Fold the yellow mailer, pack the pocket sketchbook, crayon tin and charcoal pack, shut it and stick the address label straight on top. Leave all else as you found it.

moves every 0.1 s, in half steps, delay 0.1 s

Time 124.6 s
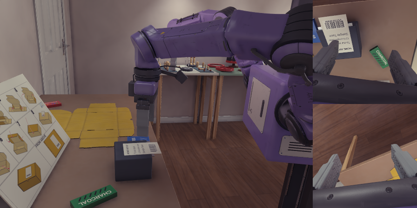C518 R527555590500600500488500401094e574489521 L495565402500600500487500401094e558502347

hold
R500496500 L500496500
R500484500e500484500 L500484500e500484500
R500468500e500466500 L500468500e500468500
R500450500e500452500 L500450500e500452500
R502438499e503448500 L502438499e503446503
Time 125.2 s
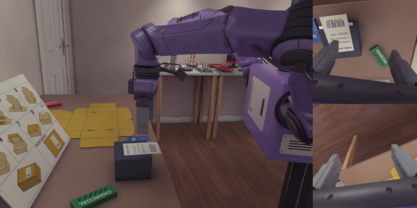C518 R527552590500600500488500401094e574487522 L495562402500600500487500401094e558500347

R500440500e503448500 L502440499e504446502
R500444500e501448502 L500446500e501448502
R500450500e500448500 L500450500e500448500
R500448500e500448500 L500448500e500448500
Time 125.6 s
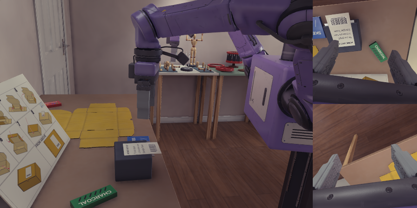C518 R527542590500600500488500401094e575478522 L495552402500600500487500401094e559490348

R500448500e500448500 L500446500e500448500
R500448500e500448500 L500448500e500448500
R500450500e500448500 L500450500e500448500
R500456500e497450500 L500456500e499450498
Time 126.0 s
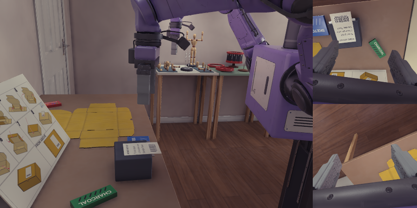C518 R527533590500600500488500401094e575469522 L495542402500600500487500401094e559481348

R500470500e496458498 L500468500e497460497
hold
R500496500
L500500500
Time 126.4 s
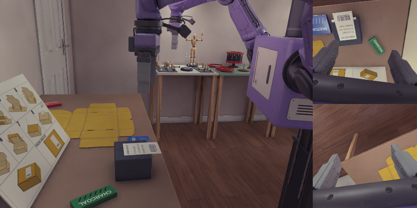C518 R527527590500600500488500401094e574461522 L495536402500600500488500401094e558474347

hold
hold
hold
B500500496
B500500488
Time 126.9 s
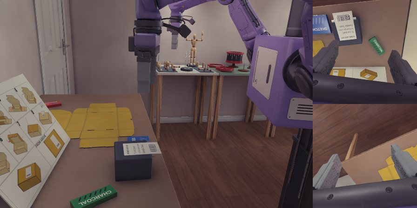C518 R527527590500600500488500401094e574461522 L495536402500600500487500401094e558474347

B500500476
R503500503 B500500465
R504500505 L501498504 B500500455
B500500446
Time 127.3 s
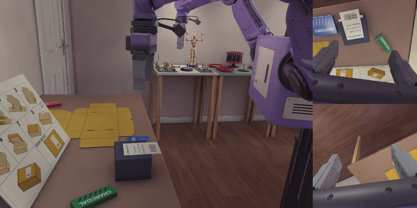C518 R538527596500600500480500402094e579461524 L492536411500600500480500402094e553474351

R504500502 B500500438
L500500503 B500500431
B500500426
B500500421
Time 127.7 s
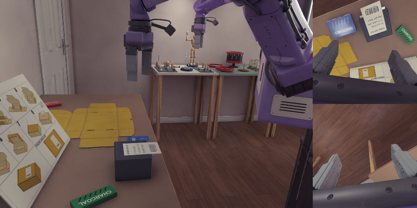C518 R567527609500600500463500407094e593461530 L488536436500600500463500407094e538474365

R503500500 B500500418
B500500416
B500500415
B500500416
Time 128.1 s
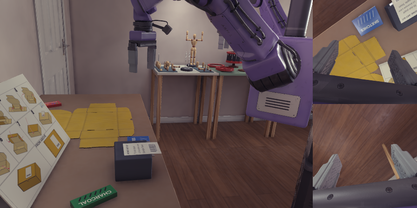C518 R607527618500600500442500418094e614461535 L490536468500600500442500418094e521474386

B500500419
B500500424
B500500429
B500500435
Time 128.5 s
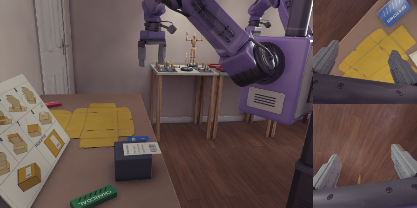C518 R647527617500600500425500434094e635461534 L498536497500600500425500434094e510474411

B500500443
R497498500 B500500452
L499500498 B500500462
L497500497 B500500472
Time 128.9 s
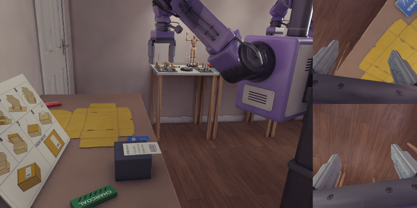C518 R674527611500600500416500446094e650461531 L508536516500600500416500446094e506474431

B500500482
R496500501 L496500495
L497500497 B505500499
B512500501
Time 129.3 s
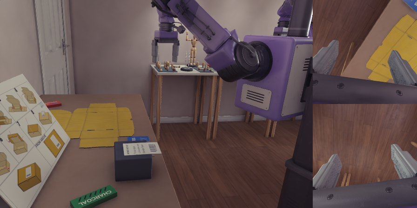C518 R681527608500600500413500450094e655461529 L511536521500600500413500450094e506474437

R497500503 B521500501
B530500501
B538500501
B545500500
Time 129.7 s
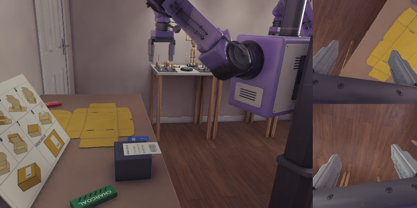C518 R675526616500600500413500450094e650461536 L506536528500600500413500450094e502474443

B551500500
B558500500
B563500500
B567500500
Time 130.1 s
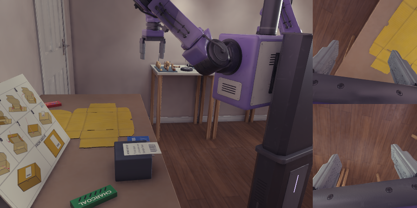C518 R664526635500600500413500450094e640461554 L495536547500600500413500450094e491474461

B571500500
B573500501
L500500500 B575500501
B575500501
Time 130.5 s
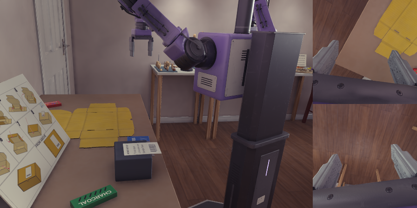C518 R649527661500600500414500450094e626461578 L480536573500600500413500450094e477474486

B575500500
B573500500
B570500500
B566500500
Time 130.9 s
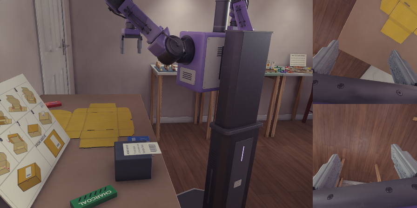C518 R634527688500600500414500450094e610461605 L465537599500600500413500450094e462474512

B562500500
B557500500
B550500501
B543500501
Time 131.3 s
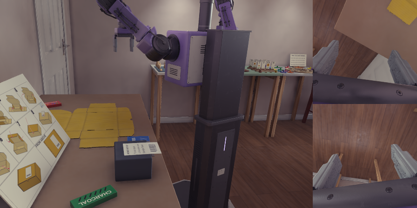C518 R621527710500600500414500450094e597461628 L452537621500600500414500450094e449474535

B536500500
B528500500
B520500500
B511500500
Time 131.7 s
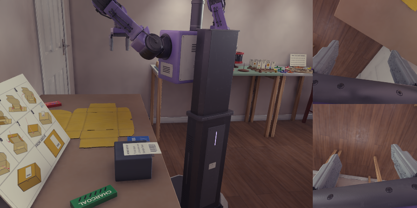C518 R614527722500600500414500450094e589461641 L445537633500600500414500450094e441474548

B504500501
B500500506
B499500515
B500500524
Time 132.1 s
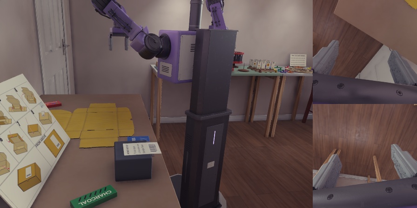C518 R612527723500600500414500449094e587461644 L444536633500600500414500449094e439474550

R496500501 B500500532
B500500540
L497500497 B500500548
R499498498 B500500555
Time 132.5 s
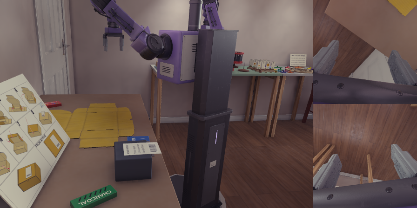C518 R595527728500600500420500441094e580461646 L437537622500600500419500441094e441474540

B500500561
B500500567
R497500500 B500500572
B500500577
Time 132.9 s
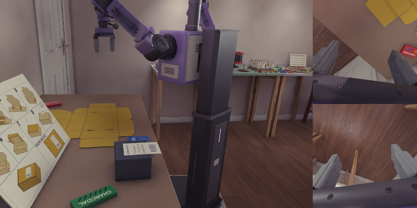C518 R564527733500600500431500427094e565461649 L428536599500600500431500427094e446474520

R499498498 L500500497 B500500580
B500500584
R499498498 B500500586
B500500588
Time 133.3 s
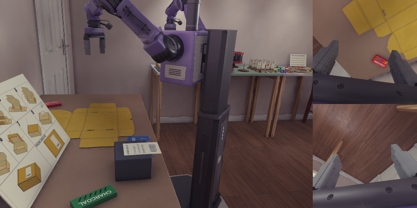C518 R523527730500600500450500413094e544461649 L422536568500600500450500413094e457474496

B500500588
B500500588
B500500587
B500500585
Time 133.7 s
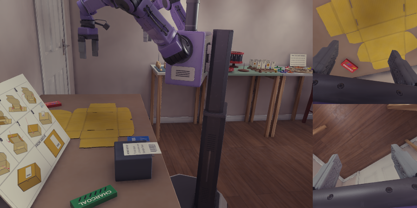C518 R482527716500600500473500404094e522461643 L424536534500600500473500404094e476474474

B500500582
B500500578
B500500573
B500500568
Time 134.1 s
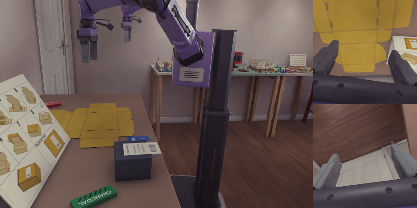C518 R447527695500600500496500400094e503461633 L433536505500600500496500400094e498474457

B500500563
R501500502 B500500557
R503500503 B500500550
L500500503 B500500542
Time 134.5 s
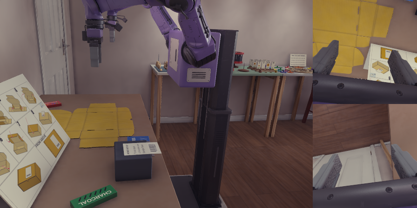C518 R425527674500600500514500401094e491461622 L445536484500600500514500401094e518474449

R503500503 B500500534
B500500526
L498498501 B500500518
R503500503 L497498503 B500500509
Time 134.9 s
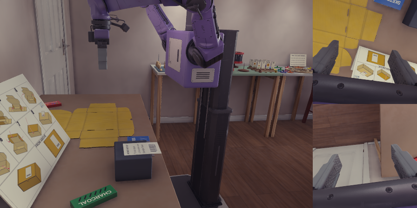C518 R416527661500600500523500403094e485461615 L452537474500600500523500403094e530474445

hold
L500500503
hold
hold
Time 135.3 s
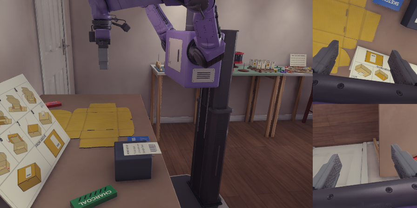C518 R415527660500600500524500403094e484461614 L453536474500600500524500403094e531474445

hold
hold
R502506496500500497500
R505522491499498493500
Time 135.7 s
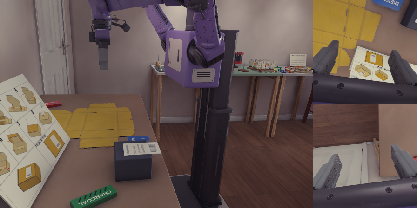C518 R415526660500600500524500403094e484461614 L453536474500600500524500403094e531474445

R512544480500496484500e488508502
R520566468498492476500e484512506
R530586454497490466500e475516508
R540604445498486457500e470522507
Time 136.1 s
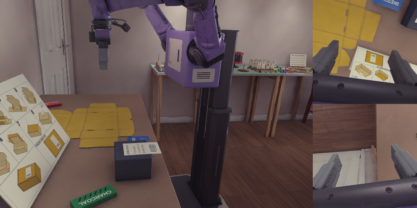C518 R417535657510599500527497404094e482462614 L453536474500600500524500403094e531474445

R554616434500482450500e464528507
R567624428503478445500e460534508
R582624421505472441500e458538509
R592622417507464440500e457544510
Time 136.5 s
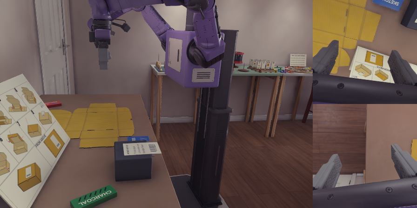C518 R427555645540592503535488407094e476467615 L453536474500600500524500403094e531474445

R600614414508458441500e455548512
R604604415508450444500e455552512
R602590417507444450500e456554513
R598580418505438456500e458558515
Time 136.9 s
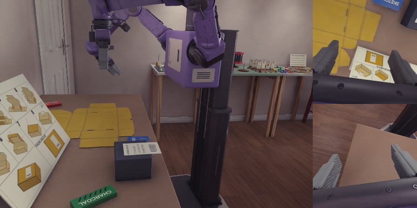C518 R445575630566571522552477418094e468475617 L452536474500600500524500403094e531474445

R590568417503432466500e462558517
R577558414496430477500e463560518
R563550410491428489500e467560520
R550544404483430501500e471560519
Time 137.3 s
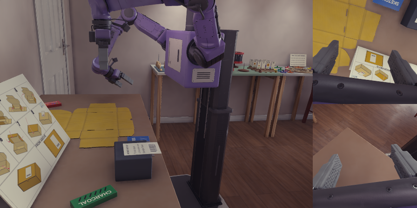C518 R460587615564557551575465445094e461485619 L452536474500600500524500403094e531474445

R541540393475434511500e474562516
R535536380466442518500e476562512
R534530367458452522500e478564511
R534520360451462526500e481562508
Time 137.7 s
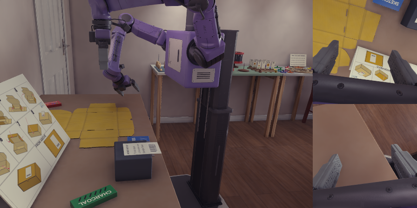C518 R467594596537569562592466484094e456496621 L453536474500600500524500403094e531474445

R534508357447470527500e484562509
R532494358444478524500e486560509
R530484365444484521500e490556506
R526474376446490519500e492550509
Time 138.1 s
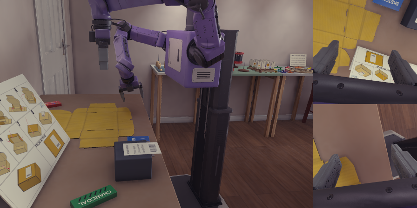C518 R473595571514590542597480510094e453507622 L453536474500600500524500403094e531474445

R522466390449496517500e495542509
R520462405455498515500e497538505
R515464422461500509500e498532504
R510468440470502507500e498526507
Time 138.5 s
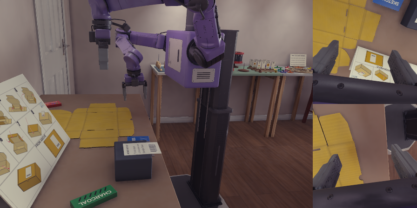C518 R477589552503599514598494518094e452515623 L453536474500600500524500403094e531474445

R505474456475502505500e499520508
R504484473484502503500e499514508
R503492487
hold
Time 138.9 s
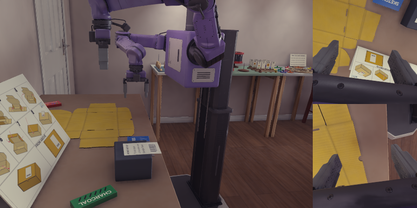C518 R478585545500600500599500517094e452518624 L453536474500600500524500403094e531474445

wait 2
L498502501500502500500
L497508505497510500500
L491520511495520497500e479512500
L487534519492532496500e463520500
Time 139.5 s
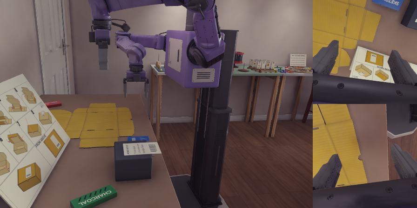C518 R478585545500600500599500517094e452519624 L452537474500600499522500403094e531474445

L481546524489544493500e451530497
L477558532489556493500e442538499
L472566542489566493500e433550501
L471576550489574493500e428564501
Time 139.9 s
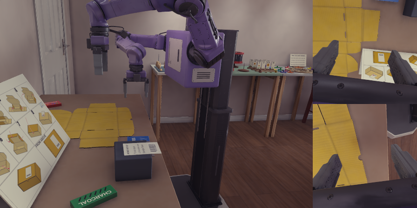C518 R478585545500600500599500517094e452519624 L449544478503600493498493400094e523478445

L471580558492580494500e426574502
L470584567495582494500e428588501
L471584571499584496500e433594504
L472582573502582499500e442606502
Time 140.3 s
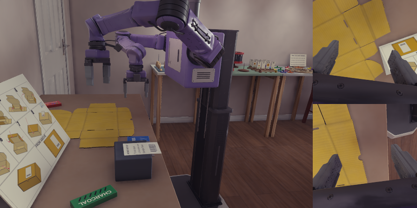C518 R478585545500600500599500517094e452519624 L444558487502599486452489413094e510491446

L475578573504578502500e450608506
L478572570507572502500e460608508
L482566565508564504500e468606511
L485560557509556505500e480604507
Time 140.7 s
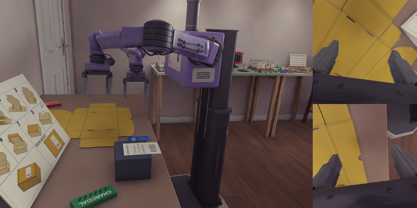C518 R478585545500600500599500517094e452519624 L440572500497599488417491445094e500509447

L486552548508548506500e488598510
L491544539508540506500e493586511
L493534529507530505500e498570510
L495526519505522503500e501554507
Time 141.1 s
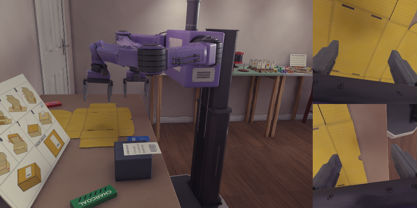C518 R478585545500600500599500517094e452518624 L437581509492600495404491473094e497526449

L495516512503514503500e503532503
Le501514502
hold
hold
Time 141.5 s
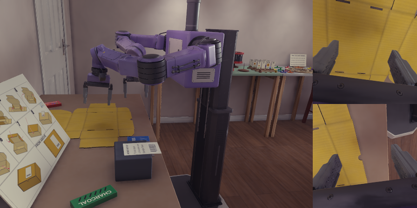C518 R478585545500600500599500517094e452519624 L436585512490599498402489483094e497533450

hold
R500510500500500500460 L500516500500500500460
R499524498500500500460 L497534500500500500460
R497542500500500500460 L494558500500500500460e504532505
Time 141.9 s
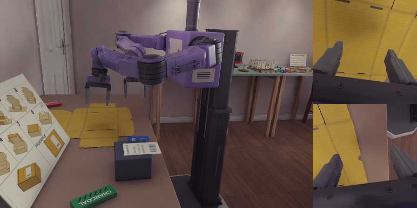C518 R478586545500600500599500517073e452519624 L436586512489599498402489483065e497533450

R494552500500500500460 L492570499500500500460e503542510
R494560500500500500460 L492574499500500500460
R494564500500500500480e502544499 L492570499500500500485
R497562500e503546497 L493560498
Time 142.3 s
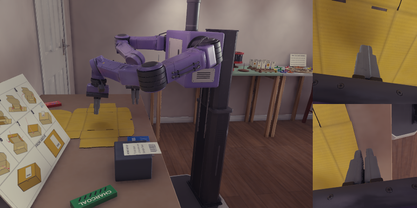C518 R477595544500600500599499517000e452524623 L435598512490599498402490483000e498539452

R497556500 L494548500
R497546500 L497536500
R497538500 L499526498
R497530500 L500522500
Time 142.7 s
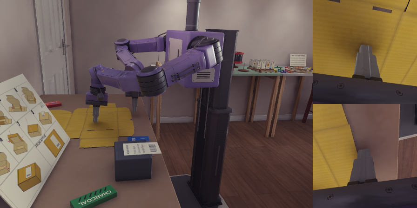C518 R476605544501600500599499517000e452531623 L434607512490599498402490483000e498544453

R499524498 L500518500
R499518498 L500518500
R499514498 L502516499e504514502
R498512501 L503522500
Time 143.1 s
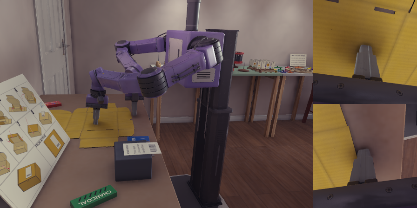C518 R476609544500600500599500517000e452533622 L434609512489599498402489483000e498545454

R498512501 L503526500
R497508500
R497506500500500500500 L504528499
hold
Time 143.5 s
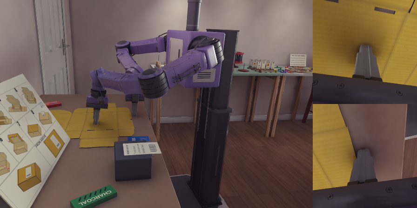C518 R476610544500600500599500517000e453534622 L434609512488599498402488483000e499546454

hold
R487504497e501506502
R479502497e503510503
R478502495e501506504
R485500497
R490490498
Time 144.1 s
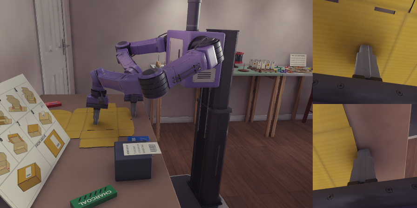C518 R475610544500600500599500517000e453535623 L434609512488599498402488483000e499546454

R490480498
R487468497
R486466496
R496484498
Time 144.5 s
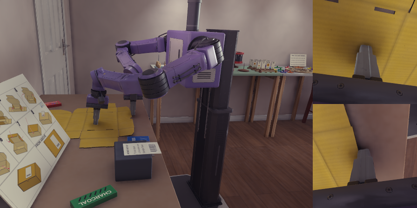C518 R474608544501600500599499517000e452533623 L434609512488599498402488483000e499546454

R507506499
R510526502e503520497
R506534500
R493526498
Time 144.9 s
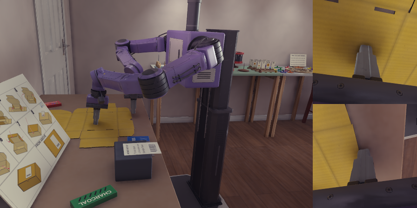C518 R475607544500600500599500517000e452532622 L434609512488599498402488483000e499546454

R485514497
R486500496
R490492498498500501500
R489480499498500510500
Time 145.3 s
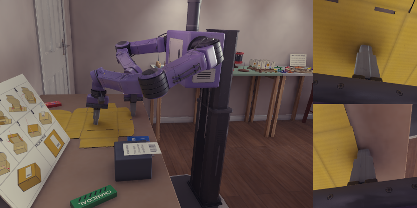C518 R475610544500600500599500517000e453535622 L434609512488599498402488483000e499546454

R485468497497500521500
R476454497496500532500e495466494
R465444493494500539500
R444442489494500539500
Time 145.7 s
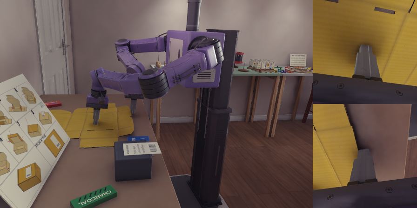C518 R474605544491600499598509517000e452531622 L434609512488599498402488483000e499546454

R425448485491500533500
R405466486491500521500e502486530
R393484491488498507500
R394508495486496499500
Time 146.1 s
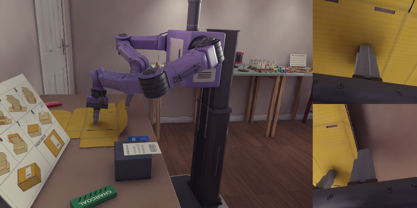C518 R465595543472596494594529517000e452524622 L434609512487599498402487483000e499546454

R406520500485496497500
R425530501489498499500e510532536
R443532498
R465524498498500501500
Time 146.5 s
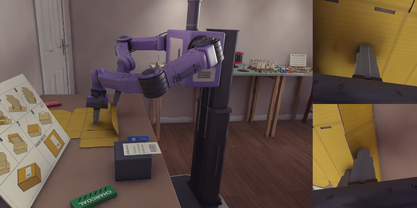C518 R449597542473595486594529516000e453528631 L434609512488599498402488483000e499546454

hold
R490506501
hold
hold
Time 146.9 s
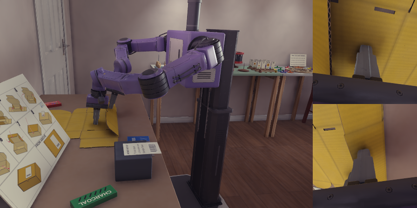C518 R446600541473595485594529516000e454530631 L434609512488599498402488483000e499546454

hold
hold
R523486512497500500500
R552470524
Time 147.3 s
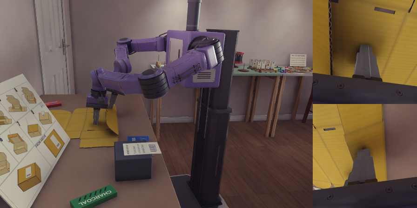C518 R446600541473595485594529516000e454530631 L434609512488599498402488483000e499546454

R566472536496498498500e509482539
R560488541e512498539
R550504541
R545510541497500497500
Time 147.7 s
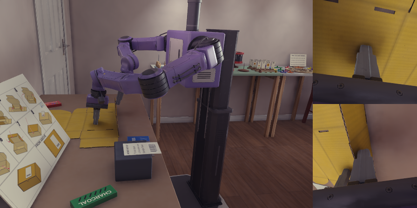C518 R455596546473595482594530516000e455528637 L434609512488599498402488483000e499546454

R530518545498506491500
R514524551500512484500
R501530554500516479500
R495534556501518476500e532512560
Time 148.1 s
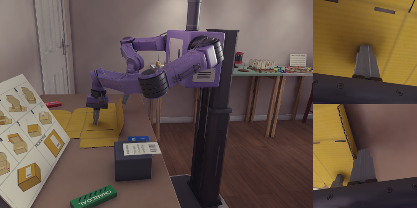C518 R462598555476595482596526513000e458529645 L434609512488599498402488483000e499546454

R486542558496522477500e540518563
R474546556493530480500e542520559
R447530542491534484500
R423508520488536486500
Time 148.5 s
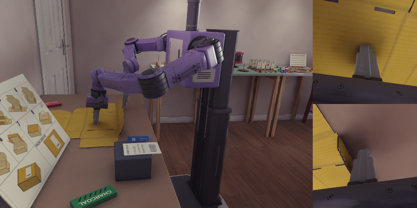C518 R460605565487598482599513500000e464531656 L434609512488599498402488483000e499546454

R410488489485536489500
R415480464485536489500
R431480443485536492500e475502464
R451484432489538493500
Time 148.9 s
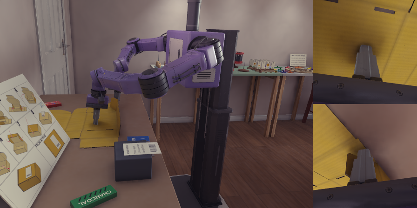C518 R447605565490597477597504477000e466530658 L434609512488599498402488483000e499546454

R475492424493538501500
R500498422500538506500
R513500434505534509500
R517502452511528509500e471500431
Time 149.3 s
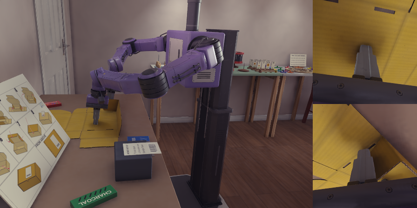C518 R442602553486596475590502456000e459530647 L434609512488599498402488483000e499546454

R517502467513524510500
R519504473515524508500
R523506475511530509500
R526508475504536507500
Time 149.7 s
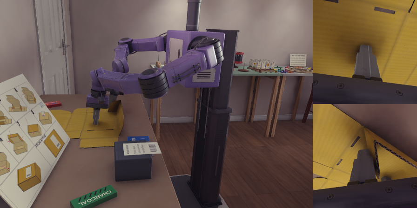C518 R445602546477596485581510442000e455530635 L434609512488599498402488483000e499546454

R524508482498538504500
R515504490494536500500e496502480
R506502498493524498500
R502502499
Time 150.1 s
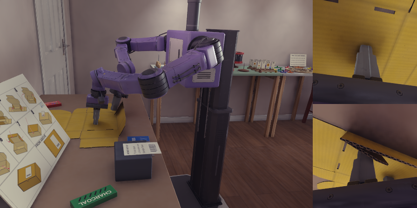C518 R450603543471595492566514426000e453528627 L434609512488599498402488483000e499546454

hold
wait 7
R496502498
R495504497
hold
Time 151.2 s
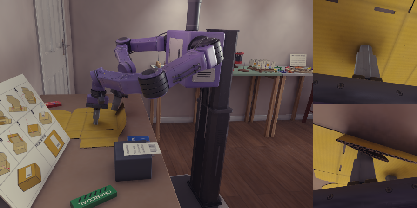C518 R450603543471595491562511422000e453529628 L434609512488599498402488483000e499546454

R495504497
hold
hold
hold
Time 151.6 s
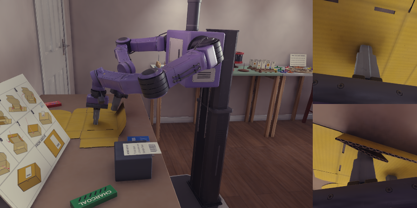C518 R450603543471595491562511422000e453529627 L434609512488599498402488483000e499546454

R466496497500510494500
R431490495501518489500
R399486501500526484500e499494496
R389488514501528483500e501498507
R397492542500530482500e504504520
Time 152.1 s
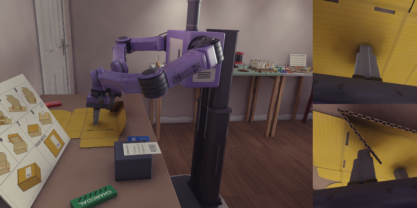C518 R441602542476597494556509417000e452528627 L434609512488599498402488483000e499546454

R408496567502532480500e507496536
R416500584500532482500e510498546
R419506587500532482500e509500539
R414514578501530483500e508508525
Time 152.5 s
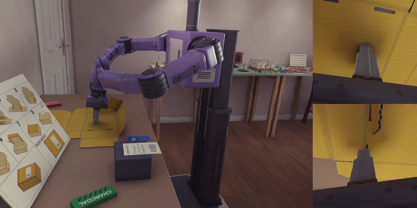C518 R424600552486599498540504408000e453528632 L434609512488599498402488483000e499546454

R411520565501528483500
R416522549501524486500
R430520538501520489500
R452522524501514492500
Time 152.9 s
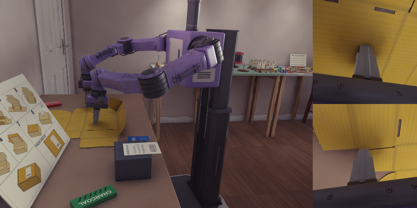C518 R410603564497600500523501403000e454529634 L434609512488599498402488483000e499546454

R469526513500508494500
R485530504
R493530498
R497528497
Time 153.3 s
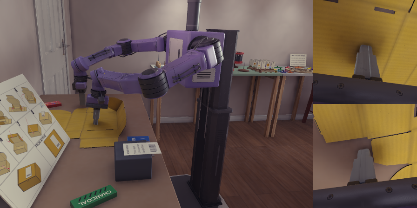C518 R403607568501600500517500401000e454531631 L434609512488599498402488483000e499546454

R497524497
Re500514497
R497508497
hold
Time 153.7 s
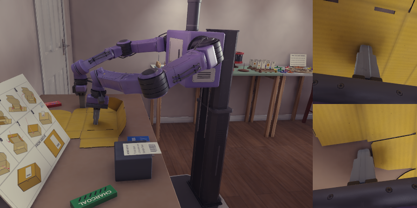C518 R403610568500600500517500401000e454533630 L434609512488599498402488483000e499546454

hold
R497506490
R496506483
hold
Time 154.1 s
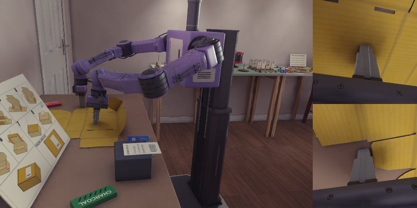C518 R403610567500600500517500401000e454533630 L434609512488599498402488483000e499546454

R495504488
R496494493
R496482493
R497470490
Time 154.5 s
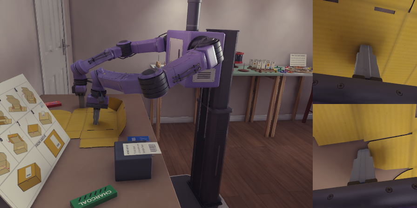C518 R403610566501600501517501401000e453533628 L434609512488599498402488483000e499546454

R498468488
R495486497
R494510508
R493530511
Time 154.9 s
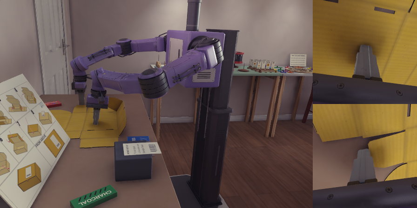C518 R403605566501600501517500402000e453531629 L434609512488599498402488483000e499546454

R495536507
R499528496e502518496
R498514488
R498502488
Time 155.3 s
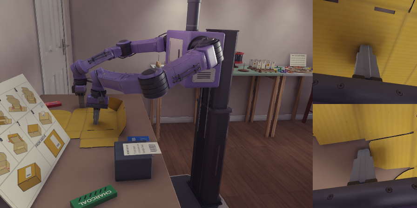C518 R403610567501600500517500401000e453533629 L434609512488599498402488483000e499546454

R498496491
R498482491490500498500
R500468487479500497500
R502454477466500494500
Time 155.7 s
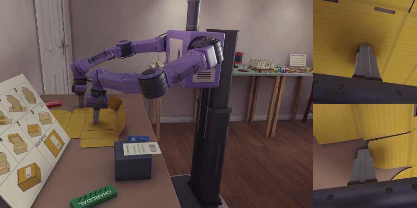C518 R403608566501600498517498401000e453533629 L434609512488599498402488483000e499546454

R503446466460500492500
R506448445460500492500e506506523
R509456424468498493500
R514472399485498497500
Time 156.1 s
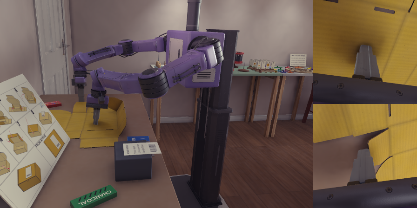C518 R404599561504597476516476404000e455532636 L434609512488599497402488483000e499546454

R515490391500500500500
R513510398e486502421
R513532413e490516422
R509550433e497528437
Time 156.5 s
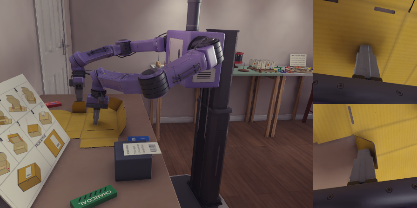C518 R407597543505597475517474405000e453531626 L434609512488599498402488483000e499546454

R506558448500500500500e502530449
R503552469
R500538482
hold
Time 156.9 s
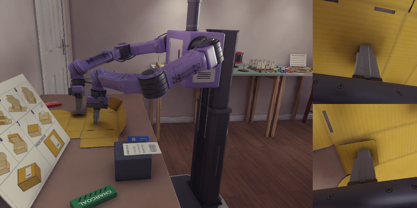C518 R408606535505597475517474405000e453536616 L434609512488599498402488483000e499546454

R497510497
hold
hold
hold
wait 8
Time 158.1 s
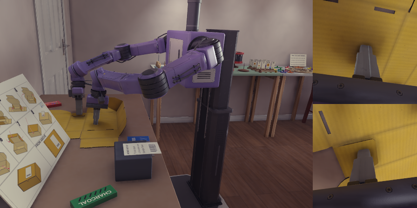C518 R408607534505597475517474405000e453537615 L434609512488599498402488483000e499546454

R494470500507500505538
R491436502512500508500
R480404514522500510500e492440494
R468402530528500508500
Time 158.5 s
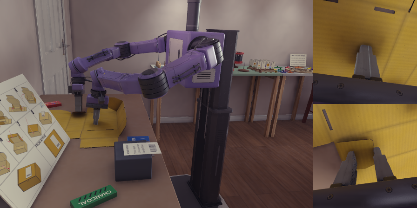C518 R408601535501598479518479404038e452534615 L434609512488599498402488483000e499546454

R453428550533500501500
R445462562533500499500
R454506551523500496500
R469532529513500497500
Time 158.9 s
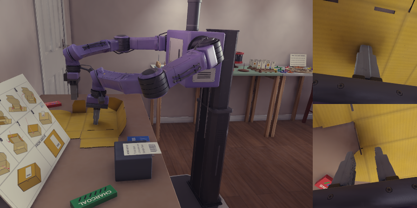C518 R401589543500600497518497402038e451525611 L434609512488599498402488483000e499546454

R485544510e503526485
R491540502
R496526498
hold
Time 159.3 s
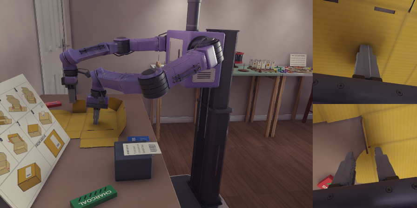C518 R398595546501600500518500402038e452527608 L434609512488599498402488483000e499546454

hold
R496504498500500500462
hold
hold
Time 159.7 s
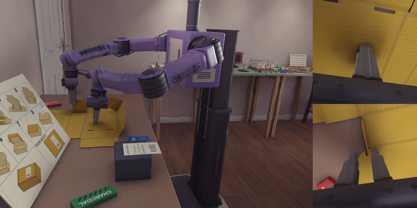C518 R398596546501600500518500402011e452528608 L434609512488599498402488483000e499546454

hold
hold
hold
R495504504501500502506
R497502503
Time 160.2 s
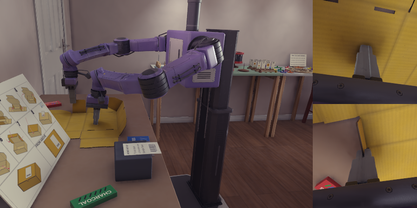C518 R398596545501600499518499402002e452528608 L434609512488599498402488483000e499546454

R505498503
R515492506
R531486508
R542484509
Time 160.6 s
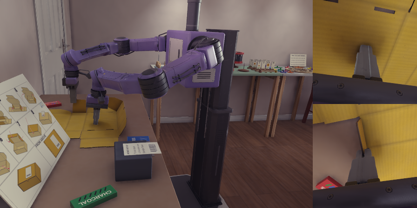C518 R399595545499600499518500402003e452527610 L434609512488599498402488483000e499546454

R552486509
R559490508502500496506e499490540
R567498509e501494541
R570508509e502498540
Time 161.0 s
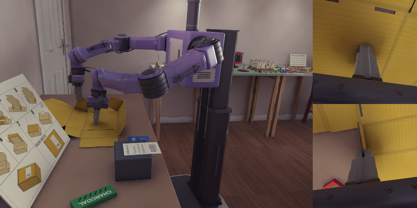C518 R407592547498600500517500402003e451524617 L434609512489599498402488484000e499546454

R570520509e503500534
R567530509e504506533
R562538508e503512526
R556544508
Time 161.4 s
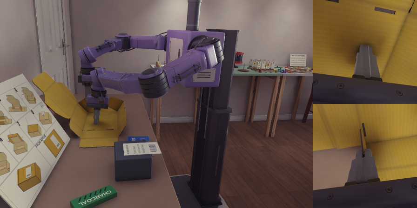C518 R418592549498600500517500401003e452523624 L434609512488599498402488484000e499546454

R544546505
R535546504
R523538502
R513532500
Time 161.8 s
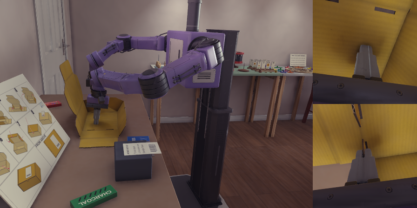C518 R427597550498600500517500401003e452524628 L434609512488599498402488484000e499546454

R508532501
R506534500502498493500
R503534500
hold
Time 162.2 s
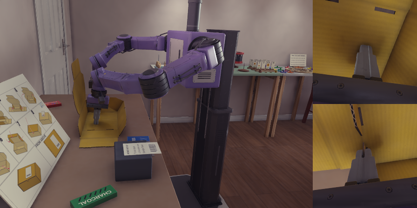C518 R429599551497600499517500401003e453525629 L434609512488599498402488484000e499546454

hold
hold
hold
hold
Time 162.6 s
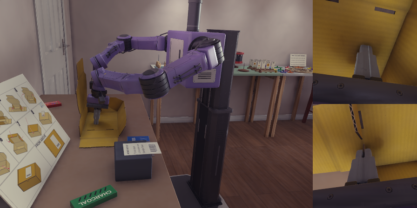C518 R430600551498600499517500401003e453525629 L434609512487599498402487484000e499546454

R489530499502498496490 L508496485510500494500
R489534499 L514470467520500493500
L519462429529502494500e563484426
Re500520494 L518464404531502497500e582490421
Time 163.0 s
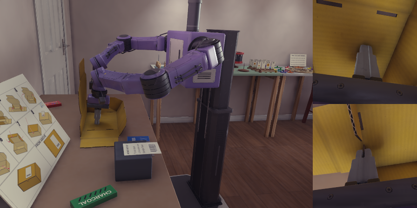C518 R429600550497600499518500402003e453525628 L436608510489599503402490483000e501546450

L520480384531502497500e592494423
L515488378531502497500e591496434
L499490378531502497500
L481494378533502499500
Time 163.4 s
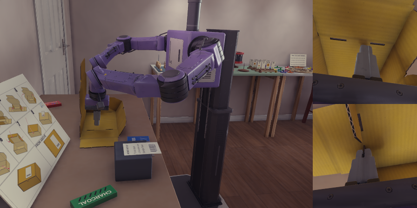C518 R429600550498600499518500402003e453526629 L440602492490597522402494483000e516544437

L456496385533502499500
L437498397533502499500e480510514
L415500427531502500500e446516538
L409506464528502500500e427518556
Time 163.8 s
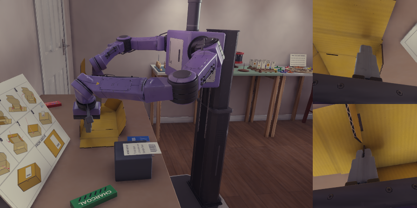C518 R429600550498600499518500402002e453526629 L434600472492591541401498484000e520543434

L430512517520502502500
L463516552511500501500
L498518559501500504500
L520518546496500508500
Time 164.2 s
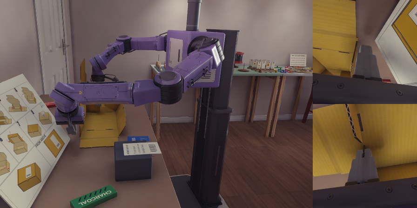C518 R429600550498600499518500402002e453526629 L423601471492584553401500485000e510546442

L540514535496500517500
L551510533497500521500e582510455
L549510537494500521500
L536510537489498517500
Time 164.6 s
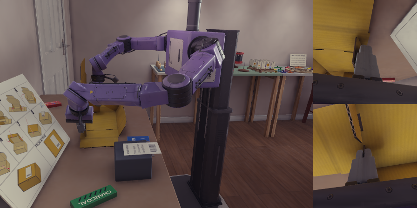C518 R429600550498600499518500402002e453526629 L429603478484584551402491484000e519547436

L525508536483498514500
L520508536482498513500
L512508537479498510500
L504506539476496509500
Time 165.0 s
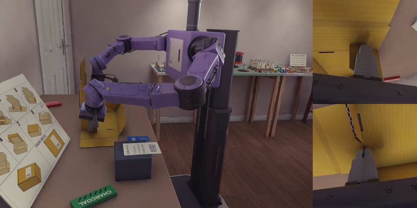C518 R429600550498600499518500402002e453526629 L435604484474586543403479484000e527547432

L498506541474494509500
L495506544474492509500e479508512
L485506557471492512500e461516525
L470504570466490513500e440522540
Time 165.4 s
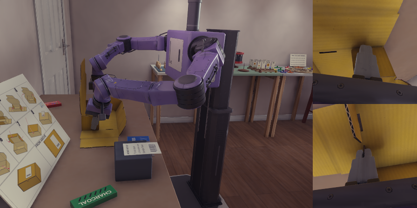C518 R429600550498600499517500402002e453526629 L437604490468590529406471485000e526547433

L452504561466488513500e426518552
L442502549469488510500e424514556
L449502527480492507500
L465502514
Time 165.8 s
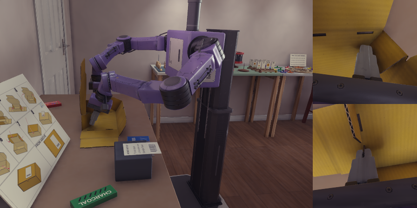C518 R429600550498600499517500402002e453526628 L431604501459591509409461485000e515550440

hold
L490504501
hold
hold
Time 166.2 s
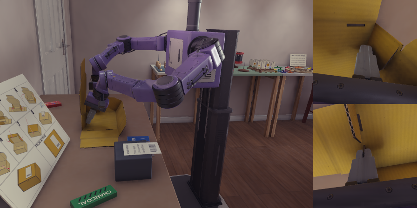C518 R429600550498600499517500402002e453526629 L427604503458591504410459486000e511550444

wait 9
L492506499
L489508499
hold
hold
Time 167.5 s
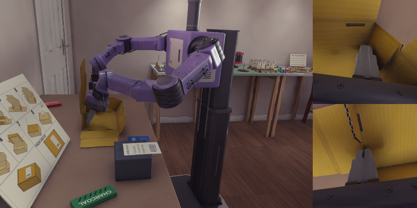C518 R429600550498600499517500402002e453526629 L427604503458591504410459486000e510550444

hold
R497524503 L517498504498498494500
R497518503 L542486512497498490500
L565470516494498484500e504484489
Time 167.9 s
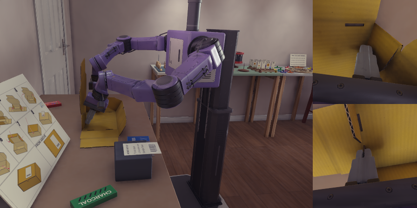C518 R429600550498600499518500402002e453526629 L427604503458591504410459486000e510550444

L574456514495498481500e504478486
L574440504493496480500e501470486
L567430493493496480500
L570436481495496478500
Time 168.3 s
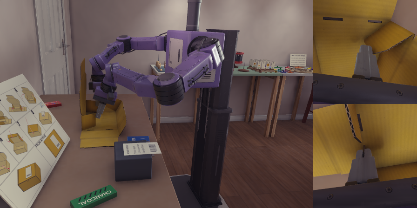C518 R429600550498600499518500402002e453526629 L440597506467594500407467486000e511546441

L573450472496498477540
L574472467499500477540
L564488467500500479540e535484473
L543500477501500486540e529494481
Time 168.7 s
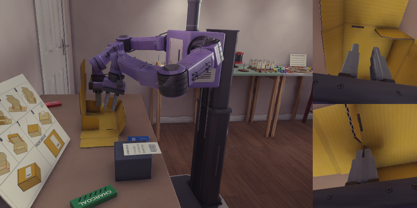C518 R429600550498600499518500402002e453526628 L453587502478598497404478485039e514538436

L519504489501500492540
L503504497500500497516
hold
hold
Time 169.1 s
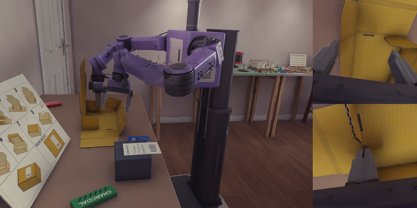C518 R429600550498600499518500402002e453526629 L459587499484599498402484485094e518538434

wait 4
L497502500
hold
hold
L496502498
hold
hold
L517524501499496498500
L534548503499494498500
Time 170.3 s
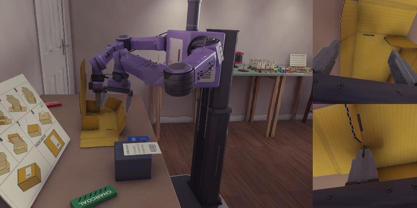C518 R429600550498600499518500402002e453526628 L459587499484599498403484485094e518537434

L530564501500494497500
L503560497e510528502
L465530493e489518512
L437500490500500497500e471508519
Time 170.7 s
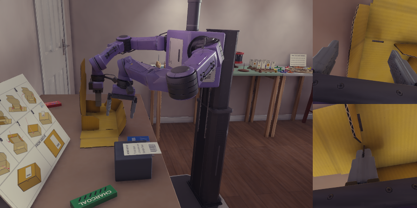C518 R429600550498600499518500402002e453526629 L463595499485599497403485482094e521540433

L426480486
L433484488500500497500
L454500492
L475514495
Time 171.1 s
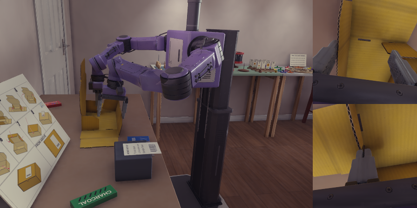C518 R429600550498600499518500402002e453526628 L453594497487599497403486482094e516541436

L492526499
L499530498
L499524498
hold
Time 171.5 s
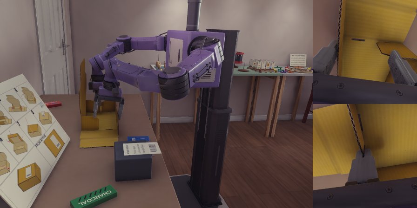C518 R429600550498600499518500402002e453526628 L450596497486599497403485482094e514541437

hold
hold
R494504500500500500500
hold
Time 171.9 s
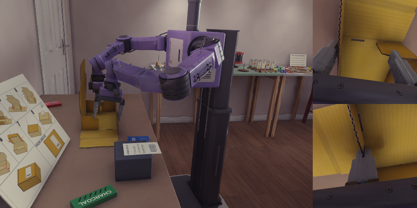C518 R429600550498600499518500402002e453526628 L450596497484599497403483482094e515542437

hold
hold
R497502500
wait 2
L502518499
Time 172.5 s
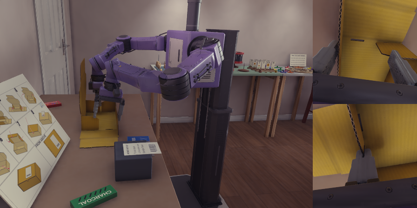C518 R429600550498600499517500402002e453526628 L450596497483599497403483481094e515542436

R497502500500500500538
hold
hold
hold
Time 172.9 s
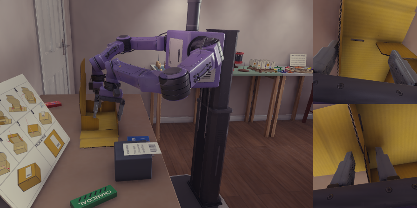C518 R429600550498600499517500402040e453526629 L450596497483599496403483481094e515542436

R499506498
R508514504502498496500
R516522507503498495500
R516522507
hold
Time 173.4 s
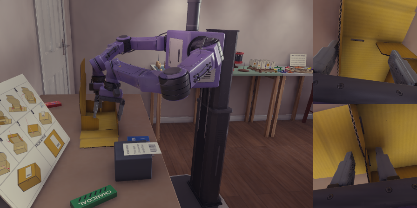C518 R430602551499600500518500402040e453526629 L450596497483599496403483481094e515542436

R502508499
hold
R496504498499500498460
hold
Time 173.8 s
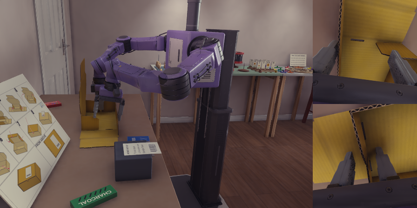C518 R432604551500600501518501402040e453527629 L450596497483599496403483481094e515542436

R497502500
hold
hold
R499506498
R499512496
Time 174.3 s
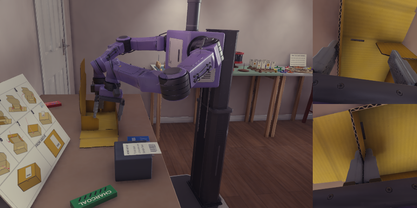C518 R432604551500600500518500402006e453527629 L450596497483599497403483482094e515542436

R499522496
R499530496
hold
R499532498
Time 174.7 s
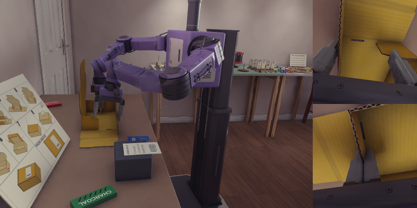C518 R432604551500600499518500402007e453527629 L450596497483598496403483482094e515542437

hold
hold
R500530497 L506480500
L510446499502498490500
L516434491504494492500e506462485
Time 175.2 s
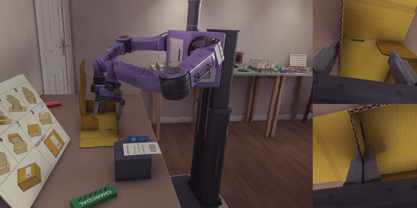C518 R431604551499600499518499402007e453527629 L450596497484599496403483482094e515541436

L521446482508488494460e523472478
R501528502 L538472476510482494460e541486474
Re502520499 L551488473512478493460
L563498473512476493460
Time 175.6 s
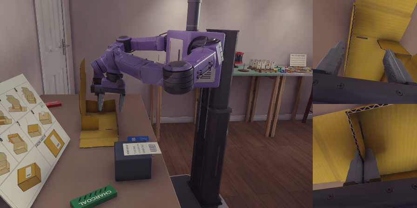C518 R431604550499600499518499402006e453527629 L455586494487599499404487475058e518536433

L568502475513474494460
L564506477513474494480
L560514478513474494500
L546528483512476493500
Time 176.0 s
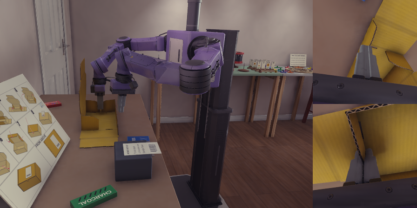C518 R431604550499600499518499402006e453528629 L467585490490599505409492460000e531533427

L532540486512474493500
L515552490512474493500
L505562493512474493500
L498562494510478494500
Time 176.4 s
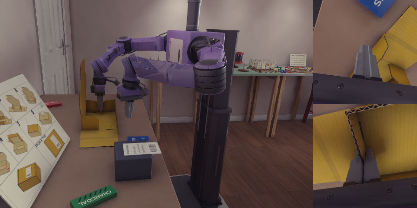C518 R431604550499600499518499402006e453528629 L474591487492599511416499446000e540533425

L493558495509480495500e505520503
L475554498506480495500e488528507
L452550499505478496500
L433536491505478496500
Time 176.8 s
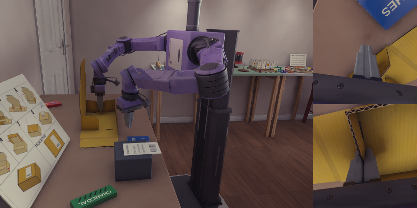C518 R431604550499600499518499402006e453528629 L474601487493599516424506435000e541536425

L422518485506478498500
L416506490509480498500
L416502505509480498500e446518522
L421500527510480497500e442522528
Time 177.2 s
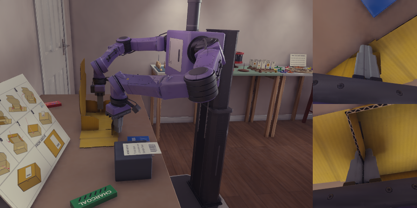C518 R431604550499600499518499402006e453528629 L462606485493598519433510426000e533539428

L432500544507480496500
L452502564502480490500
L469504575496480485500
L486504567487482485500
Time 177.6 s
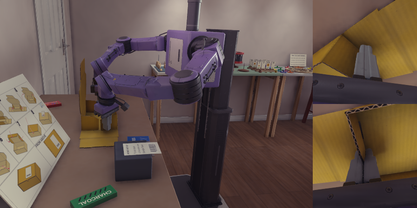C518 R431604550499600499518499402006e453528629 L450606491494597522443515419000e522543433

L494504549478486490500e444500536
L501506533474488493500
L503506529474490493500
L507504530482486494500
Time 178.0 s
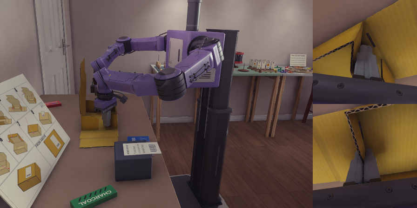C518 R431604550499600499518499402006e453528629 L449606501500599511452510413000e511543440

L514504532492484496500
L513504525497480497500
L509504514499480498500
L501502504
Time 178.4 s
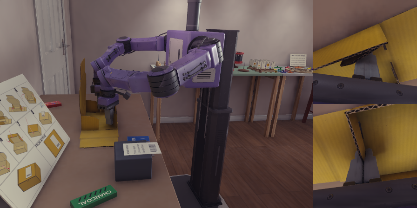C518 R431604550499600499518499402006e453528629 L451607507501600504461504408000e506541443

hold
L497502500502498499500
hold
hold
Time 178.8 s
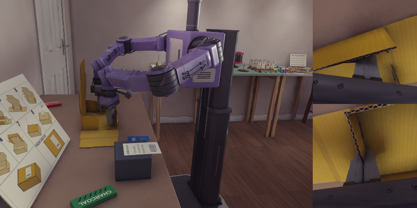C518 R431604550499600499518499402006e453528629 L452607507501600503467503406000e506541443

R501518504 L495472491501492502500e508494491
R501512504 L493442482501482504500
R501510504 L491410468501472507500
L492402457502468506500e527446464
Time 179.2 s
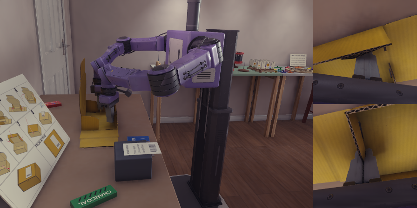C518 R431604550499600499518499402006e453528629 L451602506500600504471504404000e507540442

L492416434506466508500e549462456
L491442411514468507500
L492470391518472509500
L492488381521474509500
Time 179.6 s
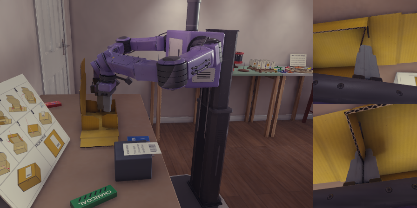C518 R431604550500600499518499402006e453528629 L450587496494600507490507401000e515532434

R501514502 L495502379522476510500e597500457
R500520503 L498510379522476510500e592502467
R500520503499500498500 L503524382521476509500e592502473
R501520504495500497500 L506534386521476509500e578500481
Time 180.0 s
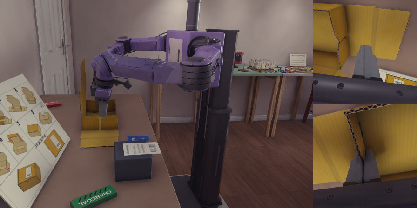C518 R431604550500600500518500402006e453528629 L450586475486597519505520402000e532531426

R501520504489500496500 L506554395519478507500
R500518506485500494500 L505566412516482507500
R501518507482500494500 L505578444509488505500
R501518507481500493500 L501580473
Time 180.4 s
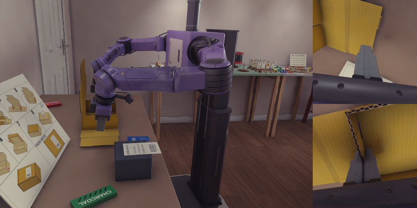C518 R431604550500600494519494402007e453529632 L451594456478593528516532407000e544532424

R500518506482500494500 L498558494
R501518504488500495500 L497532500500500500500
hold
R500518503497502497500
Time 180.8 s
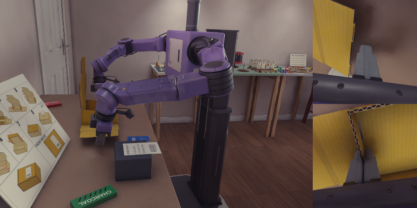C518 R431604551503599484519484403007e455530637 L451605453476593530518534408000e544534424

R501518502
hold
hold
hold
L498500501
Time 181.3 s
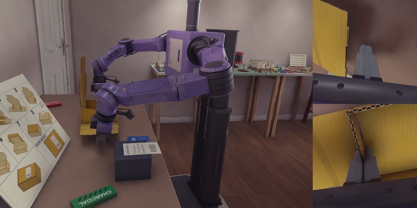C518 R431604551503598483518482403007e455531638 L451605452476593530518534408000e545534424

hold
L498500501
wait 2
L492502522508500501500
L486502543514500501500
R501518502507500499500 L486500546514500501500
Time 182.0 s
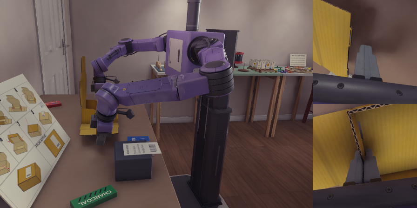C518 R431604551503598483518482403007e455531638 L451605454476592532518536409000e545534424

R502520499516500500500 L487494537508500501500
R502520499523500502500 L486488543510500502500
R502520499523500502500e487496453 L485484560515500503500
R500520500517500501500e493506467 L483474567515500503500
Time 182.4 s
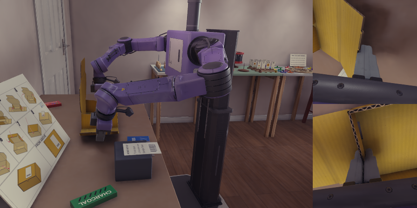C518 R431604551501600493518493402007e454529634 L450603461475589538518543411000e543534424

R501520502513500500500e495506475 L484464568513500503500e490508503
L483458567
L484458565507500502500
L483464564510500502500
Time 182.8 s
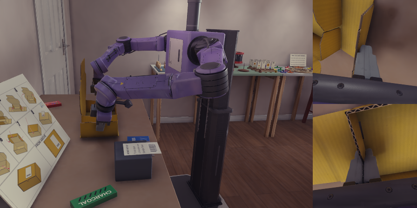C518 R431604551500600500518500402006e453528629 L447597472474586543517548414000e541535425

R500520500502498499500 L483470551510500502510
L485466538513500503509
L486456536513500503526
L482456544512498505500
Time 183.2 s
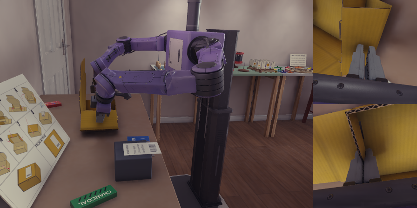C518 R431604551499600500518500402006e453528629 L445590481473583548516554417008e538535425

R501520502 L479468556509498505539
L479492562509498505500e478514508
L479512562507496505514e475522511
L479522559502494506500
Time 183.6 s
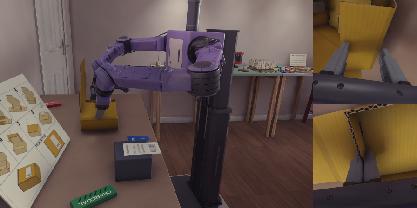C518 R431604551499600500519500402006e453528629 L443585490470579553516559421071e535534426

L479524559495494507504
L484532543485494507500
L487538524476492509496
L492546509466490510500
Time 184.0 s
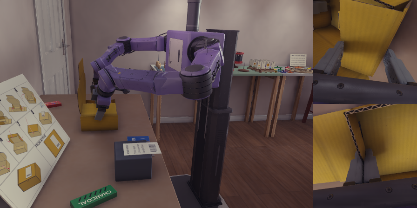C518 R431604550499600500519500402006e453528629 L440589499465580548516556419075e530537428

L495546504462490511491e481514511
L496546498459492511500
L499544496458492512490
L499542490456494513500
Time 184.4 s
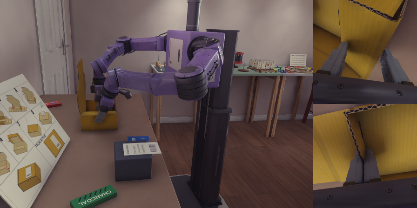C518 R431604551500600500519500402007e453528629 L439596499456586527518538409057e527539430

L498542488456494513490
L499536483456496513488
L500530482461496512484
L502524480468498511500
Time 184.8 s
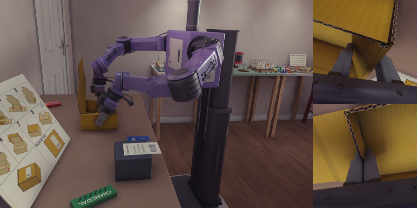C518 R431604551499600500519500402006e453528629 L440601497448585503519514403033e522541432

L500518482475498511492
L500508482484498506494
L499500483488500502478
L498496486
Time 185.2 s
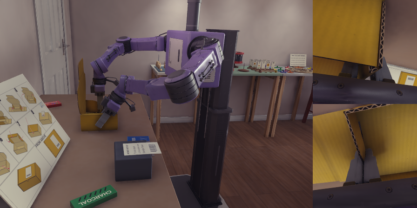C518 R431604551499600500519500402006e453528629 L440604495443582490519502402024e521543434

L498494488496500498500
L498494491
L498494494497498500500
L497494497496500498500
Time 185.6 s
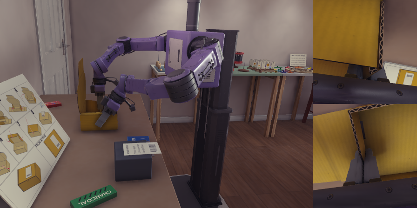C518 R431604551499600500519500402006e453528629 L440603494444582488519499402013e520542434

L497496500496500498500e495504504
Le498506504
hold
hold
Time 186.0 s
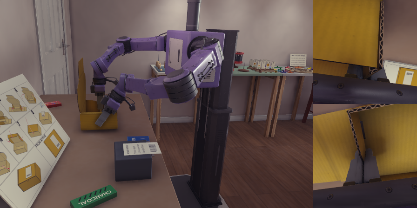C518 R431604551499600500519500402006e453528629 L440602494444582487519497402013e520543434

L497500500
hold
R501520502502500499510 L497500500499498498508
R501512502
R501504502 L497504500
R500488500 L500508500500500500508
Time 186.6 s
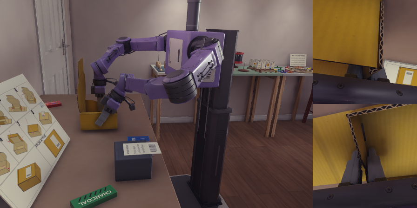C518 R432607551500600500519500402016e453529629 L440602494444582486519497402013e519543434

R500488500 L503516500
R485478497 L503524500
R466464494 L502530499
R468466493 L500530497499500498508
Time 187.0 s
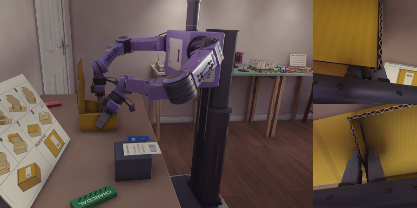C518 R431604551500600500519500402016e453527629 L440604494444582487519497402014e520544435

L500532497
L499530498497500500508
R497502500
Re500508500
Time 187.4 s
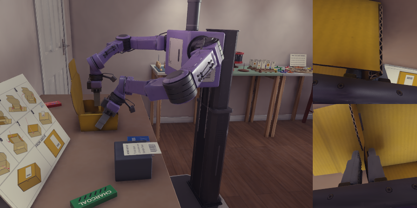C518 R427600550500600500519500402016e452525627 L440605494445583487519498402015e519544435

hold
hold
hold
hold
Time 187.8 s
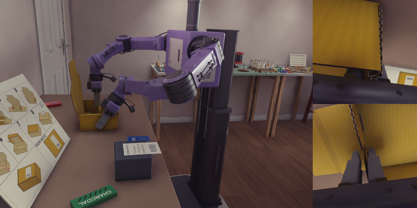C518 R428600550500600500519500402016e452526627 L440605494446583487519497402014e519544435

R496502498500498500483
hold
hold
R494502500500500497500
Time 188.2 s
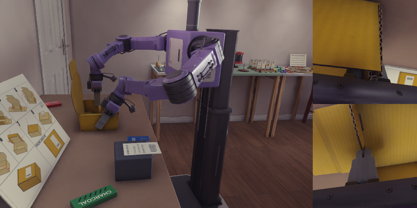C518 R428599550500600500519500402002e452526628 L440605494446583487519497402015e519544435

R493502498502500496500
R492500499502500493500
R492500499501500492500
R493498498502500490500
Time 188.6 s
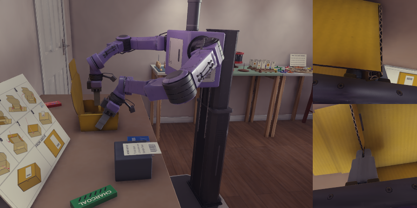C518 R427599550501600500520500402002e452526627 L440605494446583487520497402014e519544435

R493498498
hold
hold
L497522497498502504509
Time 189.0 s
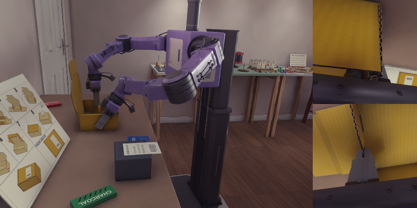C518 R427599550504600501520500402002e452526626 L440605494446583486520497402015e519544435

L497524497
L499530496
R494500500500502497500 L499538496
hold
L499538496497502505509
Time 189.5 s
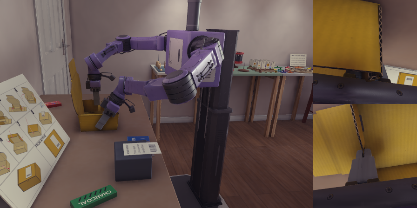C518 R427599550504600501520500402002e452525626 L440606494446583487520497402015e519544435

L498536494497502505500
hold
hold
hold
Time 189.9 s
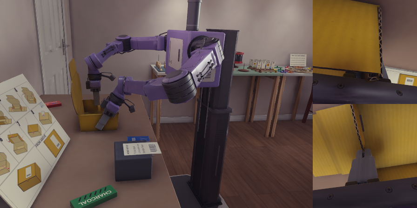C518 R427599550503600501520500402002e452525626 L441606494448584487520497402016e519544435

hold
R496504498498502501514
R499506498497502505500
hold
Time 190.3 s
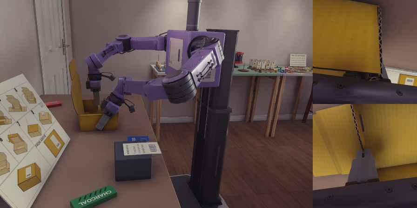C518 R427599550503600501520500402007e452525626 L441606494448584487520497402016e519544435

R504504499500500503500
R529504504
R555504509e505498525
R552504509
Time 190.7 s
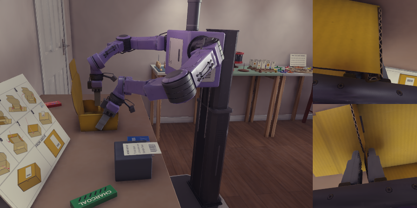C518 R429599551500600500520500402016e452525628 L441606494448584487520497402016e519544435

hold
hold
R497504497
R497502497502500499484
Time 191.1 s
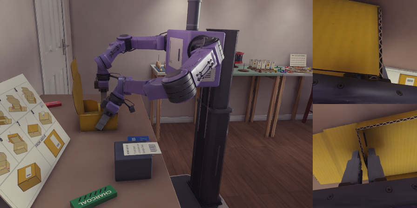C518 R436599552500600500520500402016e453525631 L441606494448584487519497402016e519543435

hold
hold
hold
hold
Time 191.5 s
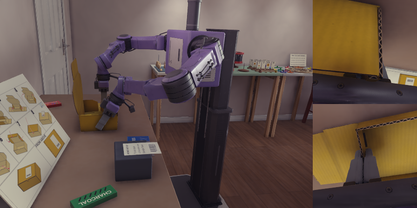C518 R436599552500600500520500402006e453525631 L441606494448584487519497402016e519543435

hold
R495502497500500500500
R497500497500500503500
R497500497500500506500
R497498497498500507500
R497500497500500506500
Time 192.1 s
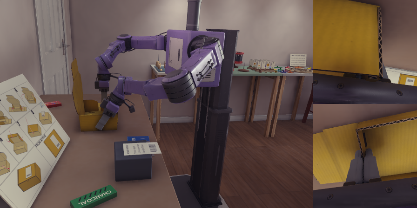C518 R436599552498600500520500402006e453524631 L441606494448584487519497402016e519543435

R497500497
hold
hold
hold
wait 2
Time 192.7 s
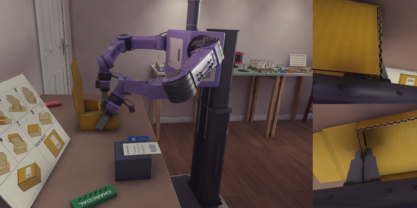C518 R436599552496600500520500402006e453524632 L441606494448584487519497402015e519543435

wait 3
R496502498500500500522 L503520495498498510513
L509508498e515516496
L503496500501498510500e512510495
R496504498 L494482502505498509500
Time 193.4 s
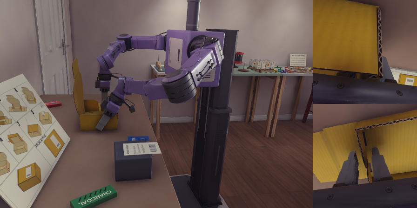C518 R436599552496600499520500402028e453524632 L441606494448584487519497402028e519543435

R479518497500500494500 L501462504508498504500
R465538496501498492500 L519442507510500497500
R468552496501498492500 L540428508510500487500
R483554499 L547418500513500481500
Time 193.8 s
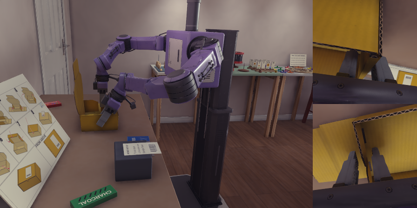C518 R433602551499600500520500402028e453526630 L442601495447584490520501402028e521542433

R496544501e501526492 L534416479515502477500e532452473
R501532502e502522496 L514420457518504475500e535458476
L484438435519504473500e531470481
R500508500500500500472 L460454421521506475472
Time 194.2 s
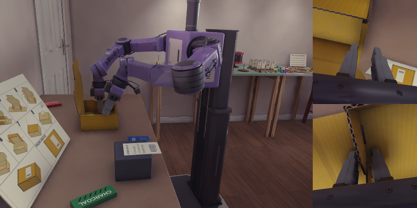C518 R431609551501600500521500402028e453530628 L449587492458591498520507402028e526534429

L442470415521506475500
L432476416522506476500
L422482429522506476500
R500510500 L411486444522506476500e427502535
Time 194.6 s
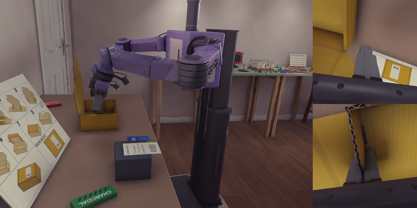C518 R431609551500600500520500402006e453530628 L440580478473596511518516403000e527530428

R500518500 L405494462519506476500e409506550
R500524500 L410498477517504480500e407504557
R500526500 L437502487510502487500e439502543
hold
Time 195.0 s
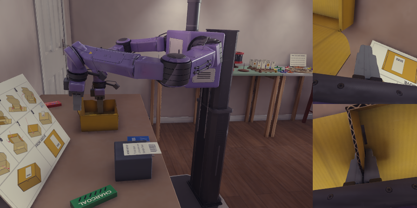C518 R431609551500600500520500402006e453530628 L425577470488596524518526405000e513530436

hold
hold
L494504500
L494504500500500500500
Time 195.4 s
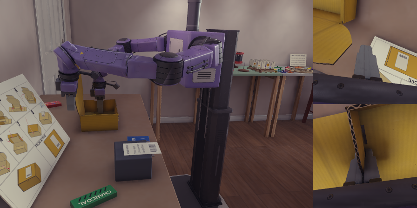C518 R431609551500600500520500402006e453530628 L422577469490596526518528406000e509530438

L493504504
R500530500 L487504524
R500532500 L484506550
L506506557496500498500
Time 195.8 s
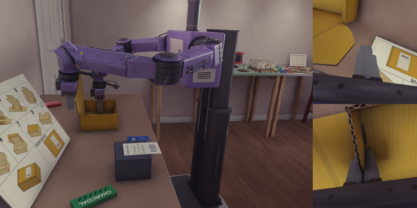C518 R431609551500600500520500402006e453530628 L421577472489596526518528406000e508530439

R500534500 L537508550492500499500e517498486
L559512555489500509500e547506466
L562516558484500518500e554506462
L549512568481498527500e542506472
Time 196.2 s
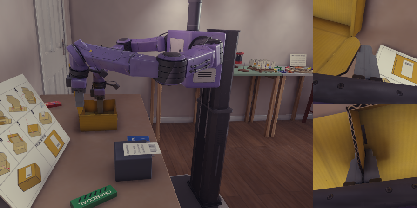C518 R431609551500600500520500402006e453530628 L428577480486597521517523404000e511530437

L534508578479496528500e515500490
L511504582481496527500e488500507
L489504577479496525500e465502524
L466504565481496521500
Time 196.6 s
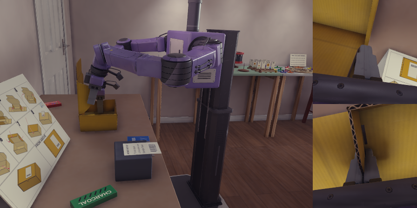C518 R431609551500600500520500402006e453531628 L434578493469595508516513402000e515530434

L451504557483496520500
R502534499502500499500 L441504542487496516500
L439504527492498512500
L452504514496500508500
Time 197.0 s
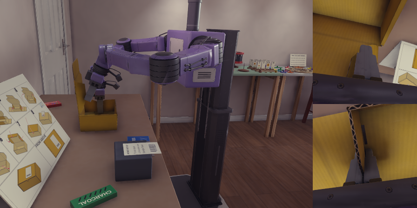C518 R431609551500600500520500402006e453530628 L427578503458591497518505402000e506530441

L467504504
L480504498
hold
hold
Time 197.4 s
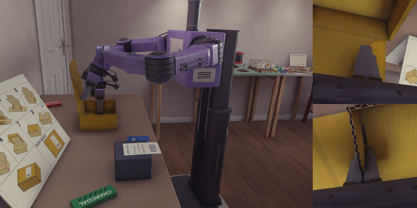C518 R431609551500600500520500402006e453530628 L422578504456590496517505402000e503530444

hold
hold
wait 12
L490506498
L489508496
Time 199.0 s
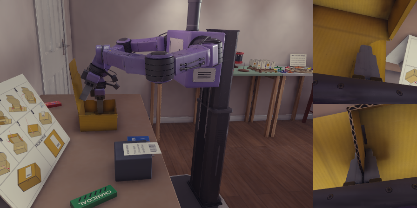C518 R431609551500600500520500402006e453530628 L422578504456590497517505402000e503530444

hold
hold
hold
R502526499 L527504504497498503500e512508490
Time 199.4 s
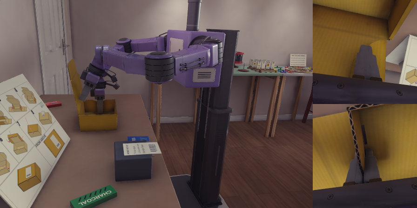C518 R431609551500600500520500402006e453530628 L422578504456590497517505402000e502530444

R502520499 L563504510495498507540
L596506508493498511500
R502518499 L610508497493500514500e557498452
L609516471492500515500e576506444
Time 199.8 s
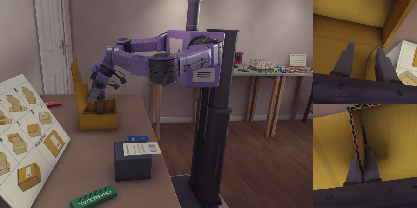C518 R431609551500600500520500402006e453530628 L433579505451587493518503402040e506531441

L597528450493500514500e589510444
L556554442495498509500e576520460
L511578451497498505500e547526479
L469596466e513536500
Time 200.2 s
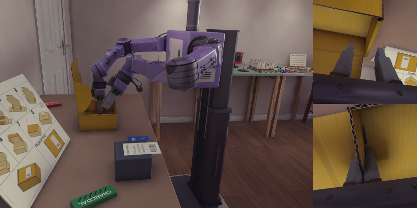C518 R431609551500600500520500402006e453530628 L448584497444582490518501402040e520532431

L447598477498500501500e490538513
L443588485
L453572490
L469554494
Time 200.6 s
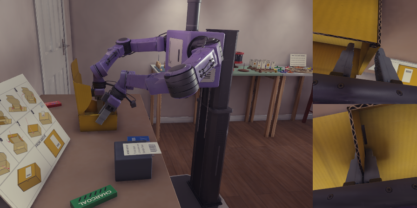C518 R431609551500600500520500402006e453530628 L440600493444582489519500402040e520538433

L485540497
hold
L496514498
L496512498500500500460
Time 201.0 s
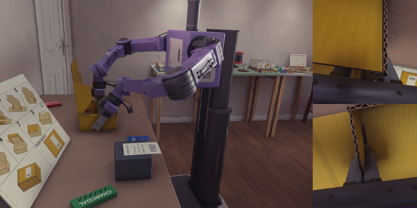C518 R431609551500600500520500402006e453530628 L438605493444582490518500402040e518541434

hold
hold
hold
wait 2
R501506502502500499517
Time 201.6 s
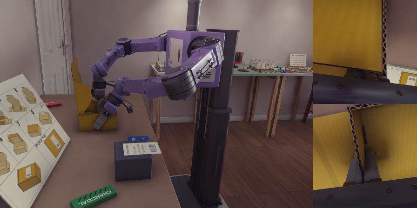C518 R431609551500600500520500402006e453530628 L438605493444582489519500402013e518541434

R501496502
R501494502
R498488501500500500500
R496466498496500501500e502488514
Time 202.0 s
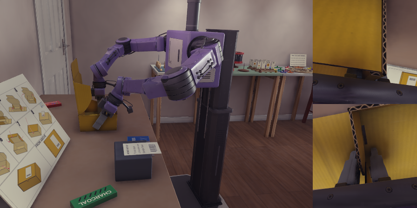C518 R431609551500600500520500402023e453529628 L438605493444582490518500402013e518541434

R493436498491502502500e503478526
R488406505485502504500e508462543
R489396517484504506500e515458561
R486412551482504507500e528470589
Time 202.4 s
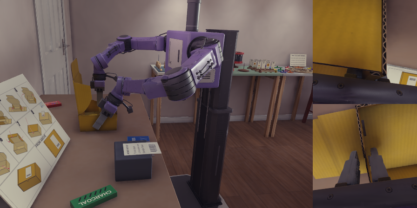C518 R430597552498600494519495402023e453526632 L438605493444582490518500402013e518541434

R483442585481504505500e544488612
R478474610481502505500e562502623 L496510498501500502500
R475494620480502504477e574514623 L496510498504500502500
R475514620478502505500 L496508498508500504500
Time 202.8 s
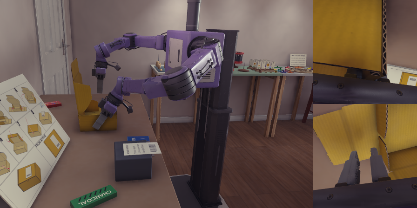C518 R428587566494598483518484403023e460522650 L438605493444582490518500402013e518541434

R477532616475504505500 L496508495514498504500
R479550606475504505500 L496506495517498504500
R483566592477502504500 L496506495517498504500
R486580561484502503500 L496506495514500504500
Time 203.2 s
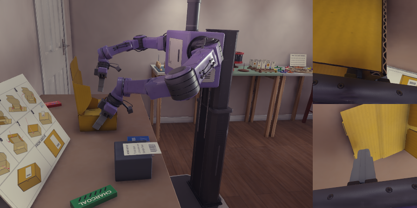C518 R424592586490594468517470406000e476525669 L438605493443582496518508402013e521540433

R492584531 L497506497511500504500
R498562507
hold
hold
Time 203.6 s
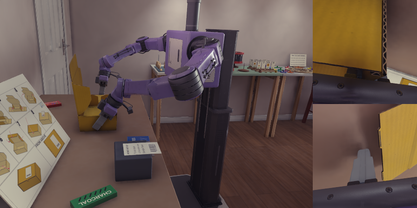C518 R423605592489592464517465408000e481528673 L438605493442582501518514403013e524540431

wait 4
R500500500
hold
hold
R503500476493500498500
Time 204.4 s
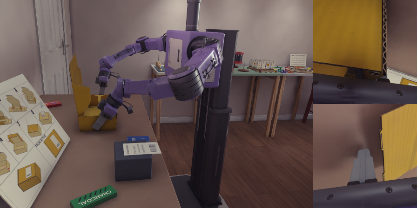C518 R423605592489593464516466408000e481528673 L438605493442582501518514403013e524540431

R507500455487500497500 L497506500498498501500
R507498452487500497500 L497508500493498501500
R505494462492500499500e489508491 L498508501489498499500
R505488456489500499500e491508492 L498510504486500499500
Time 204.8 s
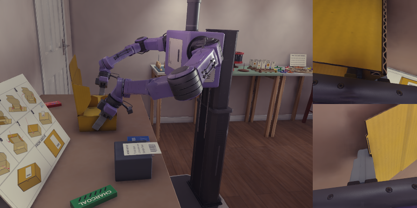C518 R424604587490591459516460410000e479529672 L438605492443582498518511402013e523540431

R508484441485500497500e488512489 L498510507486500499500
R510474431485500497500 L498510507490500501500
R510464431489500496500 L497510505494500502500
R510458434493500498500
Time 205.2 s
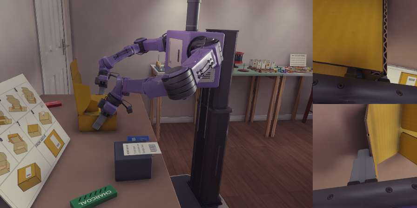C518 R425601578491587452516453413000e477530670 L438605492445583490519501402014e519540434

R510456437493500498500
R508464441492500499500 L498510504500500503500
R504470449489500499510
R502466459489500499509
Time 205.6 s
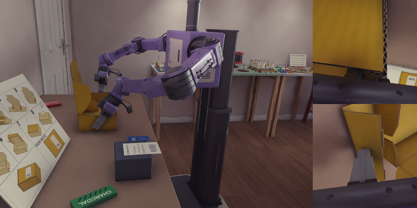C518 R427594567492585448515449415000e473529667 L438605492445583489519500402014e518540434

R500454463489500499528
R503456453489502499500
R502466441487502500533e481506477
R503490435488502502500 L498510504
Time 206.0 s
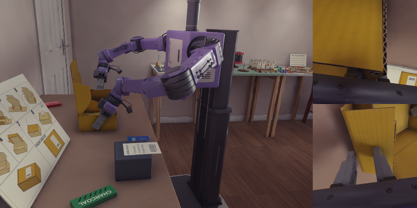C518 R428586560492581442514444419048e471528665 L437605493445583489518500402013e518540434

R503510438493504504514
R505522438497506505500
R505526438502506509504
R501532455510506512500
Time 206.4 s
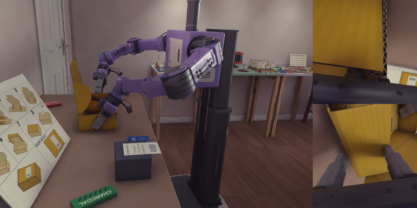C518 R429587549489579439514441421076e467530659 L437605493445583489518500402013e518540434

R498538476517508517496
R496540493526510522500
R497540500532510525489e477504460
R497538503536510527500e476506455
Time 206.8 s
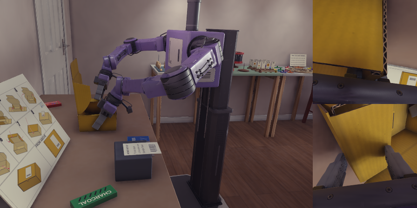C518 R429593544478583449516452414065e462530652 L437605493445583489518500402014e518540434

R497538505536508527490
R496534508536508527500
R496534511534506529489
R494530515534504529500
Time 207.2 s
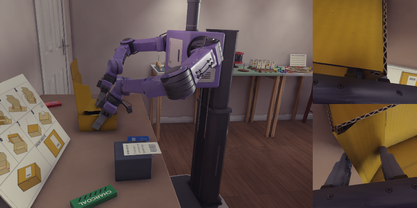C518 R429599545461587470517475405046e458531644 L437605493445583489518500402013e518540434

R496528514530502527490
R494522518526502522485
R496516517520502517490
R494508515513502510500e498508491
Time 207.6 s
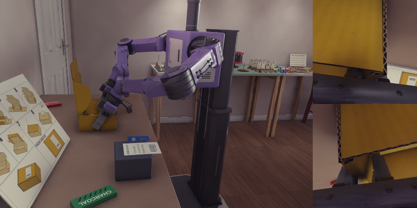C518 R428603548447583485518494402028e455531636 L437605493445583489518500402013e518540434

R494506518509502505490
R493504519508502501490
R491502521508502501490
R492500515510502499490
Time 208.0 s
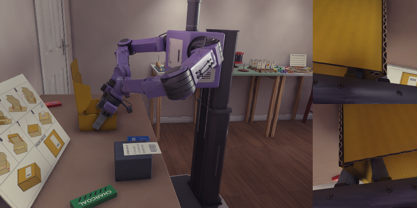C518 R428603549444582487518497402024e455532635 L437605493445583490518500402013e518540434

R495500509511500501490
R495500504511500501490
R497502500511500501491
R497502500508502501492
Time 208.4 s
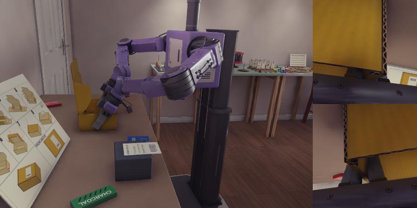C518 R428602550443582489518500402016e455531635 L437605493445583490518500402013e518540435

R497504500508502501492
R497504500507502499492
hold
hold
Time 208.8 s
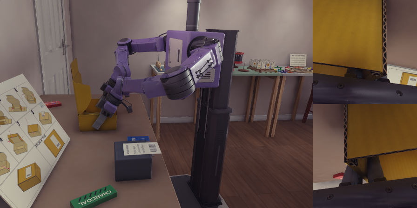C518 R428602550443582491518501402015e454531635 L437605493445583490518500402013e518540434

hold
R499502498500500500500
hold
hold
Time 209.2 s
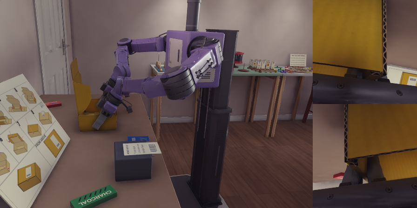C518 R428602550443582490518501402014e454531634 L437605493445583490519500402013e518540434

R497500497503500500493
R499500496503500500493
R499500496502500499510
hold
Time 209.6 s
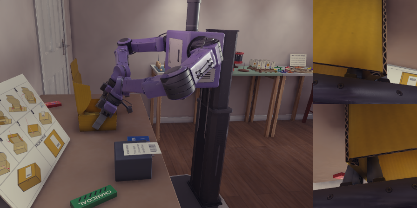C518 R428602550443582490518501402013e454531635 L437605493445583490519500402013e518540434

hold
hold
R498504501
R498510501 L499510498
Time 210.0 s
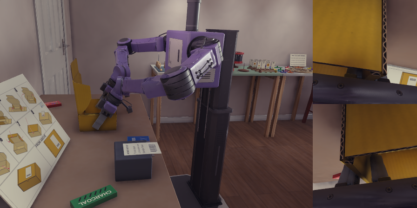C518 R428602549444582490518501402023e454531634 L437605493445583490519500402013e518540434

R498516501497502500500
R497514503
R497504505500500500477
R497498505500500500500
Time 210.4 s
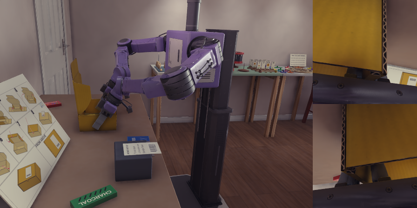C518 R428604550444582490518500402022e454531634 L437605493445583490519500402013e518540434

R498496507
R497494503503500500500
R497492500506500500500
R497494497506500500500
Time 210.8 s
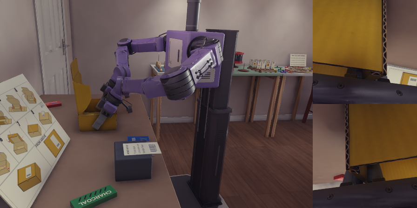C518 R428603550444582490518501402013e455531635 L437605493445583490518501402013e518540434

R499496496506500500500
hold
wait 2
R500508497502502499508
R500516497
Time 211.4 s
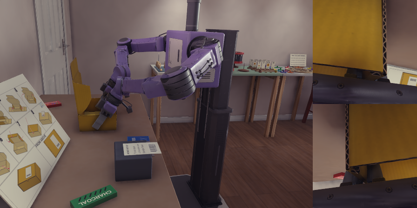C518 R428602550443582492518503402013e454530634 L437605493444583490518501402013e518540434

R500526497
R500532497
R500534497
R500538497504500502508e500520487
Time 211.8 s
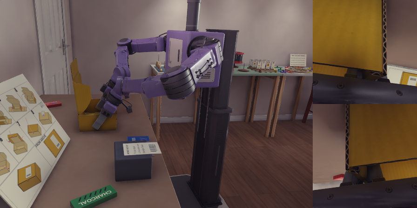C518 R428604550443582491518502402014e454531634 L437605493445583489518500402013e518540435

R497530497e501522492 L499510498
R497526497503502503500e499516490
Re499516490
hold
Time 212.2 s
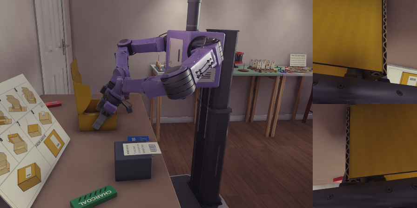C518 R428606550445583492518502402014e454532633 L437605493445583489519500402013e518540435

hold
hold
R504512499502502506514
R510502499
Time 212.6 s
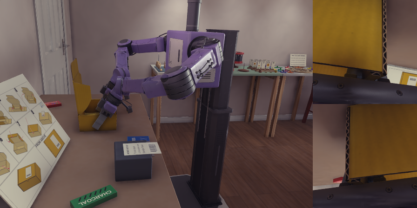C518 R428606550445583492518502402014e454532634 L437605493445583489519500402013e518540435

R502492496498500504500
R492484494494498502500
R497466500493498498500
R517448504494498490500 L499510498
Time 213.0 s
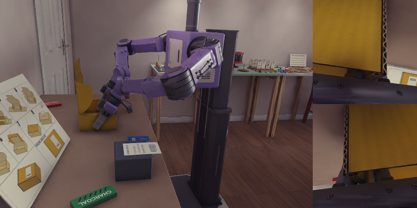C518 R428604550445583490519501402028e454532634 L437605493445583490518500402013e518540434

R537430513496500480500e508462535
R544420518497500474500e512458542
R523418530497498471500e518458556
R493422542494498471500e528464565 Le500506503
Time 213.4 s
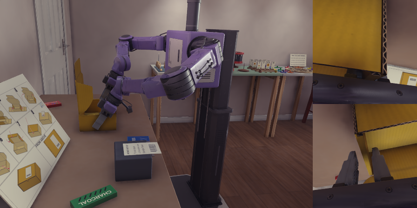C518 R434592552455588487519495402028e456526640 L437605493445583490518500402013e518540434

R457440552493496470500e534478568
R430456556491496468472
R413470555490494469500 L499510498
R406474550490494469500
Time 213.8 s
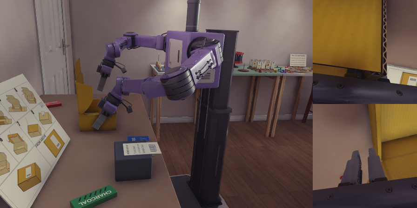C518 R427581561472594482520488403002e461521651 L437605493445583490518500402013e518541434

R401480534490494469500
R396488517490494469500e479510466
R398494497490494472500e467514442
R411500481492494475500e464514429
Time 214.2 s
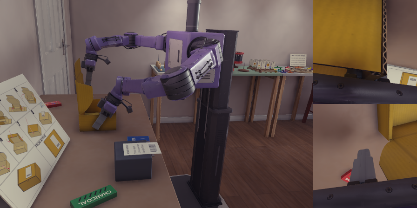C518 R410578567491597475520478405000e461521652 L437605493445583490518500402013e518541434

R447502458494496484500e468508428
R490502438e475502442
R536504444503500500500e491496476
R564504464507502505500e501490504
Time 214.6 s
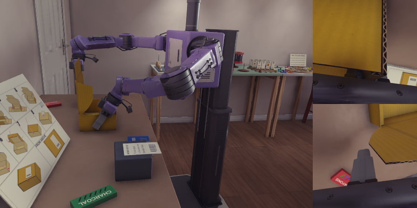C518 R402578560501596472520472406000e456523640 L437605493445583490518500402013e518540434

R578506487509502514500e513488534
R579504488508502525500e516490541
R577502467507502533500
R570502441508502535500
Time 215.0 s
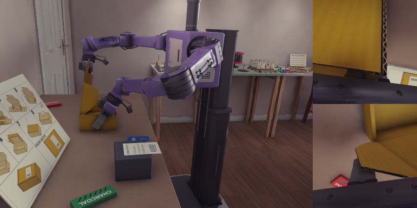C518 R414578557491597477521479405000e457521643 L437605494444583491517500402013e518540434

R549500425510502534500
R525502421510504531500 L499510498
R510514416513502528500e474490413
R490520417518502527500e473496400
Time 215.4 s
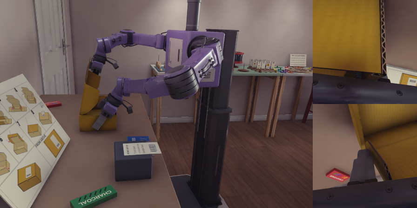C518 R422577546472594480521486403000e456517640 L438605493444583492518502402014e520540433

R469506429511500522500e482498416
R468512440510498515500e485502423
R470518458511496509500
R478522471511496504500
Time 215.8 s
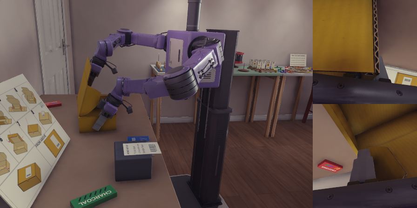C518 R417576536459590483520491402000e453516628 L438606491445583489522501402019e519540434

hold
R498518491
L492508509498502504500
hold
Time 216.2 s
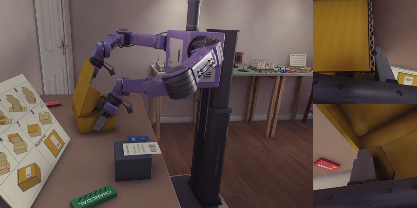C518 R415576534458589484520492402000e452516625 L438606491446583488521499402026e519540434

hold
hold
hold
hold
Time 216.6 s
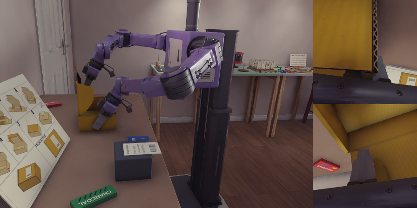C518 R415578534458590486521495402000e452517623 L437606493446583489520500402016e518540435

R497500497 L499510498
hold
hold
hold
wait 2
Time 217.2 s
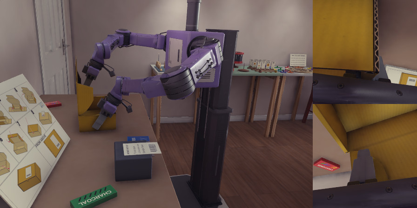C518 R415578534458590487521496402000e452516622 L437606493445583490520501402015e518540435

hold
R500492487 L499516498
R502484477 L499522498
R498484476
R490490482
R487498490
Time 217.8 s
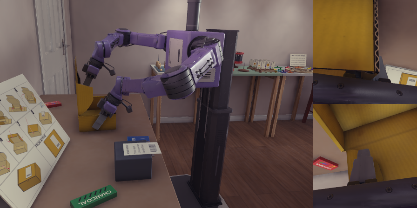C518 R416576531458590487522496402000e452515620 L437606493445583490520501402015e518540435

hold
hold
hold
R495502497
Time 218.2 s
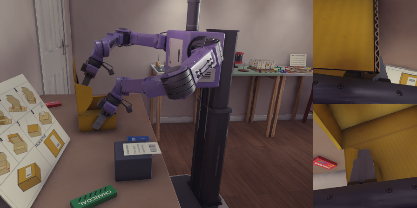C518 R415575530458590487522496402000e452515619 L437606493445583490520501402015e518540434

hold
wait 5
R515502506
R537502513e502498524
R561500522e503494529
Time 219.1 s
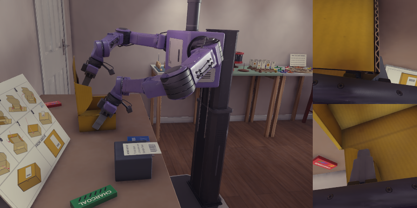C518 R416575531458590487521495402000e452515619 L437606493445583490520501402015e518540435

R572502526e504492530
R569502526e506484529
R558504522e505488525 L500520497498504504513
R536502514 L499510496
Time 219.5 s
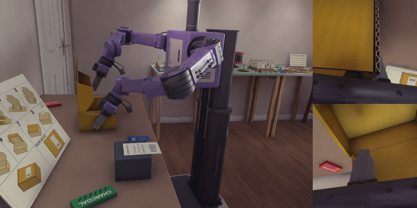C518 R428575535458590486522495402000e452513625 L437606493445583489520500402015e517540435

L496498495498502504500
R504502499 L496494495
L499490498
L515472503500498503500
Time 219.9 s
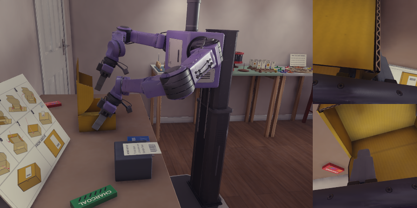C518 R431575536458590487522495402000e453512627 L437605493445583489519500402028e518540434

L535446507500494503500
L552420512500492497500
L560410510500494494500e518468485
L554416496501502486500
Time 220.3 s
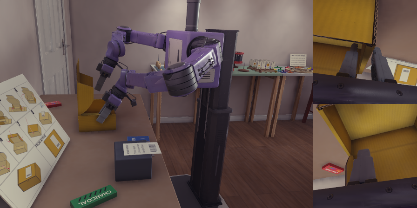C518 R431575536458590487522496402000e453512626 L443595494445583488522500402028e519537433

L541430481500512482500
L520456462497526481500
L503476451494536484540
L491492442494542487540
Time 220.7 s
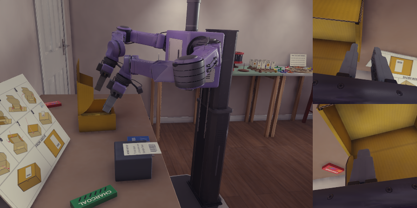C518 R431575536458590487522496402000e453512626 L450584490452587492513498401033e525530429

L488498439494544490540
L491500440494544490526
L496500443492544491500
L504502449492544491500
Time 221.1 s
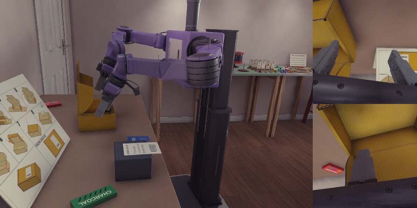C518 R431575536458590487522496402000e453512626 L448584480457591500486494401094e534528425

L514504454492546491500
L523508459493546488500
L532510463493544488500
L542512470493544488500
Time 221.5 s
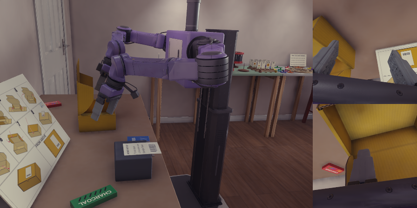C518 R431575536458590487522496402000e453512626 L451585472464593507459491409094e541526424

L549514474494544490500
L554514478494544490500
L557516481494544490500
L560516481491544489500
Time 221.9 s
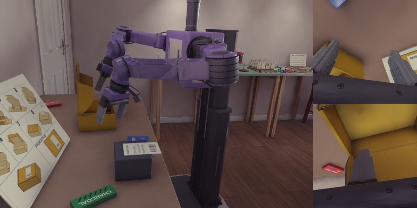C518 R431575536458590487522496402000e453512626 L459587467473596512436491424094e547525423

L560516481491544489500
L559514480493544488500
L559514480494544490500
L559516480494544490500
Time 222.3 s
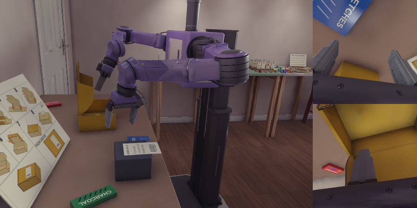C518 R431575536458590487522496402000e453512626 L470590464483598513417493444094e554525423

L560516481493544488500
L560516481493544488500
L557518481493544488500
L550530484495538491500
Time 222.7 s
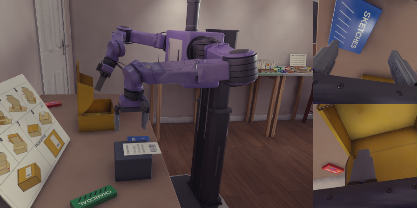C518 R431575536458590487522496402000e453512626 L480592460492599512405497469094e560524423

L539542493496530493500
L525552502496518495500
L509550508
L502536509
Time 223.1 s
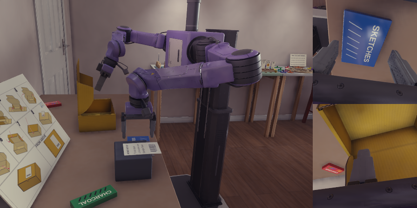C518 R431575536458590487522496402000e453512626 L486600459498599511401500485094e563524423

hold
hold
hold
hold
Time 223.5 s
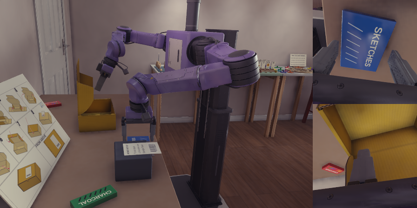C518 R431575536458590487522496402000e453512626 L487603460499599510401500486094e562525423

hold
L501498502
R500500503 L504496502
L505494503
hold
R501500502
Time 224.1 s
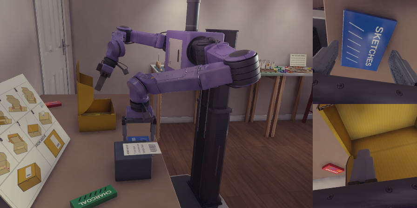C518 R431575537458590487522496402000e453512627 L487603460499599510401500486094e562525423

hold
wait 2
L500502500
L500506497500502500500
L500512497
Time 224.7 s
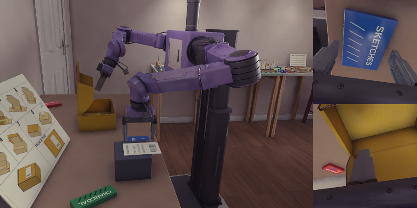C518 R431575537458590487522496402000e453512627 L487602460499599510401500486094e562525423

L502514496
L502514499500502500500
L501512502
L500512503
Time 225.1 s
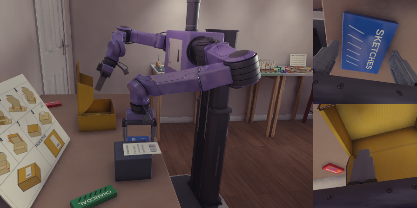C518 R431576537458590487522496402000e453512627 L487605460499599510401500487094e562525423

L500514503
L500514503
L500514503
L500514503
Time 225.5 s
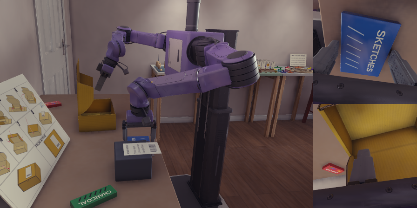C518 R431576537458590487522496402000e453512627 L487607460499599510401500487094e561526423

L500512500
hold
L500502500
hold
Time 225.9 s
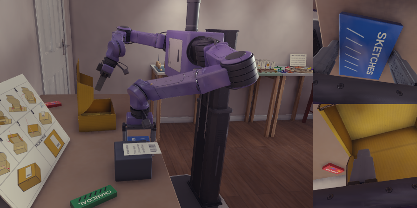C518 R431576537458590487522496402000e453512627 L487609460499599510401500487094e560526423

L501500502500500500490
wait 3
L500500500500500500495
hold
hold
R500500528502500496500 L495470504500498500500
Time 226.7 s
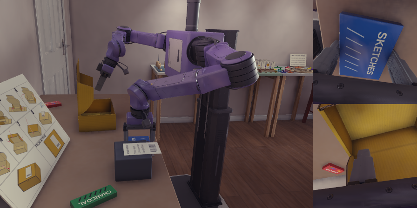C518 R431576537458590487522496402000e453512627 L487609460499599510401500487088e560526423

R500502560504498492500 L492440512500494500500
R500502594506498485500e521504584 L479422531500482500500
R503504610506498482500e529510593 L466424552500468500500
R502506618507498481500e537514600 L454432567500458500500
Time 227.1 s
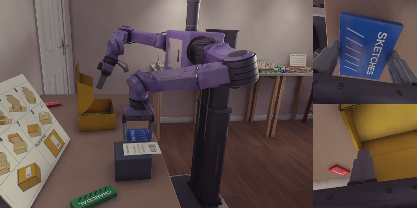C518 R431576547464592488522496403000e455512635 L485600463498599510402500481088e561525423

R502506618507498481500e544508596 L450436571500454500500
R501506617507498481500e550508594 L450438571502452499500
R502504618509498482500e554510586 L450438571502452499500
R503506615509498482500e554512577 L450436574500452500500
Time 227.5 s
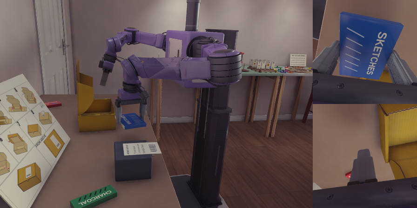C518 R432577568474596491523497403000e462514652 L477588475496599509411500454088e549524423

R503506610509498482500e552514566 L450436574500454500500
R502506592507498484500 L450436574500454500500
R502504574507498486500 L450438571500452500500
R502502546 L450436571500452500500
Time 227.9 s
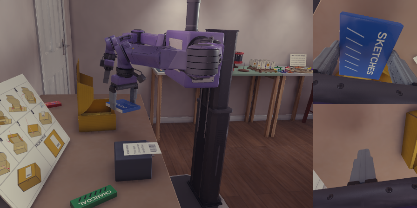C518 R432578586484599495524499403000e472516665 L468577488493600507428500431088e534521425

L450438571501452502500e417464538
R500500506 L448438572501452502500
L448442572501452502500
L446452576500454500500
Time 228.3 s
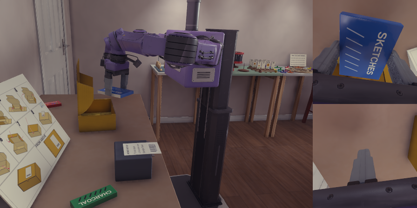C518 R432578590486599497525500403000e474516668 L459566501491599505451500413088e518514432

L446464579500454500500e424458569
L445482580500454500500e427468575
L445498578501452502500e434478574
L453522565501452502500e445488565
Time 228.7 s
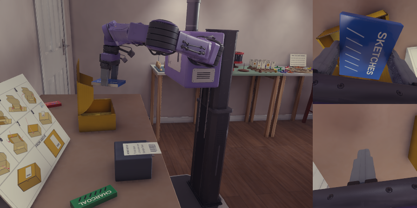C518 R432578590486599497525500403000e474516668 L449561515491600502477500403088e504506444

L464542551500454503500e456500553
L479570531500454503500e469518534
L487588513501454502500e477528522
L483596499500460500500e482534515
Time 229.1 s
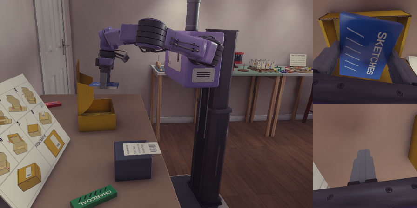C518 R432578590486599497525500403000e474516668 L443569524490599499506500400088e496505454

L471588490500468500500e482538515
L456568488500480500500e481538518
L449544486
L461524488
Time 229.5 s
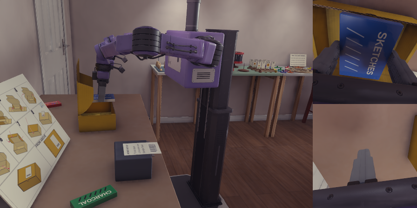C518 R432578590486599497525500403000e474517668 L437583523491600497525500403088e492512458

hold
hold
hold
hold
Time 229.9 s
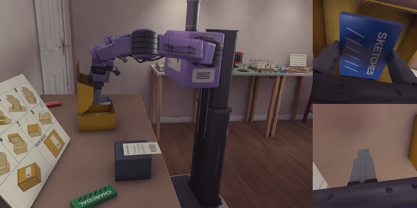C518 R432578590486599497525500403000e474517668 L434585521490600497525500403088e491514459

L493526498
L488554495
L488582495e492550506
R500500500 L495590497
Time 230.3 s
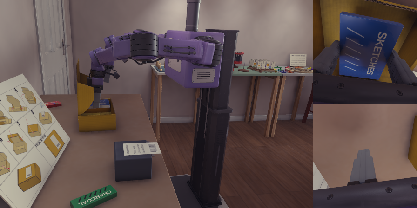C518 R432578590486599497525500403000e474517668 L432591521491600497525500403088e490516460

L499584498
L500570500
L500550500
L503536500e500522503
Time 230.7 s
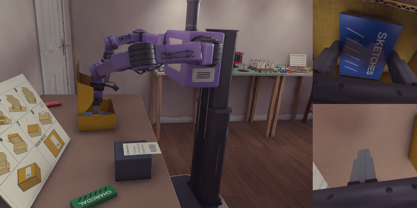C518 R432578590486599497525500403000e474516668 L432605521491600497525500403088e489524461

L502520499e502516499
L502508499500500500510
hold
L500502500
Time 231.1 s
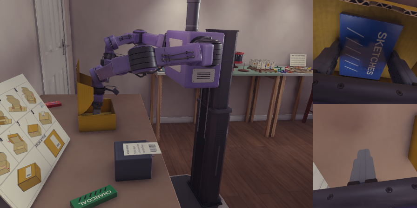C518 R432578590486599497525500403000e474517668 L432608521490599498525500403094e489527462

hold
hold
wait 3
R471508509498498501500 L503470500
R440516519498494504500 L506440500
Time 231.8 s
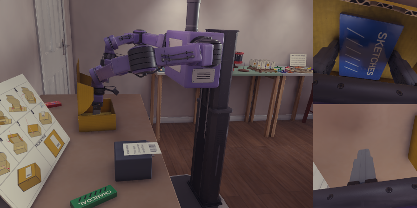C518 R432578590486599497525500403000e474517668 L432609521491600497525500403094e489527462

R411524531497490505500 L508408501e510448481
R396528535498486507500 L515396503e513448478
R390530537496486508500e487516487 L534398503500500500500
R387532537498486510500e483520483 L553408495e511470483
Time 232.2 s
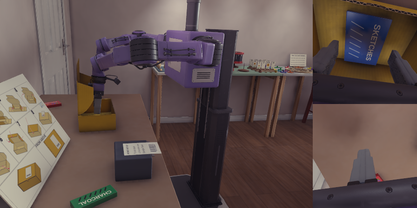C518 R417582595484599494531499405000e473518667 L434593521490599498525500403094e490519459

R387532537498486510500e479522478 L565436466e543454446
R385528537498486510500e475520474 L567456433500500500500e559460430
R385530537496486508500 L565476409501500502500e574472420
R386530535496486508500 L564484402e582492418
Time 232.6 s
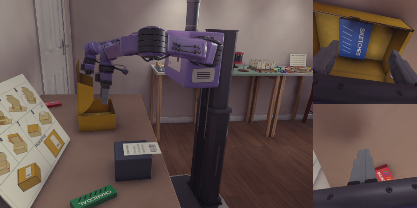C518 R397587602480598491539499408000e470521663 L444582514489599497525500403094e497512451

R391528534498488510500 L563486400e591502418
R402526533498488510500 L563488400e596506425
R434516521 L563488400497500500500e601506434
R468508511 L561488399e606512440
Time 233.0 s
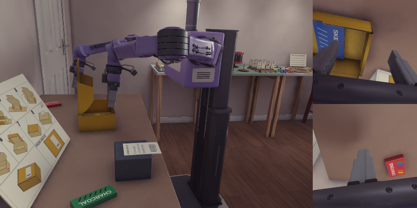C518 R379592608477597488546500411000e464525656 L455579497488599498525501403094e512511436

L561486399498500501500
L561484399
L563486400
L561486402
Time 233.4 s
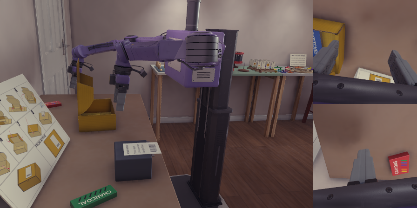C518 R376593608476596487547500411000e463526654 L466577480487599498524501403094e532513426

L560488400497500500500
R500500500 L560488400
L560488403498500501500
L553488414
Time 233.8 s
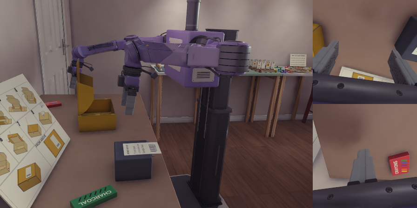C518 R376593608476596487546500411000e463526654 L476574462486599497524500403094e554518423

L538492442
L518496472
hold
hold
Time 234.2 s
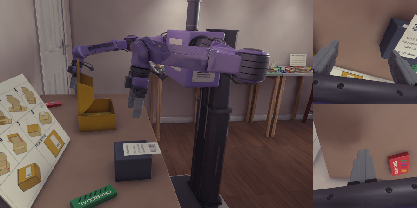C518 R376593608476596487546500411000e463526654 L482573453486599497524501403094e568523424

hold
B500500501
B504500511
B512500528
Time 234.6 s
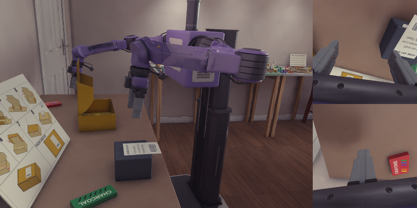C518 R376593608476596487547500412000e463526654 L482573453486599497525500403094e568523424

R497502497 L500502497 B519501546
R495504491 B522501554
B520501550
R502498499 B514501535
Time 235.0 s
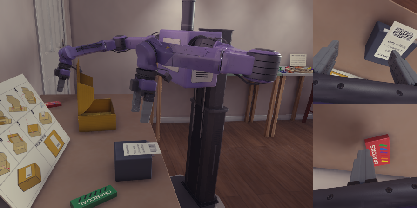C518 R364593582478596484558500418000e447526641 L489573442487599495537500407094e577523424

B506500516
R503496510498500501500 L502496506
R502498509 L500496506
hold
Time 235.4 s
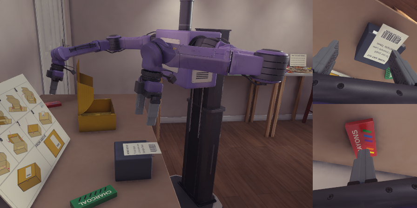C518 R361593573478596483561500421000e438526633 L492573439487599494541500409094e582523425

hold
hold
hold
hold
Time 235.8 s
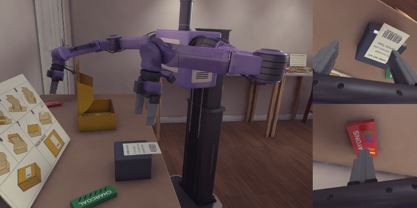C518 R361593573478596483561500421000e438526633 L492573439487599494541500409094e581523425

hold
hold
R499504498500500500540
R492518491500500500540
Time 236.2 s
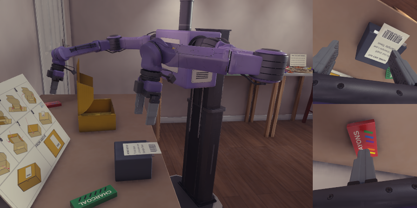C518 R361593573478596483561500421000e438526633 L492573439487599494541500409094e581523425

R484536484500500500540
R479546481500500500535
R480546483
R487530490
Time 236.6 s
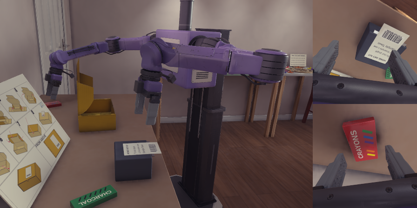C518 R358599571478596483561500421074e437528629 L492573439487599494541500409094e581523425

hold
hold
R501500502
hold
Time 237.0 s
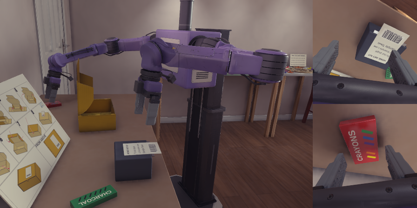C518 R357602570478596483561500421074e436529626 L492573439487599494541500409094e581523425

hold
R500504503
R501508504
R500512506
R500512503500502500500
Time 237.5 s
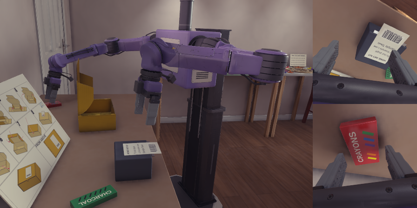C518 R357603570478596483561500421074e436529626 L492573439487599494541500409094e581523425

R498514501
R499514498
R499514498
R499512498
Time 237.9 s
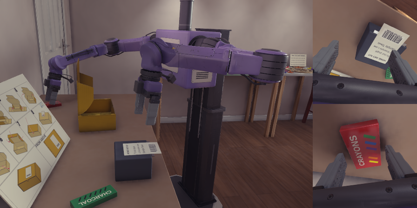C518 R357605571478596483560500420074e436530626 L492573439487599494541500409094e581523425

R499512498
R499514498
R499514498
R500512500
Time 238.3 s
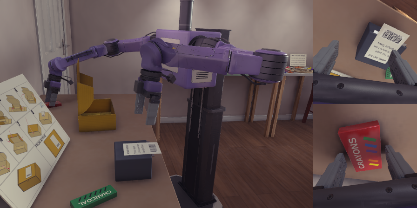C518 R357607570478596483560500420074e436531625 L492573439487599494541500409094e581523425

hold
hold
R500498500500500500480
hold
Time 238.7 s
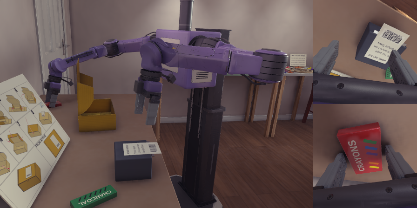C518 R357609570478596483560500420074e436532624 L492573439487599494541500409094e581523425

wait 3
R500500500500500500495
hold
hold
R507470499e502492514
R520442499e507478533
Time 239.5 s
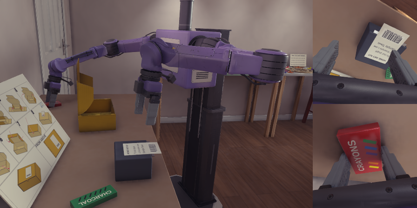C518 R357609570478596483560500420057e436532624 L492573439487599494541500409094e581523425

R551428496500504500500e514466557
R584436492500508500500e524466572
R609450490500512500500
R617456488500512500500
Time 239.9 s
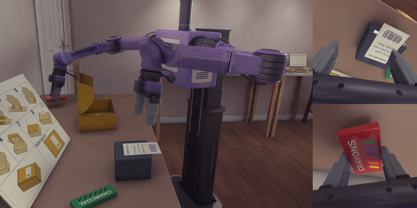C518 R366597569477596484558501419057e438527632 L492573439487599494541500409094e581523425

R620458488500512497500
R620458488500510497500
R620458488500512497500
R620458488499512498500
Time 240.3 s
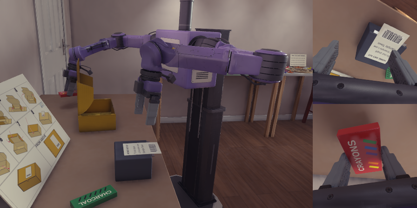C518 R387590567476596486552500415057e444522644 L492573439487599494541500409094e581523425

R620460488500512497500e524492535
R620458488500510497500
R619460489502510499500
R619458486500512500500
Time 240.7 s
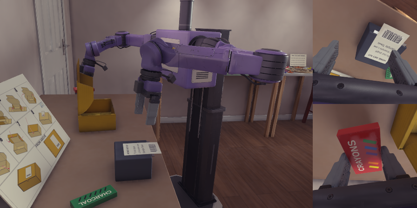C518 R408582565475596487546500411057e448520650 L492573439487599494541500409094e581523425

R618460479500512500500
R615466469502514499500
R603478445500514497500
R585490421500514497500e444474409
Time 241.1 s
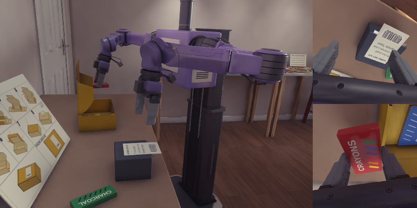C518 R428576561474596489539500408057e449517651 L492573439487599494541500409094e581523425

R560504397500512497500e434480381
R540514386500512500500e438482364
R526520379500512500500e449486358
R519524380498512501500e463494359
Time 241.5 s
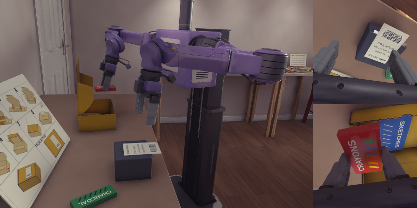C518 R438577544474596492531501405057e439512633 L492573439487599494541500409094e581523425

R504526387497510500500
R486530399497508500500
R464532429
R450528459e496528470
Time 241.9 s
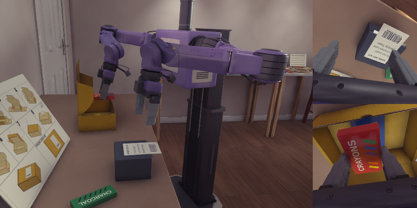C518 R438581524474596494525501403057e433512610 L492573439487599494541500409094e581523425

R459518485
hold
R493502501
R500500500
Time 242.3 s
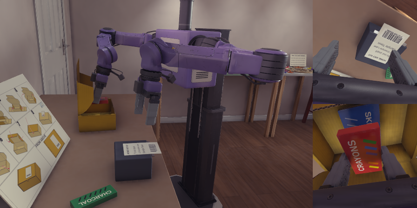C518 R432585521474596493525500403057e433515606 L492573439487599494541500409094e581522425

hold
hold
hold
R494522500
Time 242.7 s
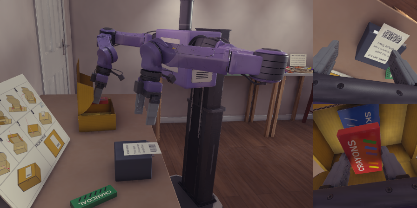C518 R432585521473596493525500403057e433515606 L492573439487599494541500409094e581523425

R489548499
R489570499e498542491
R494576500
R500568500
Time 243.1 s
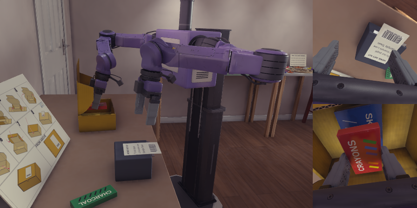C518 R431593521473596493525500403057e433519605 L492573439487599494541500409094e581523425

R501556502
R500540500
R501530502
R500516500
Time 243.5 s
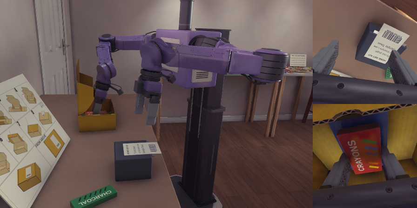C518 R431603521473596493525500403057e433524604 L492573439487599494541500409094e581522425

R500508500500502500515
hold
R501500502500500500500
R501500502
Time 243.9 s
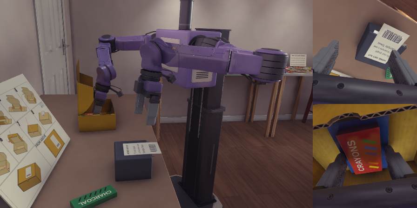C518 R431604521473596493524500403072e433525603 L492573439487599494541500409094e581522425

hold
hold
R503472500e500492506 L478506477500496500462
R506442500e498474507 L454514455500494500500
R517412504e499456514 L431520430502490499500
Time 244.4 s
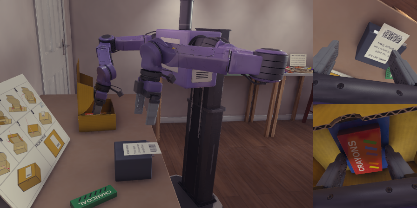C518 R431604521473596493525500403072e433525603 L491573438487599494541500409083e581522425

R529404507e500444513 L419524419502490499500
R543414511e502448512 L414524413502488499500
R547436513 L414526413499488498500
R535464510 L413526411499486498500
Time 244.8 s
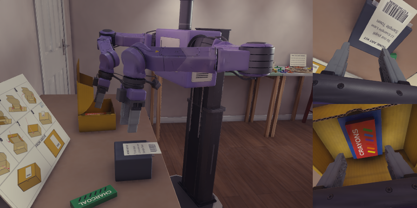C518 R435588522473596493525500403072e433517606 L478577425489599495547501412056e568518421

R517482504 L417526408500486500500
L433534402500486500500
L454540395498486501500
L484548391498486501500e457516502
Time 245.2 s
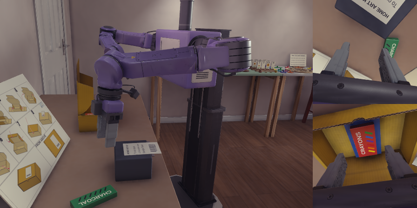C518 R440583523473596493525500403072e433513606 L464582409491599495554501416056e552515420

L508554391498488501500e472522500
L520562402500490500500e480526501
L518568419499492498500e477530501
L507568447
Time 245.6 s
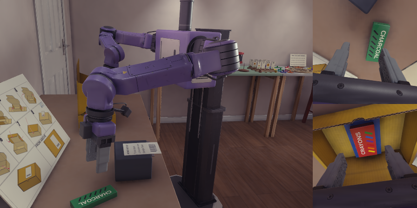C518 R440583523473596493525500403072e433513606 L463591391491599494560501420056e545518421

L498560470
L495540488498498501500
hold
hold
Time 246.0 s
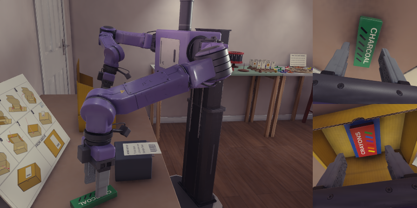C518 R439583523473596493525500403072e433513606 L463602384492600494562500421056e540523421

hold
hold
L500500500
L499504498
L500508497
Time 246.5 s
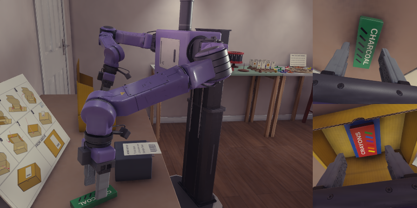C518 R440583523473596493525500403072e433513606 L463602384492599494562500422056e541523421

L500512497
L500514497
L499514498
L499514498
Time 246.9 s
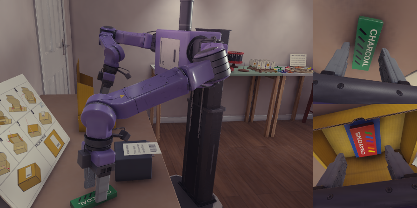C518 R440583523473596493525500403072e433513606 L463605383492599494562500422056e540524422

L497514500
L497514500
L499514498
L499512498
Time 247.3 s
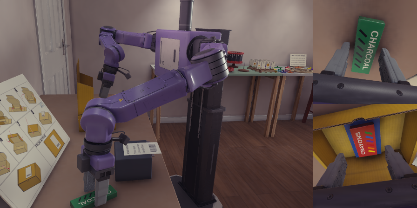C518 R440583523473596493525500403072e433513606 L463607383492599494562500422056e538525422

L499512498
hold
hold
hold
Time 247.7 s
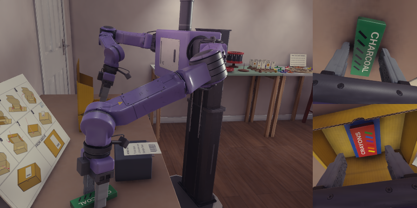C518 R440583523473596493525500403072e433513606 L463609383492599494562500422056e537525422

L501500502500500500480
hold
L500500500
hold
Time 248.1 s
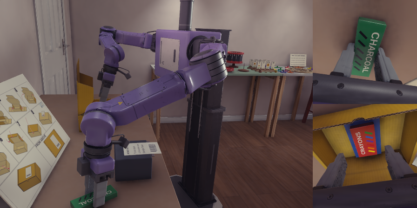C518 R440583523473596493525500403072e433513606 L463609383492599494562500422039e538525422

hold
L500500500500500500496
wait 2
R496496527502498499500 L500468500
R494494555502496496500 L500434500500502500500
R488490586502492493500e510502593 L500398503500504500500
R488490601502490493500e517510611 L502384509500506500500
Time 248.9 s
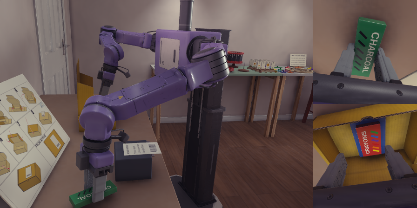C518 R439583528475597493526500404072e433513610 L463603382492599494562500421039e539524422

R486488608504490492500e527512619 L503390531500510500500
R486488608504490492500e537512618 L505408559500510500500
R486488608505490491500e546510620 L508444590502512499500
R486488608504490492500e557512617 L510472612502510499500
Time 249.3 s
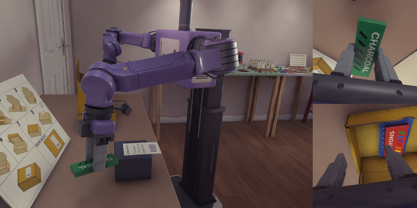C518 R436581547480598493532500405072e437515631 L463584389491599494557500418039e545517421

R487488605504490492500e562514605 L512494623500510497500
R489488598504490492500 L512500626500508500500e530502498
R490490584505492493500 L512504626502508499500e520504499
R491492567503494495500 L512504626502510499500e513504500
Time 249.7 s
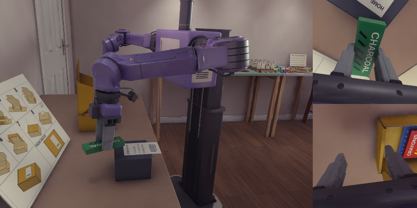C518 R434578565485599493538499408072e448517650 L465582410491599494552499415039e552515420

R492494540 L510502627502510499500e500500500
L506502628502510499500
R500500506502500499500 L500502628503508500500
L497502628503508500500
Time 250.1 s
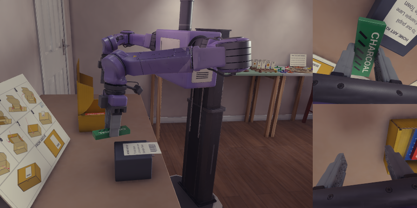C518 R433578572487599494540500408072e455518658 L467582432491599494547499412039e554516420

L496502626503510500500
L495502627500510500500e444486508
R500500500 L492500627500510500500e434490511
L490500626500510500500
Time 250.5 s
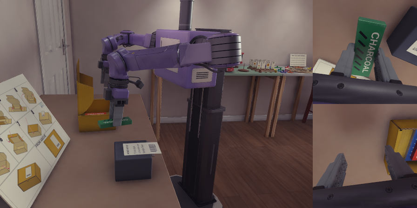C518 R433578572487599494540500408072e455518657 L466583454491599495543499410039e547513421

L490500626502510499500
L492500624503508500500
L489500624503508500500e413480534
L486500624501510502500e408482543
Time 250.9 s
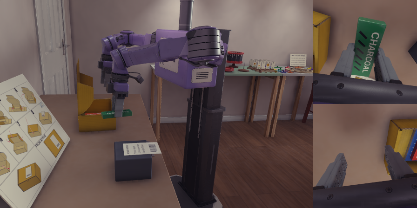C518 R433578572487599494540500408072e455518657 L464583476491599496538499407039e533510424

L478498623500510500500e402486551
L471498621500510500500e399486564
L457496617500510500500e403492568
L445496612501510502500e407496578
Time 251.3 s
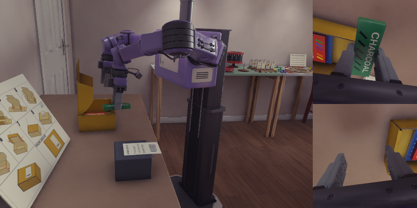C518 R433578572487599495540500408072e455518657 L460583497491599496532499405039e516507433

L434494605501508502500e413500583
L427494600503508500500e423506583
L419500584503508500500e430516585
L413508565501508502500e444524573
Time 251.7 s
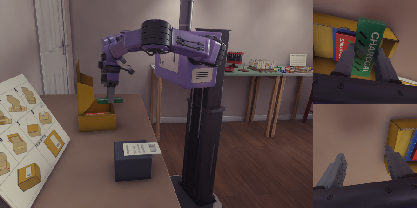C518 R433578572487599494540500408072e455518657 L449582516491600497527499404039e500506448

L418516533e460528555
L430520507
L454516492
hold
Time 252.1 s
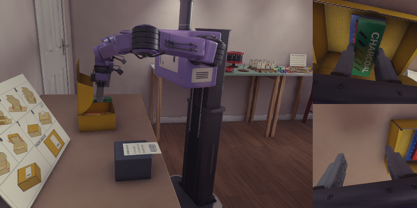C518 R433578572487599494540500408072e455518657 L435585522491600497524499403039e491510459

hold
hold
hold
L495520497
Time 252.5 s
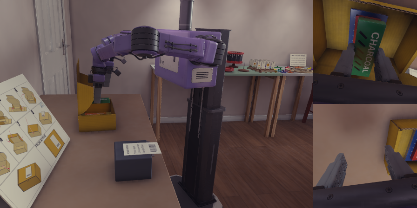C518 R433578572487599494540500408072e455518657 L434585522490599497524500403039e491512460

L492540496
L492558496e494534505
L496560498e494538505
L499552498e495532504
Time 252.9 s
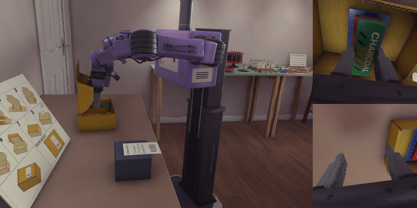C518 R433578572487599494540500408072e455518657 L433592521490599497524500403039e490514460

L500542500e498524501
L500532500e500518500
L503526500
L500516500
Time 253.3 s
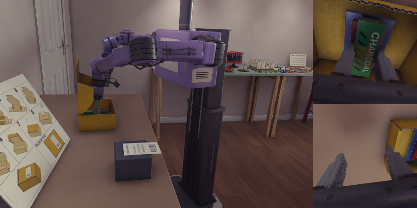C518 R433578572487599494540500408072e455518657 L432600521490599497524500403039e489520461

L500506500500500500515
hold
hold
hold
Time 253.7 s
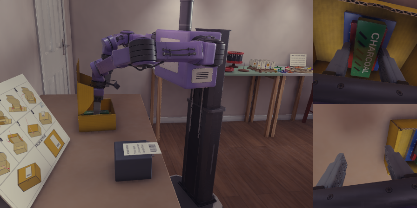C518 R433578572487599494540500408072e455518657 L433601521490599497524500403054e489521461

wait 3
L500498500
R500490500e500488500 L500490500e502490499
R500472500e499470498 L500472500e502474499
R500454500e499452498 L500454500e500456500
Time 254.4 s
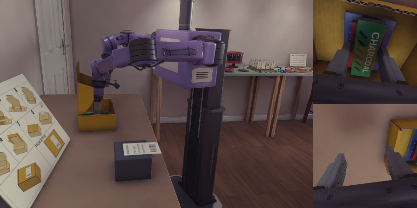C518 R433577572487599494540500408072e455518657 L432600521490599497524500403054e489520461

R502444499e499444498 L502444499e500444500
R502442499e500442500 L502442499e500442500
R500448500e500448500 L500450500e500448500
R500464500e500462500 L500464500e500464500
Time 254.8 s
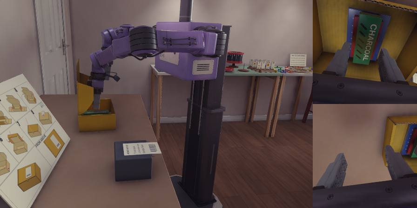C518 R433567572487599494540500408072e455509657 L433591521490599497524500403054e489512461

hold
hold
L500500500
hold
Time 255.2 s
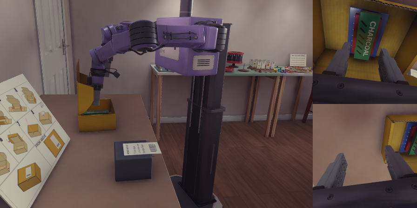C518 R433564572487599494540500408072e455504657 L433587521490599497524500403054e489507461

hold
R486478486502488499490 L525480505
R470456470502474499500 L545456507503500500500
R454434455504462499500 L539424496513500503500e532460447
R452426449504456499500 L515402477524500503500e544468431
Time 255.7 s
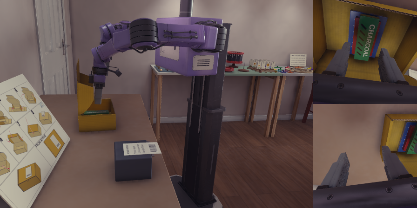C518 R431561570488599494546500411062e453503655 L436585522490599497524500403054e490504460

R449422446504454499500 L490386464529500504500e550472429
R448422444504454499500 L480382457531502503500e551474436
R447422446504456499500 L475382458531502503500e549482443
R448424447504456499500 L474382459531502506460e545486451
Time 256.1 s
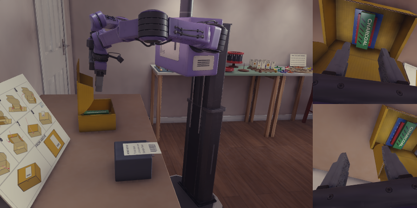C518 R422548561491599494568502427062e446498646 L437566517487598513524515404054e498499448

R449424446503456497500 L474382459531500506460e542486460
R454428445504454499500 L474382457531502506464e537488466
R460436440504454499500 L476384455531502506500e534490472
R467446436504454499500 L472386451531502506500e526494478
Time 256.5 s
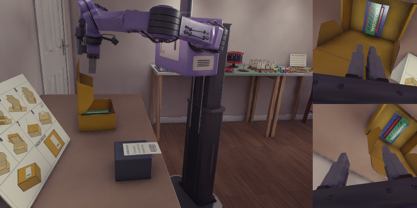C518 R413534551494600494585502448062e440492634 L432546510484594531522534408000e506496440

R482462429504456499500 L465402440532502504500e521502482
R494476421504456499500 L454420426535502504500e513514487
R508494413504454499500 L445452410535502504500e504528492
R517506405504454499500 L440484401535500504500e493540498
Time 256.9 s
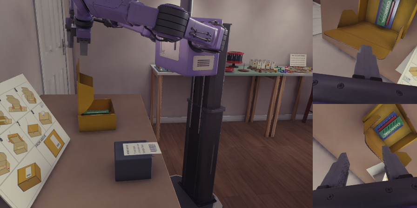C518 R409527539497600496596502474062e437489619 L426527500482585549519552417000e510496437

R526516403504454499500 L444532409536500506500
R529518400503456497500 L454570426538500508500
R531520401503456497500e501518402 L473602455535502507500
R530522405503458497500e507524405 L488616479532502507500
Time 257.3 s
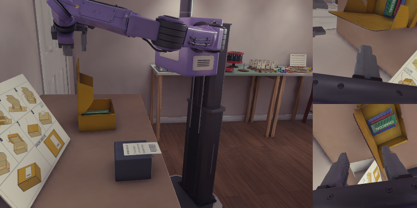C518 R413528522499600499600501502062e435489603 L416529484480572567517570430000e509505436

R519538426503466500500 L498626494531502506500
R506552451500478500500 L500628503531500506500
R496562477 L497624515529500504500e501586520
R496560493 L493616535527500504500e493582532
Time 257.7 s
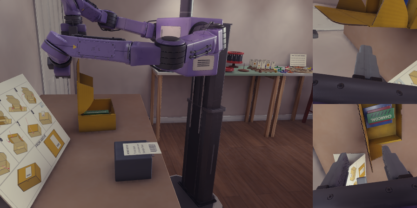C518 R416534508500600501597500523062e436494588 L415551481479556580513583445000e510520436

R497540500 L487594563518500503500e484566537
R500518503 L484570581e483544535
R501504502 L485544585
L488528573
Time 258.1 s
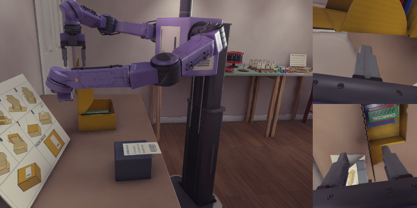C518 R416542507500600500597500525062e435499588 L413568490478545586512589456000e508532442

L493516548
L495506522
hold
hold
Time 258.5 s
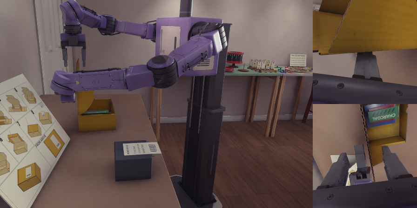C518 R416543507500600500597500525062e435499588 L411572500478545586511589456000e506534445

hold
hold
hold
R503500500500500500460 L507500502
R507500502500500503460 L515500503
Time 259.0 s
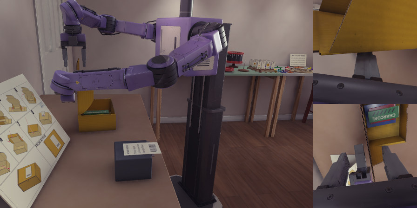C518 R416542507500600500597500525062e435499588 L411572500478545586511589456000e506534445

R514500504497500515460 L519502505
R521500506493500532470e493500535 L517500504
R524500506489500543500e492500540 L511500504
R522502508489500546500e494500539 L507498502
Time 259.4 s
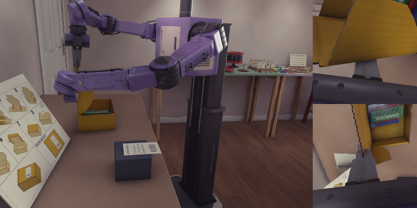C518 R418543508489599497596512524002e435498591 L414572500478545586512589456000e508534443

R518504506489498546500e496498532 L504500502
R517504504489498546500e498494523
R517506504487498547500e499496517
R515508506489500549500e499498511
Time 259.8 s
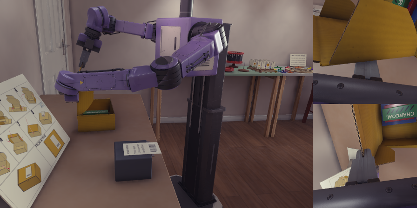C518 R422543509462592490589539523002e434498597 L415572501478545586511589456000e509534443

R515510506489500549500
R514512504489500549500
R511512504489500549500
R511514504489500549500e501502483
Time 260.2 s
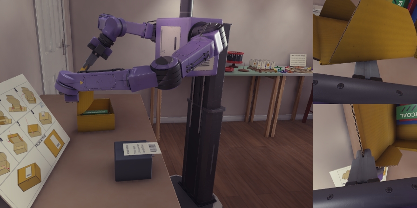C518 R425545509438577484574564519002e434497598 L415572501478545586511589456000e509534443

R510514502489500549500e500506479
R508516504487500547500e504512468
R507516502489500546500e506510461
R507518502489500549500e505514459
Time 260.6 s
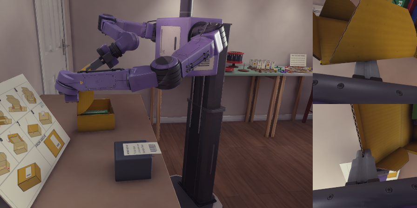C518 R428548510419555479553584514002e434498595 L415572501478545586511589456000e509534443

R506518500489500549500e507520455
R504522502489502546510e507528455
R507534502491502533509e506534461 L503500500
R511550504495502519521e506544469 L504500502
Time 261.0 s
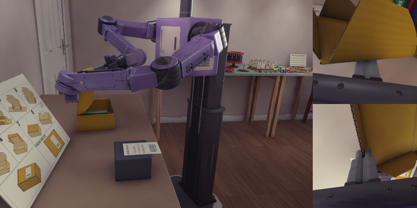C518 R429551510407528476527596507012e435501587 L415572501478546586511589456000e509534443

R522568508500500503500 L507500502
R531574508505500491529 L511502504
R536570512507500481500 L518502503
R542564512509502474500 L524506506
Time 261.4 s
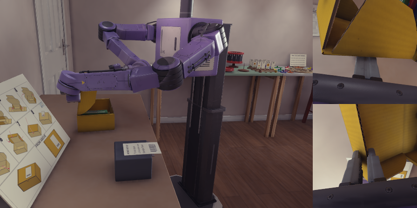C518 R433560512406525476524597506016e436508583 L416572501478546586511589456000e510534442

R544560512510500468500e503524497 L529510507
R547558513510500465500e501522502 L531512508
R550560513509500467500e501526502 L533516509
R550562513510500468500e503530500 L532520507
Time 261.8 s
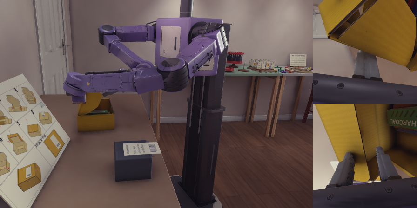C518 R442570514412542477541591511043e437512582 L421574502478545586511589456000e514535439

R544564512510500471500 L529522507
R539564512508500475500 L526524507500502500500
R531564508506500479500 L524526506e519516497
R524560506504502483500 L519526505
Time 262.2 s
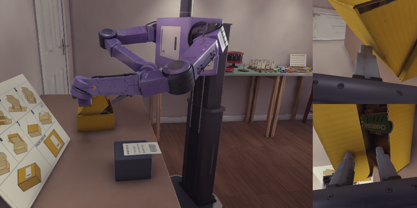C518 R450581516420556479554583514042e437517581 L427578504477545586511589456000e518536437

R518554506504502489500e507532496 L517526504
R514548504 L514524504
R515544506 L511522504
R518536506 L510520502
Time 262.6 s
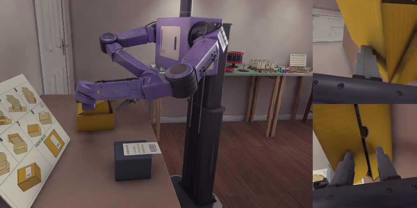C518 R454590517423561480559579515042e439522580 L429582504478545586511589456000e521539436

R526522507502500499500 L507520502
R535506510503500497500 L507520502
R539488512504500489500e502504499 L506524500
R537478510504500483500e496500508 L506524500
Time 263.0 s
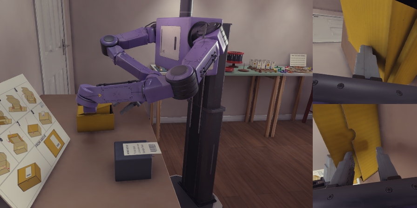C518 R459593518424562481560579516042e441525577 L430585505478545586511589456000e521540437

R524480506504500483500 L503524500
L503522500
L502522499
L500522500
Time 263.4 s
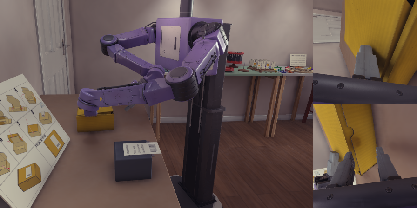C518 R463590519429568482566573517042e440525579 L431588505478545586511589456000e522541437

L500516500
hold
hold
hold
hold
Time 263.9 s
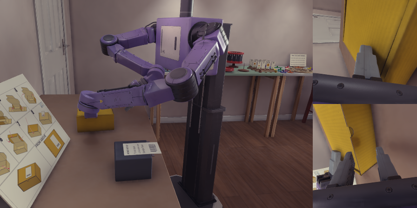C518 R463590519429568482566573517042e440525579 L431590505478545587510590457000e521542438

hold
hold
R499502498
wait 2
R497500500
hold
L500508500
R499490498e502490499 L500498500e501494502
R499474498e502474499 L500482500e501478502
R500458500e500458497 L500464500e501460502
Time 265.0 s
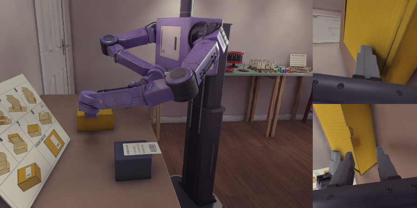C518 R463590519429568482566573517042e440525579 L431590505478545587511589457000e522542438

R501452502e502452499 L500452500e498450501
R501462502e502460499 L500460500e498458501
R500478500 L500478500
hold
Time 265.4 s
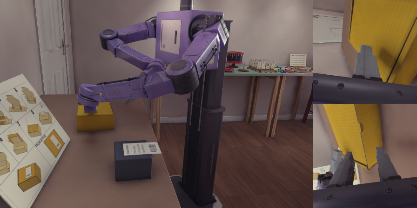C518 R463582519429568482566573517042e440517579 L431583505478545586511589456000e521535438

hold
R500500500
hold
hold
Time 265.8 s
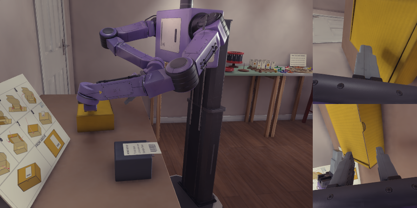C518 R463581519429568482566573517042e440516579 L431582505478545586511589456000e521534438

L515480490508494488530
L530464480513488476500
L544448468519482466500
L548444467520482462500
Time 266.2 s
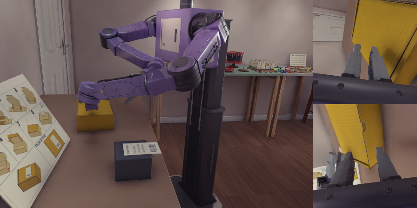C518 R463582519429568482566573517042e440516579 L433580503478544587518590460030e524533436

L550444469523482462500
L548444470523482462500
L547448469523482462500
L547450466520482462500e556474474
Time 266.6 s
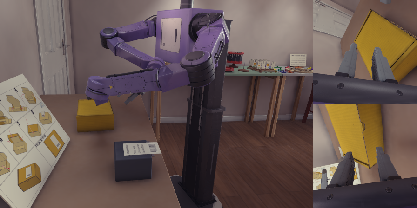C518 R463582519429568482566573517042e440516579 L442570498477537590542587474030e533527429

L547460466522482461500
L545468467522482464500
L542478470524480464500
L537486472523480465500
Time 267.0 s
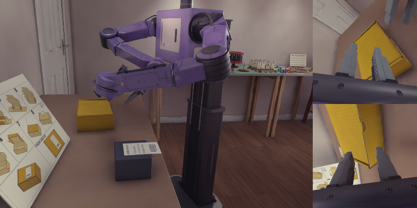C518 R463582519429568482566573517042e440516579 L450562492474531591564577491030e543522425

L535492473526480465500
L534496472524480467500
L535498470526480465500
L537498469523478465500
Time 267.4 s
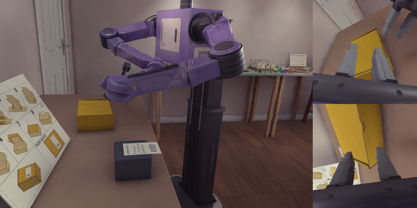C518 R463582519429568482566573517042e440516579 L456560487469524592578561511030e552519423

L537500469523478465500
L535500468523478465500
L534500469524480467500
L533500467525478468500
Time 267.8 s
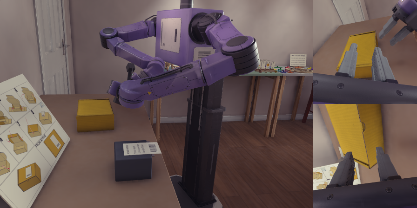C518 R463582519429568482566573517042e440516579 L463560481461519590587541529030e560515422

L531500469527478470500
L531500469530476470500
L530500467528476471500
L530500467528476471500
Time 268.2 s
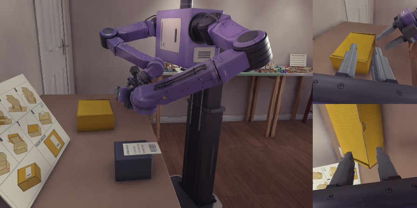C518 R463582519429568482566573517042e440516579 L468560475452513587587518546030e568512422

L530500467528476471500
L527500470527478473500
L519500479519484482500
hold
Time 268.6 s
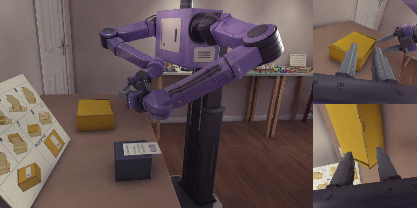C518 R463582519429568482566573517042e440516579 L474560469441508580580493560030e575507423

hold
hold
L509500489509492489500
L520500478520484480500
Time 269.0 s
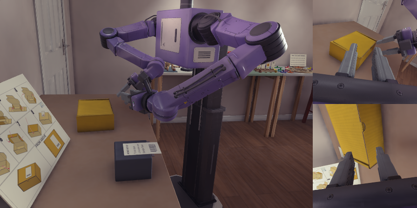C518 R463582519429568482566573517042e440516579 L475560468438507578577488562030e576506423

L530500467528478474500
L530500464529476473500
L530500464531474474500
L529500463530472477500
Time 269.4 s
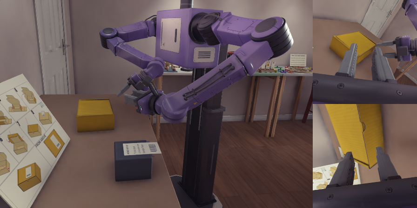C518 R463581519429568482566573517042e440516579 L479560463431506572567469567030e581503425

L530500461532472479500
L532500463531472481500e520470512
L532500463533472480500e516468510
L532502463533472480500
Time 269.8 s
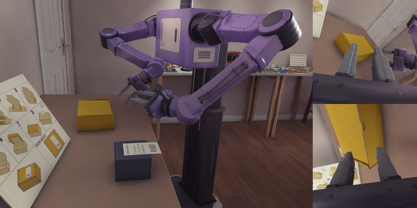C518 R463582519429568482566573517042e440516579 L484560457420503560550448569030e586498427

L530504464533472480500
L530502464531472481500
L531504466531472481500
L533508465533472480500
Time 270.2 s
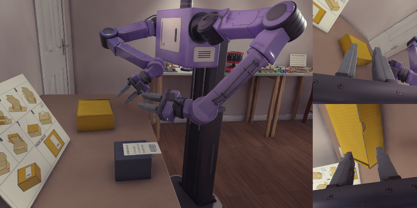C518 R463582519429568482566573517042e440516579 L489561450411503546531429564030e589492429

L534512466533470483500
L537514464532470486500
L539518462532468489500
L542522462534468490500
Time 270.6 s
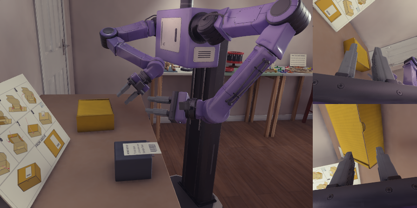C518 R463582519429568482566573517042e440516579 L496562444405505530512415552030e592488431

L543526464533468493500
L543528467533468493500
L541530465533468493500
L541530465535468492500
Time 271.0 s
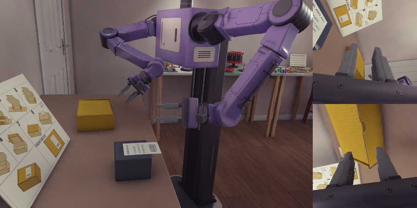C518 R463582519429568482566573517042e440516579 L503567437401506512499406534030e594488432

L543530467533468493500e500498500
L543530467532468491500e501496502
L543530467532468491500e501496502
L538528468530470493500e501500502
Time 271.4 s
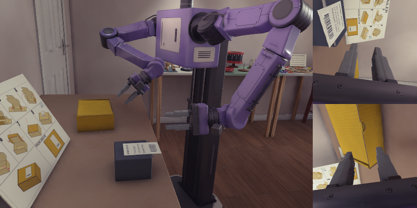C518 R463582519429568482566573517042e440516579 L511572431401510494489401513030e594488433

L527520480522478495500
hold
hold
L502500499
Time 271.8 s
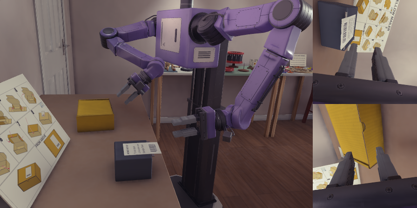C518 R463582519429568482566573517042e440516579 L516576427403515482485401497030e595487433

hold
hold
hold
hold
L492526499
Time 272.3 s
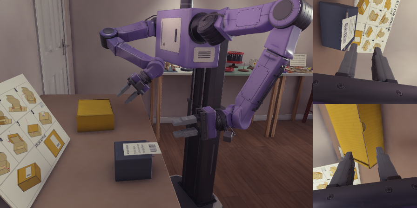C518 R463582519429568482566573517042e440516579 L516576427403515482485401497030e595487433

L487552497500500497500
L478570495
L471566493500502497500
L461550494
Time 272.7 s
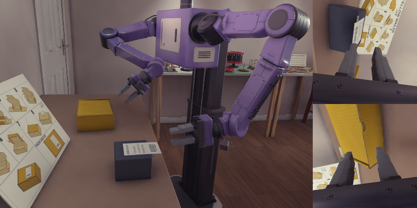C518 R463582519429568482566573517042e440516579 L514584426403516482484401497030e592494430

L452530493500500497500
L451516491
L455508493
L469504494
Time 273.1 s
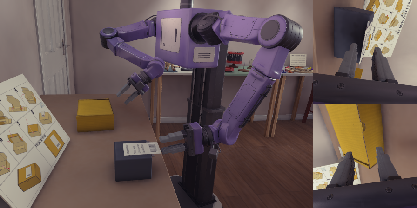C518 R463582519429568482566573517042e440516579 L506590425403517483483401497030e587501427

hold
hold
hold
L501500502500500500495
hold
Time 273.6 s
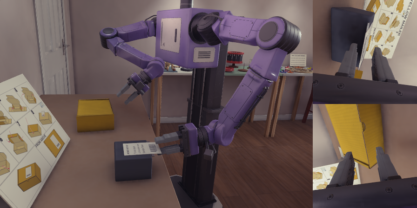C518 R463582519429568482566573517042e440516579 L503590424403517483483402497030e585502427

L500500500500500500495
L500500500
L500500500500500500495
hold
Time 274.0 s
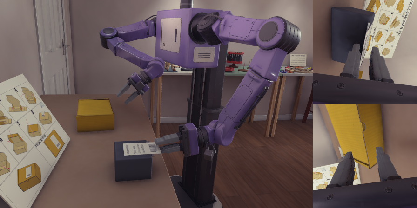C518 R463582519429568482566573517042e440516579 L503590424403517483483402497022e585502427

L500500500500500500495
hold
L500500500500500500497
hold
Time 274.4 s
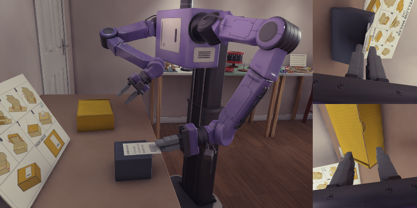C518 R463582519429568482566573517042e440516579 L503590424403517483483402497012e585502427

L498500501500500500497
hold
L498498501
L498492501
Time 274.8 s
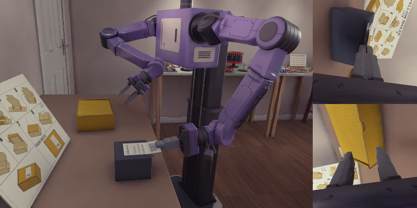C518 R463581519429568482566573517042e440516579 L503590424403517482483401497001e585502427

L496482501
L493466501
L489452499
L489446499
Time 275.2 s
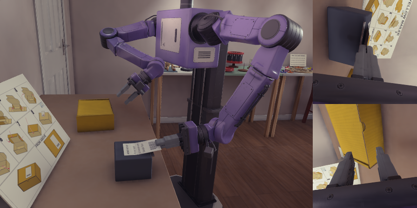C518 R463582519429568482566573517042e440516579 L502588424403517482483402497000e587500427

L490446498
L494462500
hold
hold
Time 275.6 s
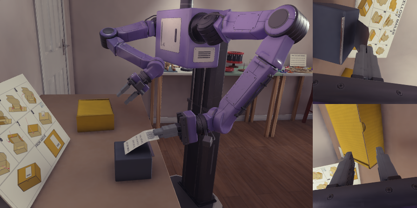C518 R463582519429568482566573517042e440516579 L501579424403518482483402497000e592494430

hold
hold
hold
hold
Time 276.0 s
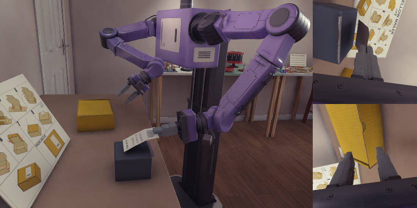C518 R463582519429568482566573517042e440516579 L500578424403518483483402497000e592494430

hold
hold
R486498502495512491460
R474498503489524483460
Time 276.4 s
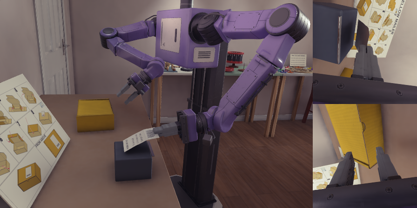C518 R463582519429568482566573517042e440516579 L501578424403517483483402497000e592494430

R464496504486534478475e487502540 L501500502
R463498505485536476500 L498500504
R463498505487536475500 L481500524496506501500
R461496504484534474500 L459498548494510502500
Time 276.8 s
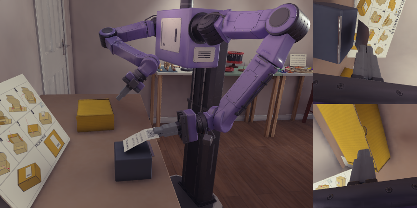C518 R458581520435575488576565500000e438516584 L501578424403518483483402497000e592494430

R463496502484534474500 L437498574491516505500
R461496504484534474500e492502543 L427498587491516505500
R463498505485536476500e493506542 L422498597491518505500
R463498505487536475500 L425498600491518505500
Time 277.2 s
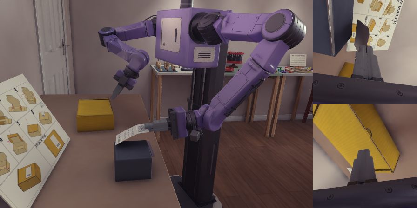C518 R451581520446584494583552478000e436515592 L492578435402515489485401502000e588499428

R464498504485534476500 L429498602492516506500
R463496502484534474500 L431498602494512508500
R464496504484534474500 L435500607496508508500e437564487
R463496505485536473500 L439500608496508508500e435568494
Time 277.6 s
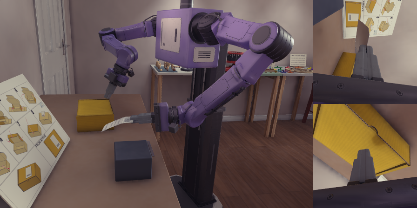C518 R445580521458591496582536456000e435516599 L479578452401510498490401509000e579508424

R463498505487534475500 L442500611496506508500e433574501
R461496504485536476500 L444500610496504508500
R464498504485534476500e503510534 L446500610499502508500
R464498504484536474500 L446500610501498507500
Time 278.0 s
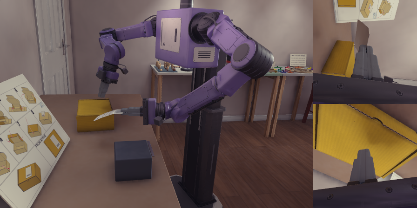C518 R438580522472596495575519436000e435516605 L468578471400505501495401511000e567521424

R463498505484534474500 L449500613502496506500
R463496505485534476500 L450500615504494505500
R463496505485534476500 L452500614504492502500
R464498504487536475500 L452500614504488499500
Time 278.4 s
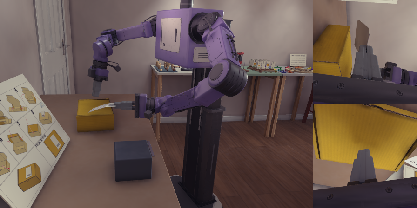C518 R431579522485598491561501421000e435517611 L458578491400501500499401510000e553536430

R463496502484536474500e505508525 L450500612506484498500
R464498504484534474500e506512523 L449500613508482494500
R463496505484534474500e506512523 L448500606511478488500
R465498506485532476500e505508519 L451500601513476481500e461576624
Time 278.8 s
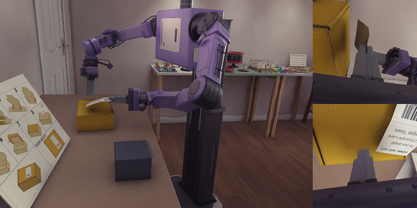C518 R425579523498599483541486410000e436518615 L450578511400502491498400506000e540552445

R474498503490524485500e503504513 L456500584513476478500e486570627
Re502502506 L463502568512480480500e504558620
R499498498499504498500 L478502539507486486500e510536580
L491502518505494493500e508516540
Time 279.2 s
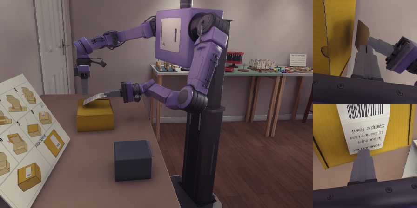C518 R420578524506597477525476406000e436519618 L441578527404514477486401498000e536564466

hold
hold
hold
hold
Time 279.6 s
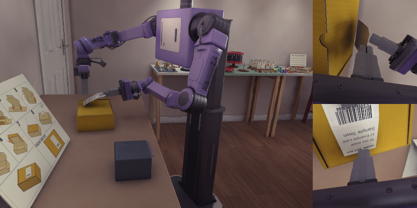C518 R420578524506597476525476406000e436519618 L440578529405518475483402495000e537566472

R501500502
L497502497
L494506492500498500500e504504505
L492510491e509506508
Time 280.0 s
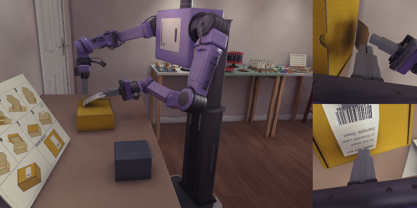C518 R420578524506597476525476406000e436519618 L440578529405517475483402495000e536566471

L495514494e513508513
L499516498e512506508
L507522502
L510526502
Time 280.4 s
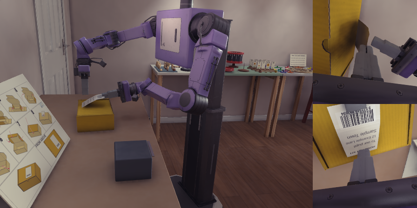C518 R420578524506597476525476406000e436519618 L439581528405518474483402495000e538567473

L511528504
L510530502
L508530504
L507524502
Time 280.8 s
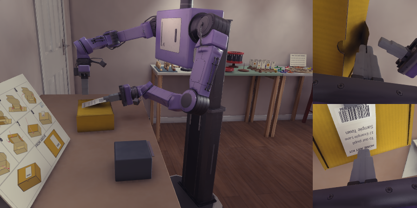C518 R420578524506597476525476406000e436519618 L440585528405517474483402495000e540568473

hold
hold
hold
R502526499 L500500500
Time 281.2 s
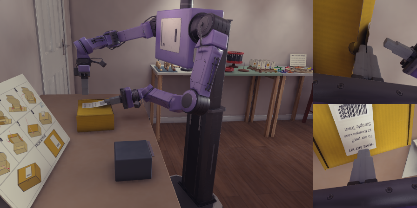C518 R420578524506597476525476406000e436519618 L441589529405517474483402495000e540568474

R502550499
R503564500500498500500
R502556499e509528495
R503544500
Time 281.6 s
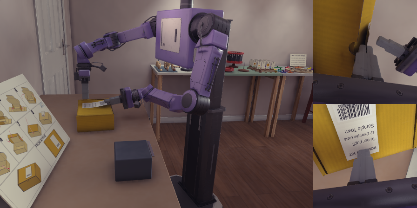C518 R420585524506597477525476406000e437521617 L441589529405517474483402495000e540568474

R502534499
R500520500
R500510500
hold
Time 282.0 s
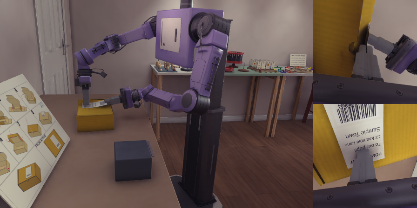C518 R421591524506597476526476406000e438524617 L441588529405517474483402495000e540568474

R500508500 L500500500500500500516
R500496500 L500498500
R506486500 L500498500
R533484509
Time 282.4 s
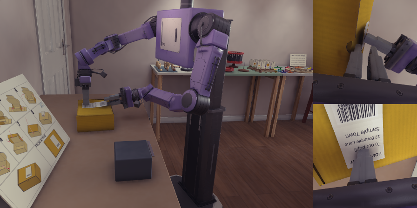C518 R421591524506597476526476406000e438524617 L441588529405517474484401496016e540568474

R558490516e505498527
R558508516e508508525
R532522510e508514509
R508522501e504510499
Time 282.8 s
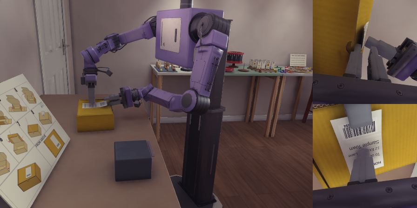C518 R428589526506597476526476406000e438524620 L441588529405517474484401496016e540568474

R500514500e502506496 L503502500
L517500504
L534496506500500497500
L551482499503500487500
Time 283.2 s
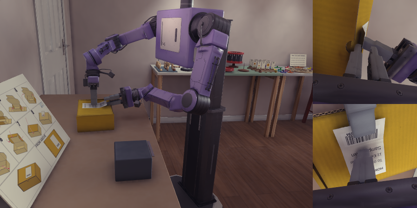C518 R429591526506597476526476406000e439524621 L442587529405517474484401496016e541568474

R500504500 L560466484506500479500
R500492500 L555458454508502475500e566494460
R506482500 L548458423508500475500e573486447
R536478509 L540460404505500478500e581480445
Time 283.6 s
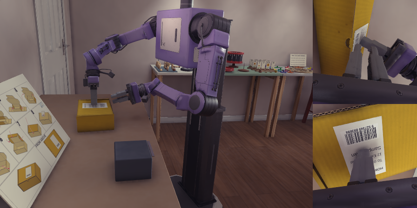C518 R429591526506597476526476406000e439524621 L451583527407527475474404493017e549568470

R567486517 L538460403505500481540e572474442
R565510518 L535466414504500483540e557470447
R536526512 L529472429503498485540e553476463
R508528504 L515482453502498490538e538486486
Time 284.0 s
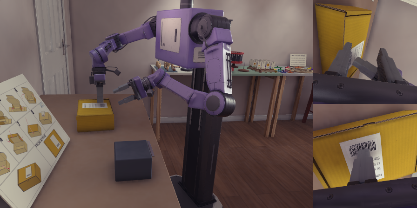C518 R438589528506597476526476406000e439524624 L458576510411540477462408490057e561564460

hold
hold
R500502500
R500482503
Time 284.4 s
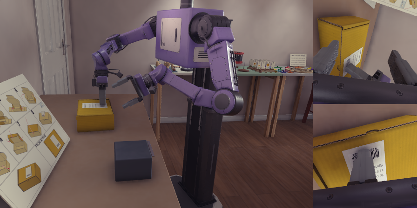C518 R439591529506597476525476406000e440525624 L461574505413544477458410489094e566562458

R500456513
R500436537e502468540
R502432564500500500540e511464563
R503436581500500500540e521462581
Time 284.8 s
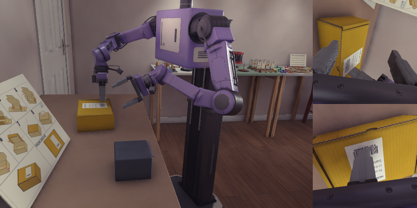C518 R439586531506597476526476406000e440521627 L460574504413544477458410488094e566562458

R502438587502500499540e527456585 L501500502
R502440587502500499540e534456584
R501442582502500499540e538456580
R502448574502500499525e539466569
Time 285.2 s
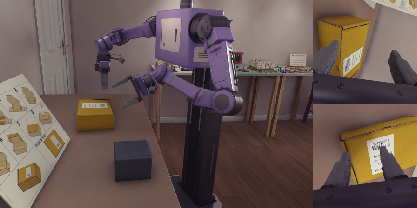C518 R439575545506597476525476406069e444514641 L460574505413544477458410489094e566562458

R502458561
R501474538
R500488518
hold
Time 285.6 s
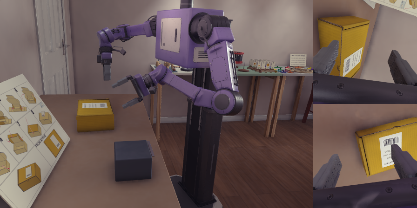C518 R440567557506597477525476406094e450509652 L461574505413544477458410489094e566562458

R498500501500500500500
R500500500
R500500500
hold
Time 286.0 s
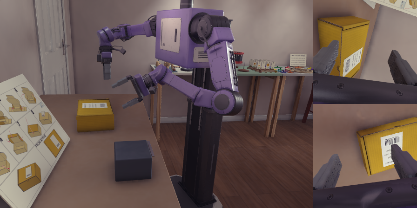C518 R440566557506597477525476406094e451509653 L460574504413544477458410489094e566562458

hold
hold
hold
hold
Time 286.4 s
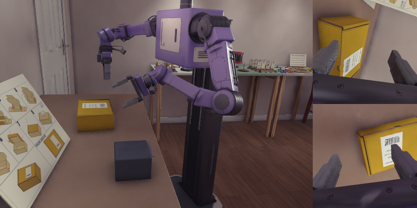C518 R440566557506597477525476406094e451509653 L460574504413544477458410489094e566562458

hold
hold
hold
hold
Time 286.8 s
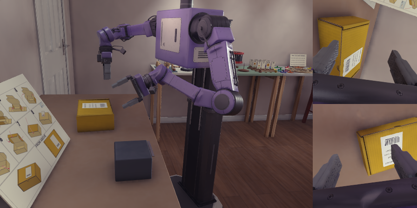C518 R440566557506597477525476406094e451509653 L460574505413544477458410489094e566562458

done
